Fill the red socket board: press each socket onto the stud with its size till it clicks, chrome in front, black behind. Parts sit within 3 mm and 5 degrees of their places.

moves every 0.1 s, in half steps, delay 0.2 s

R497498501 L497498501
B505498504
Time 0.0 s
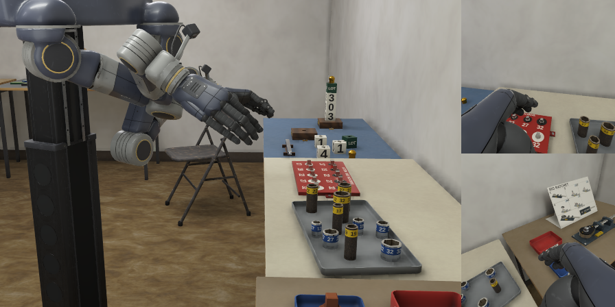C515 R503552503553575539560499420096t515488623i521606624m504606625r487607622l472604602e459549571 L517574634549571450415529457096t515512623i521394624m504394625r487393622l472396602e430587598

B516494514
R502502496 B529489527
B539486535
L508502489 B541486536
B535488530
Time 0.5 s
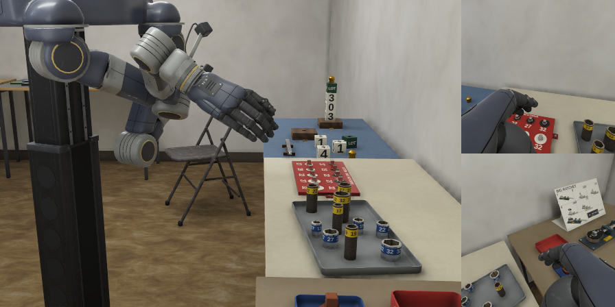C515 R512551503551575542564499424096t515488623i521606624m504606625r487607622l472604602e464549568 L519573635552571453417529452096t515512623i521394624m504394625r487393622l472396602e435587594

B522492520
hold
hold
hold
hold
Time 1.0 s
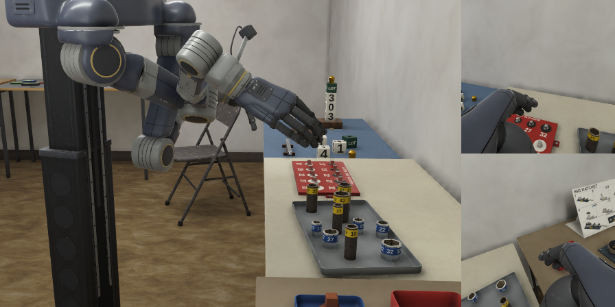C515 R530552500547575546570500429096t515488623i521606624m504606625r487607622l472604602e477549562 L527574632555571457421529446096t515512623i521394624m504394625r487393622l472396602e445587584

hold
hold
hold
hold
hold
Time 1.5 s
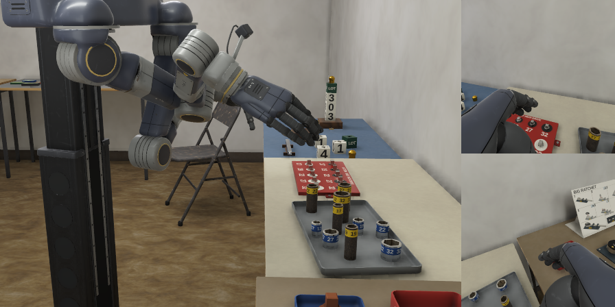C515 R530552500547575546570499429096t515488623i521606624m504606625r487607622l472604602e477549562 L526574632555571457421529446096t515512623i521394624m504394625r487393622l472396602e445587585

hold
hold
Lr500504501
Li501500500m501500500r500524499l501512505
Li502500500m502500500r501557481l505543504
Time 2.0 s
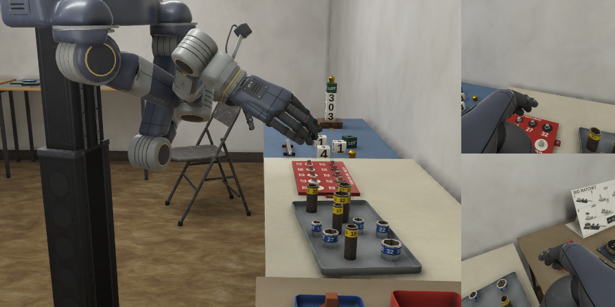C515 R529552501548575546570499429096t515488623i521606624m504606625r487607622l472604602e477549562 L526574633556571457421529446096t515512623i521394624m504394625r487393622l472396602e445587585

Li502500500r502559455l507562480
Lr502536452l505549456
Lr501510469l502521458
Ll500502477
Lr501500498
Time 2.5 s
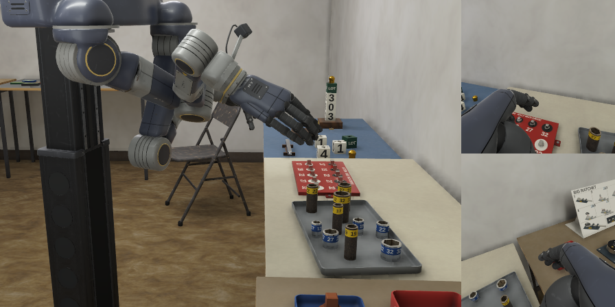C515 R529552501548575546570499429096t515488623i521606624m504606625r487607622l472604602e477549562 L526574633556571457421529446096t515512623i523394624m506394625r489460576l479463574e445587585

Lr501500498l501499497
Lr500500498e487500507
Lr500500496e478500511
Le476498512
Le476498512
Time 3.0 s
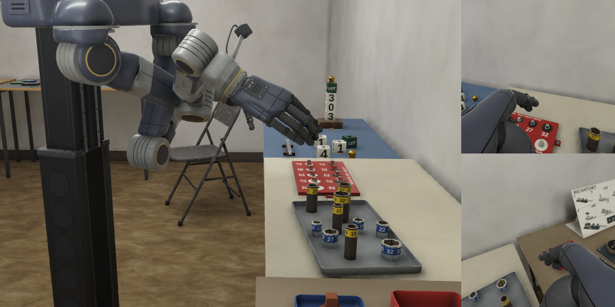C515 R530552501547575546570499429096t515488623i521606624m504606625r487607622l472604602e477549562 L526574633555571457421529446096t515512623i523394624m506394625r490460569l479461560e444587586

R496500498 Lt500498501i500504501m500502500e476498512
R489500492 L506500492500496500500t500490501i500514501m500511500
R478498482500502500500 L519502481499494502500t500489501i501514501m500512500
R461500468500506500500 L534504466497488505500t500487501i501511500m500512500
R445500455500510500500 L544504456496480507500t500488500i500511500m500512500e470486497
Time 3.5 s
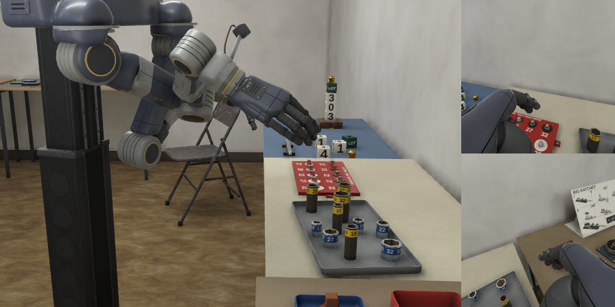C515 R528552500548575546570499429096t515488623i521606624m504606625r487607622l472604602e477549562 L527574632556571458422528444088t515506624i523405626m506401625r490460567l479461560e437586588

R437500448500512500500 L545502454496474507500t500488500i500504500m500512500e482490495
R437498448500512500500 L543502457496474507500t500496500i500504500m500505500e495500504
R435498447499514502500e543480448 L542502459495474509500t500496500i500503500m500504500e511510517
R432500445499516502500e551454448 L542504459494472508500t500491499i500505499m500504499r500499499l500500499e528520528
R431500447502516501500e556432442 L543502462494472508500t500497500i500502500m500502500e546532545
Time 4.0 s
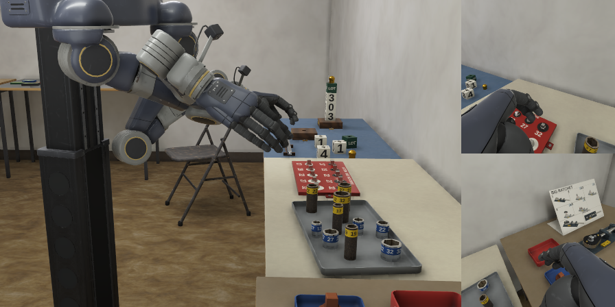C515 R513552486552575541562499422096t515488623i521606624m504606625r487607622l472604602e485549552 L540575620558574466433520429060t515491625i524416626m506416625r490460567l479461560e432584588

R434498449502516501500e552428432 L540500463495472509500t501483498i499509499m500509498r500500498l500500499e567538565
R436500450499516502500e542432425 L537500465496474507500t500503500i500499500m501499500r500500501l500500501e588538595
R443500454499514502500e534440423 L533502468496478507500r500500501e608530633
R450498462499512502500e523448426 L525504475496480507500m500495501e624510646
R456500468499510502500e516454432 L523504478496482507500e627490618
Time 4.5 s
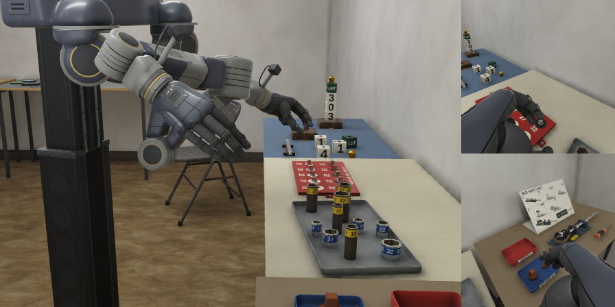C515 R496552472557575532549500413096t515488623i521606624m504606625r487607622l472604602e499532534 L551576610560577478452512413045t515482624i523422625m506421624r490460566l479461560e447593604

R457500466500510500500e511456429 L525502479494482506500l500500499e621478578
R449498459500510500500 L535500469494478506500
R440500452499510502500e496446398 L546502456495472509500
R448500457499508502500e489440415 L549500451495472509500e605468456
R464500470500506500500e488460442 L544498456494476508500e555488414
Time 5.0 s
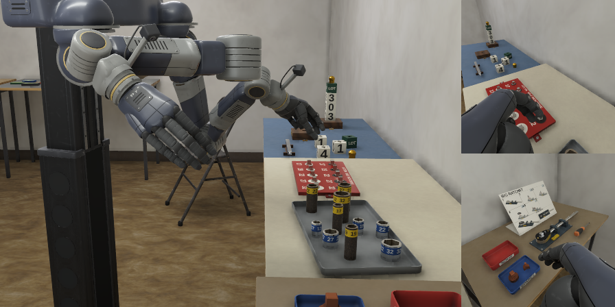C515 R483552461560576526540500408096t515488623i521606624m504606625r487607622l472604602e503520512 L560578603559580487470506405055t515488624i524419625m506418625r490460566l478461559e481590630

R472500480e489478460 L539502462494480506500e527496408
R478498486500502500500e492484473 L533504468497486505500e522492430
R486498492e495490484 L525502475498490504500e518488453
L517500484497494501500e514490474
L512500490e509494487
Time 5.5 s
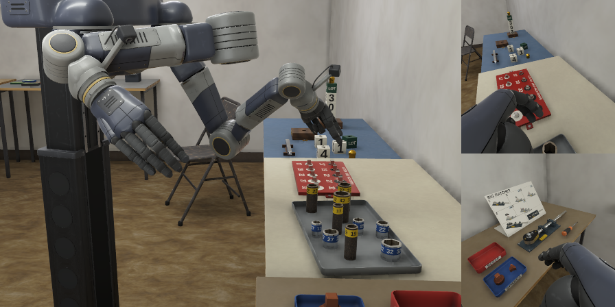C515 R475552453561576523536500407096t515488623i521606624m504606625r487607622l472604602e500509494 L572579592555584495490501401055t515488624i524419625m506418625r490460566l478461559e498585612

hold
L497498501500500500500
L497498501
R496500500
hold
hold
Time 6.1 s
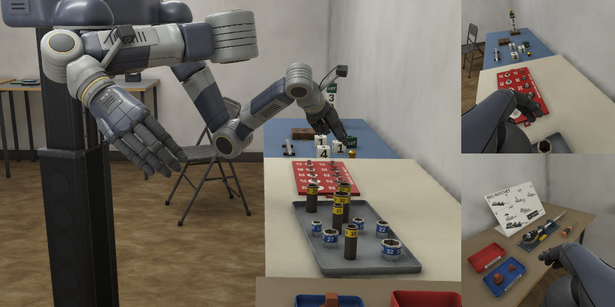C515 R474552453561576523536500407096t515488623i521606624m504606625r487607622l472604602e499508493 L574579590554584496492500400055t515488624i524419625m506418625r490460566l478461559e500583608

hold
hold
R496498503 L495498504
hold
R496498503
hold
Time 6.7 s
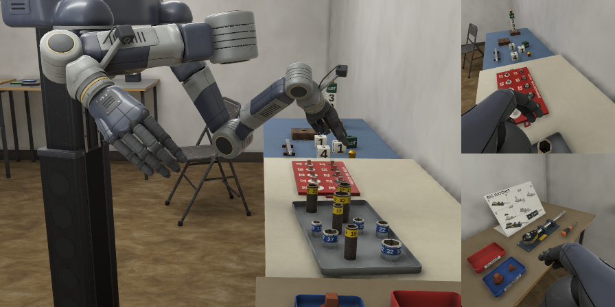C515 R474552453561576523536500407096t515488623i521606624m504606625r487607622l472604602e499509493 L574579590554584495492500400055t515488624i524419625m506418625r490460566l478461559e500583608

hold
L498512495t500502500i500498500m500498500
L496528486499502497500
L494546477499502493500
L493558471500502491500
L491568470498504490500
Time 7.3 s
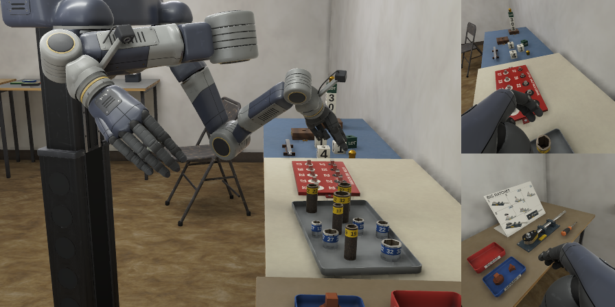C515 R474552453561576523536500407096t515488623i521606624m504606625r487607622l472604602e499508493 L574583588556583495491500400058t515490624i524417625m506417625r490460566l478461559e498584608

L491574470497506489500
L494576474498504490500
L495574479499504493500
L496574486498502495500
L495572493t500495500i500505500m500504500
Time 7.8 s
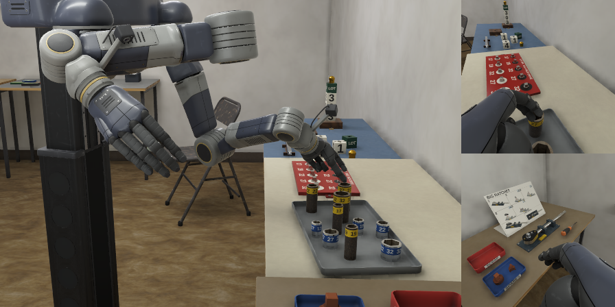C515 R474552453561576523536500407096t515488623i521606624m504606625r487607622l472604602e499508493 L573603580563578492487500401058t515490624i524417625m506416625r490460566l478461559e487589609

L496558498t500494500m500505500
L499542502i500505500m500505500
L499530502t500496500i500505500m500505500
L497520501t500496500i500505500m500505500
Li500505500m500505500
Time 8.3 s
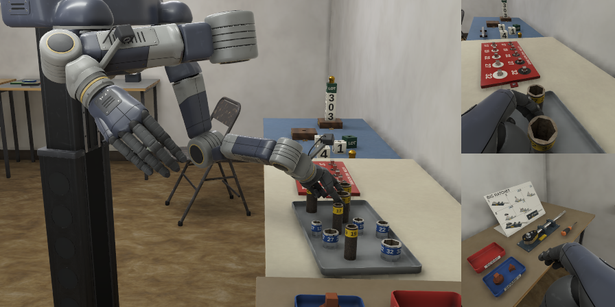C515 R474552453561576523536500407096t515488623i521606624m504606625r487607622l472604602e499508493 L572619578564576491487500401047t515484624i524422625m506422625r490460566l478461559e482591610

Lt500496500i500504500m500505500
Lt500501500i500501500m500505500
Lt500496500i500502500m500502500r500500499
Lt501486498i499506499m500505498r500500497l501499498
Lt501477495i499510498m500508497
Lt501477495i499510498m500509497r500500497l501499497
Lt502476494i499512497m500512496r500500497
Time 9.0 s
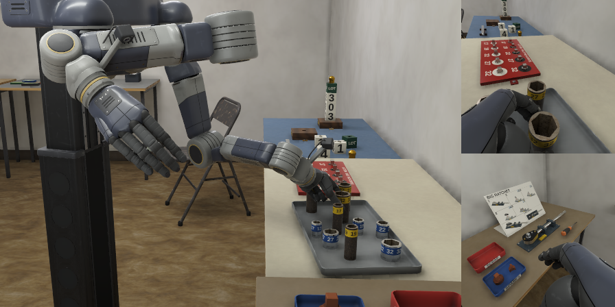C515 R474552453561576523536500407096t515488623i521606624m504606625r487607622l472604602e499508493 L572621578564577491487500401039t515482624i524428625m506427625r490460565l479461559e481591610

Lr500500497l500500498
Lr500500497l500500498
L499496502r500500497l500500498
L499484502
L499466502r500499497l500499498
L500442504
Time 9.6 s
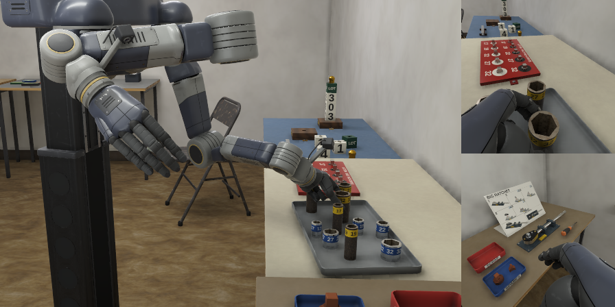C515 R474552453561576523536500407096t515488623i521606624m504606625r487607622l472604602e499508493 L572621578563577491487500401037t515480624i524428625m506428625r490460559l479460554e481591610

L499424511
L500420518r499499499l500499499e520494506
L503424524
L505434532500498500500
L506446540500494500500r500499499l500500499
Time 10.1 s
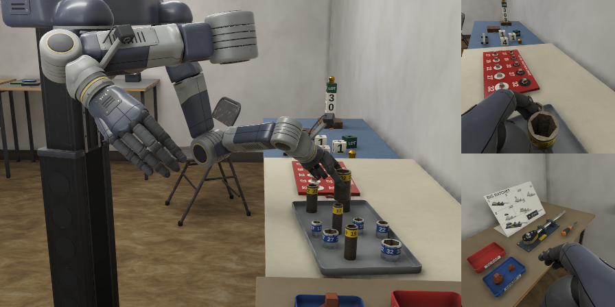C515 R474552453561576523536500407096t515488623i521606624m504606625r487607622l472604602e499508493 L573604581564577491487500401037t515480624i524428625m506428625r490458557l478458552e484591610

L508458545501490498500
L510470553501486498500
L512482558500484500500
L513492566500480500500
L514504571500478500500
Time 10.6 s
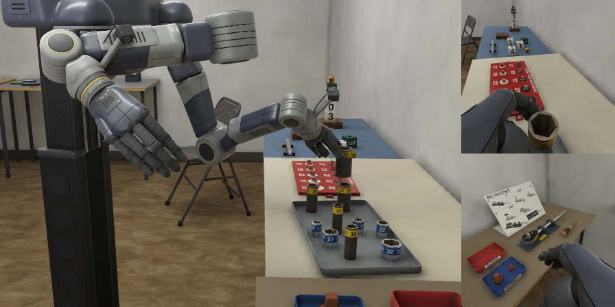C515 R474552453561576523536500407096t515488623i521606624m504606625r487607622l472604602e499508493 L576593593564577497495500400037t515480624i524428625m506428625r490457556l478458551e488589611

L516514576501474498500
L517522584501470498500
L518528589500468500500t504476494
L520530590500470500500
L519532587501472498500e521490516
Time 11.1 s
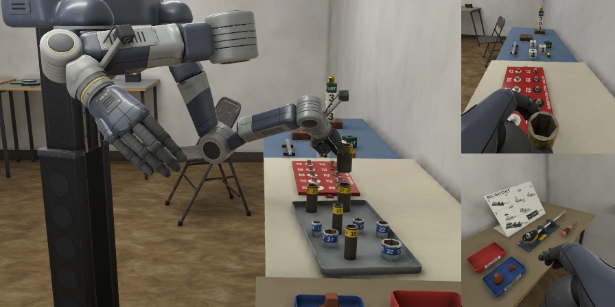C515 R474552454561576523536500407096t515488623i521606624m504606625r487607622l472604602e499509493 L581597615563577513520500402037t515480624i524428625m506428625r490457556l478458551e489589613

L517534582501476498500
L514532571500482500500
L509530550500490500500
L504524531
L500518513500498500500
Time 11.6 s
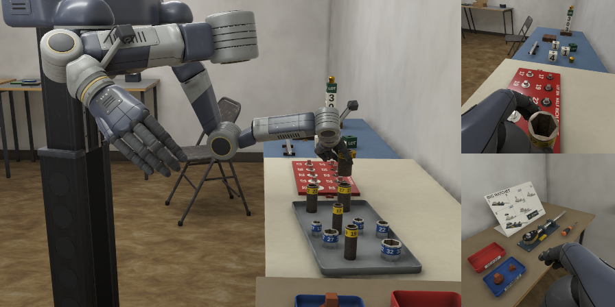C515 R474552454561576523536500407096t515488623i521606624m504606625r487607622l472604602e499508493 L587607638558577526541500409037t515480624i524428625m506428625r490457556l478458551e494587617

L496514503
hold
L496498498
hold
hold
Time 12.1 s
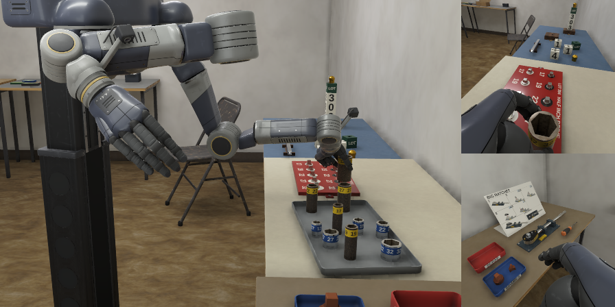C515 R474552454561576523536500407096t515488623i521606624m504606625r487607622l472604602e499509493 L587612641558577527542500409037t515480624i524428625m506428625r490457556l478458551e494587617

hold
hold
L496494498
hold
L496494498
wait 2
L498502499
L497508501497500501500
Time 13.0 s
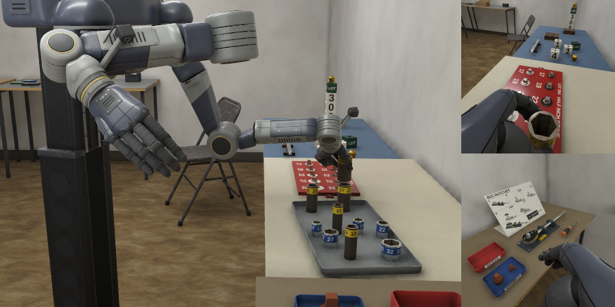C515 R474552454561576523536500407096t515488623i521606624m504606625r487607622l472604602e499509493 L587612640558577527542500409037t515480624i524428625m506428625r490457556l478458551e494587617

L496508500
L496506500
L496506500
L497506501
L498508499
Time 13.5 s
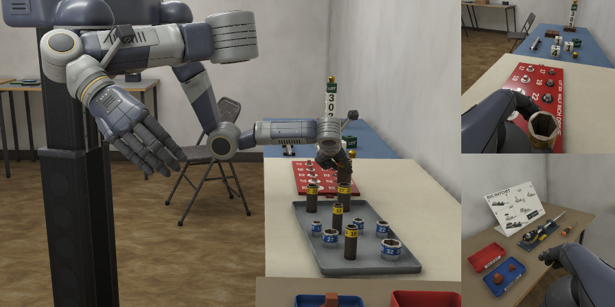C515 R474552454561576523536500407096t515488623i521606624m504606625r487607622l472604602e499509493 L587615640558577526542499409037t515480624i524428625m506428625r490457556l478458551e493587617

L498508499
L496508500
L496508500
hold
L498504499
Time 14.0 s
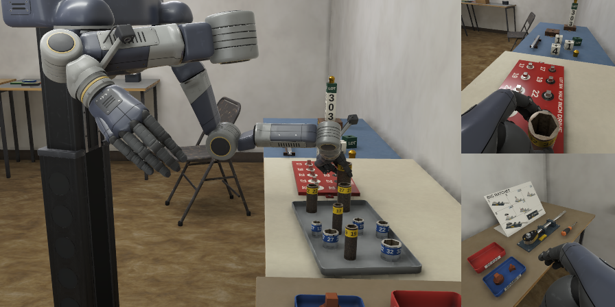C515 R474552454561576523536500407096t515488623i521606624m504606625r487607622l472604602e499509493 L587618640558577526542499409037t516480624i524428625m506428625r490457556l478458551e493587617

hold
hold
Lt502482496i499509499m499508498
L499500502t500494499i500503499m500503499
L497494501t500501500i500499500m500499500
L497484501t500502500i500498500m500498500
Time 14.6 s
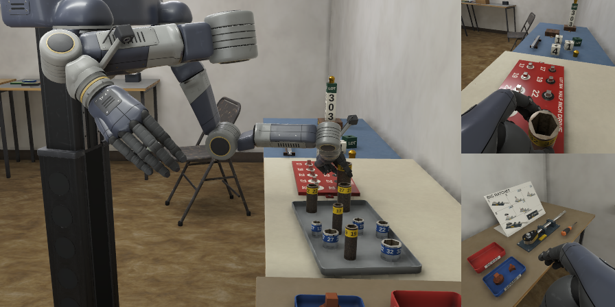C515 R474552454561576523536500407096t515488623i521606624m504606625r487607622l472604602e499509493 L587618640558577527542500409037t517480624i524428625m506428625r490457556l478458551e493587617

L500462500t500503500i500497500m500497500
L497444501t500504500i500496500m500496500
L497442501499500502500t500505500i500494500m500494500r500500503l500502504
L500450500497500505500t499494500i499504500m500504500r500502510l501503509
L502470501499500506500t499493500i499505500m500505500l501502508
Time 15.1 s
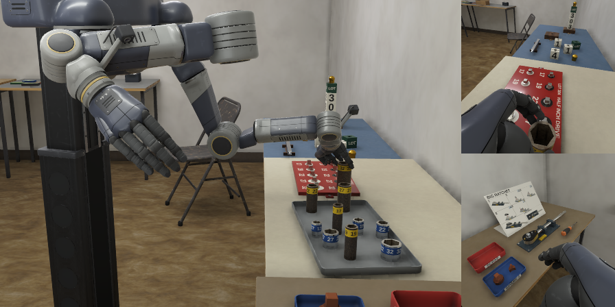C515 R474552454561576523536500407096t515488623i521606624m504606625r487607622l472604602e499509493 L587609640558577526542499409046t516485625i524424625m506423625r490457556l478458551e494586617

L504488502499500506500
L502498501497500505500t500495500i500504500m500505500
L500498500497500505500t500496500i500504500
L500496500498500504500t500496500i500504500m500504500
L502498501498500504500t500495500i500504500m500504500
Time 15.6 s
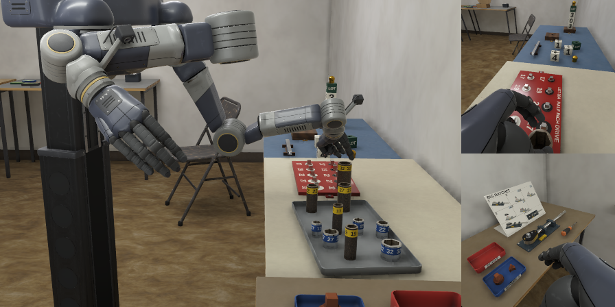C515 R474552454561576523536500407096t515488623i521606624m504606625r487607622l472604602e499509493 L588604640553581524542500409034t515478625i524429625m506429625r490459566l479461559e498584617

L499500502497500505500t500495500i500504500m500504500
L499498502497500505500t500495500i500504500m500504500
L499500502497500505500t499495500i500504500m500504500
L499500502497500505500t499495500i500504500m500504500
L497500501497500505500t500495500i500505500m500505500
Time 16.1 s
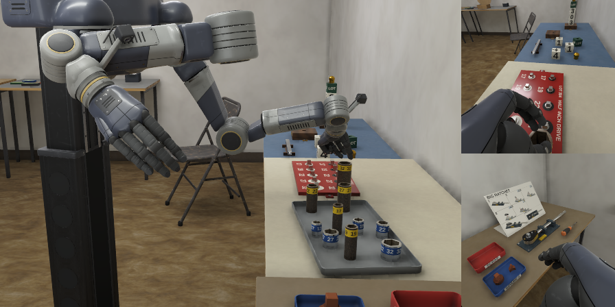C515 R474552454561576523536500407096t515488623i521606624m504606625r487607622l472604602e499509493 L588604640549584523542500409020t516471625i523435625m506435625r490459566l479461560e500583617

L498500499497500505500t500495500i500505500m500505500
L500502500500500504500t500495500i500505500m500505500
L499504502500500504500t500495500i500505500m500505500
L497508501498500504500t500495500i500505500m500505500
L497514501t500494500i500505500m500505500
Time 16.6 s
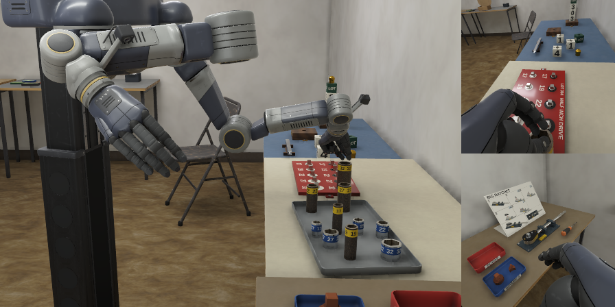C515 R474552454561576523536500407096t515488623i521606624m504606625r487607622l472604602e499509493 L588605640545587521542500409005t515463625i524443625m506443625r490459566l479461560e502582617

L497524501t500497500m500502500
L497532501t501492497i499504498m500503498l500500499
L496532500t502482492i498508496m499507496r500500497l500500498
L494540499t503474487i497512494m499511494l501500497
L494546499t503473487i497513495r500500497l501499497
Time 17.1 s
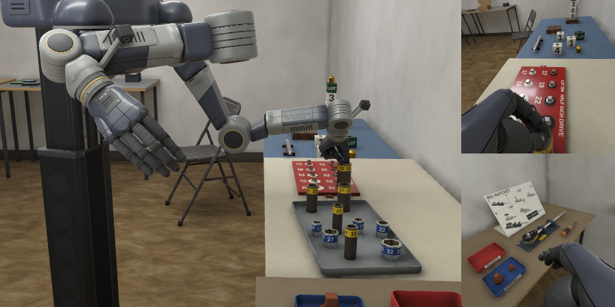C515 R474552453561576523536500407096t515488623i521606624m504606625r487607622l472604602e499508493 L588609641545587521542501409000t515457624i524448625m506449624r490459566l478461559e502582617

L494552499r500500497
L497552501r500500497l501499498
Lm497509496r500500497l500500498
Lr500500497l500500498
Ll500500498
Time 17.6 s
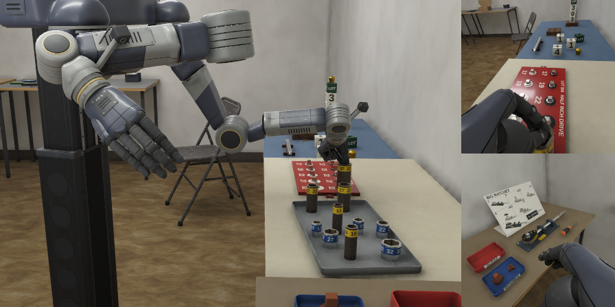C515 R473552453561576524536500407096t515488623i521606624m504606625r487607622l472604602e500508494 L588609640546585523542501409000t517454624i525449625m508450623r490459561l479460555e501582616

L495548502t502479490i497510496m498508497r500500498
L495520502t501486493i498505497m499503498r500500501l500500501e498502508
L497488501t499500498i500497500m499496501r500501503l501502503
L494474494t499510501i502492501m499491503r500500506l500501505
L485468485497500496500t499511501i501493501m499491503
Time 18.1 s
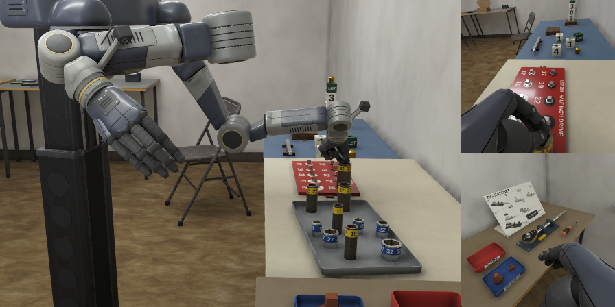C515 R474552453561576523536500407096t515488623i521606624m504606625r487607622l472604602e500509494 L588609640544587522542501409000t516455623i524449625m506450623r490460559l479460553e502582617

L476474469498508495500m500494502r500499503l500500503
L471484457501520494500t500506500i499496500m500496500r500500502
L472494455501528494500t500512500i499489500m501489500r500500502l500500502
L473500456499532493500t500519500i499482500m500482500
L476504460500534491500t500520500i500480500m500480500
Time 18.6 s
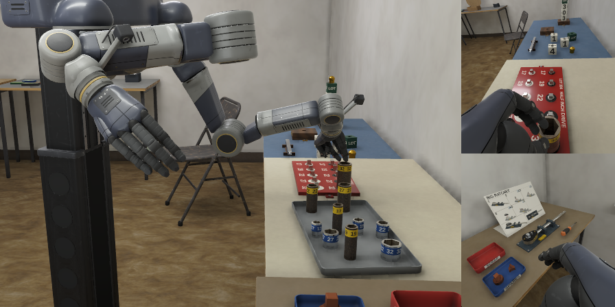C515 R474552453561576523536500407096t515488623i521606624m504606625r487607622l472604602e499509493 L584604632548586516533499405012t515467624i525440626m505439626r490460565l479461559e498584617

L477504463500534491500i500487499m500488499
L477504463500534491500
L477504463500536491500
L476506464500536491500
L476506464500534491500
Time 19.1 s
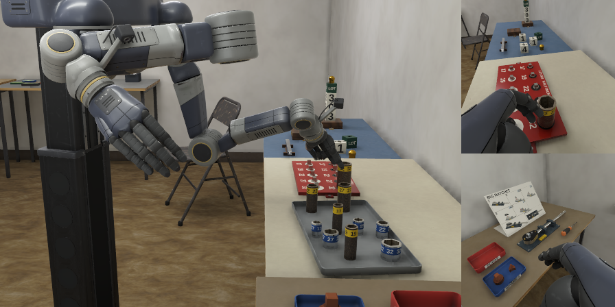C515 R474552454561576523536500407096t515488623i521606624m504606625r487607622l472604602e499509493 L578604620557582499500498400054t514488624i524418625m506419625r490460566l478461560e481592617

L476508460500534491500
L475508457500534491500
L475508457499528493500
L476508460498520495500
L479506466499510497500
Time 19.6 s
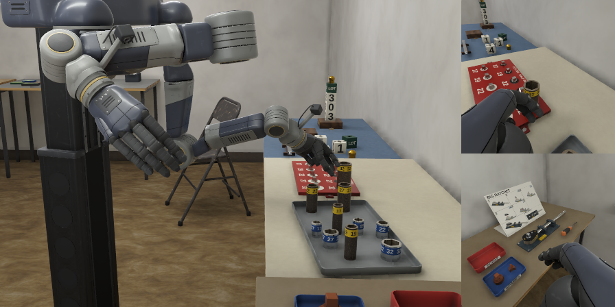C515 R474552454561576523536500407096t515488623i521606624m504606625r487607622l472604602e499509493 L571606609560577479468500405055t514489624i524418625m506419625r490460566l478461560e463594615

L485504476
L493502487
L496502498
hold
hold
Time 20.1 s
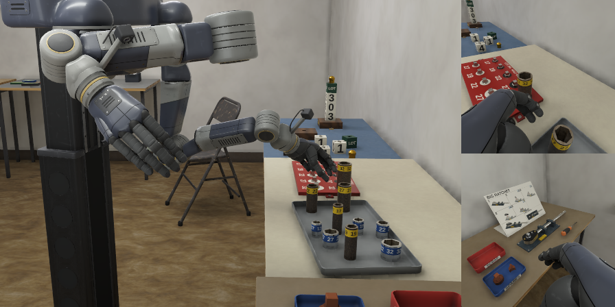C515 R474552453561576523536500407096t515488623i521606624m504606625r487607622l472604602e499509493 L568607601560576475462500408055t514489624i524418625m506419625r490460566l478461560e456594615

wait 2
L499500502
L499502502
hold
L499500502
hold
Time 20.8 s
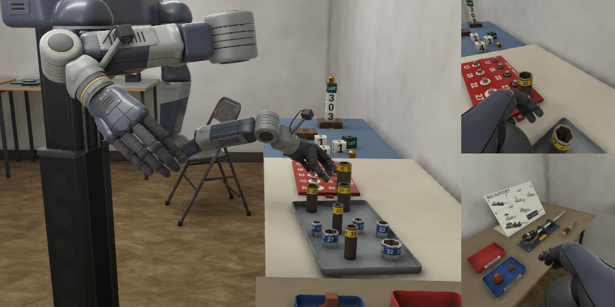C515 R474552453561576523536500407096t515488623i521606624m504606625r487607622l472604602e499509493 L568608602560576475462500408055t514489624i524418625m506419625r490460566l478461560e456594615

hold
L509508496t501495500i499502500m500501500
L520520492500502500500t501489499i499505500m500504499r500500498l501500498
L532532487t501495500i500503500m500502500r499500500l501500499
L535540485t500498501i500503501m500503501r500500501
L530536486t500498501i500504501m501504501r500500501l500500501
L520530492i500505500
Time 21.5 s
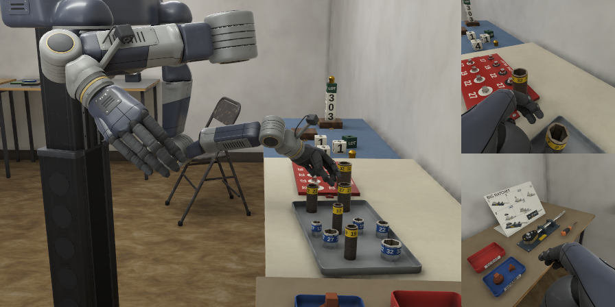C515 R474552453561576523536500407096t515488623i521606624m504606625r487607622l472604602e499509493 L572612600559576475461500408044t515481623i523422625m506421624r490460565l479461559e460594615

L512524495t500496500i500506500m500505500
L504516497t499496500i500506500m500505500
L500508500t499496500i500505500m500505500
Lt500496500i500506500m500505500
Lt500499500i500502500m500501500
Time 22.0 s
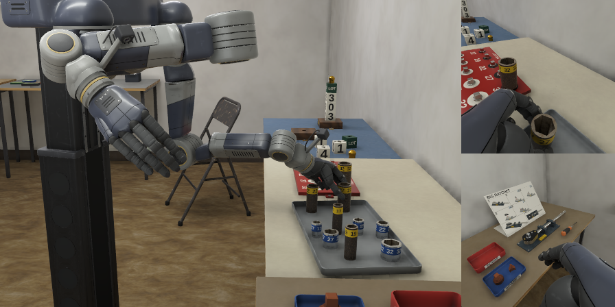C515 R474552453561576523536500407096t515488623i521606624m504606625r487607622l472604602e499509493 L578620597560576475461500408035t515478624i524429626m506427625r490460566l479461560e465594616

Lt501490498i499505499m500504499r500500499l500500499
Lt501481495i499509497m499507497r500500497l501500497
Lt502476493i499512496m499510496
Lr500500497l501499497
Lt502477493i498513496m500511496r500500497l501500497
Li498513497r500500497l500500498
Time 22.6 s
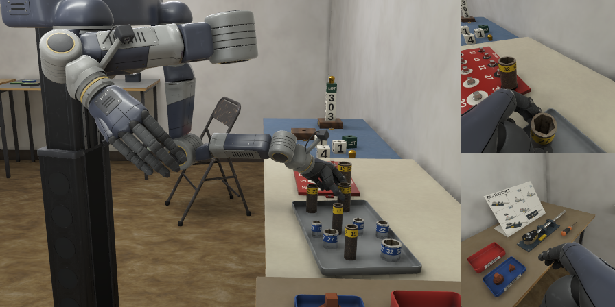C515 R474552453561576523536500407096t515488623i521606624m504606625r487607622l472604602e499509493 L578621597560576475461500408030t515476624i524431625m506431625r490460563l479461557e465594616

Lr500500497l500500498
L497496501
L497484501r500499497l500499498
L499468502
L502456513
L502452526r499499499l500499499
L504446548501502498500
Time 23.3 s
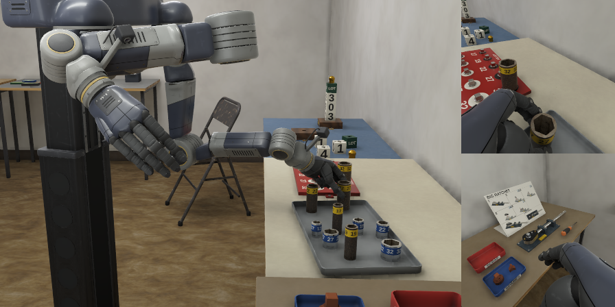C515 R474552454561576523536500407096t515488623i521606624m504606625r487607622l472604602e499509493 L578618598559576475461500408030t515476624i524431626m506431625r491459558l479460552e465594616

L508442566
L511444581500502500500t503476493r500499499l500499499
L512444588
L513446591499504497500
L511450590e527496521
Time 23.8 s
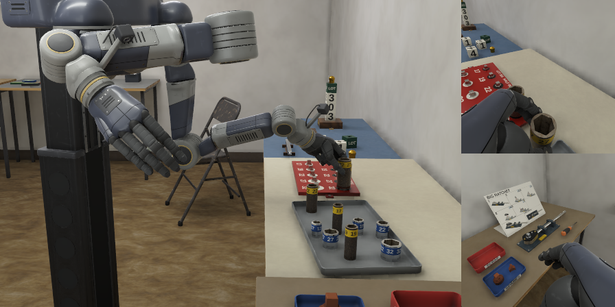C515 R474552454561576523536500407096t515488623i521606624m504606625r487607622l472604602e499509493 L580604612559576474460500409030t515476624i524431626m506431625r490458557l478459551e467594616

L511454590501502498500e532494526
L510462587502502501500
L510474578500502500500
L508486570
L507500563
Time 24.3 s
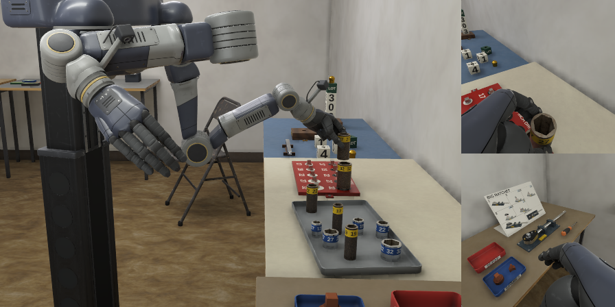C515 R474552454561576523536500407096t515488623i521606624m504606625r487607622l472604602e499509493 L584592637559576472457500410030t514476624i524431626m506431625r490458556l478458551e474593621

L506514557
L504528548
L504540536
L500552525
L500558518
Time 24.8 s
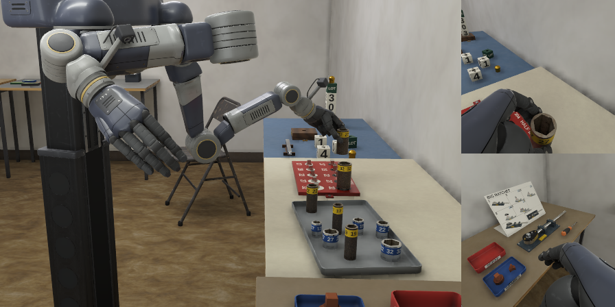C515 R474552454561576523536500407096t515488623i521606624m504606625r487607622l472604602e499509493 L587594654559576472457500410030t514476624i524431626m506431625r490458556l478458551e477592624

L499554511
L496544503
L496528500
L498518499500502500500
L498506499
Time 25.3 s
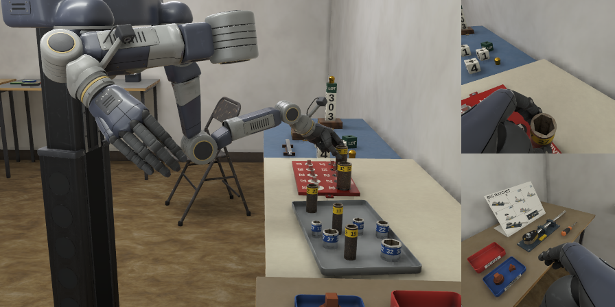C515 R474552454561576523536500407096t515488623i521606624m504606625r487607622l472604602e499509493 L588609658559576472457500410030t514476624i524431626m506431625r490458556l478458551e474593623

hold
L496496500
hold
Lt504476493m500510497r500499500
hold
L498494499
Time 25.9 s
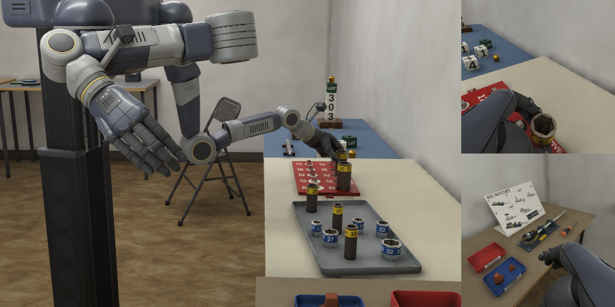C515 R474552454561576523536500407096t515488623i521606624m504606625r487607622l472604602e499509493 L588612658558576471456500410030t514476624i524431626m506431625r490458556l478458551e473593622

hold
L496494498
hold
hold
hold
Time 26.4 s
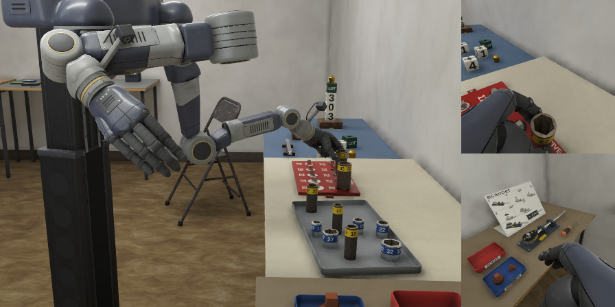C515 R474552454561576523536500407096t515488623i521606624m504606625r487607622l472604602e499509493 L588612658559576471456500410030t515476624i524431626m507430625r490457556l478458551e474593622

L497500501501496503500
L499504502500494504500
L500506500
L498506499
L496506498
L496508498
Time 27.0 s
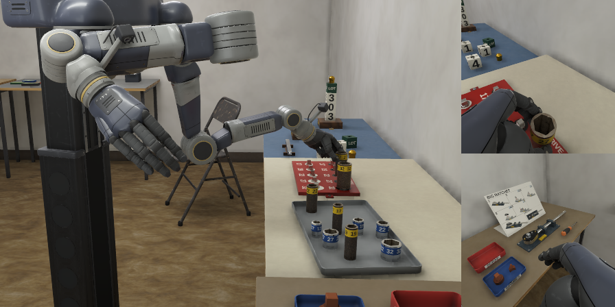C515 R474552454561576523536500407096t515488623i521606624m504606625r487607622l472604602e499509493 L588614658558577473458499409030t515476624i524431626m507430625r490457556l478458551e474593623

L496510500
L496510500
L497514501
L498518499
hold
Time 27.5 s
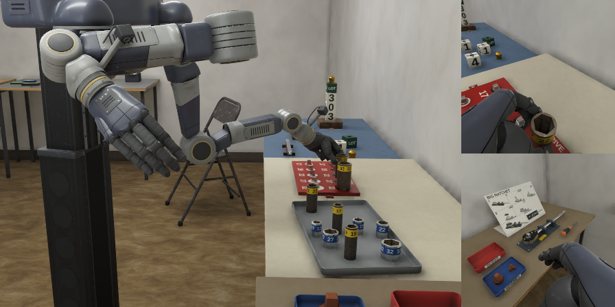C515 R474552454561576523536500407096t515488623i521606624m504606625r487607622l472604602e499509493 L588616658558577473458500409030t516476624i524431626m507431625r490457556l478458551e474593622

hold
hold
Lt501488497i499507498m499505498
L496504498t500501500i500501500m500501500
L496496498t500501500i500499500m500499500
L498484499t500502500i500497500m500497500
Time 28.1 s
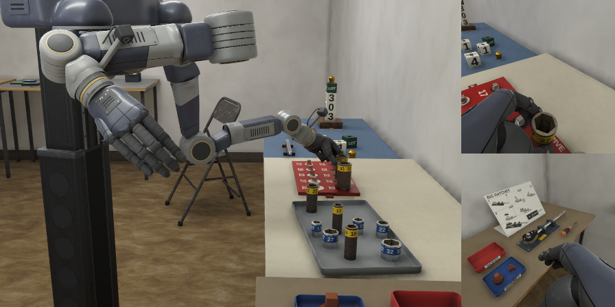C515 R474552454561576523536500407096t515488623i521606624m504606625r487607622l472604602e499509493 L588617658558577473458500409031t517477624i524431626m507431625r490457556l478458551e474593622

L498464499t500503500i500496500m500496500
L498446499502500501500t500507500i500492500m500493500r500501502l500501501
L498444499503500504500t499506500i499494500r500500504l501503503
L501450498502500505500t498494500i499507500m500505500r500503509l501503509
L501470498502500505500t499493500i499506500m500505500r500502508
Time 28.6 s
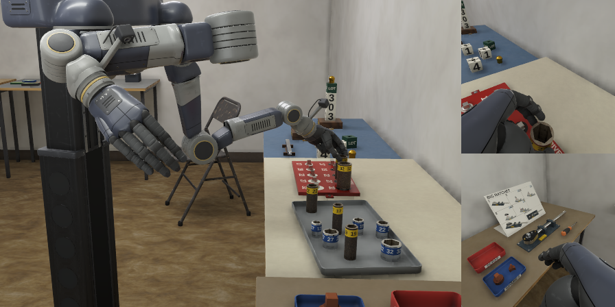C515 R474552454561576523536500407096t515488623i521606624m504606625r487607622l472604602e499509493 L588608658557578474458500409044t517483624i525424626m507424625r490458557l478459551e475593623

L501488498503500506500i500507500m500505500
L502496496503500506500t500495500i500507500m500505500e510494512
L502498496502500505500
L500498500502500505500t500496500i500507499m500505500
L501498498503500506500t500495500i500507499m500505500
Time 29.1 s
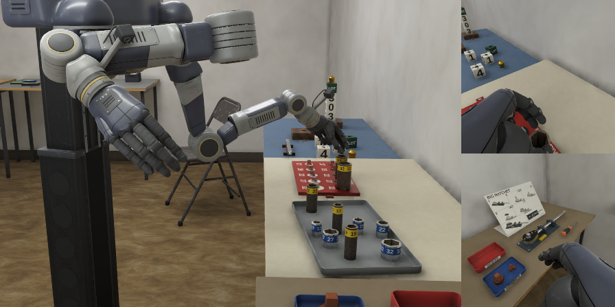C515 R474552454561576523536500407096t515488623i521606624m504606625r487607622l472604602e499508493 L589603657553582476458500409028t515476625i524433626m507431625r490460566l479461560e479591625

L501500498504500505500t500495500i500506500m500505500
L498500499504500505500t500495500i500504500m500505500
L497500501503500506500t500495500i500505500m500505500
L498500499502500505500t500495500i500505500m500505500
L498502499502500505500t499495500i500505500m500505500
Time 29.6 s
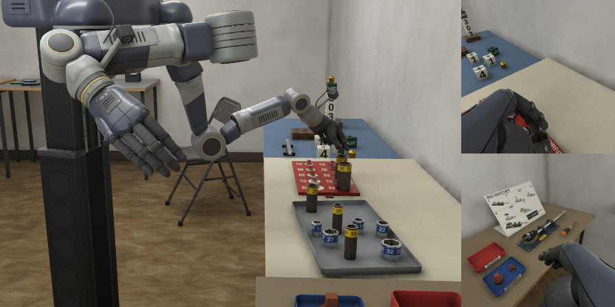C515 R474552454561576523536500407096t515488623i521606624m504606625r487607622l472604602e499508493 L589603657548585478459500409013t515469625i524442625m507439625r490460566l479461560e481590626

L498504499503500506500t499495500i500505500m500505500
L500508500t500495500m500505500
L500514500t500495500m500506500
L498524499t500498499m499501499
L496530500t501491497i499504498m499504498r500500499l500499499
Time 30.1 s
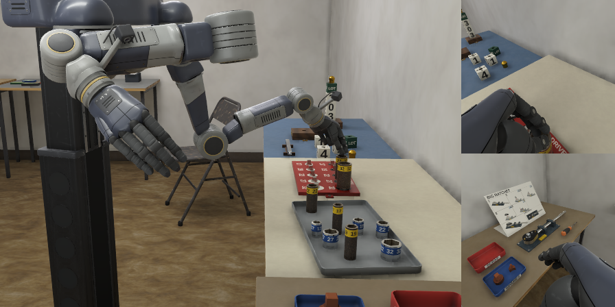C515 R474552454561576523536500407096t515488623i521606624m504606625r487607622l472604602e499508493 L589605657544587480459500409000t515461625i524449626m507446626r490460566l479461560e483590627

L494536499t502482493i497509496m499508496r500500497l501500497
L492546498t503474488i496513494m499512494l501500497
L493552496t503475488i496514494r500500497l501500497
L493550501r500500497l501500497
L493550501i495512494r500500497
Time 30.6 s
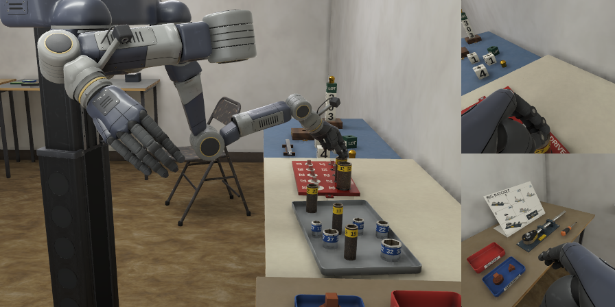C515 R473552453561576523536500407096t515488623i521606624m504606625r487607622l472604602e499508493 L589609657547586481458503409000t516455623i524450625m507451624r490460563l479461557e481590626

L494548499i493510495r500500497l500500498
Lr500500497l500500498
Li494513494l500499498
L490546502t503478489r500500498
L492520502t502485493i498509496m499505497r500500501l500500501
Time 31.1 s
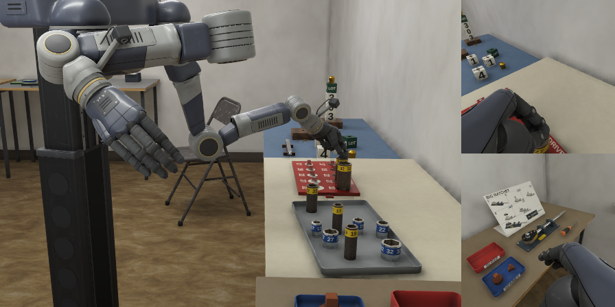C515 R473552453561576524536500407096t515488623i521606624m504606625r487607622l472604602e500509493 L590609657549585482458504409000t516454623i523449625m507451623r490460559l479461553e481590625

L494488499t500499499i499500499m500497500r500500504l500501504
L494474494t499510502i501493500m500492502l500501503
L490466490t499511502i500494500m500492502r499499505l500500505
L475470475
L464476458498502499500t500505500i499497500m500496500r500500503
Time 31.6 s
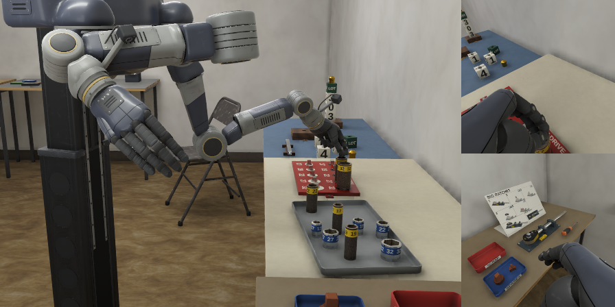C515 R475552454560576523536500407096t515488623i521606624m504606625r487607622l472604602e500509493 L589606656544587480459500409000t516458623i524445625m507446624r491460562l479461556e482590626

L454484442497504496500t500511500i499490500m500490500
L445494432497506494500t500518500i500482500m500482500
L441500428497508494500t500519500i500482500m500482500r500500501
L440504425495510493500t500512500
L439508422496510491500
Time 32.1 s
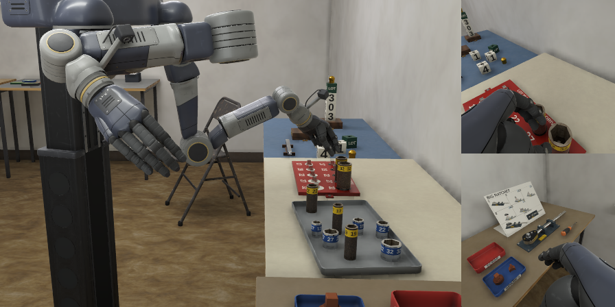C515 R474552454561576523536500407096t515488623i521606624m504606625r487607622l472604602e499508493 L577602642547585477456500410032t515477625i524429626m507429625r490460565l479461559e473593620

L439510424496510491500
L439512424493510492500
L439514424493510492500
L441514428495510493500e415480468
L445514430497508494500
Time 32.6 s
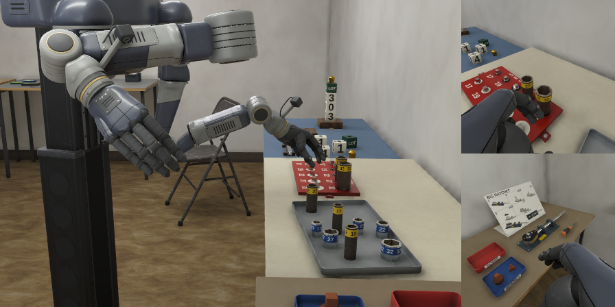C515 R474552454561576523536500407096t515488623i521606624m504606625r487607622l472604602e499508493 L560604620551580469448500415048t515485624i524422625m507421625r490460566l479461559e449594611

L452512441496504495500
L464510453497504496500
L476506469
L483504482e486494506
L490502493e495498509
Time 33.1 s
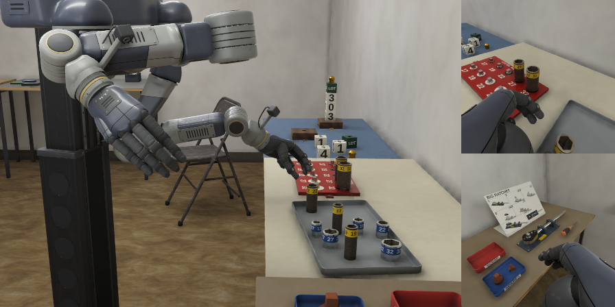C515 R474552453561576523536500407096t515488623i521606624m504606625r487607622l472604602e499509493 L548607603553577464443500418048t515485624i524422625m507421625r490460566l479461559e430587605

L496502498
hold
hold
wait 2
L498502504
hold
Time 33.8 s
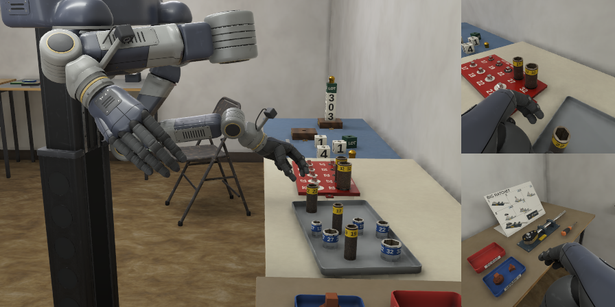C515 R474552453561576523536500407096t515488623i521606624m504606625r487607622l472604602e499509493 L546607601553577464443500418048t515485624i524422625m507421625r490460566l479461559e427586605

hold
L499500502
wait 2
L506510497t500499500i500501500m500501500
L517520489
L526532482t500499500
L531540480499500502500t500495500i500504500m500504500
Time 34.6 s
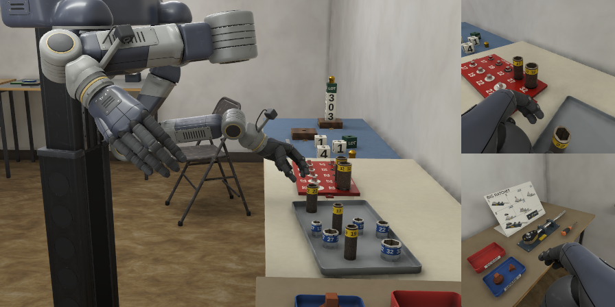C515 R474552453561576523536500407096t515488623i521606624m504606625r487607622l472604602e499509493 L547609601553577464443500418048t515485624i524422625m507421625r490460566l479461559e428587606

L527538483t500495500i500505500m500505500
L518532487t500495500i500505500m500505500
L508524493t500496500i500505500m500505500
L504514497t500496500i500505500m500505500
L500506500t500496500i500505500m500505500
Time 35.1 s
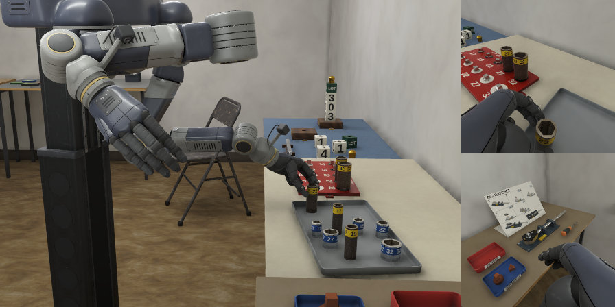C515 R474552453561576523536500407096t515488623i521606624m504606625r487607622l472604602e499509493 L554619596552577463443499418038t515480624i524427625m507427625r490460566l479461559e435590608

Lt500496500i500505500m500505500
Lt500495500i500505500m500505500
Lt500499500i500501500m500501500
Lt500490498i499504499m499503499r500500499
Lt501481495i499508498m499507497r500500497l500500497
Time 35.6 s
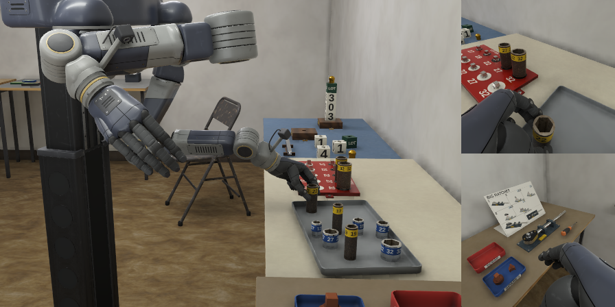C515 R474552453561576523536500407096t515488623i521606624m504606625r487607622l472604602e499509493 L555621596552577463443500418027t515476625i524434626m507433626r490460566l479461559e436590608

Lt502476492i499511496m499510495l501500497
Lr500500497
Lt502477493i498513496m500512496r500500497l501499498
L499500502r500500497l501499498
L499498502r500500497l500500498
L498484504r500500497l500500498
L502466510
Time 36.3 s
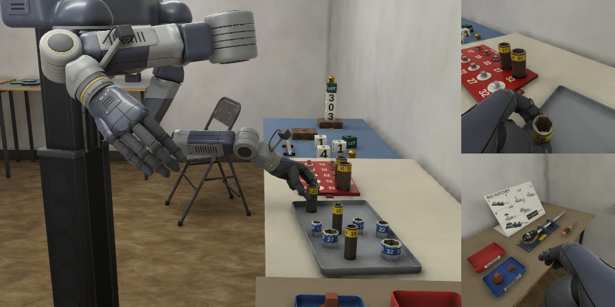C515 R474552453561576523536500407096t515488623i521606624m504606625r487607622l472604602e499509493 L555621596552577463443500418024t515473624i524435625m506434625r490460561l479460555e436590608

L508450523r500499498l500499498
L512440536500498500500
L519442553501496498500
L526448566501494498500r499499499l500499499
L533454579500490500500
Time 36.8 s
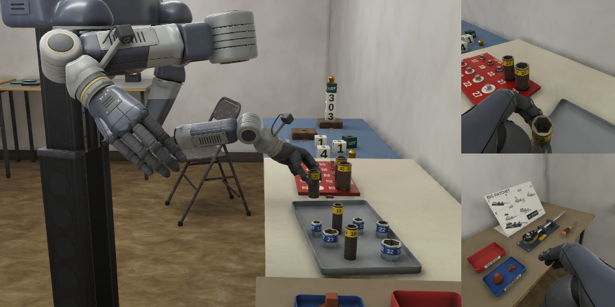C515 R474552453561576523536500407096t515488623i521606624m504606625r487607622l472604602e499509493 L557610602552577464444500417024t514474624i524435625m506434625r491459558l479459552e439591609

L534460589500488500500
L536468594500488500500t503476493r500499499
L536470594500486500500
L538472595501486498500
L538474595501486498500
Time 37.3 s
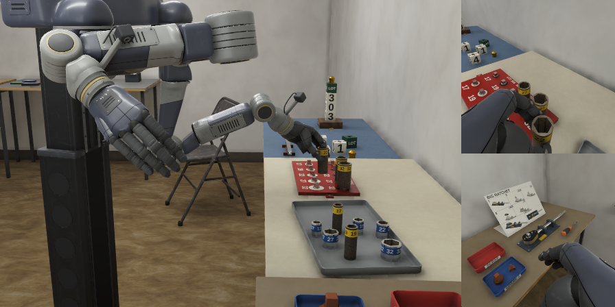C515 R474552454561576523536500407096t515488623i521606624m504606625r487607622l472604602e499509493 L568599625556577470452500412024t514474624i524435625m506434625r490458556l478458551e453594612

L536476594500486500500
L536478594500486500500
L537482597501486498500
L538486595501488498500e553484544
L533496586500490500500
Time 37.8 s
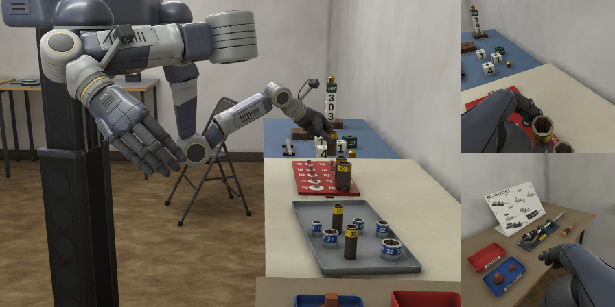C515 R474552454561576523536500407096t515488623i521606624m504606625r487607622l472604602e499509493 L579593651559577477464500407024t515474624i524435625m506434625r490458556l478458551e470594620

L527506576500492500500
L523518560501494498500
L516530542
L507546524
L502556510t504476492r500499499
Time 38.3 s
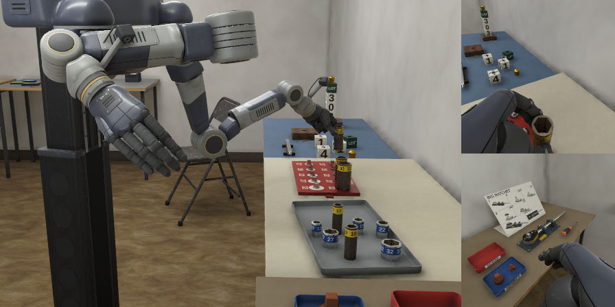C515 R474552454561576523536500407096t515488623i521606624m504606625r487607622l472604602e499509493 L588596673561577481471500404024t515474624i524435625m506434625r490458556l478458551e482590629

L497556501
L496546498
L496532498
L496518498
L496508498
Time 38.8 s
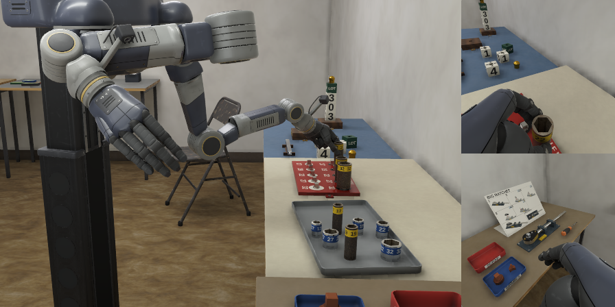C515 R474552454561576523536500407096t515488623i521606624m504606625r487607622l472604602e499509493 L589610675561577482471500404024t515473624i524435625m506434625r490457556l478458551e479591628

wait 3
L497496501
hold
L498498499502498505500
L498502499504498509500
L499504497
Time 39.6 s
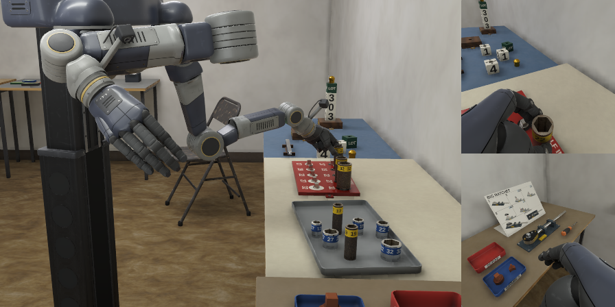C515 R474552454561576523536500407096t515488623i521606624m504606625r487607622l472604602e499509493 L589612675561577482471500404024t515473624i524435625m506434625r490457556l478458551e479591627

L499504497
L498506499
L497508501
L496508500
L496512500
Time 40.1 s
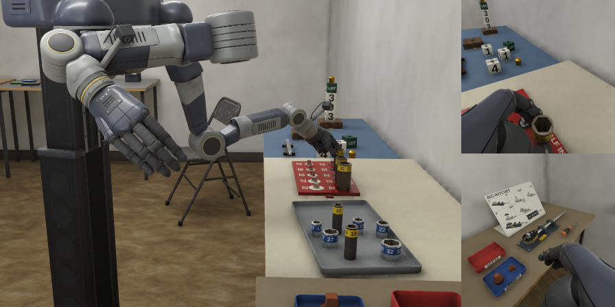C515 R474552454561576523536500407096t515488623i521606624m504606625r487607622l472604602e499509493 L589615675558580484472501404024t515473624i524435625m506434625r490457556l478458551e480590628

L497514501
L498518499
Lt500477492
hold
hold
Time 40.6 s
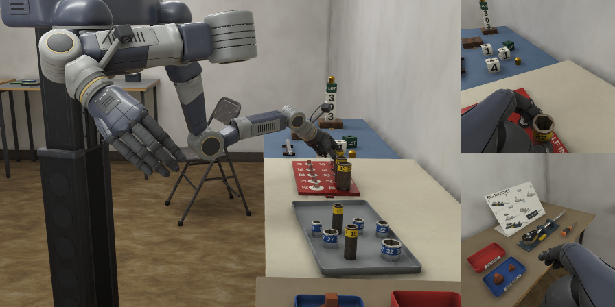C515 R474552453561576523536500407096t515488623i521606624m504606625r487607622l472604602e499509493 L589616675559579484472502404024t517473624i524434625m507435625r490457556l478458551e480591627

hold
L496508498t500482495i499510497m499509497
L496504498t500494499i499503499m500503499
L496496498t500501500i500499500m500499500
L498484499t500502500i500498500m500498500
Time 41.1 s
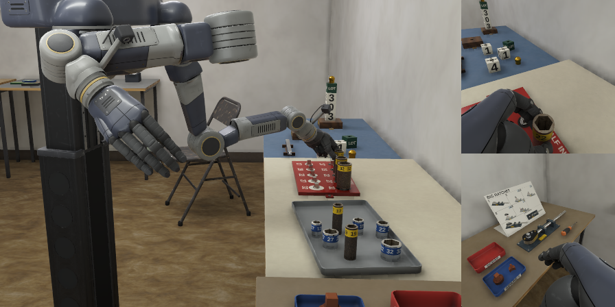C515 R474552454561576523536500407096t515488623i521606624m504606625r487607622l472604602e499509493 L589617675559579484472501404024t517473624i524434625m506435625r490457556l478458551e480591627

L497462501t500503500i500497500m500497500
L497444501t500504500i500496500m500496500e509494514
L498444499501500503500t499506500i500493500m500493500r500502504l500502504
L500450496502500505500t498495500i500506500m500505500r500503510l501503509
L502470496502500505500t499494500i500506500m500505500
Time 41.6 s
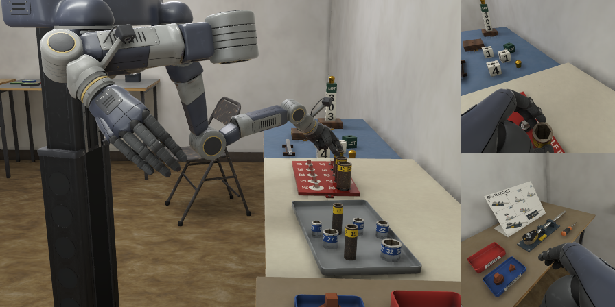C515 R474552454561576523536500407096t515488623i521606624m504606625r487607622l472604602e499509493 L589610675558580484472501404032t517478624i524430626m506431625r490457556l478458551e481590629

L502488496502500505500t499494500i500506500m500506500
L502496496501500507500t500495500i500506500m500506500r500500502
L502498496501500507500t500496500i500506500
L501500498502500505500t500496500i499507500m500506500
L498500499502500505500t500496500i499507500m500506500
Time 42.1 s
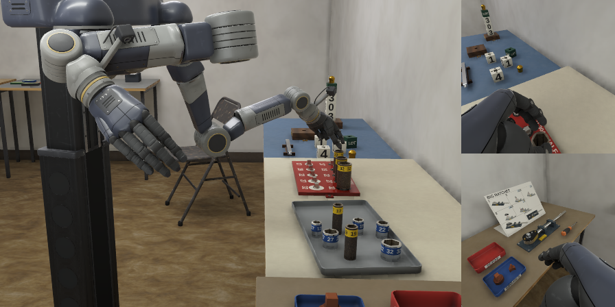C515 R474552454561576523536500407096t515488623i521606624m504606625r487607622l472604602e499509493 L590603674553583485472501404023t515473624i524435626m506435626r490460566l479461560e485588631

L498498499502500505500t500495500i500507500m500506500
L500500500502500505500t500495500i500507500m500506500
L500504500502500505500t500495500i500505499m500506499
L498504499500500504500t500495500m500505500
L498508499t500495500m500503500
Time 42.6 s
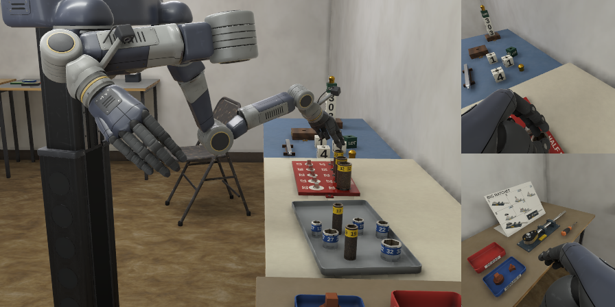C515 R474552454561576523536500407096t515488623i521606624m504606625r487607622l472604602e499509493 L590603674549586486472500404006t515466625i524446626m506445626r490460566l479461560e487587632

L498514499t500495500
L496520500t500497499
L496524500t500492497i499504499m499504498r500500499l500499499
L494532499t501483493i498509497m499508495r500500497l500500498
L494542499t502475488i496514494m499512493l501500497
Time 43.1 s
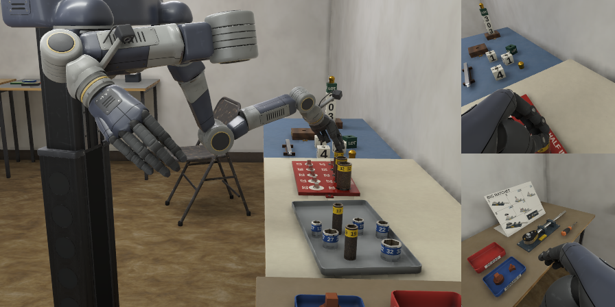C515 R474552454561576523536500407096t515488623i521606624m504606625r487607622l472604602e499509493 L590606674547587486472500404000t516460625i524449625m506449626r490460566l479461560e487587631

L496550500t502475488m499512493r500500497l501500497
L496554500t503478489r500500497
L495546497t502482492m501506498r500500497l500500497
L492544498t501487494i498512495m500503500r500500497
Lt501493497i499509496m501500501l500499498
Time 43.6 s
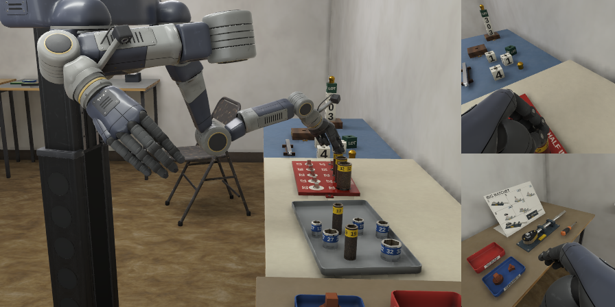C515 R473552453561576524536500407096t515488623i521606624m504606625r487607622l472604602e499508493 L590609674550586487472502404000t516453622i523448626m505457621r490460562l479461556e486588631

Lt501498499i499506498m502497502r499499499
L492540498t499500500i498505498l500499500
L496514500496500507500t498503501i498503499m501494503r500499501l500500501
L498486499t498508502i499499499m501489503r500500504l500501504
L498472495t498511502i499495499m501487503r500501504
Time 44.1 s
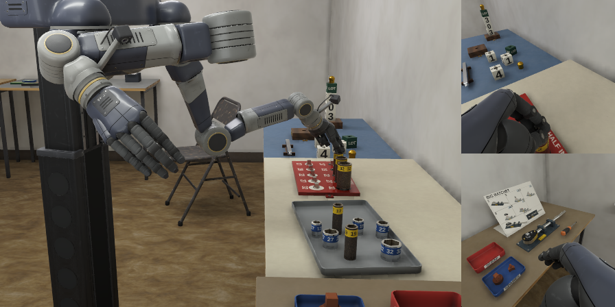C515 R473552453561576524536500407096t515488623i521606624m504606625r487607622l472604602e500509493 L590609674549586488472502404000t518453622i525447626m506457621r490460559l479460554e485588630

L495464484t498510502i500496499m501488503r500502503l500500503
L488468467i499497500r500500502l500500502
L486474450t499506501i499496500m500494501r500500502
L486480433500506500500t500512500i499488500m499488500e484508487
L485486422498510499500t500519500i500481500m499481500r500499502l501500501e478510486
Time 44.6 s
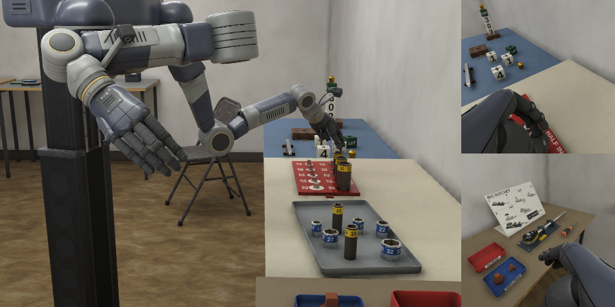C515 R474552454561576523536500407096t515488623i521606624m504606625r487607622l472604602e499509493 L589603670547587486472500404005t515463624i524443625m507443625r490461564l478461558e487588630

L482492411497514496500
L480494401497518496500
L478496397496520498500
L478498397495522497500
L479502398496522495500
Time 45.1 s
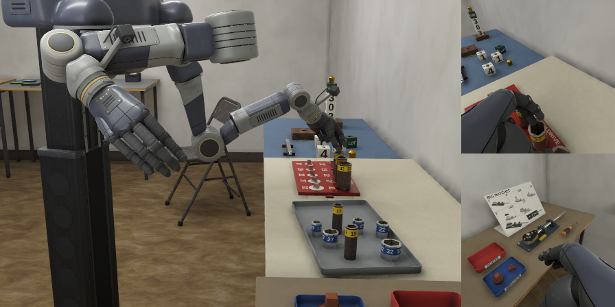C515 R474552454561576523536500407096t515488623i521606624m504606625r487607622l472604602e499508493 L585600647547586480462500407044t515482624i524423625m506423625r490460566l479461560e480591624

L481504399496524495500
L480504401496526495500
L480504401494526494500
L481506399494526494500
L481506399496526495500
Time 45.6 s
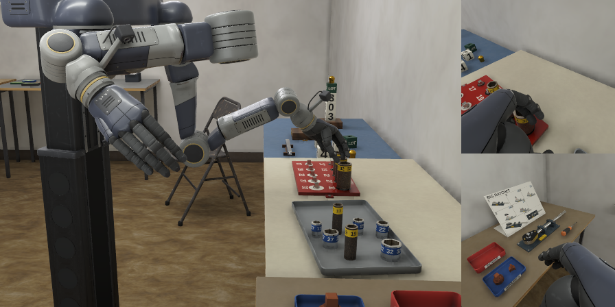C515 R474552454561576523536500407096t515488623i521606624m504606625r487607622l472604602e499508493 L579600618544584467443498418045t515483624i524423625m506423625r490460566l479461560e471593619

L480508401496528495500
L480508401494528494500
L480508401494526494500
L480510401496524495500
L480510401496524495500
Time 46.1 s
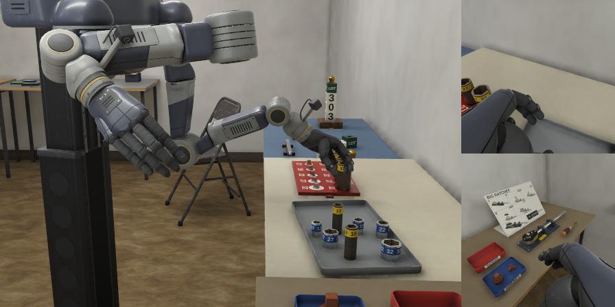C515 R474552454561576523536500407096t515488623i521606624m504606625r487607622l472604602e499508493 L574602589538580453424498436045t515483624i524423625m506423625r490460566l479461560e465594616

L480510401496524495500
L481508399495522497500
L481510399495520497500e528498506
L480510401496518495500
L482510406497516496500
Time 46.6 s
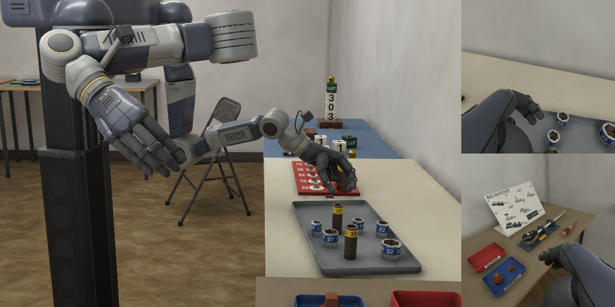C515 R474552453561576523536500407096t515488623i521606624m504606625r487607622l472604602e499508493 L569605561529576442411499454045t515483624i524423625m506423625r490460566l479461560e466594616

L483506418498512499500
L486506436498508499500
L490504456
L494500474
L497500489
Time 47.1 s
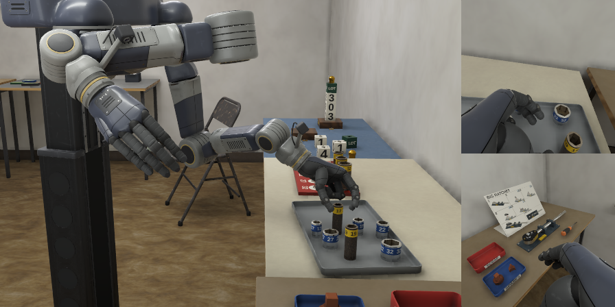C515 R474552453561576523536500407096t515488623i521606624m504606625r487607622l472604602e499509493 L564608536522574437406500467045t515483624i524423625m506423625r490460566l479461560e476593615

hold
L497498501
hold
L500500500t500498500
L502510492500496500500t500493500i500503500m500503500r500500499l500500499
L503520481500488500500t500499500i500501500m501500500l500501500
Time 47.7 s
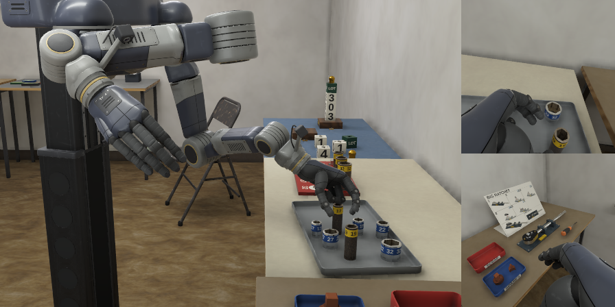C515 R474552453561576523536500407096t515488623i521606624m504606625r487607622l472604602e499509493 L563608532522574437406500467045t515483624i524423625m506423625r490460566l479461560e478592614

L505528473500480500500i500501500m500501500
L505532469500476500500t500497500i500504500m500504500
L505534469499480497500t500496500i500505500m500505500r500500501
L504532475499486497500i500505500m500505500l500499500
L503526486500492500500t500496500i500505500m500505500
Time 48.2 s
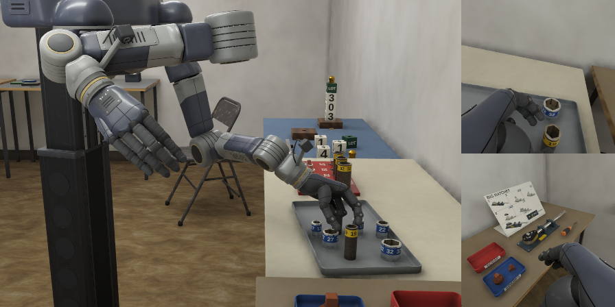C515 R474552453561576523536500407096t515488623i521606624m504606625r487607622l472604602e499509493 L565615526532574441412500453038t515479624i524427625m506426625r490460566l479462560e483591610

L501520494i500505500m500505500
Lt500497500i500505500m500505500
L499502502t500496500i500505500m500505500
Li500505500m500505500
Lt500499500i500501500m500501500
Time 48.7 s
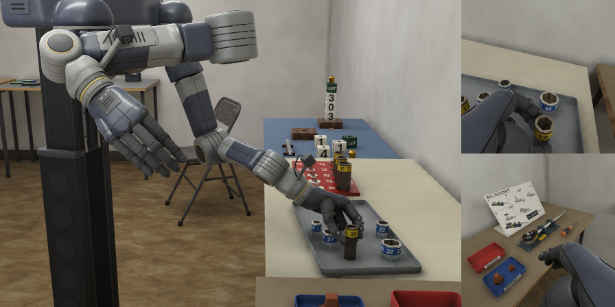C515 R474552453561576523536500407096t515488623i521606624m504606625r487607622l472604602e499509493 L566621522535574443414501449025t515474624i524434626m506434625r490460566l479461560e486590606

Lt500491498i499504499m500503498r500500498l500500499
Lt501482494i499508497m500507496r500500497l501500497
Lt502477492i498511496m499510495r500500497
Lt502479493m499510496r500500497l501499497
Lt502478493i498512496m499511496r500500497
Lr500500497l500500498
L498496504r500500497l500500498
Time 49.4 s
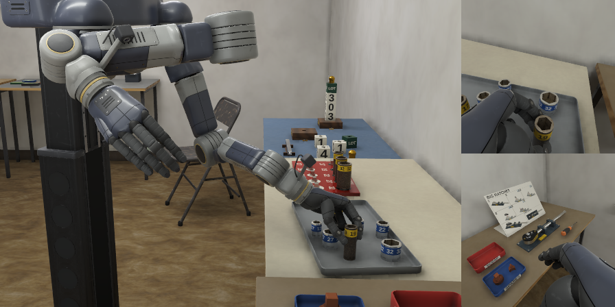C515 R474552453561576523536500407096t515488623i521606624m504606625r487607622l472604602e499509493 L566621522535574443414500449020t515472624i523436625m506436624r490460563l479460557e486589606

L498482504
L499462506i499511497r500499497l500499498
L502442513
L501432523e509498509
L502432535r499499498l500499498
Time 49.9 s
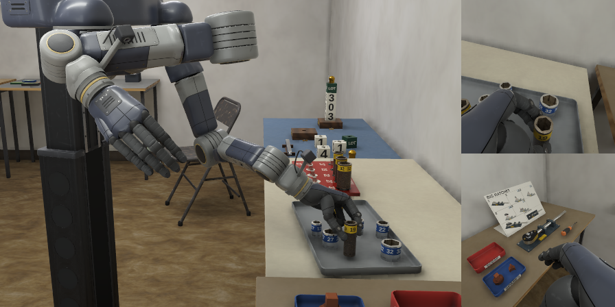C515 R474552453561576523536500407096t515488623i521606624m504606625r487607622l472604602e499509493 L566617523535574443414500449020t515472624i524437625m505436625r490460559l479460553e486590606

L503440545500498500500
L506450557500496500500
L509456573500494500500t502478493r500498499
L508466586500494500500
L510476596500492500500
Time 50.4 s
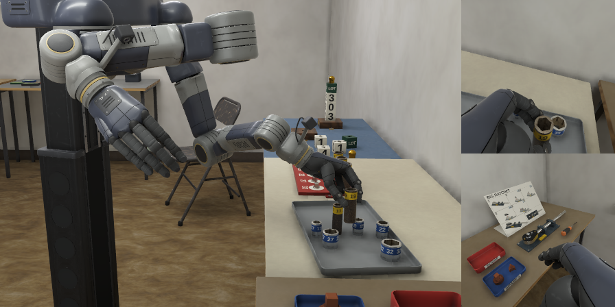C515 R474552453561576523536500407096t515488623i521606624m504606625r487607622l472604602e499509493 L568601533536574443415500447020t515472624i524437625m505436625r490458556l478458551e485590610

L512484601500490500500
L513490602500490500500
L512494604500490500500
L511496608500490500500
L512496609500488500500
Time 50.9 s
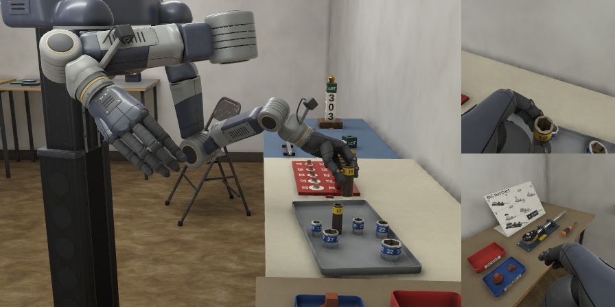C515 R474552454561576523536500407096t515488623i521606624m504606625r487607622l472604602e499509493 L572595560540574446419500441020t515472624i524437625m505436625r490457556l478458551e474593615

L512496609501486498500
L512494609501488498500
L511496608500488500500
L511496608500486500500i498511496m500510497
L512496609500486500500
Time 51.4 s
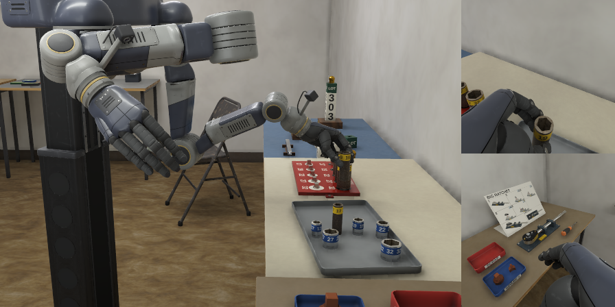C515 R474552454561576523536500407096t515488623i521606624m504606625r487607622l472604602e499509493 L576594590546574451426501432020t515472624i524437625m505436625r490457556l478458551e465594616

L512494609500486500500
L512494609500486500500
L512496609501488498500e519496519
L511496608501488498500
L510494609500486500500
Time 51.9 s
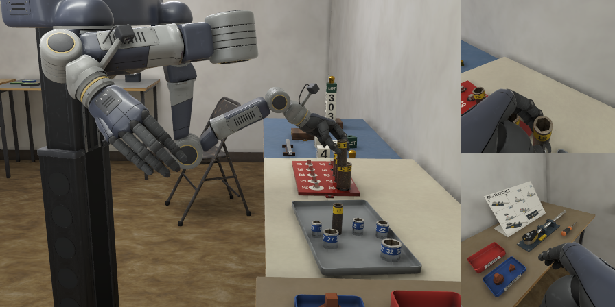C515 R474552454561576523536500407096t515488623i521606624m504606625r487607622l472604602e499509493 L580593620551574457436500423020t515472624i524437625m506436625r490457556l478458551e467594617

L511494606500488500500
L513494607502488501500
L512496609502488501500
L511498608501490498500
L511498608501490498500
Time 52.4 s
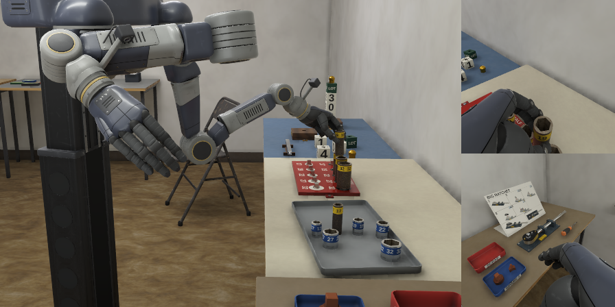C515 R474552454561576523536500407096t515488623i521606624m504606625r487607622l472604602e499509493 L584593650556575464445500417020t515472624i524437625m506436625r490457556l478458551e475592624

L510504605500490500500
L510510600500492500500
L508518586500494500500e520482538
L508526570501494498500e513484532
L502538547
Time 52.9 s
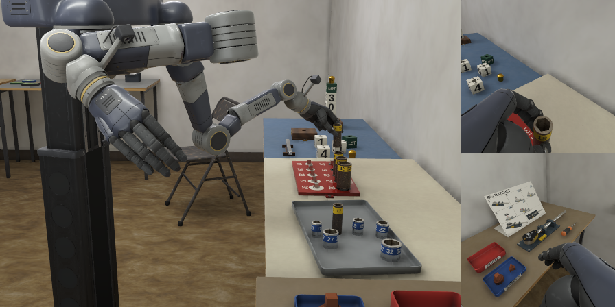C515 R474552454561576523536500407096t515488623i521606624m504606625r487607622l472604602e499509493 L588594680559575468452500412020t515472624i524437625m506436625r490457556l478458551e484588634

L500546525
L498548508
L498546499
L497534496
L496520498
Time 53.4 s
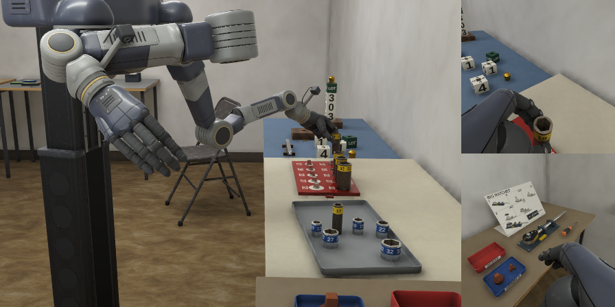C515 R474552454561576523536500407096t515488623i521606624m504606625r487607622l472604602e499508493 L590606692560574470454501411020t515472624i524437625m506436625r490457556l478458551e485586638

L496508498
hold
hold
L498496499
hold
L498500499503500504500
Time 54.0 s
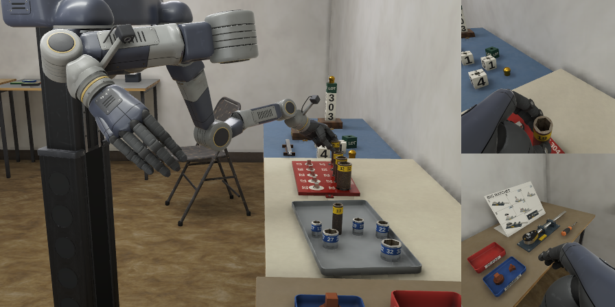C515 R474552454561576523536500407096t515488623i521606624m504606625r487607622l472604602e499508493 L590612692560574470454501411020t515472624i524437625m506436625r490457556l478458551e484586637

L499504497506498510500
L499506497506498510500
L498504499
L498506499
L498506499
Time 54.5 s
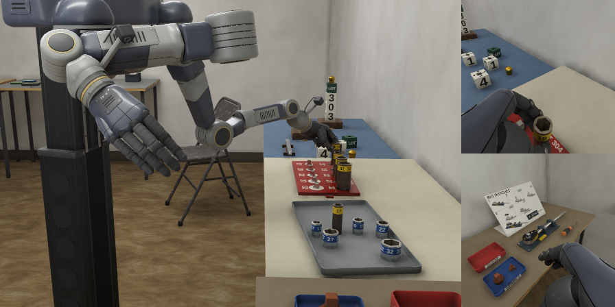C515 R474552454561576523536500407096t515488623i521606624m504606625r487607622l472604602e499508493 L590614692556579473455501411020t515472624i524437625m506436625r490457556l478458551e485586637

L496508500
L496510500
L496512498
L496516498
L496518498
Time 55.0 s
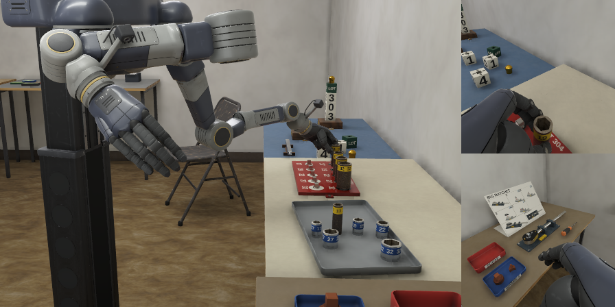C515 R474552454561576523536500407096t515488623i521606624m504606625r487607622l472604602e499508493 L590616692556578473455502411020t516472624i524437625m506437625r490457556l478458551e485586637

hold
hold
L496508498t500483495i498509497m500507497
L496504498t500494499i499503499m500503499
L496496498t500501500i500499500m500499500
L496484498t500502500i500498500m500498500
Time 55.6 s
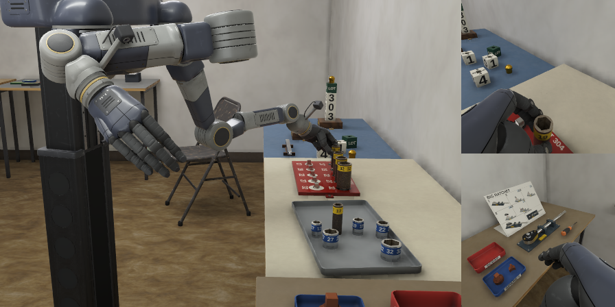C515 R474552454561576523536500407096t515488623i521606624m504606625r487607622l472604602e499508493 L590617692556578473455502411020t516472624i524437625m506437625r490457556l478458551e485586637

L498464499t500503500i500497500m500497500
L498446499t500504500i500496500m500496500
L497444496501500503500t500506500i500493500m500493500r500502504l500502504
L501450494503500506500t499495500i500504500m500505500r500503511l501503509
L503468495504500509500t499494500i500505500m500505500
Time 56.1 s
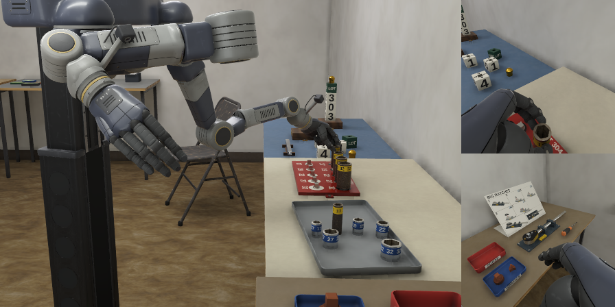C515 R474552454561576523536500407096t515488623i521606624m504606625r487607622l472604602e499508493 L590610692556578473455501411028t516476624i524433625m506433625r490457556l478458551e486586637

L503488495502500508500r500501506
L502496496503500506500t500495500i500505500m500506500
L502498496503500506500t500496500i500505500
L499498497502500508500t500496500i500505500m500506500
L498500499502500508500t500496500i500505500m500506500
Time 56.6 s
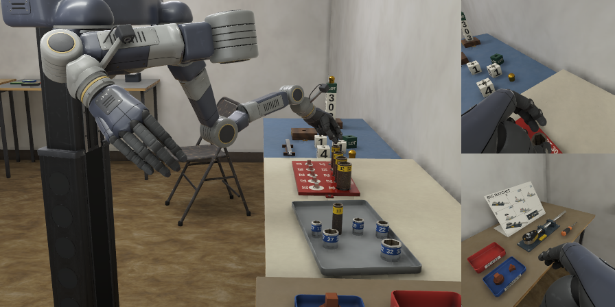C515 R474552454561576523536500407096t515488623i521606624m504606625r487607622l472604602e499508493 L591603691550583476455501411020t515472624i524436625m506437626r490460566l479461560e489584639

L500502500503500506500t500496500i500505500m500506500
L498506499503500506500t500496500i500505500m500506500
L499510497502500505500t500496500i500506500m500505499
L499514497t500495500i500506500
L496518498t500495500
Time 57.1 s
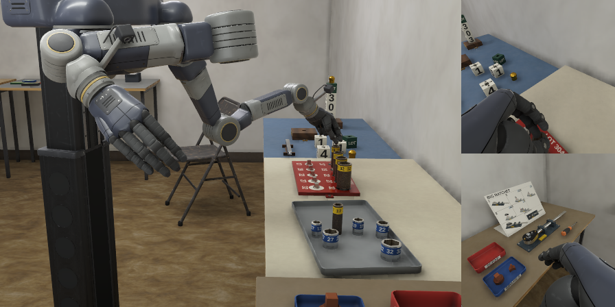C515 R474552454561576523536500407096t515488623i521606624m504606625r487607622l472604602e499508493 L591604691544587478455500411005t515465624i524444626m506446626r490460566l479461560e491583639

L496524500t500495500
L494532499t499498500
L492542498t499491496i498507497m500504498r500500498l500500499
L493550501t500482492i496512495m499510495r500500497l500500497e488508501
L495550502t501475487i495516493m499513493r500500497l501500497
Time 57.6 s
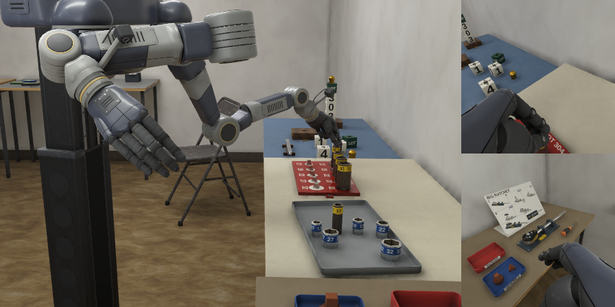C515 R474552453561576523536500407096t515488623i521606624m504606625r487607622l472604602e499508493 L591607691545587479455501411000t517459624i524449626m506449625r490460566l479461560e491583639

L494550503t501475488r500500497l501499497
Lr500500497l501499497
Li496513494r500500497
L493552505m501510494r500500497l500500498
L493548505i497513494
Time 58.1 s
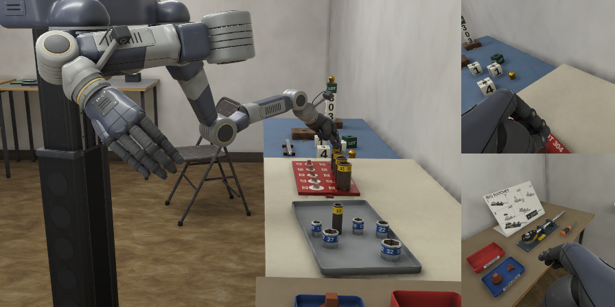C515 R473552452561576524536500407096t515488623i521606624m504606625r487607622l472604602e500509494 L591608690546586479454503411000t516458623i524452625m504452624r490460562l479460555e490584639

L494522506t503482492i501510496m501505496r500499500l501500500
L495494504t501495498i503500499m503496500r500499503l501501502
L494478494t500504501i502490502m502490502r500501504l500501505
L491468479t500506501i502492500m501490502
L482470452501500498500m501493502r500500502
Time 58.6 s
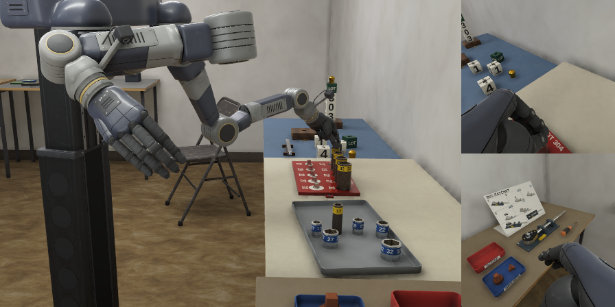C515 R474552453561576523536500407096t515488623i521606624m504606625r487607622l472604602e500509494 L591608690543587478455500411000t515458623i522450625m504452623r490460560l479461554e490583640

L478476427499502497500t500505500i501497499m501496500r500500502l500500502
L476486410497506496500t500511500i500489500m501490500
L475492403497508496500t500518500i500482500m500482500r500500502
L472498399497508496500
L471500396496508495500
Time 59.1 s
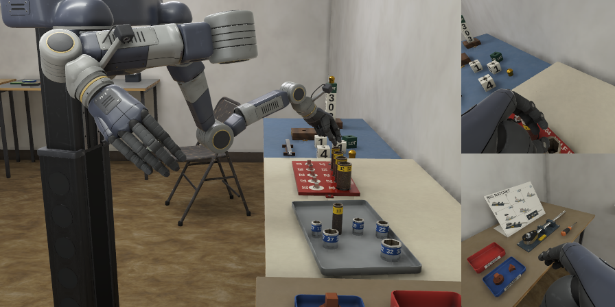C515 R474552454561576523536500407096t515488623i521606624m504606625r487607622l472604602e499509493 L587602675544587477454500411012t515467624i524439625m507439625r491461565l479461559e485588633

L471500396496510495500m500498500
L471500396496512495500
L471504396496512495500
L472506399496510495500
L473506397494512494500
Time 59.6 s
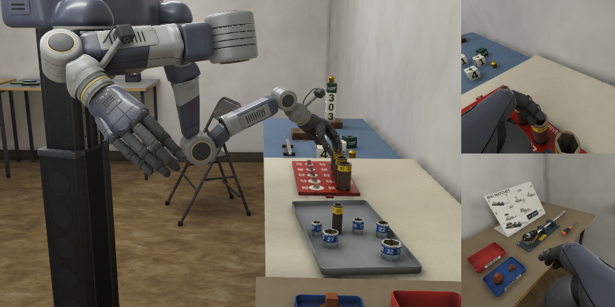C515 R474552454561576523536500407096t515488623i521606624m504606625r487607622l472604602e499509493 L579602646546584471446500416043t515482624i524424625m506424625r491460566l479461560e472593621

L471506396494512494500
L471506398497512494500
L472508399497512494500
L473508397496510495500
L471508396496510495500
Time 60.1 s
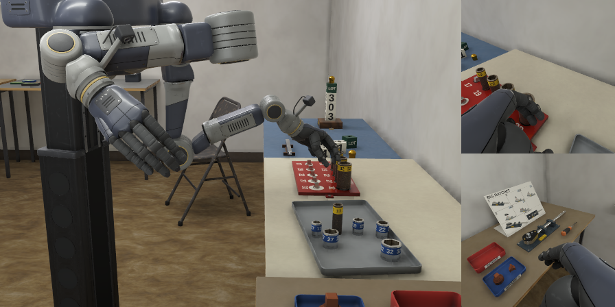C515 R474552454561576523536500407096t515488623i521606624m504606625r487607622l472604602e499509493 L572603617546580463437500422043t515482624i524424625m506424625r491460566l479461560e459595614

L472508399496510495500
L472510399496510495500
L472510399496510495500
L473510402496508495500
L477508415
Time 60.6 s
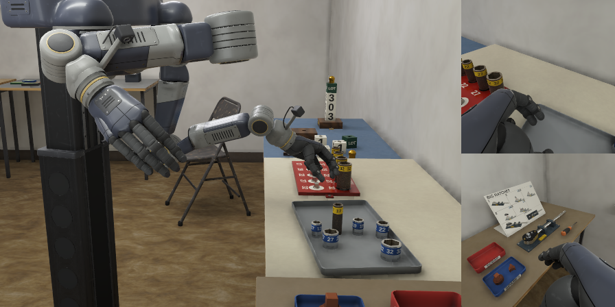C515 R474552453561576523536500407096t515488623i521606624m504606625r487607622l472604602e499509493 L564606588546577455430500428043t515482624i524424625m506424625r491460566l479461560e451594614

L482504432498504499500
L486504454
L490502472
L494500486
hold
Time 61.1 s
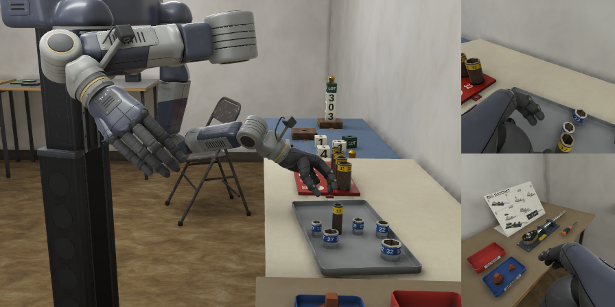C515 R474552453561576523536500407096t515488623i521606624m504606625r487607622l472604602e499509493 L559608567546575452427500431043t515482624i524424625m506424625r491460566l479461560e454594616

hold
hold
L507508495t500496500i500502500m500501500
L514520487t501489499i499505500m500505499r499499498l500499498
L521534477t500495500i500502500m500502500r499499500l500499500
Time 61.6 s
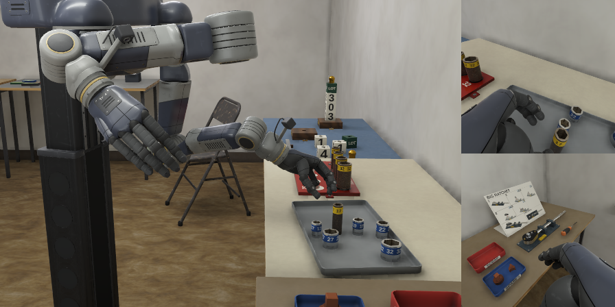C515 R474552453561576523536500407096t515488623i521606624m504606625r487607622l472604602e499509493 L559608564546575452427500432043t515482624i524424625m506424625r491460566l479461560e455594616

L526542473i500503500m500503500
L523538478t499498501i500505500m500504501r500500501
L515532485i500505500e529498504
L507524490t500496500i500505500m500505500
L503516499t500495500i500505500m500506500
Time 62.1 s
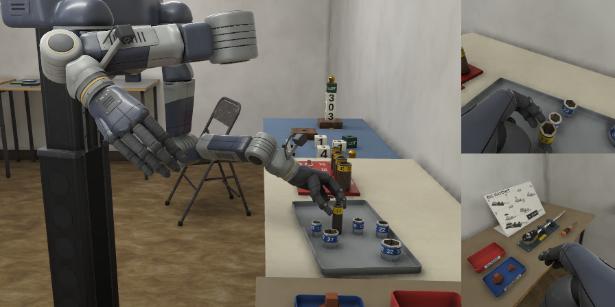C515 R474552453561576523536500407096t515488623i521606624m504606625r487607622l472604602e499509493 L565618558545575452427500432029t515475625i523431625m506430625r490460566l478460560e463595616

L498506499t500495500i500505500m500506500
Lt500500499i500505500m500505500
Lt500495498i500502499m500502498
Lt501486496i499506498m500505497r500500498l501500498
L499500502t502477493i498508497m499508496r500500497
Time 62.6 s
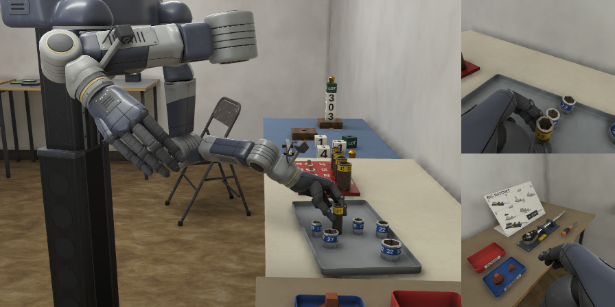C515 R474552453561576523536500407096t515488623i521606624m504606625r487607622l472604602e499509493 L566621557546575452427500432021t515473625i524437626m506436626r490460566l478460560e465594617

Lt502476492i498510497m499510496r500500497l501500497
Lr500500497
Li499511496r500500497l500500498
Lr500500497l500500498
Lr500500497l500500498
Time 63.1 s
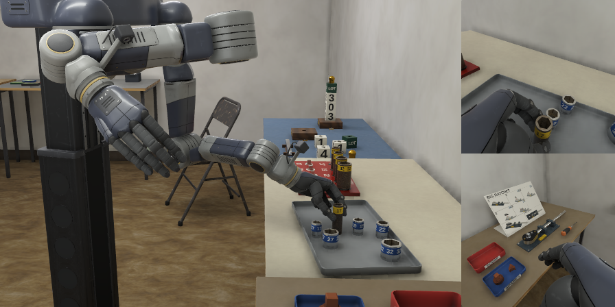C515 R474552453561576523536500407096t515488623i521606624m504606625r487607622l472604602e499509493 L566621557546575452427500432018t515469624i523436625m506436625r490460562l479460556e465594617

L499496502
L498482504t502479493r500499497l500499498
L499466506
L500450516
L502440526i498511497r500499499l500499498
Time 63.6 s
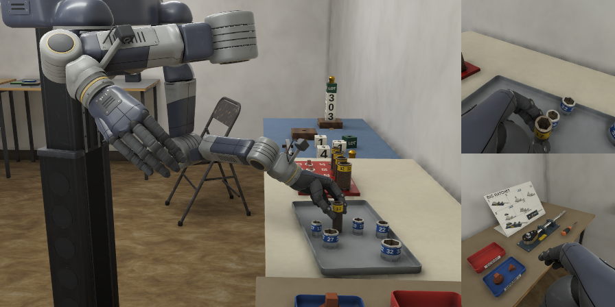C515 R474552453561576523536500407096t515488623i521606624m504606625r487607622l472604602e499509493 L566619558545575452427500432018t514470624i524437625m506436625r490459558l478460553e465594617

L503442540500498500500
L506448553500496500500
L509456564500492500500r499499499
L511464574500492500500
L513470586500490500500
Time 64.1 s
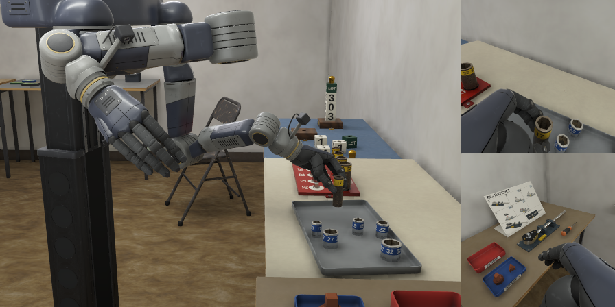C515 R474552453561576523536500407096t515488623i521606624m504606625r487607622l472604602e499509493 L567604568546575453429500430018t515470624i523436625m506436625r490458557l478458551e464594617

L513476595500488500500
L512482601500486500500
L514486605500484500500
L514486605500484500500
L515488603501484498500
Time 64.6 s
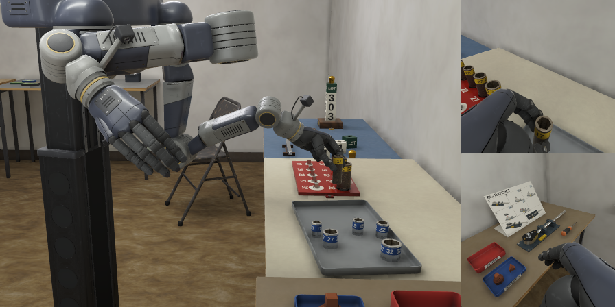C515 R474552454561576523536500407096t515488623i521606624m504606625r487607622l472604602e499509493 L571598593551575458437500422018t514470624i523436625m506436625r489458556l478458551e461594616

L515488603501482498500
L512488604500482500500
L512488604500482500500
L514490605500482500500
L514488605500480500500
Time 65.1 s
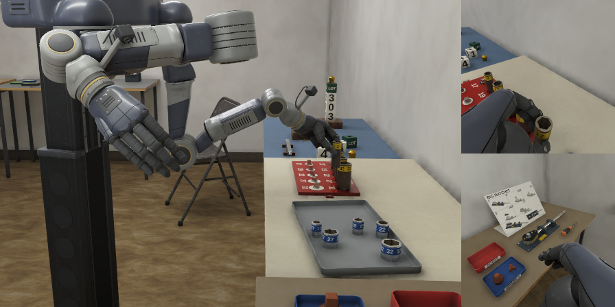C515 R474552454561576523536500407096t515488623i521606624m504606625r487607622l472604602e499509493 L576595623557575467450500413018t514470624i523437625m506436625r489458556l478458551e463594616

L514488605500480500500e534494530
L513488602500482500500
L512488604503482499500
L513488602501484498500
L515488603500484500500
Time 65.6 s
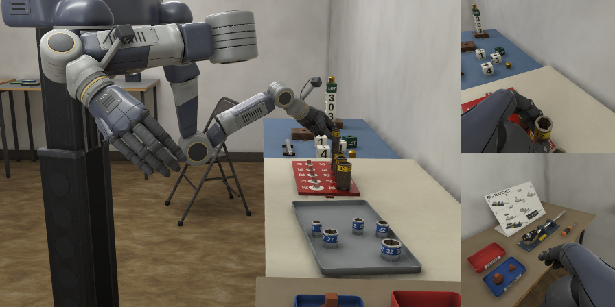C515 R474552454561576523536500407096t515488623i521606624m504606625r487607622l472604602e499509493 L581592652562575477466499406018t514470624i523437625m506436625r489458556l478458551e472593622

L513488602500484500500
L513488602500484500500
L513494598500486500500
L513502591503488499500e527478539
L509510580503490499500
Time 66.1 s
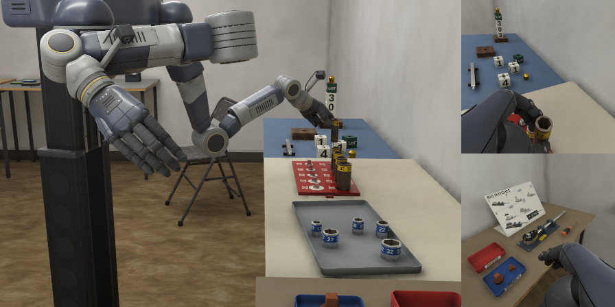C515 R474552454561576523536500407096t515488623i521606624m504606625r487607622l472604602e499509493 L586590681565575487480499402018t514470624i523437625m506436625r489458556l478458551e482589631

L506518574500492500500
L507528563500494500500
L507538551
L503548540501498498500
L501552528
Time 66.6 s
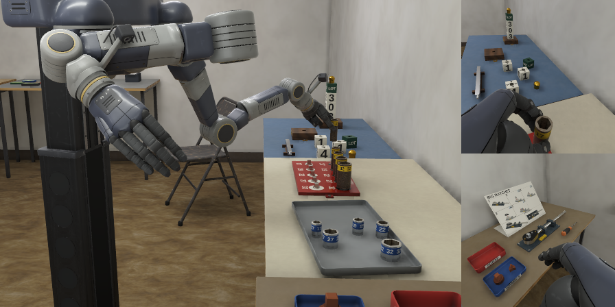C515 R474552454561576523536500407096t515488623i521606624m504606625r487607622l472604602e499508493 L589596702565575491488500401018t514470624i523437625m506436625r489458556l478458551e489584640

L500552513
L499544506
L497532501
L496520498t504478493i498512496m500509497r500499500
L496508498
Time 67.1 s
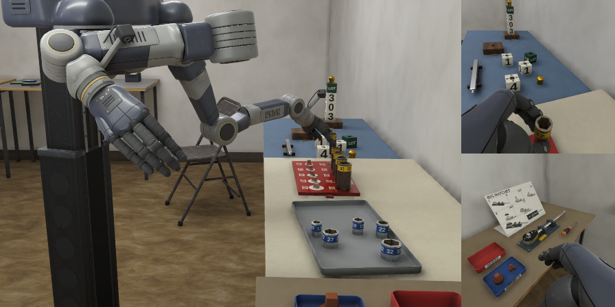C515 R474552454561576523536500407096t515488623i521606624m504606625r487607622l472604602e499508493 L590610709566575492488500401018t514470624i523437625m506436625r489458556l478458551e489583641

hold
hold
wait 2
L497494496
hold
hold
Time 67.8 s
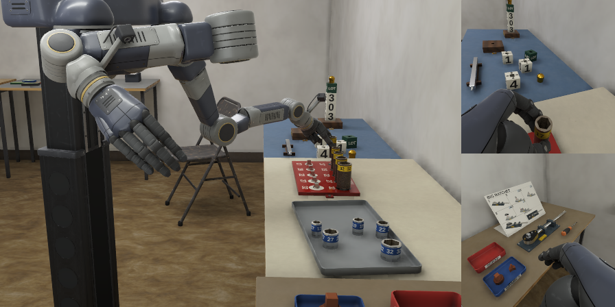C515 R474552454561576523536500407096t515488623i521606624m504606625r487607622l472604602e499508493 L590612708566575492488500401018t515469624i523436625m506436625r490457556l478458551e489583641

L496496498
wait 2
L497502501503500504500
L499506502504498509500
L500508500t502479493
L498506499
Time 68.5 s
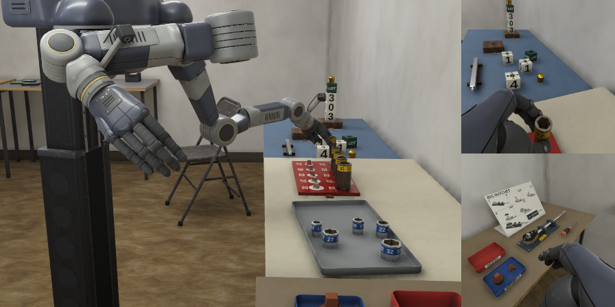C515 R474552454561576523536500407096t515488623i521606624m504606625r487607622l472604602e499508493 L590612708565576493488501401018t515469624i523436625m506436625r490457556l478458551e489583641

L496508498
L496508498
L496508498
L496510498
L496516498
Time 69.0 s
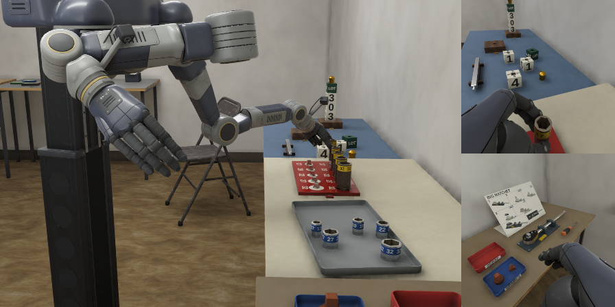C515 R474552454561576523536500407096t515488623i521606624m504606625r487607622l472604602e499508493 L590615708563578494489501401018t515469624i523436625m506436625r490457556l478458551e490583641

L496518498
L496518498
hold
hold
hold
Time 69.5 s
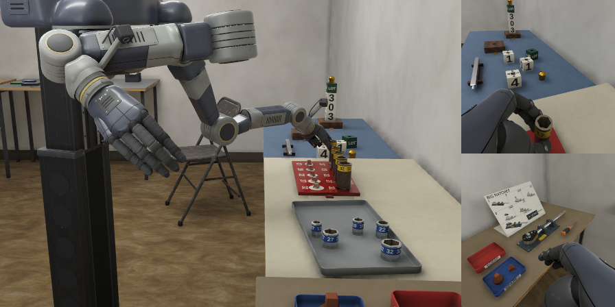C515 R474552453561576523536500407096t515488623i521606624m504606625r487607622l472604602e499508493 L590616708563577495489502401018t516470624i523436625m506437625r490457556l478458551e490583640

L496508498t500484495i499510497m500507498
L496504498t500494498i500503499m500502499
L498496499499500502500t500501500i500499500m500499500
L498484499t500502500i499498500m500498500
L496462498t500503500i499497500m500497500e498498508
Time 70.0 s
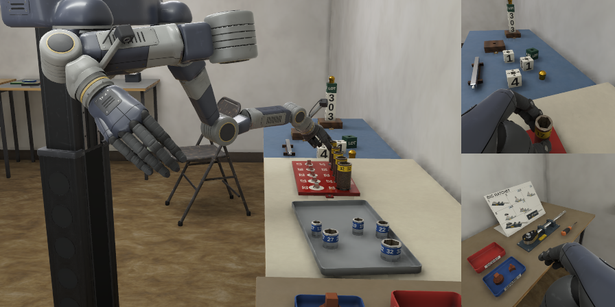C515 R474552454561576523536500407096t515488623i521606624m504606625r487607622l472604602e499509493 L590616708563577495489502401019t516470624i524436625m506436625r490457556l478458551e490583640

L496444498t500504500i500496500m500496500
L499442497500500504500t500506500i500494500m500494500r500502503l501502504
L504448497501500507500t499495500i501505500m500505500r500503510l501503509
L505468498500500509500t499494500i501505500m500505500l501502508
L503488499500500509500i500506500m500505500
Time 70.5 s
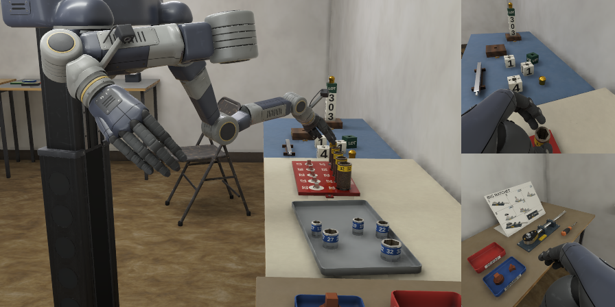C515 R474552454561576523536500407096t515488623i521606624m504606625r487607622l472604602e499509493 L590607708562579494489501401030t516475624i523430625m506431625r490458557l478459552e490582642

L503496499500500509500t500495500i500506500m500505500
L502498496500500509500t500496500i500506500m500505500
L501498498501500507500t500496500i500506500m500505500
L498500499502500508500t500496500i500506500m500505500
L498502499502500510500t500496500i500506500m500505500
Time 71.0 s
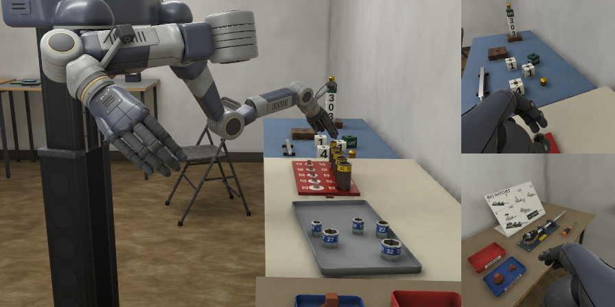C515 R474552454561576523536500407096t515488623i521606624m504606625r487607622l472604602e499509493 L592603708555584494489500401013t515467624i524440626m506439625r490460566l479461560e494579644

L501504498500500509500t500495500i500506500m500506500
L498508499t500495500i500505500m500506500
L496514498t500495500
L496520498t500498499i499503499m500502499
L496526498t501490496i498506497m499505497r500500498l500500498
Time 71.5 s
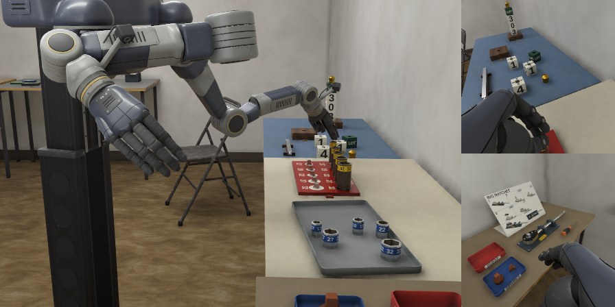C515 R474552454561576523536500407096t515488623i521606624m504606625r487607622l472604602e499509493 L592605708548587495489500401000t515461625i524448626m506447626r490460566l479461560e497577645

L494536499t501482493i497509496m499509495r500500497
L492546498t502473487i496514493m499513492l501500497
L492556498i495516494r500500497
L491562500m499512493r500500497l501499497
L494552499t501482491i493512495m500507497
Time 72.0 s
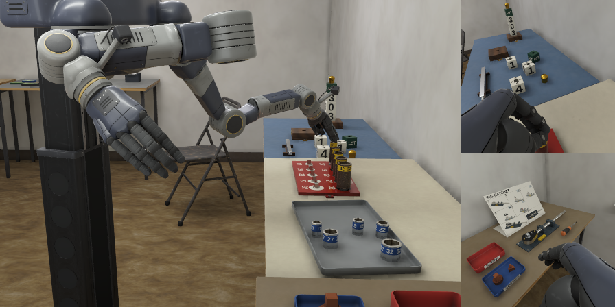C515 R473552453561576523536500407096t515488623i521606624m504606625r487607622l472604602e499508493 L592607707551586496489502401000t517455623i525449626m506451624r490460563l479461558e496578644

Lt500487494i494508496m500504499r500499497l500499498
Lt499493497i496507497m499502500l500499498
Lt499499500i498508497m499500501r500499499
L491544500t499500501i498506498m500499502l500500501
L493518501t499503501i498503499m500497502r500500502
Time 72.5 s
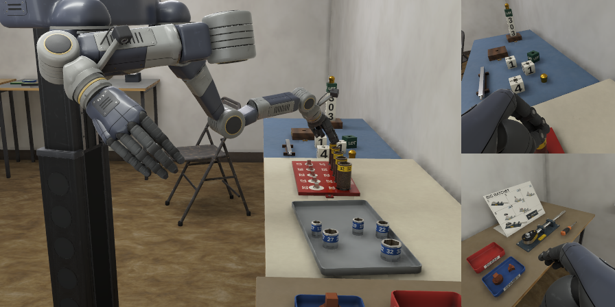C515 R473552453561576524536500407096t515488623i521606624m504606625r487607622l472604602e500509493 L592609707551586496488503401000t516452622i525449626m506454622r490459559l479460554e496578644

L496490500t499508502i499498500m501492503r500502503l500500503
L497474496t498511502i500492500m501489502r500501506l500500503
L498464487t499511502r500500505l501501504
L495464468i499497499e495502497
L493468449t499505501i499498500m500496501
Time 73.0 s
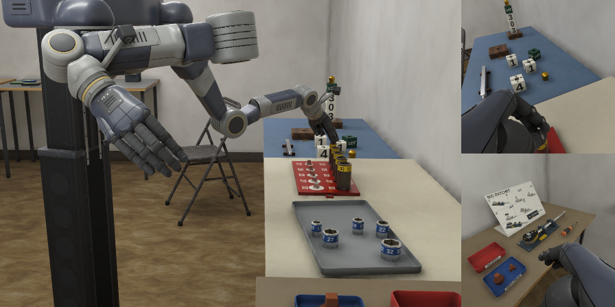C515 R475552454561576523536500407096t515488623i521606624m504606625r487607622l472604602e499509493 L592607707548587495489500401000t517455623i525445626m506450623r490461563l478460556e496578644

L494474435500504500500t500511500i499491499m500489500
L498484424498506499500t500519500i500482500m500481500l500500501
L496490414498508499500t500524500i500476500m500476500
L495492404499512497500t500518500
L493494399499514497500
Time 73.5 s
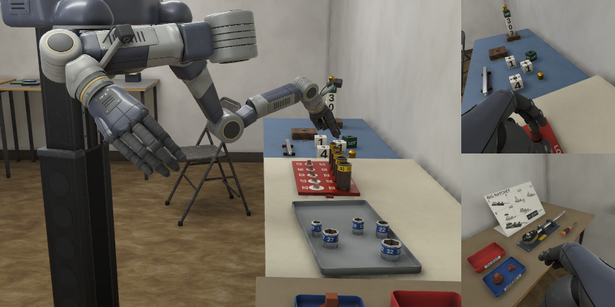C515 R474552454561576523536500407096t515488623i521606624m504606625r487607622l472604602e499508493 L591599693549587494487500401026t515473624i524433625m507432625r490460566l479461559e494581640

L494498397497516496500
L494500397496518498500
L494502397496518498500e476516478
L496506398497518496500e475514480
L496508398497520496500e476514478
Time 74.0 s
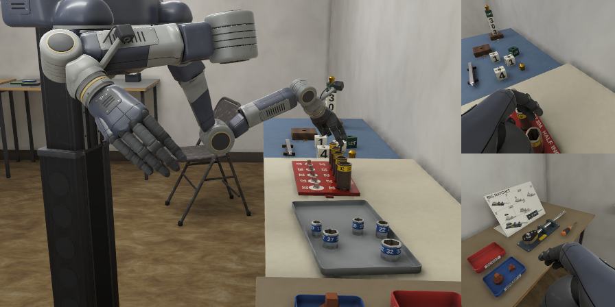C515 R474552454561576523536500407096t515488623i521606624m504606625r487607622l472604602e499508493 L590598665549586486474499404061t515491624i524415626m507415625r490460566l479461560e487587630

L494506397496522495500e477512479
L494508397496522495500
L496508398497522496500
L496510398497522496500
L495510400496522495500
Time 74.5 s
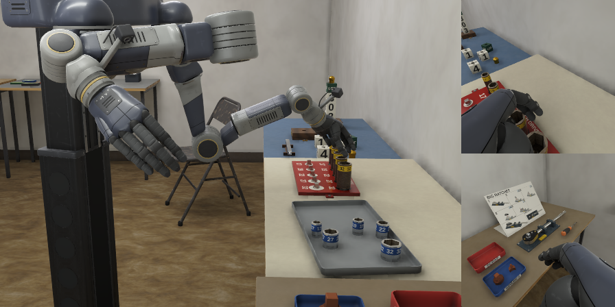C515 R474552454561576523536500407096t515488623i521606624m504606625r487607622l472604602e499509493 L589600636548584474456498410061t515491624i524415626m507415625r490460566l479461560e480591624

L495510400496522495500
L496510398497522496500
L496512398497522496500
L496512398496522495500
L495512400496522495500
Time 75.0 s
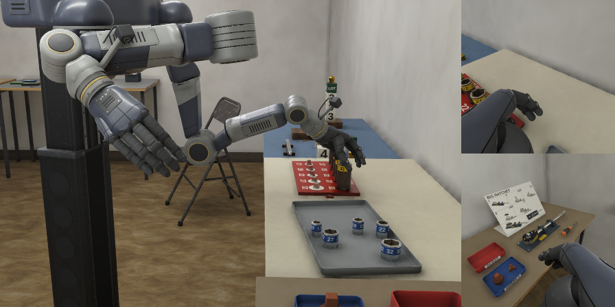C515 R474552454561576523536500407096t515488623i521606624m504606625r487607622l472604602e499509493 L588603607545581462438498422061t515491624i524415626m507415625r490460566l479461560e477592620

L495514400497520496500e512498499
L495514400497520496500e518496500
L495512400497518496500
L496512398497518496500
L496514398497518496500
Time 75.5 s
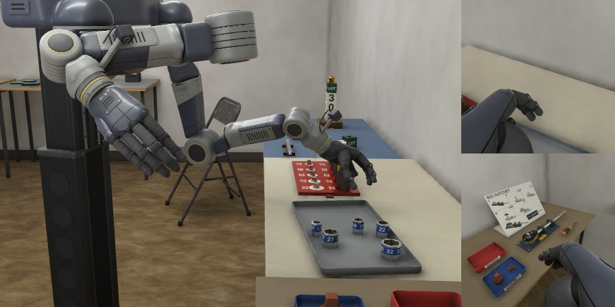C515 R474552454561576523536500407096t515488623i521606624m504606625r487607622l472604602e499509493 L587607578539578452424498436061t515491624i524415626m507415625r490460566l479461560e479592619

L495512400497516496500
L495512402497514496500
L495514404497512496500
L495512416498510499500
L496508435498506499500e536484479
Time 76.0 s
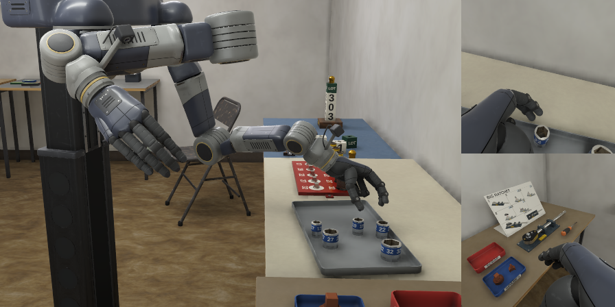C515 R474552453561576523536500407096t515488623i521606624m504606625r487607622l472604602e499509493 L586611549533576445414500448061t515491624i524415626m507415625r490460566l479461560e487590614

L497504455
L498502474
L497500489
hold
hold
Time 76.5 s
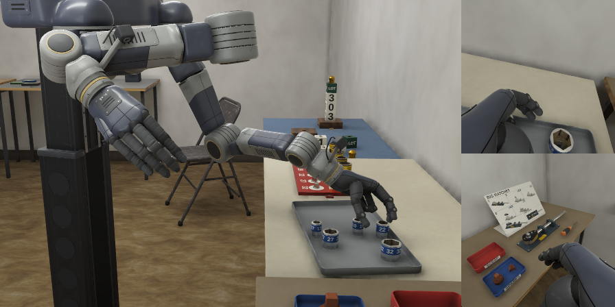C515 R474552453561576523536500407096t515488623i521606624m504606625r487607622l472604602e499509493 L585614532531575442412500453061t515491624i524415626m507415625r490460566l479461560e494586608

hold
hold
hold
L500500504
L500502504
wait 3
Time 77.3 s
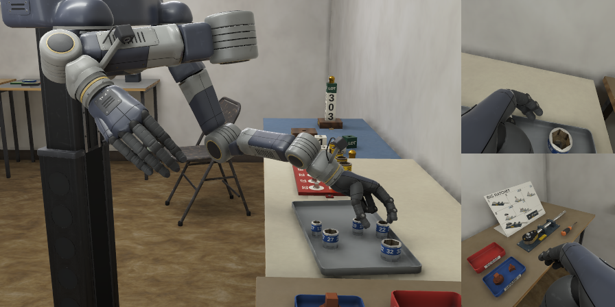C515 R474552453561576523536500407096t515488623i521606624m504606625r487607622l472604602e499509493 L585614532531575442412500453061t515491624i524415626m507415625r490460566l479461560e494586608

L504506493500504500500t500497500m500501500
L509516482500508500500t500489500i500504500m500505500r500500498l500500498
L515526472503512499500t500495500i500502500m500502500r500500499l500501500
L518534466503514499500i500503500m500503500r500500501
L515532472500510500500t500497500i500505500m500505500r500500501
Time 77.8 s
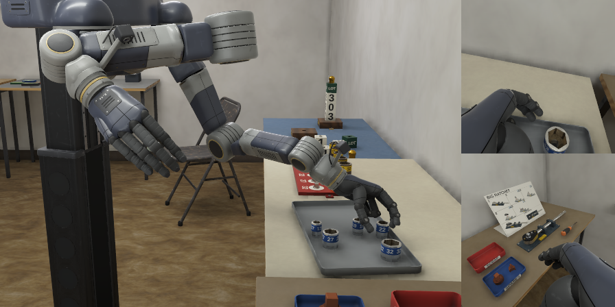C515 R474552453561576523536500407096t515488623i521606624m504606625r487607622l472604602e499509493 L587617529529575441410500456052t515485625i524417626m507418625r490460565l479461559e496586608

L509526480498506499500
L503520490i500505500m500505500
L500514496500500500500t500496500i500506500m500505500
Lt500496500i500506500m500505500
L499502502t500496500i500506500m499500500
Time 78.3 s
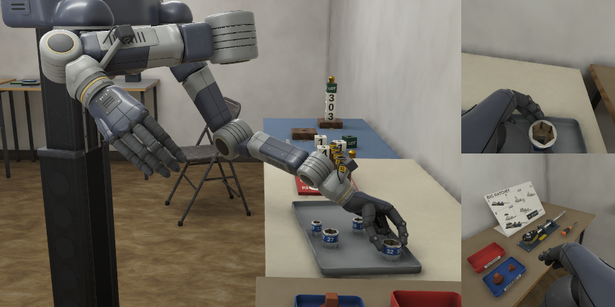C515 R474552453561576523536500407096t515488623i521606624m504606625r487607622l472604602e499509493 L590625523525576440407501463043t515482625i524423626m507424625r490460566l478462560e500582603

Lt500496499i500503499m500502499
L498500504t501487497i499506498m500506498r500499498l501499498
Lt501478494i499510497m500510497r500500497
Lt501477494i498512497m500511497r500500497l501499497
Lr500500497
Lr500500497l500500498
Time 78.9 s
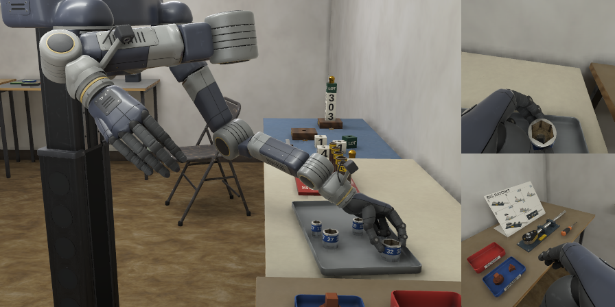C515 R474552453561576523536500407096t515488623i521606624m504606625r487607622l472604602e499509493 L590626522525576440407500462037t516479624i524427625m506427625r490459564l479461558e500582603

Lr500500497l500500498
Lr500500497l500500498
L499496502
L498482504r500499497l500499498
L497466510
L495456522
L490452536500498500500i499512498r499499499l500499498
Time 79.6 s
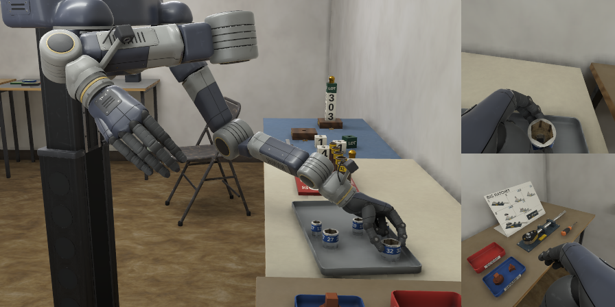C515 R474552453561576523536500407096t515488623i521606624m504606625r487607622l472604602e499509493 L590625523525576440407500462037t515479624i523427625m507427625r490459559l479460554e500582603

L486454552500492500500
L484462564500486500500e472516531
L482472581500478500500m499511497r500499499e463520530
L478480592498472499500e452522526
L477488599498470499500
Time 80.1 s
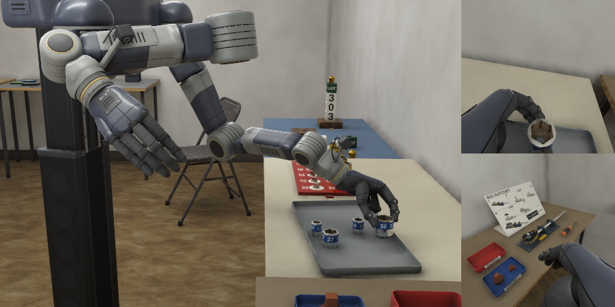C515 R474552453561576523536500407096t515488623i521606624m504606625r487607622l472604602e499509493 L587613534528576442410500457037t514479624i524427625m507427625r490458557l478458551e495586610

L476492600500466500500
L476496596500464500500
L478498592500464500500
L478498588500464500500
L479498586500464500500
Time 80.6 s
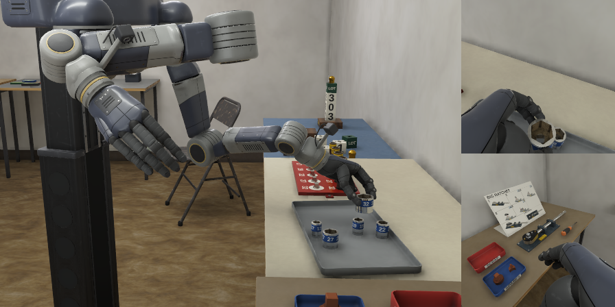C515 R474552454561576523536500407096t515488623i521606624m504606625r487607622l472604602e499508493 L582610561544576452427500432037t514479624i524428625m506427625r490458556l478458551e480592615

L480500584502464501500
L480498584502462501500
L480498584501464498500
L480498584501464498500
L479498586500464500500
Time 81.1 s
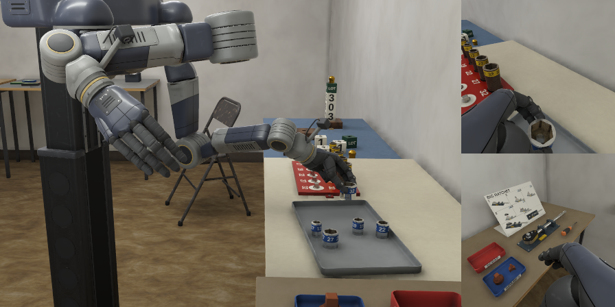C515 R474552454561576523536500407096t515488623i521606624m504606625r487607622l472604602e499508493 L577610585558576471454500411037t514479624i524428625m506427625r490458556l478458551e470594616

L480498589500464500500
L478498592500464500500
L478500597500464500500t503478494r500499500
L477502599502468501500
L478502597500470500500
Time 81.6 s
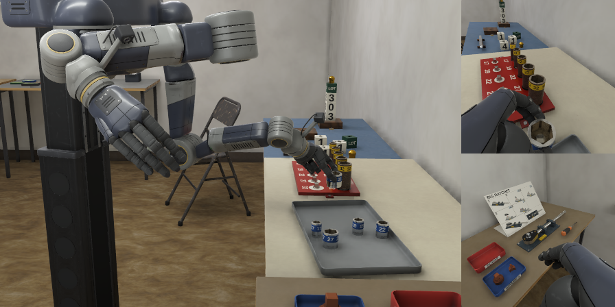C515 R474552454561576523536500407096t515488623i521606624m504606625r487607622l472604602e499508493 L572611611565576492487500401037t514479624i524428625m506427625r490458556l478458551e465594616

L481504590500474500500
L483508579500480500500
L485514558500488500500
L490516536
L496516516
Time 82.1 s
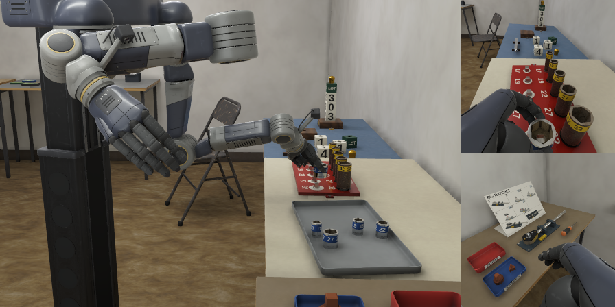C515 R474552454561576523536500407096t515488623i521606624m504606625r487607622l472604602e499508493 L567612637564576509513500401037t515479624i524427625m506427625r490457556l478458551e462594615

L497514505
L497508501
hold
hold
hold
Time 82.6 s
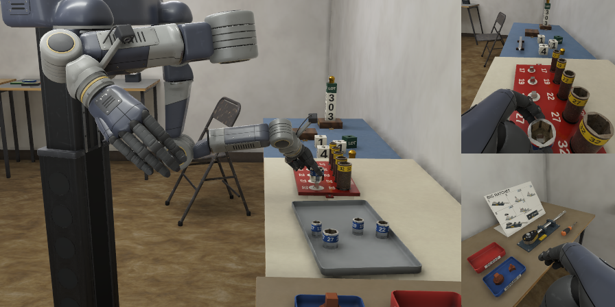C515 R474552454561576523536500407096t515488623i521606624m504606625r487607622l472604602e499508493 L566617642564576510515500401037t515479624i524427625m506427625r490457556l478458551e460594615

hold
hold
L496496498
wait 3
L498502499502498501500
L498508499504496502500
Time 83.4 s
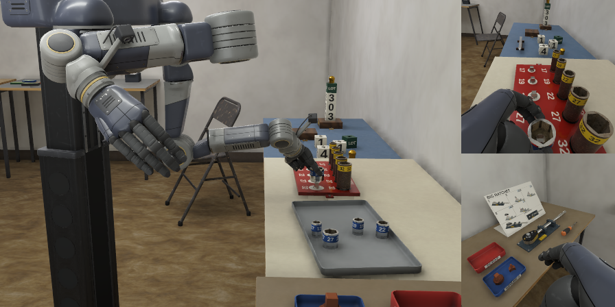C515 R474552454561576523536500407096t515488623i521606624m504606625r487607622l472604602e499508493 L566617641564576510515500401037t515479624i524427625m506427625r490457556l478458551e460594615

L498508499
L497506501
L497508501
L497510501
L497510501
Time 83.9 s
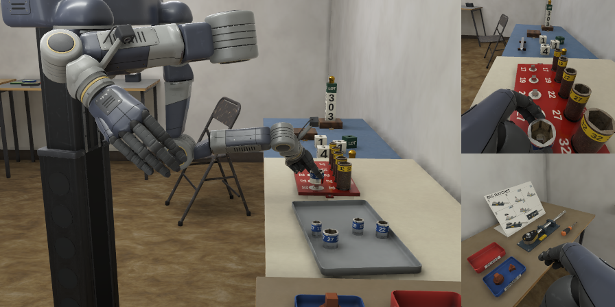C515 R474552454561576523536500407096t515488623i521606624m504606625r487607622l472604602e499508493 L566619641563577512517502401037t515479624i524427625m506427625r490457556l478458551e461594615

L497512501
L497514501
L497516501
L497514501
hold
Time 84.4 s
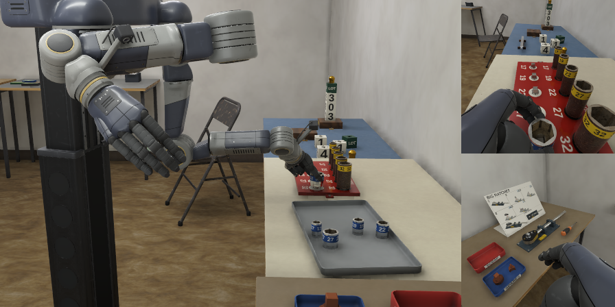C515 R474552453561576523536500407096t515488623i521606624m504606625r487607622l472604602e499508493 L566621641564576513517502401037t517479624i524427625m506427625r490457556l478458551e460594615

L498510499
Lt499478495i498513497m500510497
L498512499501500503500t499474493i498515497m500512497
L496520500505506503500t500465488i497520494m500516494
L494530499509512505500t500464487m500517494
L494534499509512505500t500463487i497521494m499518495
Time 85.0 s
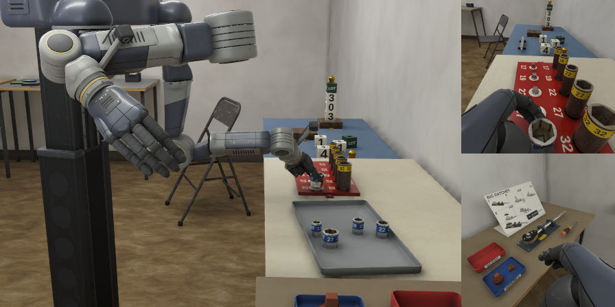C515 R474552453561576523536500407096t515488623i521606624m504606625r487607622l472604602e499509493 L566622641564576513517503401036t517479624i524427625m506427624r490457556l478458551e461594615

L496532500506508506500
L495536502503506506500t500463486i498521494m499518494
L496540500502506505500
hold
hold
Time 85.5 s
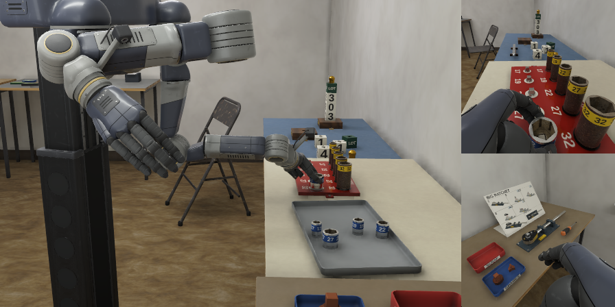C515 R473552453561576524536500407096t515488623i521606624m504606625r487607622l472604602e500508493 L565624641565575513508511401035t522478624i524426625m506428624r490457556l478458551e457594614

hold
L499518502493492505500t497481496i499511498m499509498
L501500503486486504500t499500500i500501500m500501500
L501498503489490503500t500501500i500499500m500499500
L502498501t502502500i500497500m500498500
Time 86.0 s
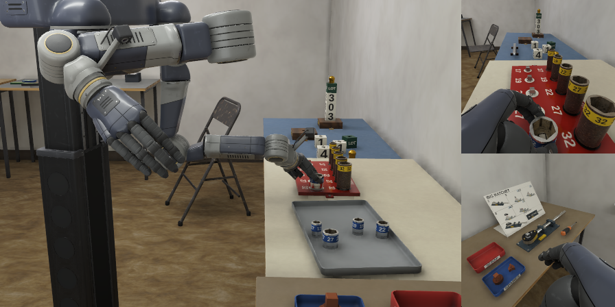C515 R474552453561576523536500407096t515488623i521606624m504606625r487607622l472604602e500509494 L565624641564576513510509401036t522478624i525426625m507427624r490457556l478458551e457594614

L498484499t502502500i500496500m500497500
L496466495t499507500i500493500m500493500r500501502l500501501
L495456488t495507500i499496500m500493500r500500504l501503503
L496452482t492499501i499501500m500500501r500503510l501502509
L494452474t494487499i499508500m499507500r500502507l501501506
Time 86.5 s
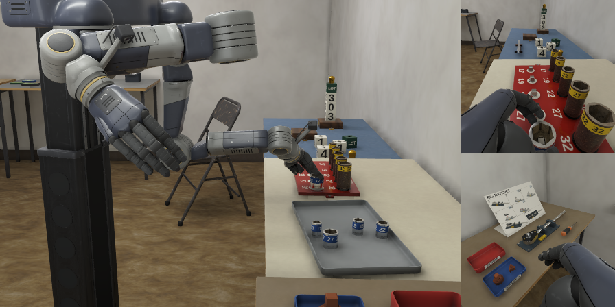C515 R474552453561576523536500407096t515488623i521606624m504606625r487607622l472604602e499508493 L565619640563577513513506401049t522484624i525420625m507421625r490457557l478459552e459594614

L490456463t497496500i500503500m500502500r500502505l500500505
L489464453500506500500t499492499i500504499m500504499r500500501l500500501
L487472448500514500500t499504501i500499500m500500501r500500501l500500501
L486480445500522500500i500500501
L485488447497528501500t500505500i500499500m500499500
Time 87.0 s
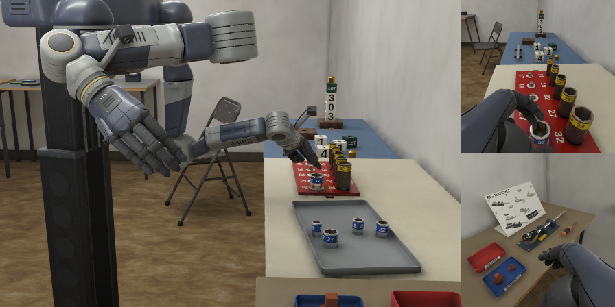C515 R474552454561576523536500407096t515488623i521606624m504606625r487607622l472604602e499508493 L563607630563577511510506401037t515477624i524425625m506425625r490460566l479461559e461594615

L487492448497532501500
L488494450498534499500
L489498453498534499500
L490500459500532500500
L490502459499534502500
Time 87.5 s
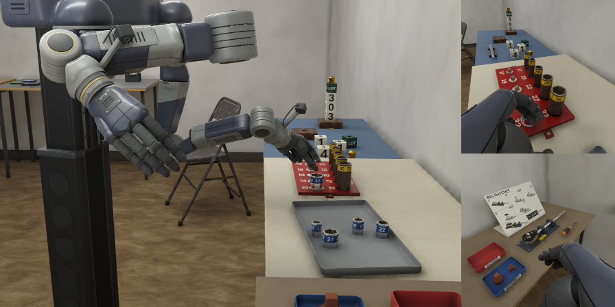C515 R474552454561576523536500407096t515488623i521606624m504606625r487607622l472604602e499508493 L560604615563577491481504402043t515482624i524424625m506424625r490460566l478461560e453594615

L490504459497534501500e467494489
L490504459497536501500
L492504460498536499500
L492506460498536499500
L491506461497536501500
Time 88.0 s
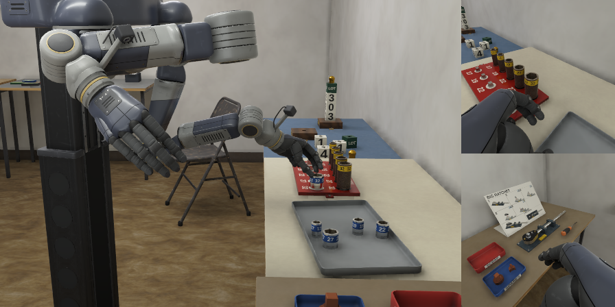C515 R474552453561576523536500407096t515488623i521606624m504606625r487607622l472604602e499509493 L558605602556577470450503413043t515482624i524424625m506424625r490460566l478461560e443593613

L490506459499536502500
L490508459500536500500
L491508457498536499500
L492508455497536501500
L492510455497534501500
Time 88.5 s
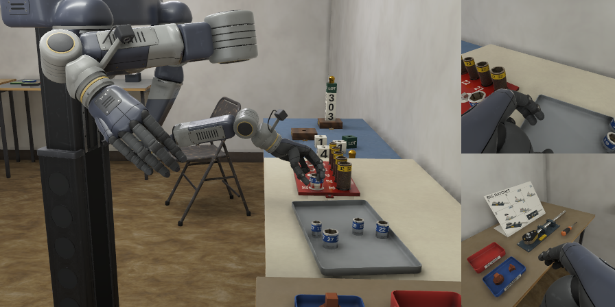C515 R474552453561576523536500407096t515488623i521606624m504606625r487607622l472604602e499508493 L555607589542577452424502436043t515482624i524424625m506424625r490460566l478461560e439591613

L491512452498534499500
L491512445500536500500
L490514442499534502500
L488514442497528501500
L488514446498522499500
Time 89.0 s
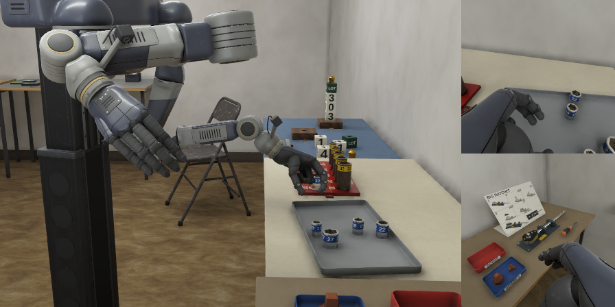C515 R474552453561576523536500407096t515488623i521606624m504606625r487607622l472604602e499509493 L552611574523577440406501465043t515482624i524424625m506424625r490460566l478461560e441592614

L489510460500512500500
L494506474
L495504488
hold
L499498502
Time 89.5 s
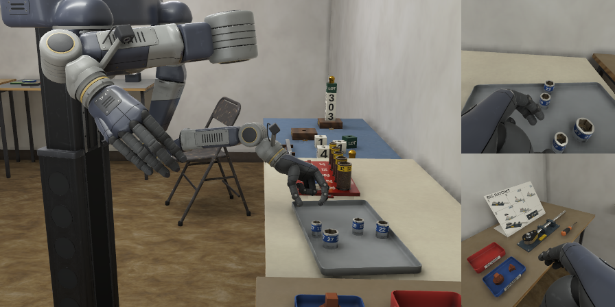C515 R474552453561576523536500407096t515488623i521606624m504606625r487607622l472604602e499509493 L550614563515576437403500477043t515482624i524424625m506424625r490460566l478461560e444593615

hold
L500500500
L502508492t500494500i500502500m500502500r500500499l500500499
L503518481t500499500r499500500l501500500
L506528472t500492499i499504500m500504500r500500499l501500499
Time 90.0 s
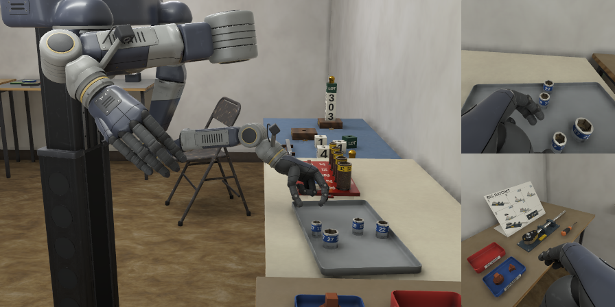C515 R474552453561576523536500407096t515488623i521606624m504606625r487607622l472604602e499509493 L550614562515576437403500477043t515482624i524424625m506424625r490460566l478461560e444593615

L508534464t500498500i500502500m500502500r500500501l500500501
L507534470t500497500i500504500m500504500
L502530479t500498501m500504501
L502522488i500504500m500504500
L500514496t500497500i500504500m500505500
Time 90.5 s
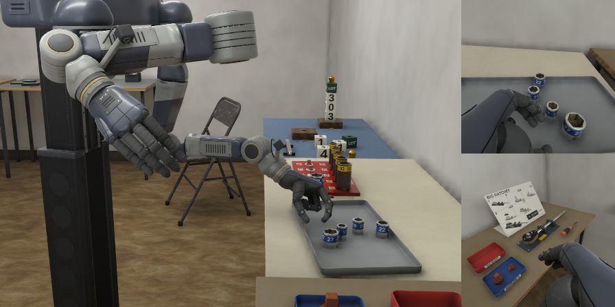C515 R474552453561576523536500407096t515488623i521606624m504606625r487607622l472604602e499509493 L552623554515576437403500477032t515476624i524429625m506429625r490460566l478461560e448593616

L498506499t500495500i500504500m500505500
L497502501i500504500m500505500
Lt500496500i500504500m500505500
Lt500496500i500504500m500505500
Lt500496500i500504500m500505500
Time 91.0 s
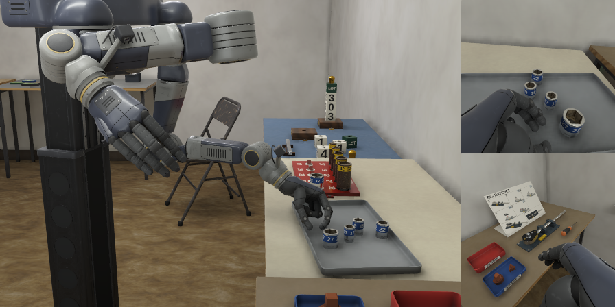C515 R474552453561576523536500407096t515488623i521606624m504606625r487607622l472604602e499509493 L552626553515576437403500477019t515470624i524435625m506436625r490460567l478461560e449594616

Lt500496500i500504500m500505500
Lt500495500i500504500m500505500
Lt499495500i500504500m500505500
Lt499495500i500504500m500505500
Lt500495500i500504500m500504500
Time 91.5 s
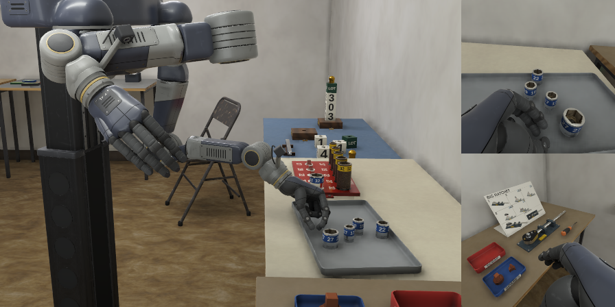C515 R474552453561576523536500407096t515488623i521606624m504606625r487607622l472604602e499509493 L552626553515576437403500477006t516464625i524441625m506444625r490460567l478461560e449594616

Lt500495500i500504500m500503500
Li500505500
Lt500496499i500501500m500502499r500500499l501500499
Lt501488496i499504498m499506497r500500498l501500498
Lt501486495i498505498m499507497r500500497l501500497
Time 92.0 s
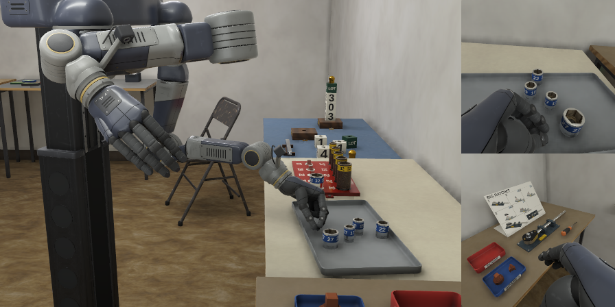C515 R474552453561576523536500407096t515488623i521606624m504606625r487607622l472604602e499509493 L552626553515576437403500477000t515459625i524448626m506449626r490460567l478461560e449594616

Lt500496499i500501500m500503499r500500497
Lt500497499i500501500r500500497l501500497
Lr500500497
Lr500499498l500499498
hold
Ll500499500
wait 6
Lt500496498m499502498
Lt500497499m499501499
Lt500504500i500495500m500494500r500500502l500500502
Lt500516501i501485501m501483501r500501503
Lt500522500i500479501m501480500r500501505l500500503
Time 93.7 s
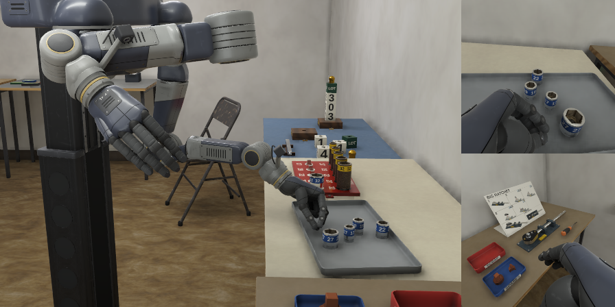C515 R474552453561576523536500407096t515488623i521606624m504606625r487607622l472604602e499509493 L552626553515576437403500477000t515457624i524447625m506449625r490459561l479460555e449594616

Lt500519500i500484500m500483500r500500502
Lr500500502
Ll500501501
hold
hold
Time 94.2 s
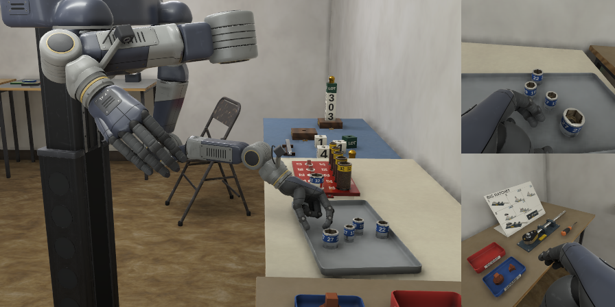C515 R474552453561576523536500407096t515488623i521606624m504606625r487607622l472604602e499509493 L552626553515576437403500477038t515479625i524427626m506427626r490460565l479460558e449594616

hold
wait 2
L498490508
L495480518
L492470528
L491464534t500501500i500498500m500499500
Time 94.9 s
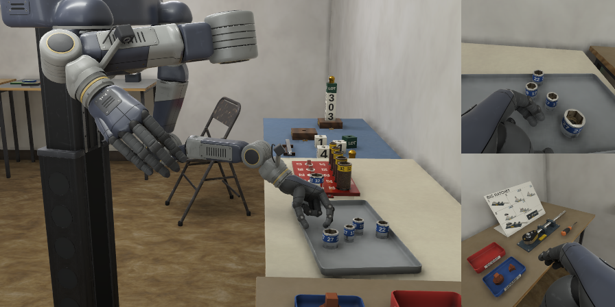C515 R474552453561576523536500407096t515488623i521606624m504606625r487607622l472604602e499509493 L552624554515576437403500477040t515481625i524426626m506426626r490460566l478461559e449593616

L494464533
L492468528
L493476521t500501500
L495484513
L498492508
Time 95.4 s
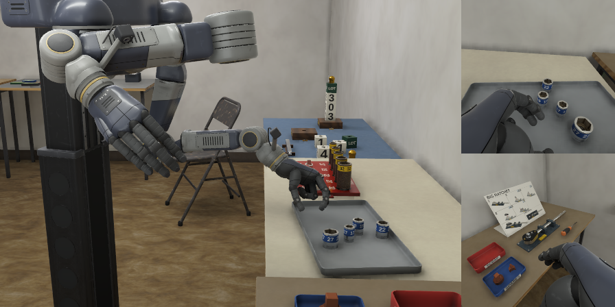C515 R474552453561576523536500407096t515488623i521606624m504606625r487607622l472604602e499509493 L550615562515576437403500477042t515482625i524424626m506425626r490460566l478461559e445593615

hold
hold
hold
L511498497504502500500
L524498493511506501500
L534498487519508503500
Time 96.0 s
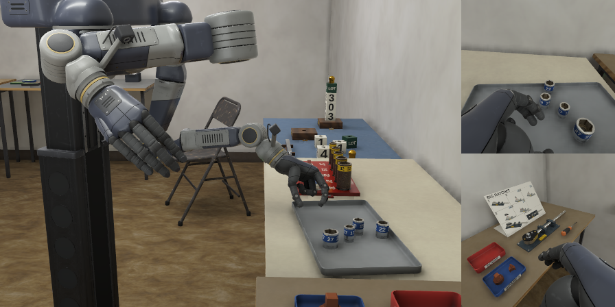C515 R474552453561576523536500407096t515488623i521606624m504606625r487607622l472604602e499509493 L550614563515576437403500477043t515482625i524424626m506425626r490460566l478461559e444593615

L540498485525510504500
L543496482529514504500
L545496483532514504500
L545496483528512503500
L542496484519508503500
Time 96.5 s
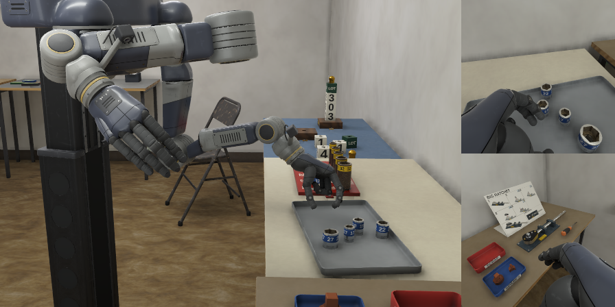C515 R474552453561576523536500407096t515488623i521606624m504606625r487607622l472604602e499509493 L560614560507587452401501486043t515482625i524424626m506425626r490460566l478461559e462594615

L533496488511504501500
L524496493
L513498498
hold
hold
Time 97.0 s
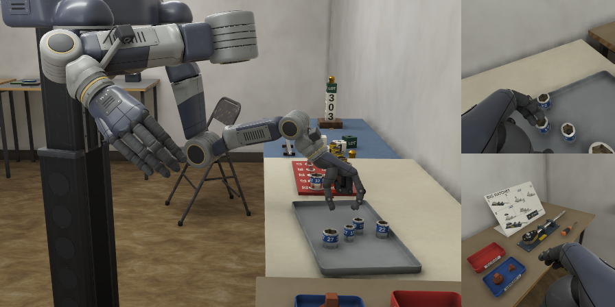C515 R474552453561576523536500407096t515488623i521606624m504606625r487607622l472604602e499509493 L570614556502594466400500493043t515482625i524424626m506425626r490460566l478461559e479592612

L498504487t500498500i500502500m500502500
L499512472t500499500m500501500
L500524462t500499500
L501532460t500496500i500505500m500505500
L501536469t500495500i500506500m500506500
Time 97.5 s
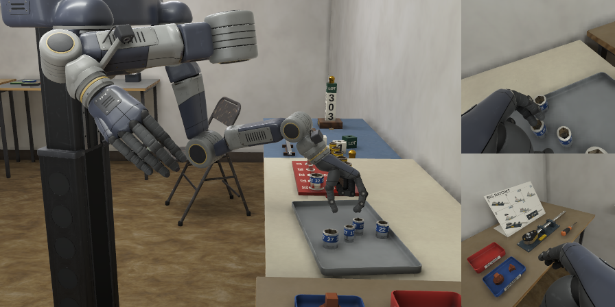C515 R474552454561576523536500407096t515488623i521606624m504606625r487607622l472604602e499508493 L571615553503594466400500493040t515481625i524425626m506426626r490460566l478461559e481592611

L499532481t500495500i500506500m500506500
L498524492t500495500i500506500m500506500
L496516498t500495500i500506500m500506500
L497508501t500495500i500506500m500506500
L499502502t500495500i500506500m500506500
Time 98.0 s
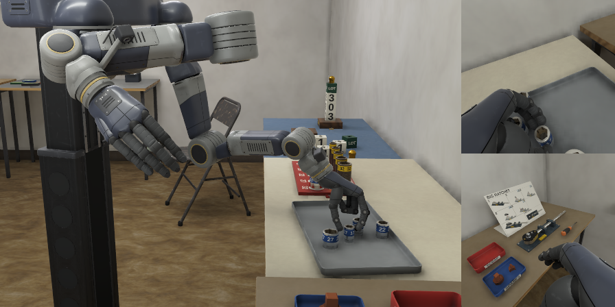C515 R474552453561576523536500407096t515488623i521606624m504606625r487607622l472604602e499509493 L571624546503594466400500493027t515476625i524433626m506433626r490460566l478461559e482591610

Lt500499500m500501500
Lt500491497i499504498m500504497r500500499
Lt501481494i498508497m500508496r500500497l501500498
Lt502475492i498511496m499511495
Lt502477492i498511496r500500497l501499497
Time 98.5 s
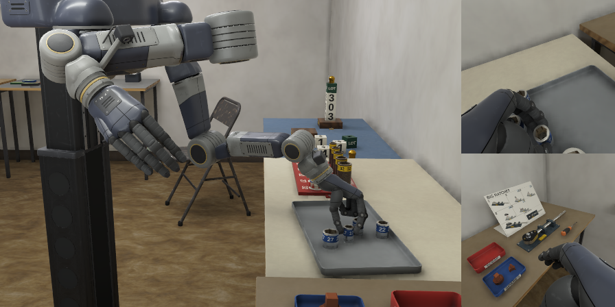C515 R474552453561576523536500407096t515488623i521606624m504606625r487607622l472604602e499508493 L571625546503594466400500493019t515473625i524439626m506438626r490460566l478461559e482591610

Li498512496r500500497
Lr500500497l500500498
Lr500500497l500500498
L499496502
L498484504i497512496r500499497l500499498
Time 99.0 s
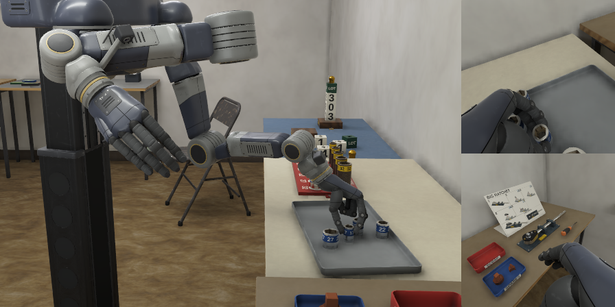C515 R474552453561576523536500407096t515488623i521606624m504606625r487607622l472604602e499509493 L571625546503594466400500493017t515471624i525439625m505439625r490460561l479460555e482591610

L500468509
L499456522l500499498
L497452535500498500500r499499498l500499498
L496458550500492500500
L496466563500486500500
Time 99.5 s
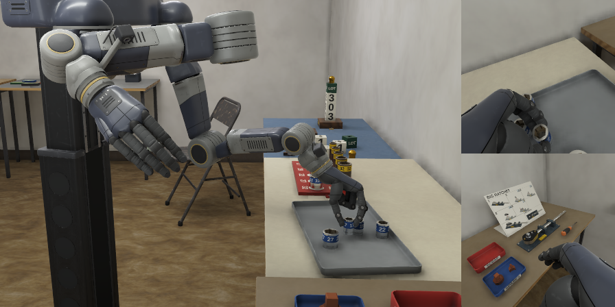C515 R474552453561576523536500407096t515488623i521606624m504606625r487607622l472604602e499509493 L571620548503594466400500493017t515470624i524438626m505438625r491459558l479459553e482591610

L496472580500482500500r500498499
L497476591500478500500
L496484600500472500500
L496490605500470500500
L495494606500468500500
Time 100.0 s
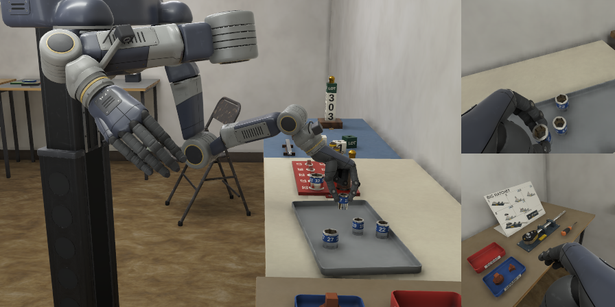C515 R474552453561576523536500407096t515488623i521606624m504606625r487607622l472604602e499508493 L571611567508594467402500478017t515470624i524438626m505438625r490457556l478458551e476593613

L495496604500466500500
L495496599500464500500
L497496596502464501500
L496496593503464499500
L495498590501464498500
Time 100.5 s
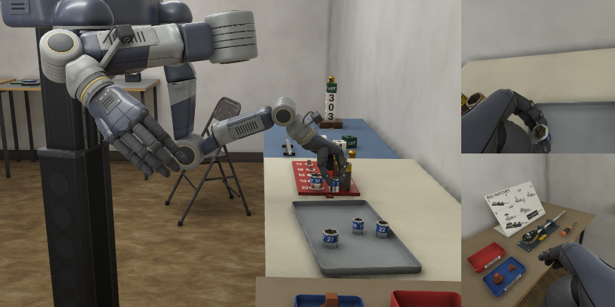C515 R474552454561576523536500407096t515488623i521606624m504606625r487607622l472604602e499509493 L570609596518594470414500449017t515470624i524438626m505438625r490457556l478458551e468594614

L495498590500464500500
L496496588500464500500
L497496587500464500500
L497496587502466501500
L496496588502466501500
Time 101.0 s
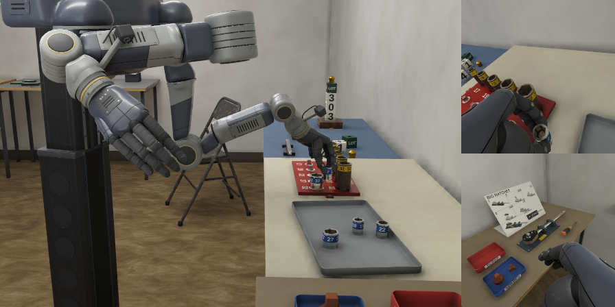C515 R474552454561576523536500407096t515488623i521606624m504606625r487607622l472604602e499509493 L570609621527594478437500423017t515470624i524438626m505438625r490457556l478458551e467594614

L497496587501464498500e521496511
L496496588501464498500e524496515
L495496590500464500500
L497496591500464500500
L497494594502464501500
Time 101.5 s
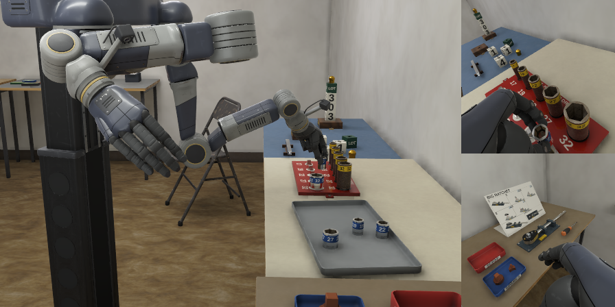C515 R474552454561576523536500407096t515488623i521606624m504606625r487607622l472604602e499508493 L570608646533594489466501406017t515470624i524438626m505438625r490457556l478458551e472593616

L496496597502464501500
L496496600501466498500
L495496602501468498500
L495498602500468500500
L497502603500472500500t502478493i498513495
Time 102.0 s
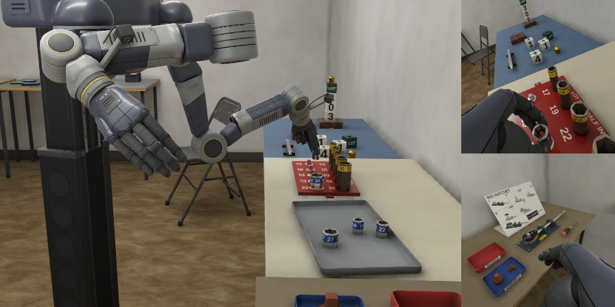C515 R474552454561576523536500407096t515488623i521606624m504606625r487607622l472604602e499509493 L570608673534594501500501400017t515470624i524438626m505438625r490457556l478458551e483591620

L496504600503474499500
L496510588503478499500
L497518573500486500500
L498524551500492500500
L497526530
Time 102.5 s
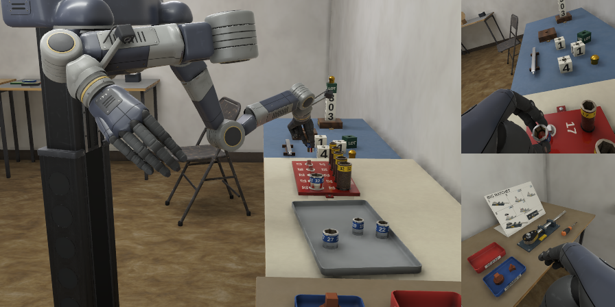C515 R474552454561576523536500407096t515488623i521606624m504606625r487607622l472604602e499508493 L569609701533594510526501403017t514471624i524439625m505439625r490457556l478458551e495584629

L498524512
L496516503
L496508498
hold
hold
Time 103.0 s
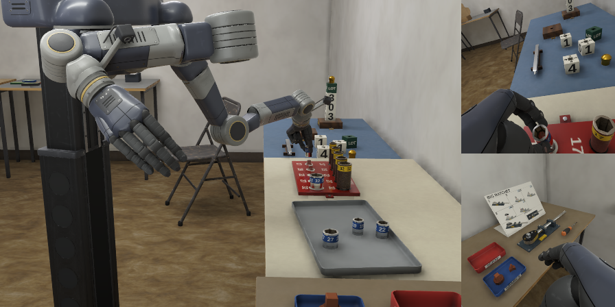C515 R474552454561576523536500407096t515488623i521606624m504606625r487607622l472604602e499509493 L569616710532594511529501404017t514471624i524439625m505439625r490457556l478458551e497582632

hold
hold
L501502498499498502500
L504506497496496503500
L502506496
L498508499
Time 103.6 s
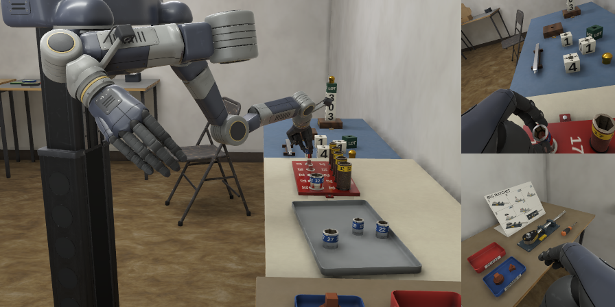C515 R474552454561576523536500407096t515488623i521606624m504606625r487607622l472604602e499509493 L569617710531594511530501405017t514471624i524439625m505439625r490457556l478458551e497582632

L498508499
L496508500t504477492
L496510498
L498512499
L498514499
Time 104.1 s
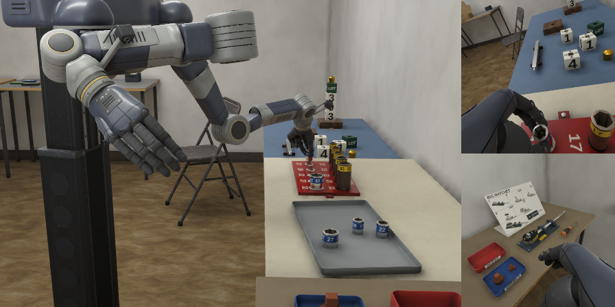C515 R474552454561576523536500407096t515488623i521606624m504606625r487607622l472604602e499509493 L570620709531595510531500405017t515471624i524439625m505439625r490457556l478458551e498581633

L498518499
hold
hold
L495524497501508503500t503473490i497515494m500512495
L495536497504514502500t504465485i496520492m500516493
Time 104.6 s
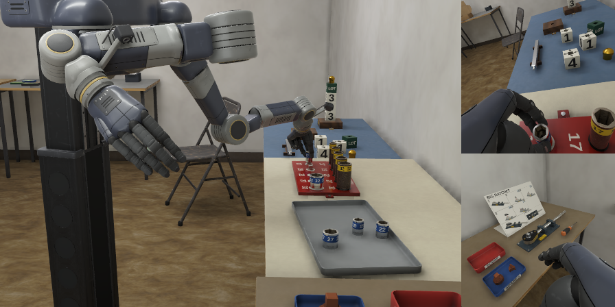C515 R474552453561576523536500407096t515488623i521606624m504606625r487607622l472604602e499508493 L570621710531594511531500405017t516471624i524439625m505439625r490457556l478458551e498581633

L493542496501512503500t503464484
L494548494500508504500i497519493m500517492
L495546497498506504500
L495552497496506503500
hold
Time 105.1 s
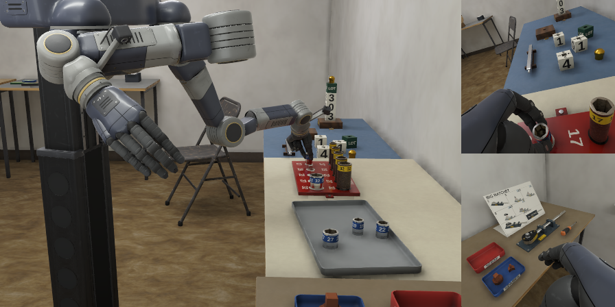C515 R473552453561576524536500407096t515488623i521606624m504606625r487607622l472604602e499508493 L569623709533594512522505403016t518470624i524438625m506439625r490457556l478458551e495583632

hold
L496550498494500506500
hold
R505496507 L496546498t500472489i497515495m499513495
L498524499491492504500t500490498i499505499m500505499
L500500500489486503500t500501500i500499500m500499500
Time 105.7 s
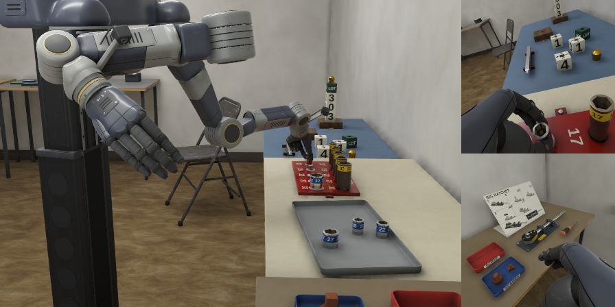C515 R473552453561576524536500407096t515488623i521606624m504606625r487607622l472604602e500509494 L569624709533593513520506402016t519470624i525439625m506439624r490457556l478458551e494584631

L500496500492490502500t500503500i500498500m500498500
L498494499t501503500i500497500m500497500
L497478496t501503500i500496500m500496500
L496462491t499507500i499492500m500492500r500502504l500502504
L496448482t497505500l500501503e498500499
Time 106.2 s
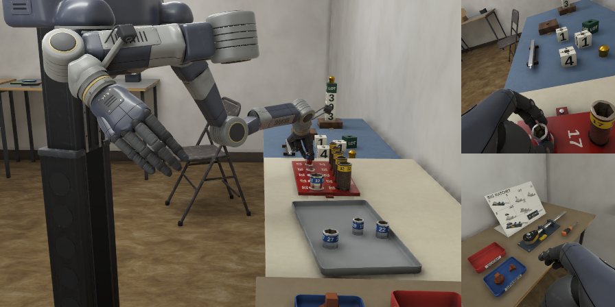C515 R475552454561576523536500407096t515488623i521606624m504606625r487607622l472604602e500509493 L570623709531595510527501404023t519474624i525435626m506436625r490457556l478458551e496583632

L495444470t497502500i499496499r500502507l501502506
L495448459500506500500t498508500i500491499m500491500
L494458447498512499500t499510500i500490500m500489500r500500504l501501504
L492466434497514496500r500500502
L490474422497518496500t499504500r500500502l500500502
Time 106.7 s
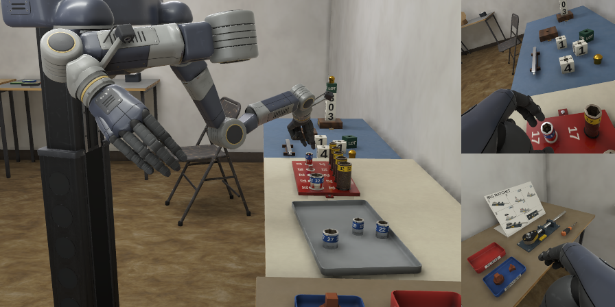C515 R474552454561576523536500407096t515488623i521606624m504606625r487607622l472604602e499508493 L569609701532594509524501403043t516482624i524424625m506424625r490460563l479461557e495584630

L489482410497524496500
L491490402496528495500r500500501
L490496400494530494500
L489502397495532493500
L490504400495534493500
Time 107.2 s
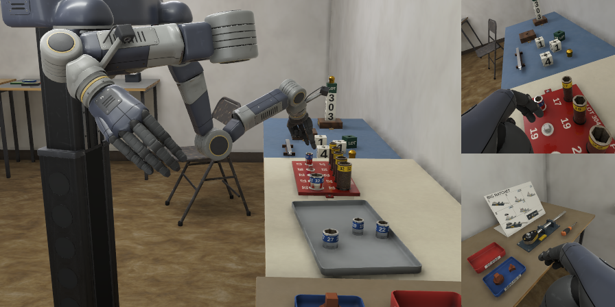C515 R474552454561576523536500407096t515488623i521606624m504606625r487607622l472604602e499508493 L567604677536593499502498400055t515488624i524419626m506418625r490460566l479461560e485590622

L491502402494536494500
L492502405493536492500
L490504408493536492500
L491504411495536493500
L493502412495536493500
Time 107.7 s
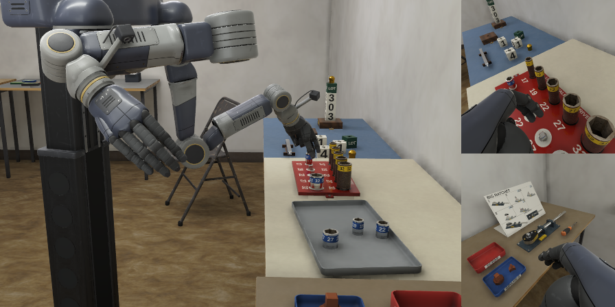C515 R474552454561576523536500407096t515488623i521606624m504606625r487607622l472604602e499508493 L564605646539590480466494406055t515488624i524419626m506418625r490460566l479461560e467594614

L493502412494536494500
L493502412494536494500
L493504412495536493500
L493504412495534493500
L493502410495534493500
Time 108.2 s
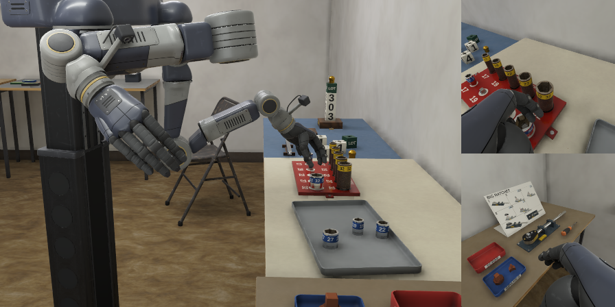C515 R474552454561576523536500407096t515488623i521606624m504606625r487607622l472604602e499508493 L563605623535586464438493422055t515488624i524419626m506418625r490460566l479461560e458594613

L493502410493536492500
L493502408493536492500
L492504405495536493500
L494504401495534493500
L494504397494534494500
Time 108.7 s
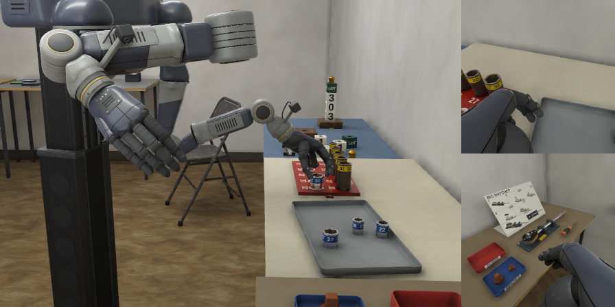C515 R474552454561576523536500407096t515488623i521606624m504606625r487607622l472604602e499508493 L561606597527582449415495447055t515488624i524419626m506418625r490460566l479461560e452594613

L492504396494532494500
L492504396497530494500
L491508398497528494500
L494512401496524495500
L494518418497516496500
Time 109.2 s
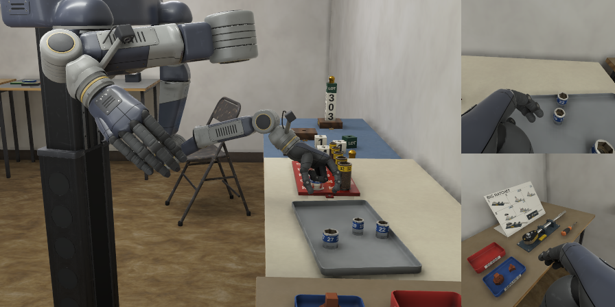C515 R474552453561576523536500407096t515488623i521606624m504606625r487607622l472604602e499508493 L559608567514579440403498476055t515488624i524419626m506418625r490460566l479461560e454594614

L494520435497510496500
L495520459498506499500
L497518480
L498512495
hold
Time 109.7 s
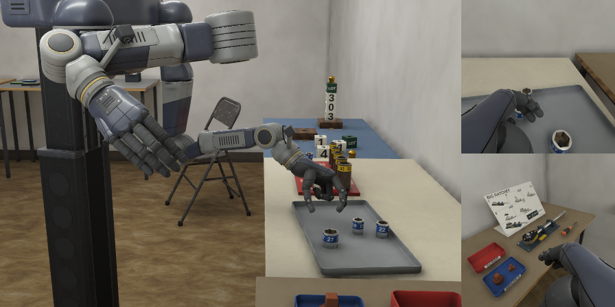C515 R474552453561576523536500407096t515488623i521606624m504606625r487607622l472604602e499508493 L557613549508577437401500488055t515488624i524419626m506418625r490460566l479461560e460594615

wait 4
L498498504
hold
hold
L499500502
hold
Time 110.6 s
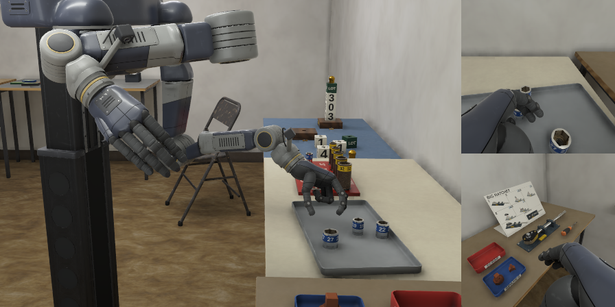C515 R474552453561576523536500407096t515488623i521606624m504606625r487607622l472604602e499508493 L557614549508577437401500488055t515488624i524419626m506418625r490460566l479461560e460594615

L500500500t500499500
L500506491t500493500i500503500m500503500l500500499
L501516480t500499500i500501500m500502500l501500500
L502528467t501492500i500504500m500504500r500500499l500500499
L503534461t500497500i500504500m500503500r500500501l500500501
L504532468t500496500i500505500m500504500
L501528478t500497500i500506500m500504500r500500501
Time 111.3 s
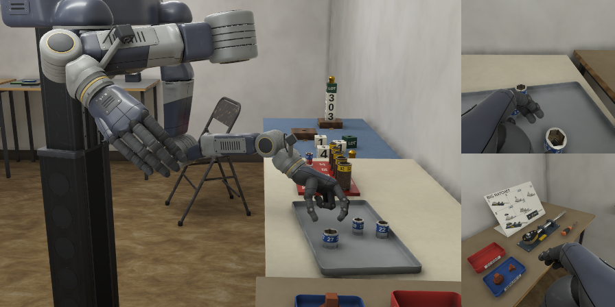C515 R474552453561576523536500407096t515488623i521606624m504606625r487607622l472604602e499508493 L558618544508577437401500488049t515484624i524421626m506420625r490460566l479461559e462594615

L499522488t500496500i500506500m500504500
L498514495t500496500i500506500m500504500l500500499
L498506499t500496500i500506500m500504500
L499502502t500501500i500501500m500504501
Lm501504501
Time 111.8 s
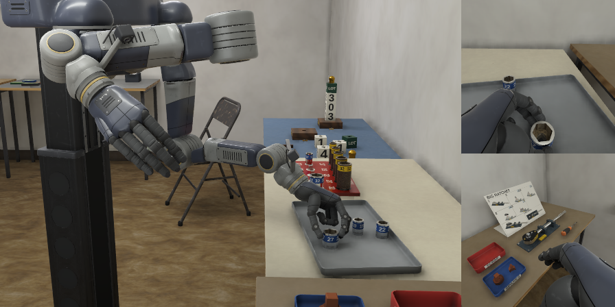C515 R474552453561576523536500407096t515488623i521606624m504606625r487607622l472604602e499508493 L559625538508577437401500488035t515478624i524429626m506427625r490460566l478461560e465594614

Lm501505500
Lt500493499i499505499m500502499r500500499
Lt501483497i499509498m499504498r500500497l501499498
Lt502475494i499512497m499508497
Lt501479495m500508497r500500497l501499497
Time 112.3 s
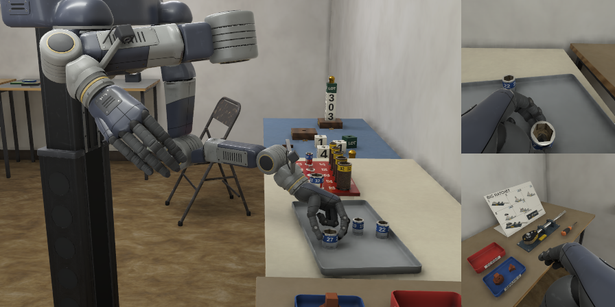C515 R474552453561576523536500407096t515488623i521606624m504606625r487607622l472604602e499508493 L559626538508577437401500488032t515479625i524432626m506431626r490460566l478461559e465594614

Lt501484496i499509498m500506498r500500497
Lr500500497l500500498
L499496502r500500497l500500498
L499484506r500500497l500500498
L500468516
L501460537498496499500t502482495i498511497m500508497r500499497l500499498
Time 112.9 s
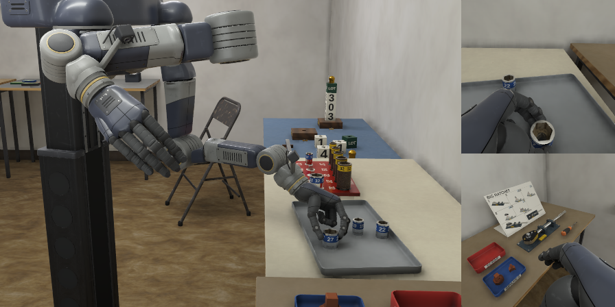C515 R474552453561576523536500407096t515488623i521606624m504606625r487607622l472604602e499508493 L559626538508577437401500488031t515477624i524432626m506431625r490460561l479460555e465594614

L500460555498492499500t502483496i498510497m500507497l500499498
L500466577500486500500t502481495i498511497m500508497l500499498
L503470592500482500500t503478494i499512497m499509497r499499499
L504478602500478500500t503477494l500499499
L504484607500474500500r499499499
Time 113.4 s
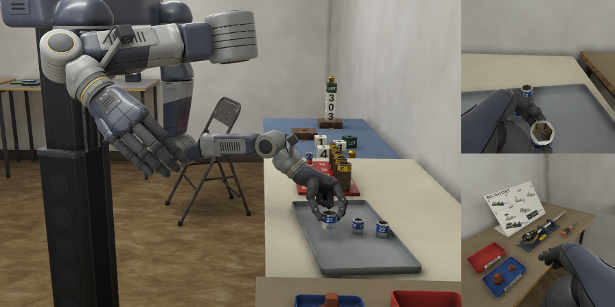C515 R474552453561576523536500407096t515488623i521606624m504606625r487607622l472604602e499508493 L559617550512577437402500481030t515477624i523432625m506431625r490459557l478459552e459594615

L503488606500472500500r500499499
L503490606500470500500
L503490606500468500500
L503490606501466498500
L503490606501466498500
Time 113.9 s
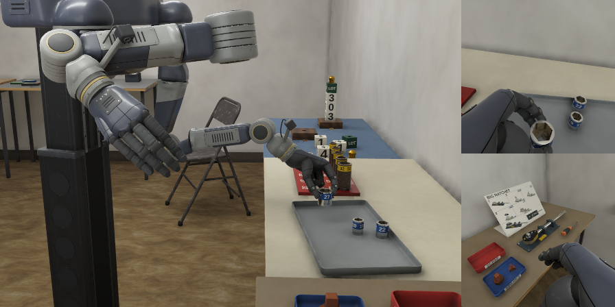C515 R474552454561576523536500407096t515488623i521606624m504606625r487607622l472604602e499508493 L561613580527577442410500457030t515477624i524432626m506431625r490458556l478458551e449593614

L503492606500466500500
L503490606500466500500
L503490604500466500500
L505490605500468500500
L505492605500470500500
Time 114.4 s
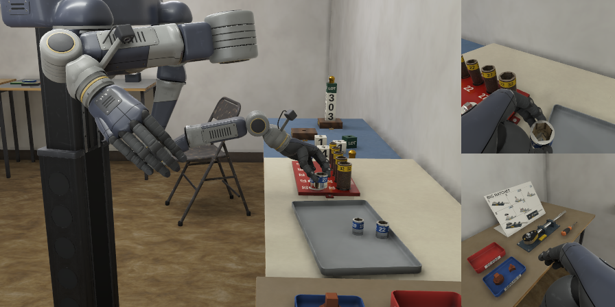C515 R474552454561576523536500407096t515488623i521606624m504606625r487607622l472604602e499508493 L563610609545577454428500431030t515477624i524432626m506431625r490457556l478458551e445593612

L503494606500470500500
L503494606501472498500
L504496602502476501500
L505500598500480500500
L502508581500484500500
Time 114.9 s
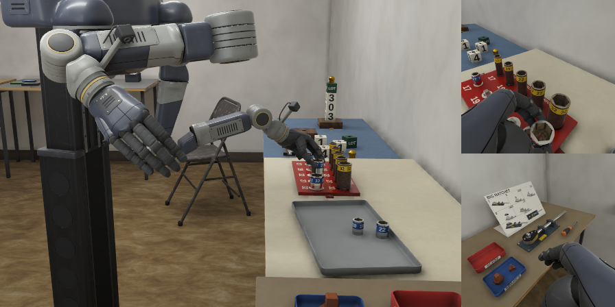C515 R474552454561576523536500407096t515488623i521606624m504606625r487607622l472604602e499508493 L565609639556577469451500413030t515477624i524432626m506431625r490457556l478458551e451594611

L502514560500490500500
L500520534
L499526515501498498500
L496526503i498513497
L496518500
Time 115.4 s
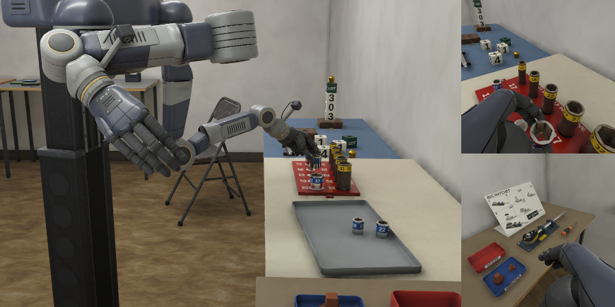C515 R474552454561576523536500407096t515488623i521606624m504606625r487607622l472604602e499508493 L567612659559577475462500408030t515477624i524432626m506431625r490457556l478458551e459594612

L498508499
hold
hold
hold
hold
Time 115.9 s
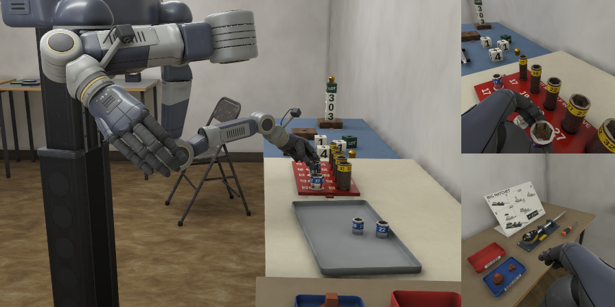C515 R474552454561576523536500407096t515488623i521606624m504606625r487607622l472604602e499508493 L567617659560577476462500407030t515477624i524432626m505431625r490457556l478458551e458594611

hold
hold
L496496498
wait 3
L497506501503502499500
L497512501
L497510501
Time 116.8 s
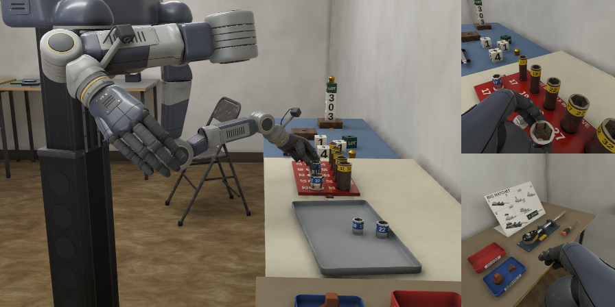C515 R474552454561576523536500407096t515488623i521606624m504606625r487607622l472604602e499508493 L567617659560577476462500407030t515477624i524432626m505431625r490457556l478458551e457594611

L497506501
L497508501
L497510501
L497510501
L497512501
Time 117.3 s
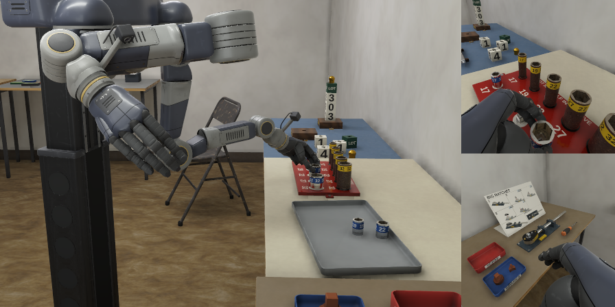C515 R474552454561576523536500407096t515488623i521606624m504606625r487607622l472604602e499508493 L567620659560577476461502408030t515477624i524432626m505431625r490457556l478458551e457594611

L497516501
L497518501
L497514501
hold
hold
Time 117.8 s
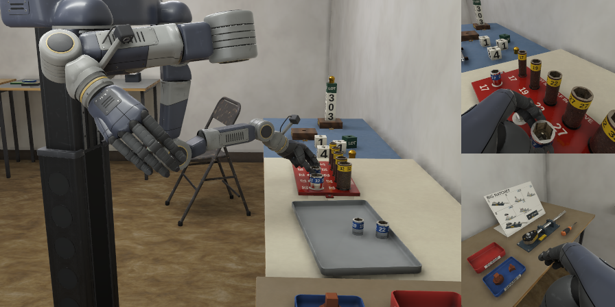C515 R474552453561576523536500407096t515488623i521606624m504606625r487607622l472604602e499508493 L567622659560576477461502408030t517477624i524432626m506432625r490457556l478458551e456594611

L497522501506508501500t501467488i497519493m500513495
L496532500513516498500t501464486i497521493m500514495
L493538501510514498500t501463485m500514495
L495536502506508501500i498521493
L496538500505506503500t499464486i498521493m500515494
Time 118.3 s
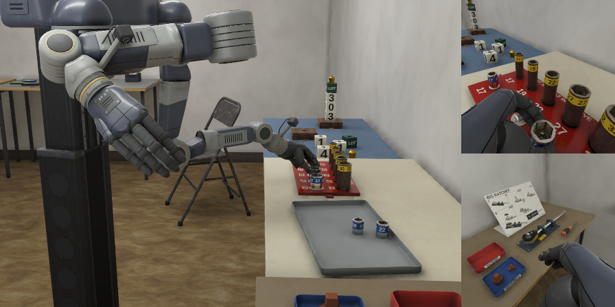C515 R474552453561576523536500407096t515488623i521606624m504606625r487607622l472604602e499508493 L566623659560576477456508410029t518476624i523432625m506432624r490457556l478458551e455594610

L496542500503506504500
L497542501
hold
hold
L501520498493494510500t496473491i497516495m499511496
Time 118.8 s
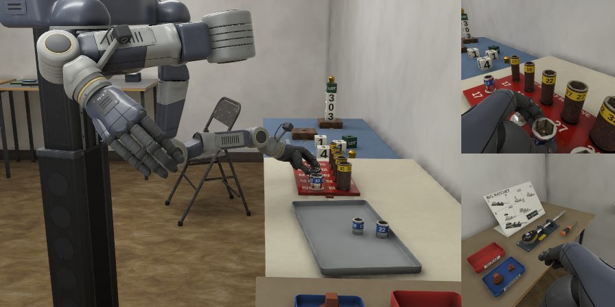C515 R473552453561576524536500407096t515488623i521606624m504606625r487607622l472604602e500508494 L566624659562575477452514414028t524475624i525431626m507433624r490457556l478458551e454594610

L501502498487486511500t498490498i499506499m499504499
L503500499491490509500t501501500i500499500m500499500
L500498500t502502500i500498500m500499500
L498486499t503502500i500496500m501497500
L498468499500498500500t502503500i500496500m500496500
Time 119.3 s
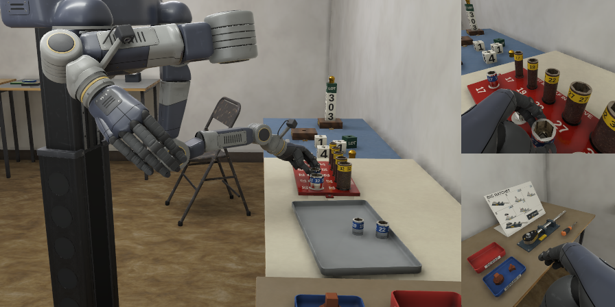C515 R474552454561576523536500407096t515488623i521606624m504606625r487607622l472604602e500509494 L566624659560577476457506410031t521478624i525431626m507432624r490457556l478458551e455594610

L498454499t496507500i499493500m500492500r500500503l501502503
L498452495t494504500i499496500m499495501r500501504l500501503
L500458482500502500500t493502500m499497501r500502507l500501504
L502470467500506500500r500501504l500501502
L504480446499510502500t497500500r500500504l501502504
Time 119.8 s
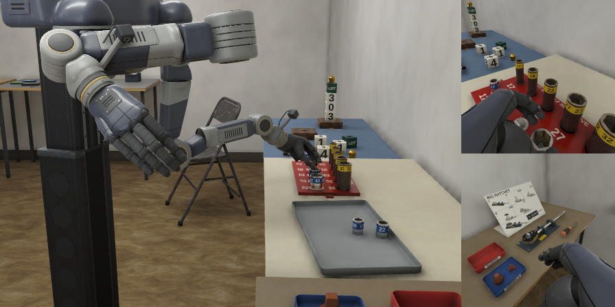C515 R474552454561576523536500407096t515488623i521606624m504606625r487607622l472604602e499508493 L566615659560577477457506410045t520484624i524423626m507424625r490458558l478459553e456594611

L507484424497514501500r500500502
L510488410498520499500r500500502l501501503
L509494403498526499500r500500502
L511500399497530501500l500500501
L511500399497532501500r500501501
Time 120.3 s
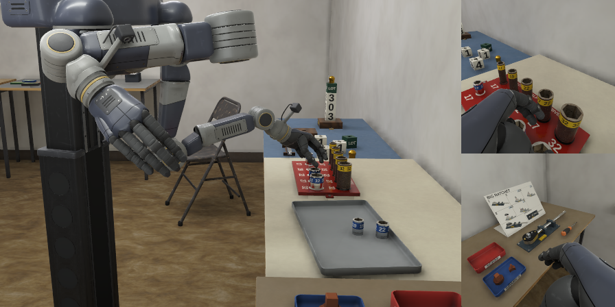C515 R474552454561576523536500407096t515488623i521606624m504606625r487607622l472604602e499508493 L568610641556577470447505415046t516484624i524423626m506423625r490459564l479461558e453594611

L513502400497532501500
L513504400497534501500l500500501
L511506399497534501500
L510506401497532501500
L513506400497530501500
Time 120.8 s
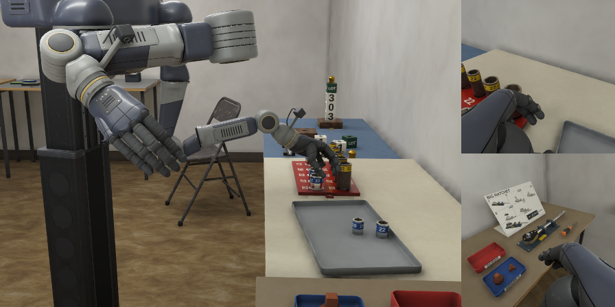C515 R474552454561576523536500407096t515488623i521606624m504606625r487607622l472604602e499508493 L571610612544577453424503435046t515484624i524423626m506423625r490460566l479461559e453594612

L513508400497530501500
L512508402497526501500
L510508405497522501500
L508506418497516501500e533500506
L505504435500510500500
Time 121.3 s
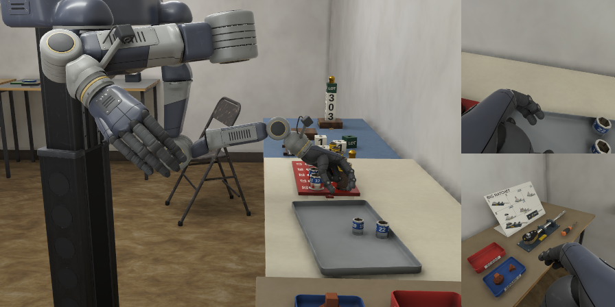C515 R474552454561576523536500407096t515488623i521606624m504606625r487607622l472604602e499508493 L574613584527576441409501459046t515484624i524423626m506423625r490460566l478461560e460594613

L503504456
L500502470498502499500
L499498488
L499498497
hold
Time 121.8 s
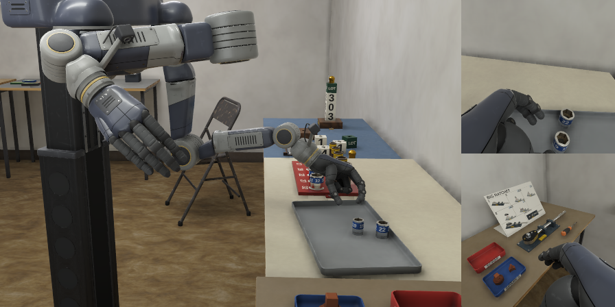C515 R474552453561576523536500407096t515488623i521606624m504606625r487607622l472604602e499509493 L576614567522576438406500467046t515484624i524423626m506423625r490460566l478461560e466594614

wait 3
L498500504
hold
hold
L499500502
hold
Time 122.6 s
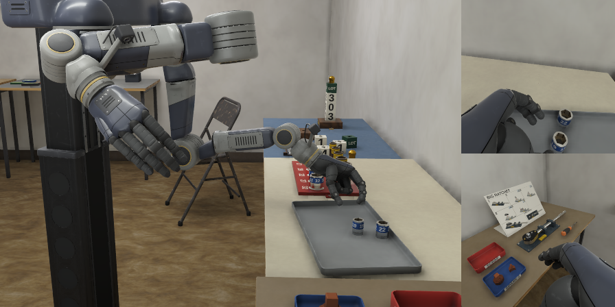C515 R474552453561576523536500407096t515488623i521606624m504606625r487607622l472604602e499509493 L576614567522575438406500467046t515484624i524423626m506423625r490460566l478461560e466594614

hold
L502506492t500497500i499503500m500502500
L504516480t500489499i499506499m500505499r500499498l501499498
L508526468502500501500t500495500i499503500m500502500r500499500l500500499
L511534463i500504500m500503500r500500501l501500500
L510534469t499498500i500504500m500504500l500500501
L504528480t500497500i500506500
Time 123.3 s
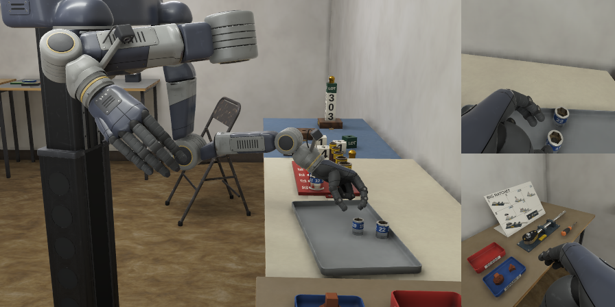C515 R474552454561576523536500407096t515488623i521606624m504606625r487607622l472604602e499509493 L577618563521576438406500467034t516477624i523427625m506427625r490459565l479461559e469594614

L501520489i500505500m500504500
L500514496t500497500i500505500m500504500
L498508499i500505500m500504501
Lt500497501i500506500m500504501
Lt500502500i500500499m500505500
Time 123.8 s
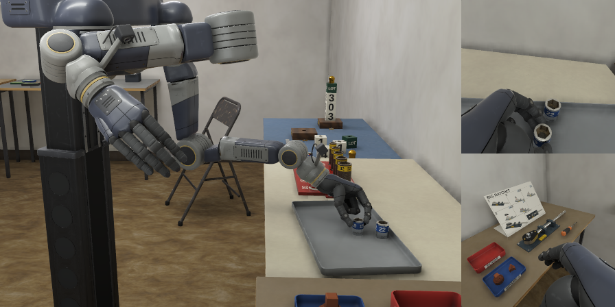C515 R474552453561576523536500407096t515488623i521606624m504606625r487607622l472604602e499509493 L579625557521576439406500467026t515474624i523434626m506432625r490460566l479461560e471594613

Li500499499m500506499
Lt500493499i500505499m500502499r500500499
Lt501483497i499509499m500504498r500500497l500500498
Lt501483496i499509498l501500497
Lt501483495i499509497m500506497r500500497
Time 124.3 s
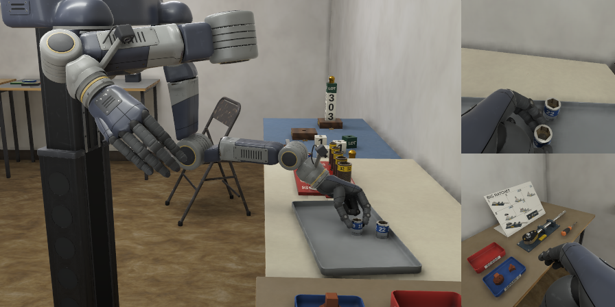C515 R474552453561576523536500407096t515488623i521606624m504606625r487607622l472604602e499509493 L579626557521576439406500467024t515476624i524436625m506437626r490460566l479461560e471594613

Lt501483495i498510497m499507497r500500497l501499497
Lt501483495m499508497r500500497
L499496502t501482495r500500497l500500498
L500484504i499511497r500500497l500500498
L500468509t502481495l500500498
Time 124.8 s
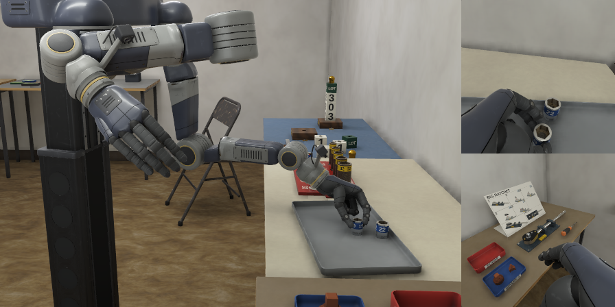C515 R474552453561576523536500407096t515488623i521606624m504606625r487607622l472604602e499509493 L579626557521576439406500467021t515473624i524437626m506436625r490460561l479460555e471594613

L498454521t502481494r500499497l500499498
L495452536500496500500t503479494i498511496m500509497l500499498
L493456551500490500500t503477493i497513496m500510496
L490464565500484500500r499499499l500499499
L489472580500476500500
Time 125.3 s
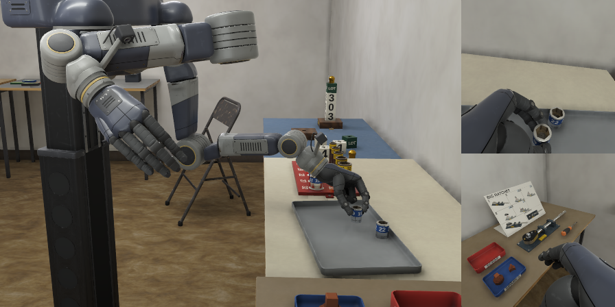C515 R474552453561576523536500407096t515488623i521606624m504606625r487607622l472604602e499509493 L579617561522576439406500466020t514473624i525438626m506436625r490459557l479459552e470594613

L489478589500470500500i498513495r500498499
L489484594500468500500
L488490591500466500500
L488494586501464498500
L488496582501464498500
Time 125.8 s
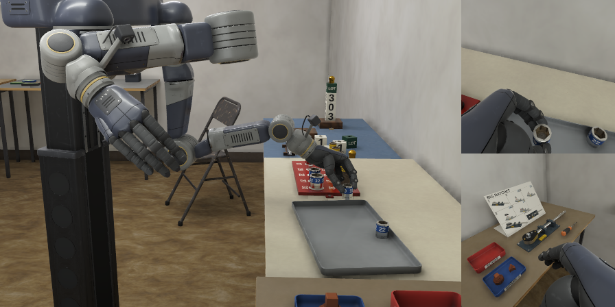C515 R474552454561576523536500407096t515488623i521606624m504606625r487607622l472604602e499509493 L577610584536576446417500445020t514473624i524438626m506437625r490457556l478458551e462595614

L489496580500464500500
L491496577500464500500t504476492
L490498574500464500500
L491498572500464500500
L492496570500464500500
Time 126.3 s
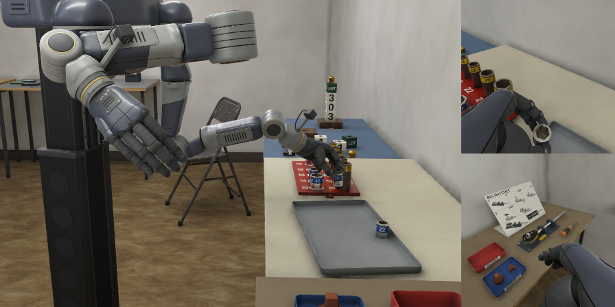C515 R474552454561576523536500407096t515488623i521606624m504606625r487607622l472604602e499509493 L575609607553576462441500420020t514473624i524438626m506437625r490457556l478458551e457594614

L490496570502464501500
L490496570502464501500
L492496570500464500500
L492498570500464500500
L491498572500464500500
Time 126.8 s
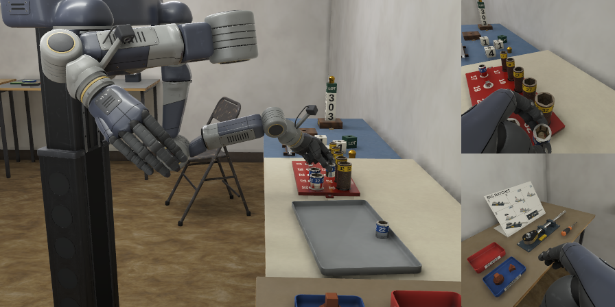C515 R474552454561576523536500407096t515488623i521606624m504606625r487607622l472604602e499509493 L573609628562576482472501404020t515472624i524438626m506437625r490457556l478458551e458595613

L493496573500464500500
L492496575502464501500
L491496577502464501500
L492496579501466498500
L493498585501464498500
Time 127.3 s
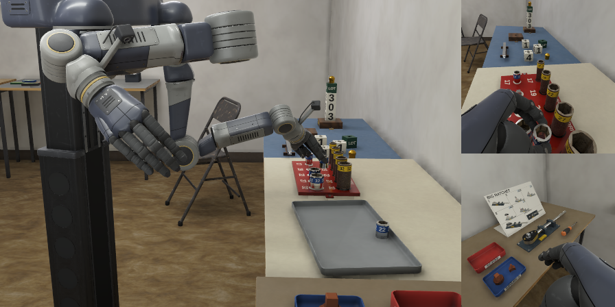C515 R474552454561576523536500407096t515488623i521606624m504606625r487607622l472604602e499509493 L571608649564576505506501400020t515472624i524438626m506437625r490457556l478458551e465594613

L490498590500464500500
L490500595500466500500e549490519
L491506597500468500500
L490512590500474500500
L492518575500480500500t504477493i497514495
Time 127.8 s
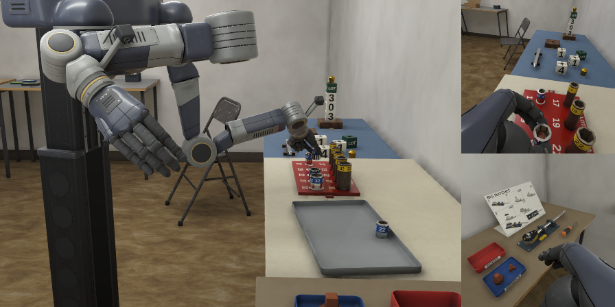C515 R474552454561576523536500407096t515488623i521606624m504606625r487607622l472604602e499509493 L569608674559576526539501408020t515472624i524438626m506437625r490457556l478458551e477593616

L492524553
L496526529
L496524512
L498518504m500508497
hold
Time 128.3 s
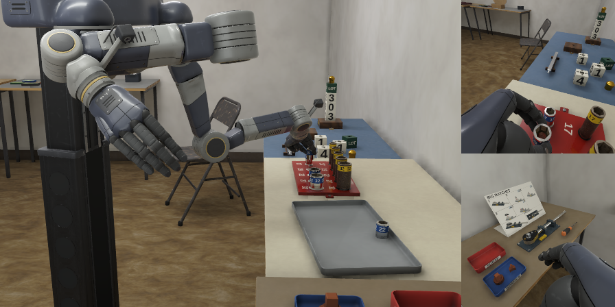C515 R474552454561576523536500407096t515488623i521606624m504606625r487607622l472604602e499509493 L568615693555576534552501415020t516473624i523438626m506437625r490457556l478458551e483591620

hold
L496498498
hold
hold
hold
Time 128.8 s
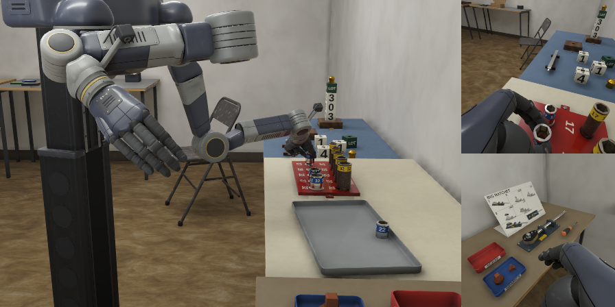C515 R474552454561576523536500407096t515488623i521606624m504606625r487607622l472604602e499509493 L568617693555576534552501415020t516473624i523438626m506437625r490457556l478458551e483591620

L498496499
L498496499500498500500
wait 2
L499502497503504504500
L500506496503508506500
L500508496
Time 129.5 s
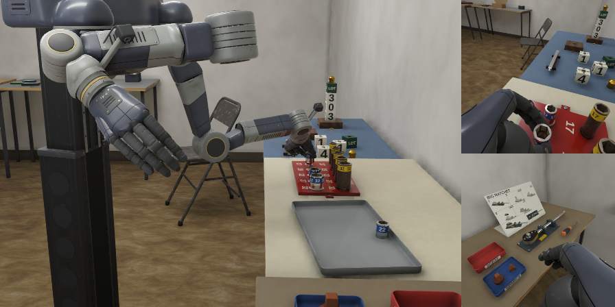C515 R474552454561576523536500407096t515488623i521606624m504606625r487607622l472604602e499509493 L568617693554576535553501415020t516473624i523438626m506437625r490457556l478458551e483591620

L499506497
L498508499
L498510499
L497510501
L497510501
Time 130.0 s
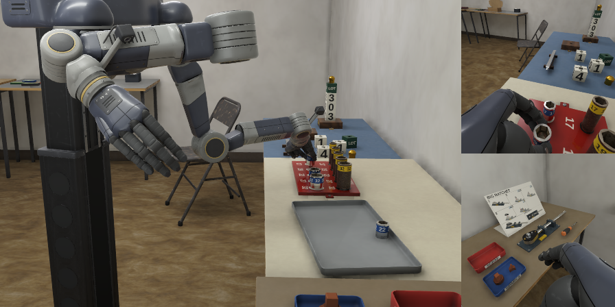C515 R474552454561576523536500407096t515488623i521606624m504606625r487607622l472604602e499509493 L568620692553577534550504413020t516473624i523438626m506437625r490457556l478458551e483591620

L497514501t502477492
L498518499
hold
hold
L496522498506510506500t500474491i498518494m499510497
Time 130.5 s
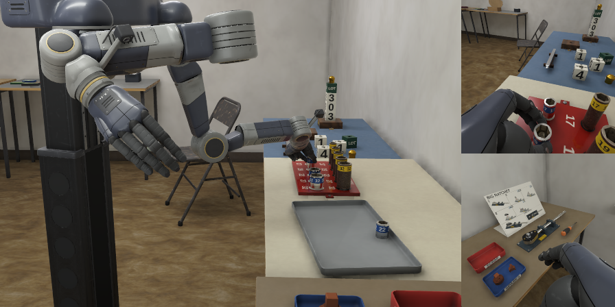C515 R474552453561576523536500407096t515488623i521606624m504606625r487607622l472604602e499509493 L568622692554577535550504413020t517472624i523437626m506437625r490457556l478458551e483591620

L495534497510518510500t502465486i497522491m499514495
L492538498509516509500t501464485m499514494
L494538499505512507500i496523490m499514494
L494542499502510508500t501465484i497521492m499517492
L494546499502506510500
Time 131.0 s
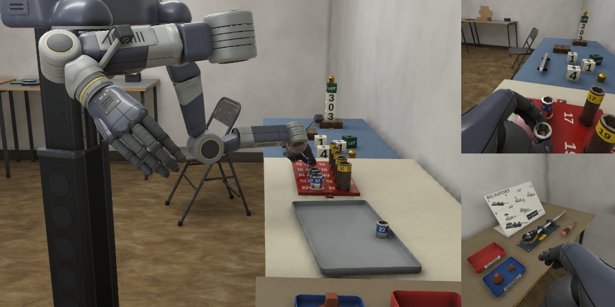C515 R474552453561576523536500407096t515488623i521606624m504606625r487607622l472604602e499509493 L568623692555576535541512410019t519471624i524436626m506437625r490457556l478458551e479592619

Lm500517492
L495542502
L495542502495500504500
hold
hold
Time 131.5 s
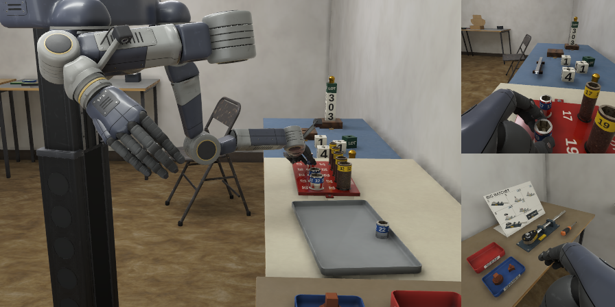C515 R473552453561576524536500407096t515488623i521606624m504606625r487607622l472604602e500509494 L568624691555576536536517408018t524468623i525434626m506437625r490457556l478458551e478592619

L497518505488490501500t496475490i496518494m500513494
L499500506481482497500t498491498i499506499m500505499
L498498504488486498500t501500500i500499500m500499500
L498498504494494499500t502501500i500497500m500498500
L497484501t502502500i500496500m500497500
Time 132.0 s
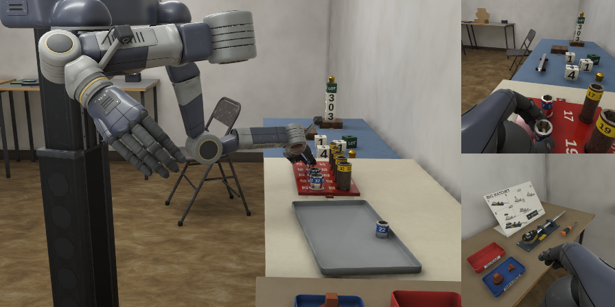C515 R474552453561576523536500407096t515488623i521606624m504606625r487607622l472604602e500509494 L568624692554577534542511410019t522470623i525434626m506436625r490457556l478458551e480592619

L497464496t501502499i500495500m500496500
L500448484t496507500i499493499m500493500r500500503l500501501
L503442470t494506501i499498499m500496500r500501504l501502505
L504446454500502500500t493511501i499493499m500491500r500502507l500501504
L503456443500506500500l500501503
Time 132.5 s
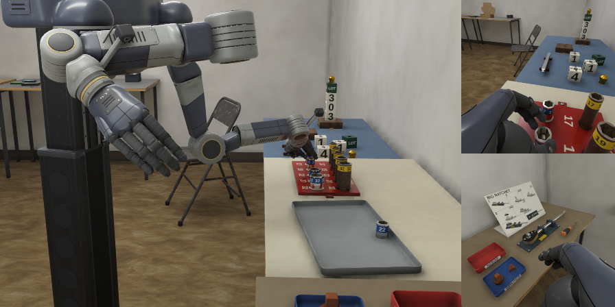C515 R474552454561576523536500407096t515488623i521606624m504606625r487607622l472604602e499509493 L568617690554577534544508411030t523474623i525428626m506430625r490457557l478459551e481592619

L504468432500510500500t497505500r499500503l500500502
L506476421498512499500t498502500m500498500r500500502
L508482409498514499500r500500502l500500502
L509490398498516499500
L511496395498520499500r500501501l500500502
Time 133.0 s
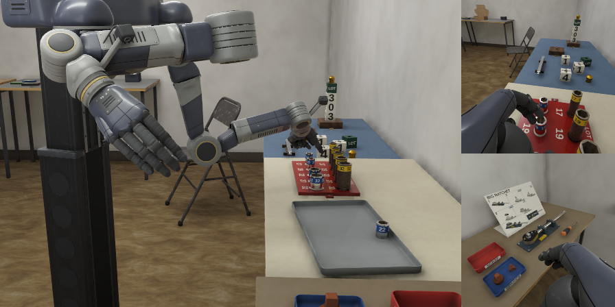C515 R474552454561576523536500407096t515488623i521606624m504606625r487607622l472604602e499509493 L570606673556577530538508408048t516485624i524421625m506422625r490459564l478460557e478592616

L511500395498522499500r500501501
L508502396496522498500l501500501
L508502396496522498500
L510502396496522498500l501501501
L511504395496524498500
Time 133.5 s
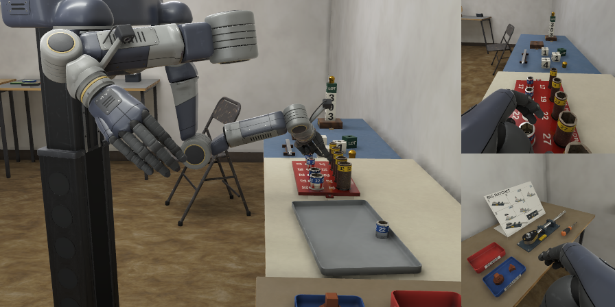C515 R474552454561576523536500407096t515488623i521606624m504606625r487607622l472604602e499509493 L573605643561577518521506402049t515485624i524421625m506421625r490460566l478460559e473593613

L511504395498524499500
L511502395497524501500
L510502396496524500500
L510502396496524498500
L511502395496522498500e526494494
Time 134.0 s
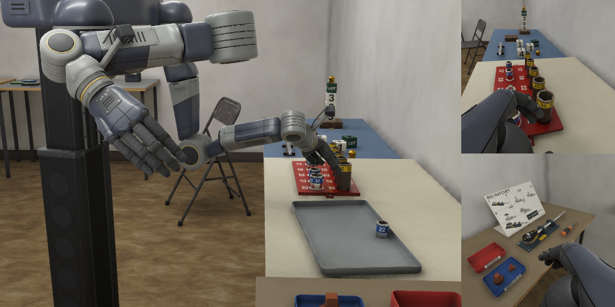C515 R474552454561576523536500407096t515488623i521606624m504606625r487607622l472604602e499509493 L576606613564577502499504400049t515485624i524421625m506421625r490460566l479461560e474593611

L511502395496522498500
L510502396498520499500
L511504395498518499500
L510508396498518499500
L510512401498516499500
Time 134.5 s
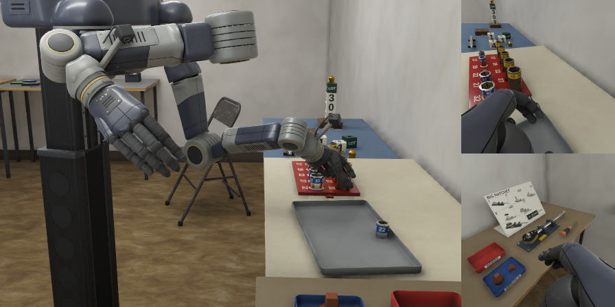C515 R474552453561576523536500407096t515488623i521606624m504606625r487607622l472604602e499508493 L580607583564576487478501402049t515485624i524421625m506421625r490460566l479461560e481592608

L508516413498510499500
L506520433498506499500
L504520459498504499500
L499518481
L498510495
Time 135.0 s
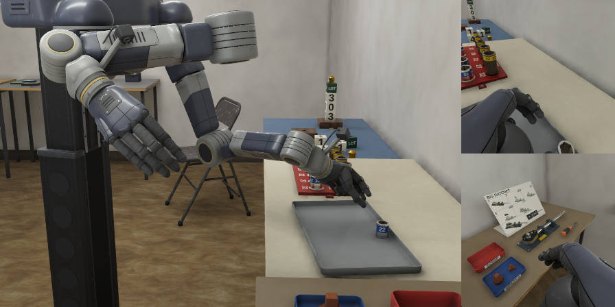C515 R474552453561576523536500407096t515488623i521606624m504606625r487607622l472604602e499509493 L582611557562575479467501406049t515485624i524421625m506421625r490460566l479461560e489587599

hold
hold
hold
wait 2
L498500504
hold
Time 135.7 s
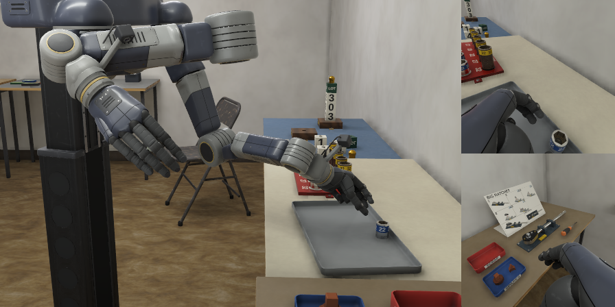C515 R474552453561576523536500407096t515488623i521606624m504606625r487607622l472604602e499509493 L583614554562575478466500406049t515485624i524421625m506421625r490460566l479461560e490587598

hold
hold
L510506498t500497500i499501500m500502500
L521516495t500490499i499505500m500505499r500499498l500499498
L532528492499500502500t500496500i500502500m500502500r500499500l500500499
L535534489499502502500t500490499i500506500m500505499r500499498l500500498
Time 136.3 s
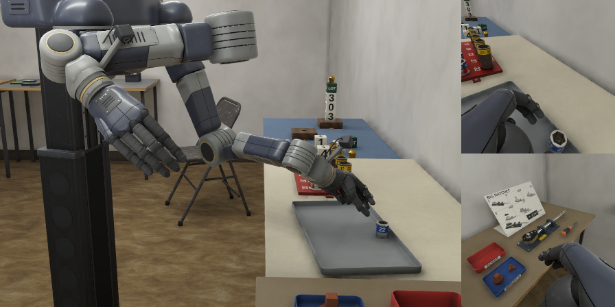C515 R474552453561576523536500407096t515488623i521606624m504606625r487607622l472604602e499509493 L584615554563575478466500406047t515484624i524421625m506422625r490460566l479461560e491586597

L530532491t500498500m500504500r500500501l500500501
L521528495t500498500i500505500m500504500l500500501
L511522497t500499501i500504500m500504501
L504516500i500504500m500504500
Lt500497500i500504500m500505500
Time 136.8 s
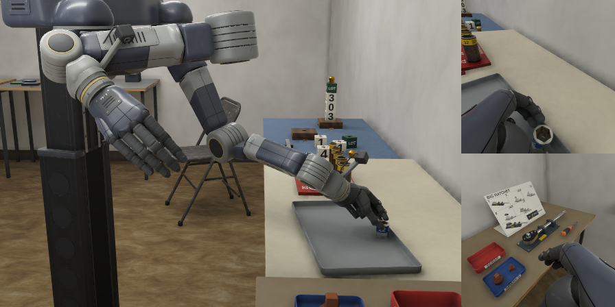C515 R474552453561576523536500407096t515488623i521606624m504606625r487607622l472604602e499509493 L592624552562575477466500406032t515476624i524429625m506429625r490460566l479461559e496582593

Lt500499500i500504500m500505500
Lt500501500i500505500m500499500
Li500505500m500499500
Lt500491498i500502499m500504498r500500499
Lt501481495i499505498m500509497r500500497l500500497
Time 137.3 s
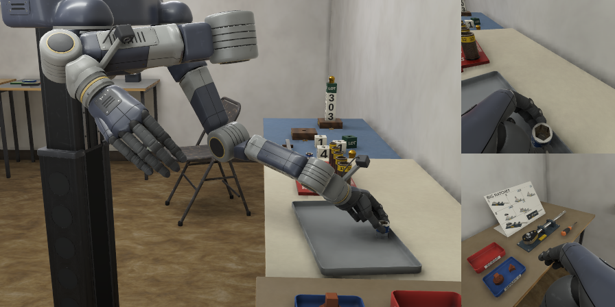C515 R474552453561576523536500407096t515488623i521606624m504606625r487607622l472604602e499509493 L593626551562575477466500406028t515476625i524434626m506432625r490460566l479461559e497582593

Lt501485496i499504498m500507498l501500497
Lt501485496i499506498m500507498r500500497
Lt501484496i499507498m499508497r500500497l501499498
Li499508498m499509497l500500498
L498496504r500500497l500500498
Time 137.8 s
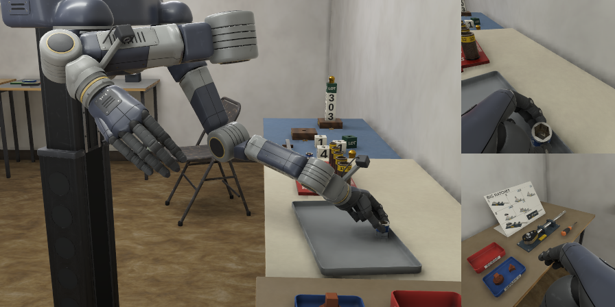C515 R474552453561576523536500407096t515488623i521606624m504606625r487607622l472604602e499509493 L593626551562575477466500406025t515474624i524434625m507433625r490460562l479461556e497582593

L497482505t501483495l500500498
L497466510i499508498r500500497l500499498
L494452524500498500500t502482495m500509497l500499498
L490446540500496500500r499499498l500499498
L485450558500492500500t502479494i499510497m500511496
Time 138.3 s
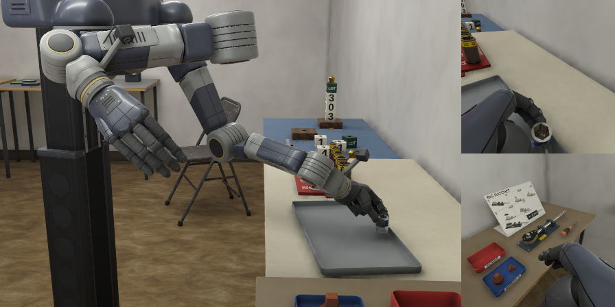C515 R474552453561576523536500407096t515488623i521606624m504606625r487607622l472604602e499509493 L593621553562575477466500406024t515474624i524434625m506433625r491460558l479460553e496582594

L483456575500486500500t502478493l500499499
L481464592500480500500r500499499
L479472600500476500500i498510497
L477478603500474500500r500498499
L476482605502472501500e483510527
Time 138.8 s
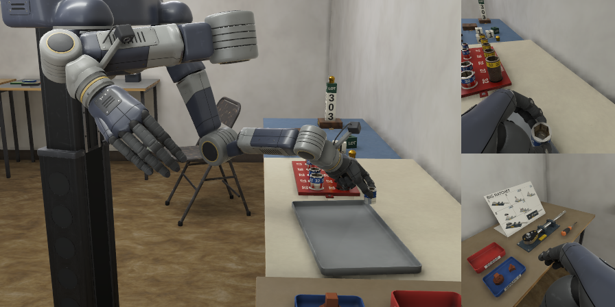C515 R474552453561576523536500407096t515488623i521606624m504606625r487607622l472604602e499509493 L588609573564576485478499402024t515473624i524434625m506433625r490458557l478459551e491587601

L477486606502468501500
L477486606501468498500
L477486603501468498500
L476486605502466501500
L478486604500466500500
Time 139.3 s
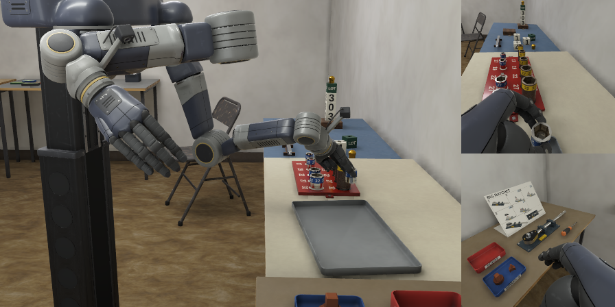C515 R474552453561576523536500407096t515488623i521606624m504606625r487607622l472604602e499508493 L582605603565576504506500400024t515473624i523434625m506433625r490457556l478458551e485590608

L478486604500466500500
L477486606500466500500
L477486606502468501500
L476488605502470501500
L477490603500472500500
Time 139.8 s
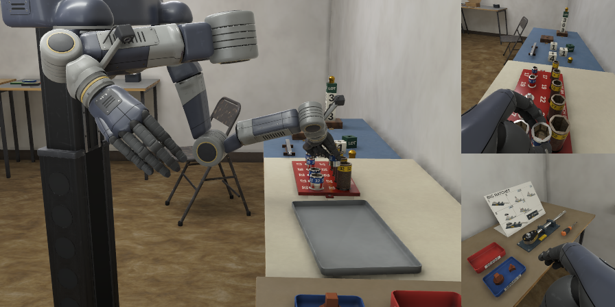C515 R474552454561576523536500407096t515488623i521606624m504606625r487607622l472604602e499508493 L576601633560576524538500407024t515473624i523434625m506434625r490457556l478458551e484590611

L479496600500476500500
L481502594502478501500
L482512585502482501500
L482520576500486500500
L484532564
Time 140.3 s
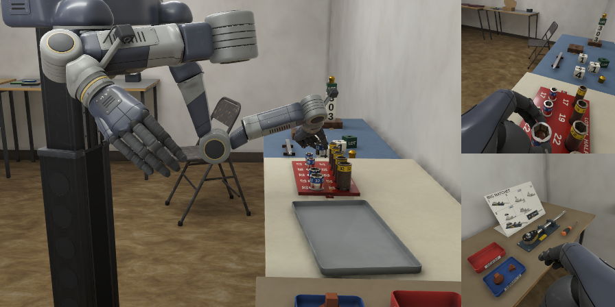C515 R474552454561576523536500407096t515488623i521606624m504606625r487607622l472604602e499508493 L571601661552577538559501419024t515473624i523434625m506433625r490457556l478458551e487590614

L488544548501496498500
L491548529
L495546513
L497534505
L497520501
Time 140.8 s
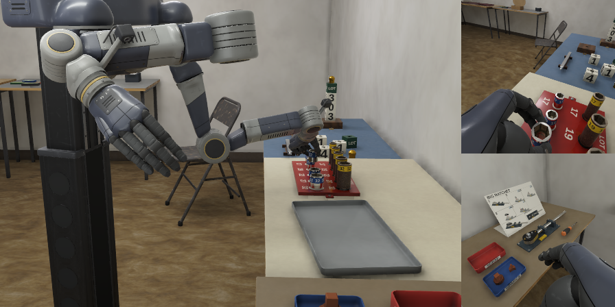C515 R474552454561576523536500407096t515488623i521606624m504606625r487607622l472604602e499508493 L568612675550576541563501422024t515473624i523434625m506433625r490457556l478458551e485590616

L496508498
L496502498
hold
hold
hold
hold
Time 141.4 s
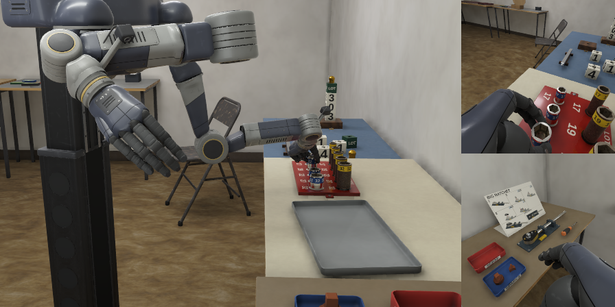C515 R474552454561576523536500407096t515488623i521606624m504606625r487607622l472604602e499508493 L568617675550576541563501422024t515473624i523434625m506433625r490457556l478458551e484591616

L498496499
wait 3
L498502499498500504500
L499506502498502508500
L499508502
L497508501
L498508499
L498508499
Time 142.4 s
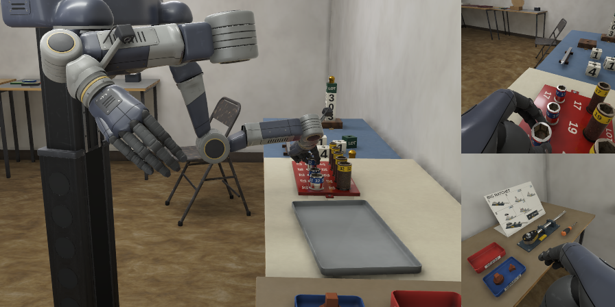C515 R474552454561576523536500407096t515488623i521606624m504606625r487607622l472604602e499508493 L568618675547578540562503422024t515473624i523434625m506434625r490457556l478458551e485590617

L498510499
L497512501
L496514500
L496516500
L498514499
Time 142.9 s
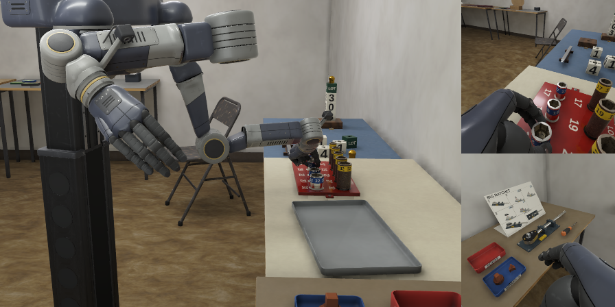C515 R474552454561576523536500407096t515488623i521606624m504606625r487607622l472604602e499508493 L568621675548578540562503422024t516473624i523434625m506434625r490457556l478458551e485590617

Lt500480494i499511497m500512496
hold
hold
L498520499503508506500t500470489i497516495m499516493
L496530498509516509500t501466486i497518494m498518492
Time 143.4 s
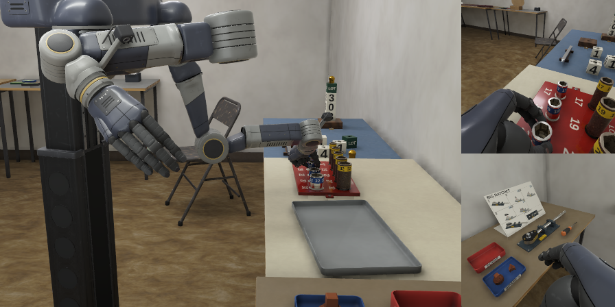C515 R474552453561576523536500407096t515488623i521606624m504606625r487607622l472604602e499509493 L568622675548578541562503422024t517473624i524434625m507434625r490457556l478458551e484590616

L494536499506516510500
L494540499502512508500t502465485
L494538499501508507500m500517493
L494540499501506507500
L496540500
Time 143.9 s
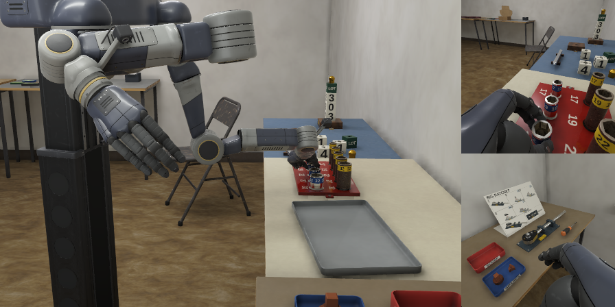C515 R474552453561576523536500407096t515488623i521606624m504606625r487607622l472604602e499508493 L568624675549577541554511416022t520471623i525433625m505434624r490457556l478458551e481591616

hold
hold
hold
L496516503488490501500t498483495i498510497m500509497
L498498504484484496500t499500500i500500501m500501500
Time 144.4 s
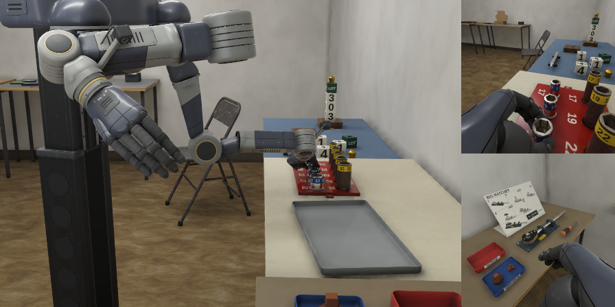C515 R473552453561576524536500407096t515488623i521606624m504606625r487607622l472604602e500509494 L568624674549577542551514415022t523470623i525432626m506434624r490457556l478458551e480592616

L498498504490488497500t500501500i500498500m500499500e511496508
L497496501496494498500t501502500i500497500m500498500
L495484502t501502500i500496500m500497500
L493466501t499507500i500494500m500494500r500501502l500501501
L486450501t495508501i499496500r500500504l501503503
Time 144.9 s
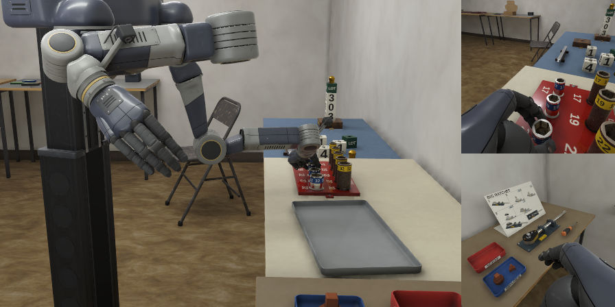C515 R474552454561576523536500407096t515488623i521606624m504606625r487607622l472604602e499509493 L568624675547578540558507419028t523473623i525429626m506431624r490457556l478458551e482591617

L477442501t493507501m500497501r500501504l501502505
L465440502502502501500t494503501r500503504
L453444502504504502500t497504500i499497499m500496500r500502504l500500503
L442450503503506504500t499511500i499489500m500488500r500501505
L433454503504508505500t499513500i500487500m500486500l500500502
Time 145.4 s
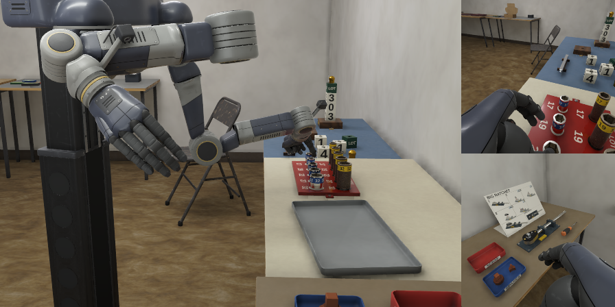C515 R474552454561576523536500407096t515488623i521606624m504606625r487607622l472604602e499508493 L562609675547578540557507418042t516482624i524425626m506425625r490460561l479461556e480592617

L426462503505506503500i500490500
L427470504505506503500l500500502
L442478503t500502500
L456486502
L470492502
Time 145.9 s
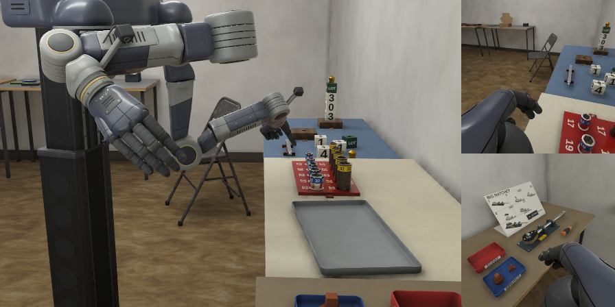C515 R474552454561576523536500407096t515488623i521606624m504606625r487607622l472604602e499509493 L543598676547578540551512415069t515495624i524411626m506411625r490460566l478461559e465594614

L478496502
L488498501
hold
hold
hold
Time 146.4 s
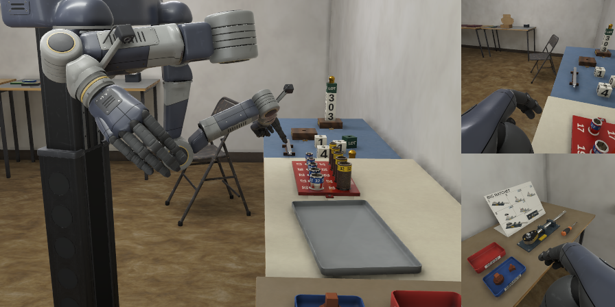C515 R474552454561576523536500407096t515488623i521606624m504606625r487607622l472604602e499509493 L537597676547578540551513415070t515496624i524411625m506411625r490460566l478461559e459594613

hold
L499500502
hold
L497502501
hold
L497500501
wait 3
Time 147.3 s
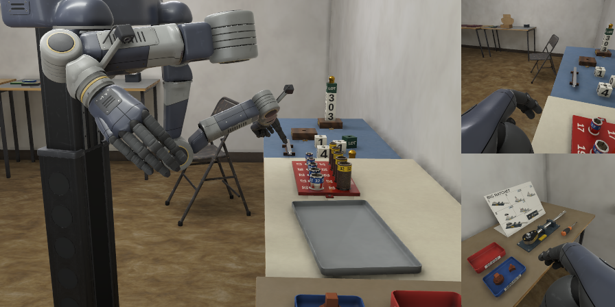C515 R474552454561576523536500407096t515488623i521606624m504606625r487607622l472604602e499509493 L537597676547578540551513415070t515496625i524411625m506411625r490460566l478461559e459594613

hold
hold
hold
hold
hold
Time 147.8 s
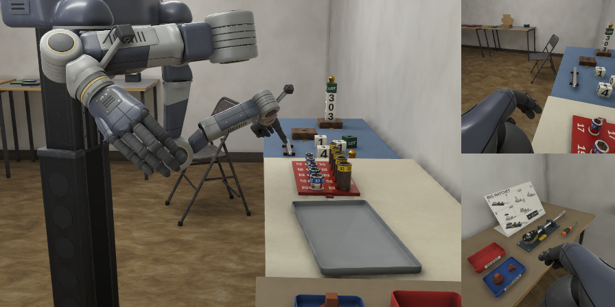C515 R474552454561576523536500407096t515488623i521606624m504606625r487607622l472604602e499509493 L537597676547578540552513415070t515496624i524411625m506411625r490460566l478461559e459594613

done
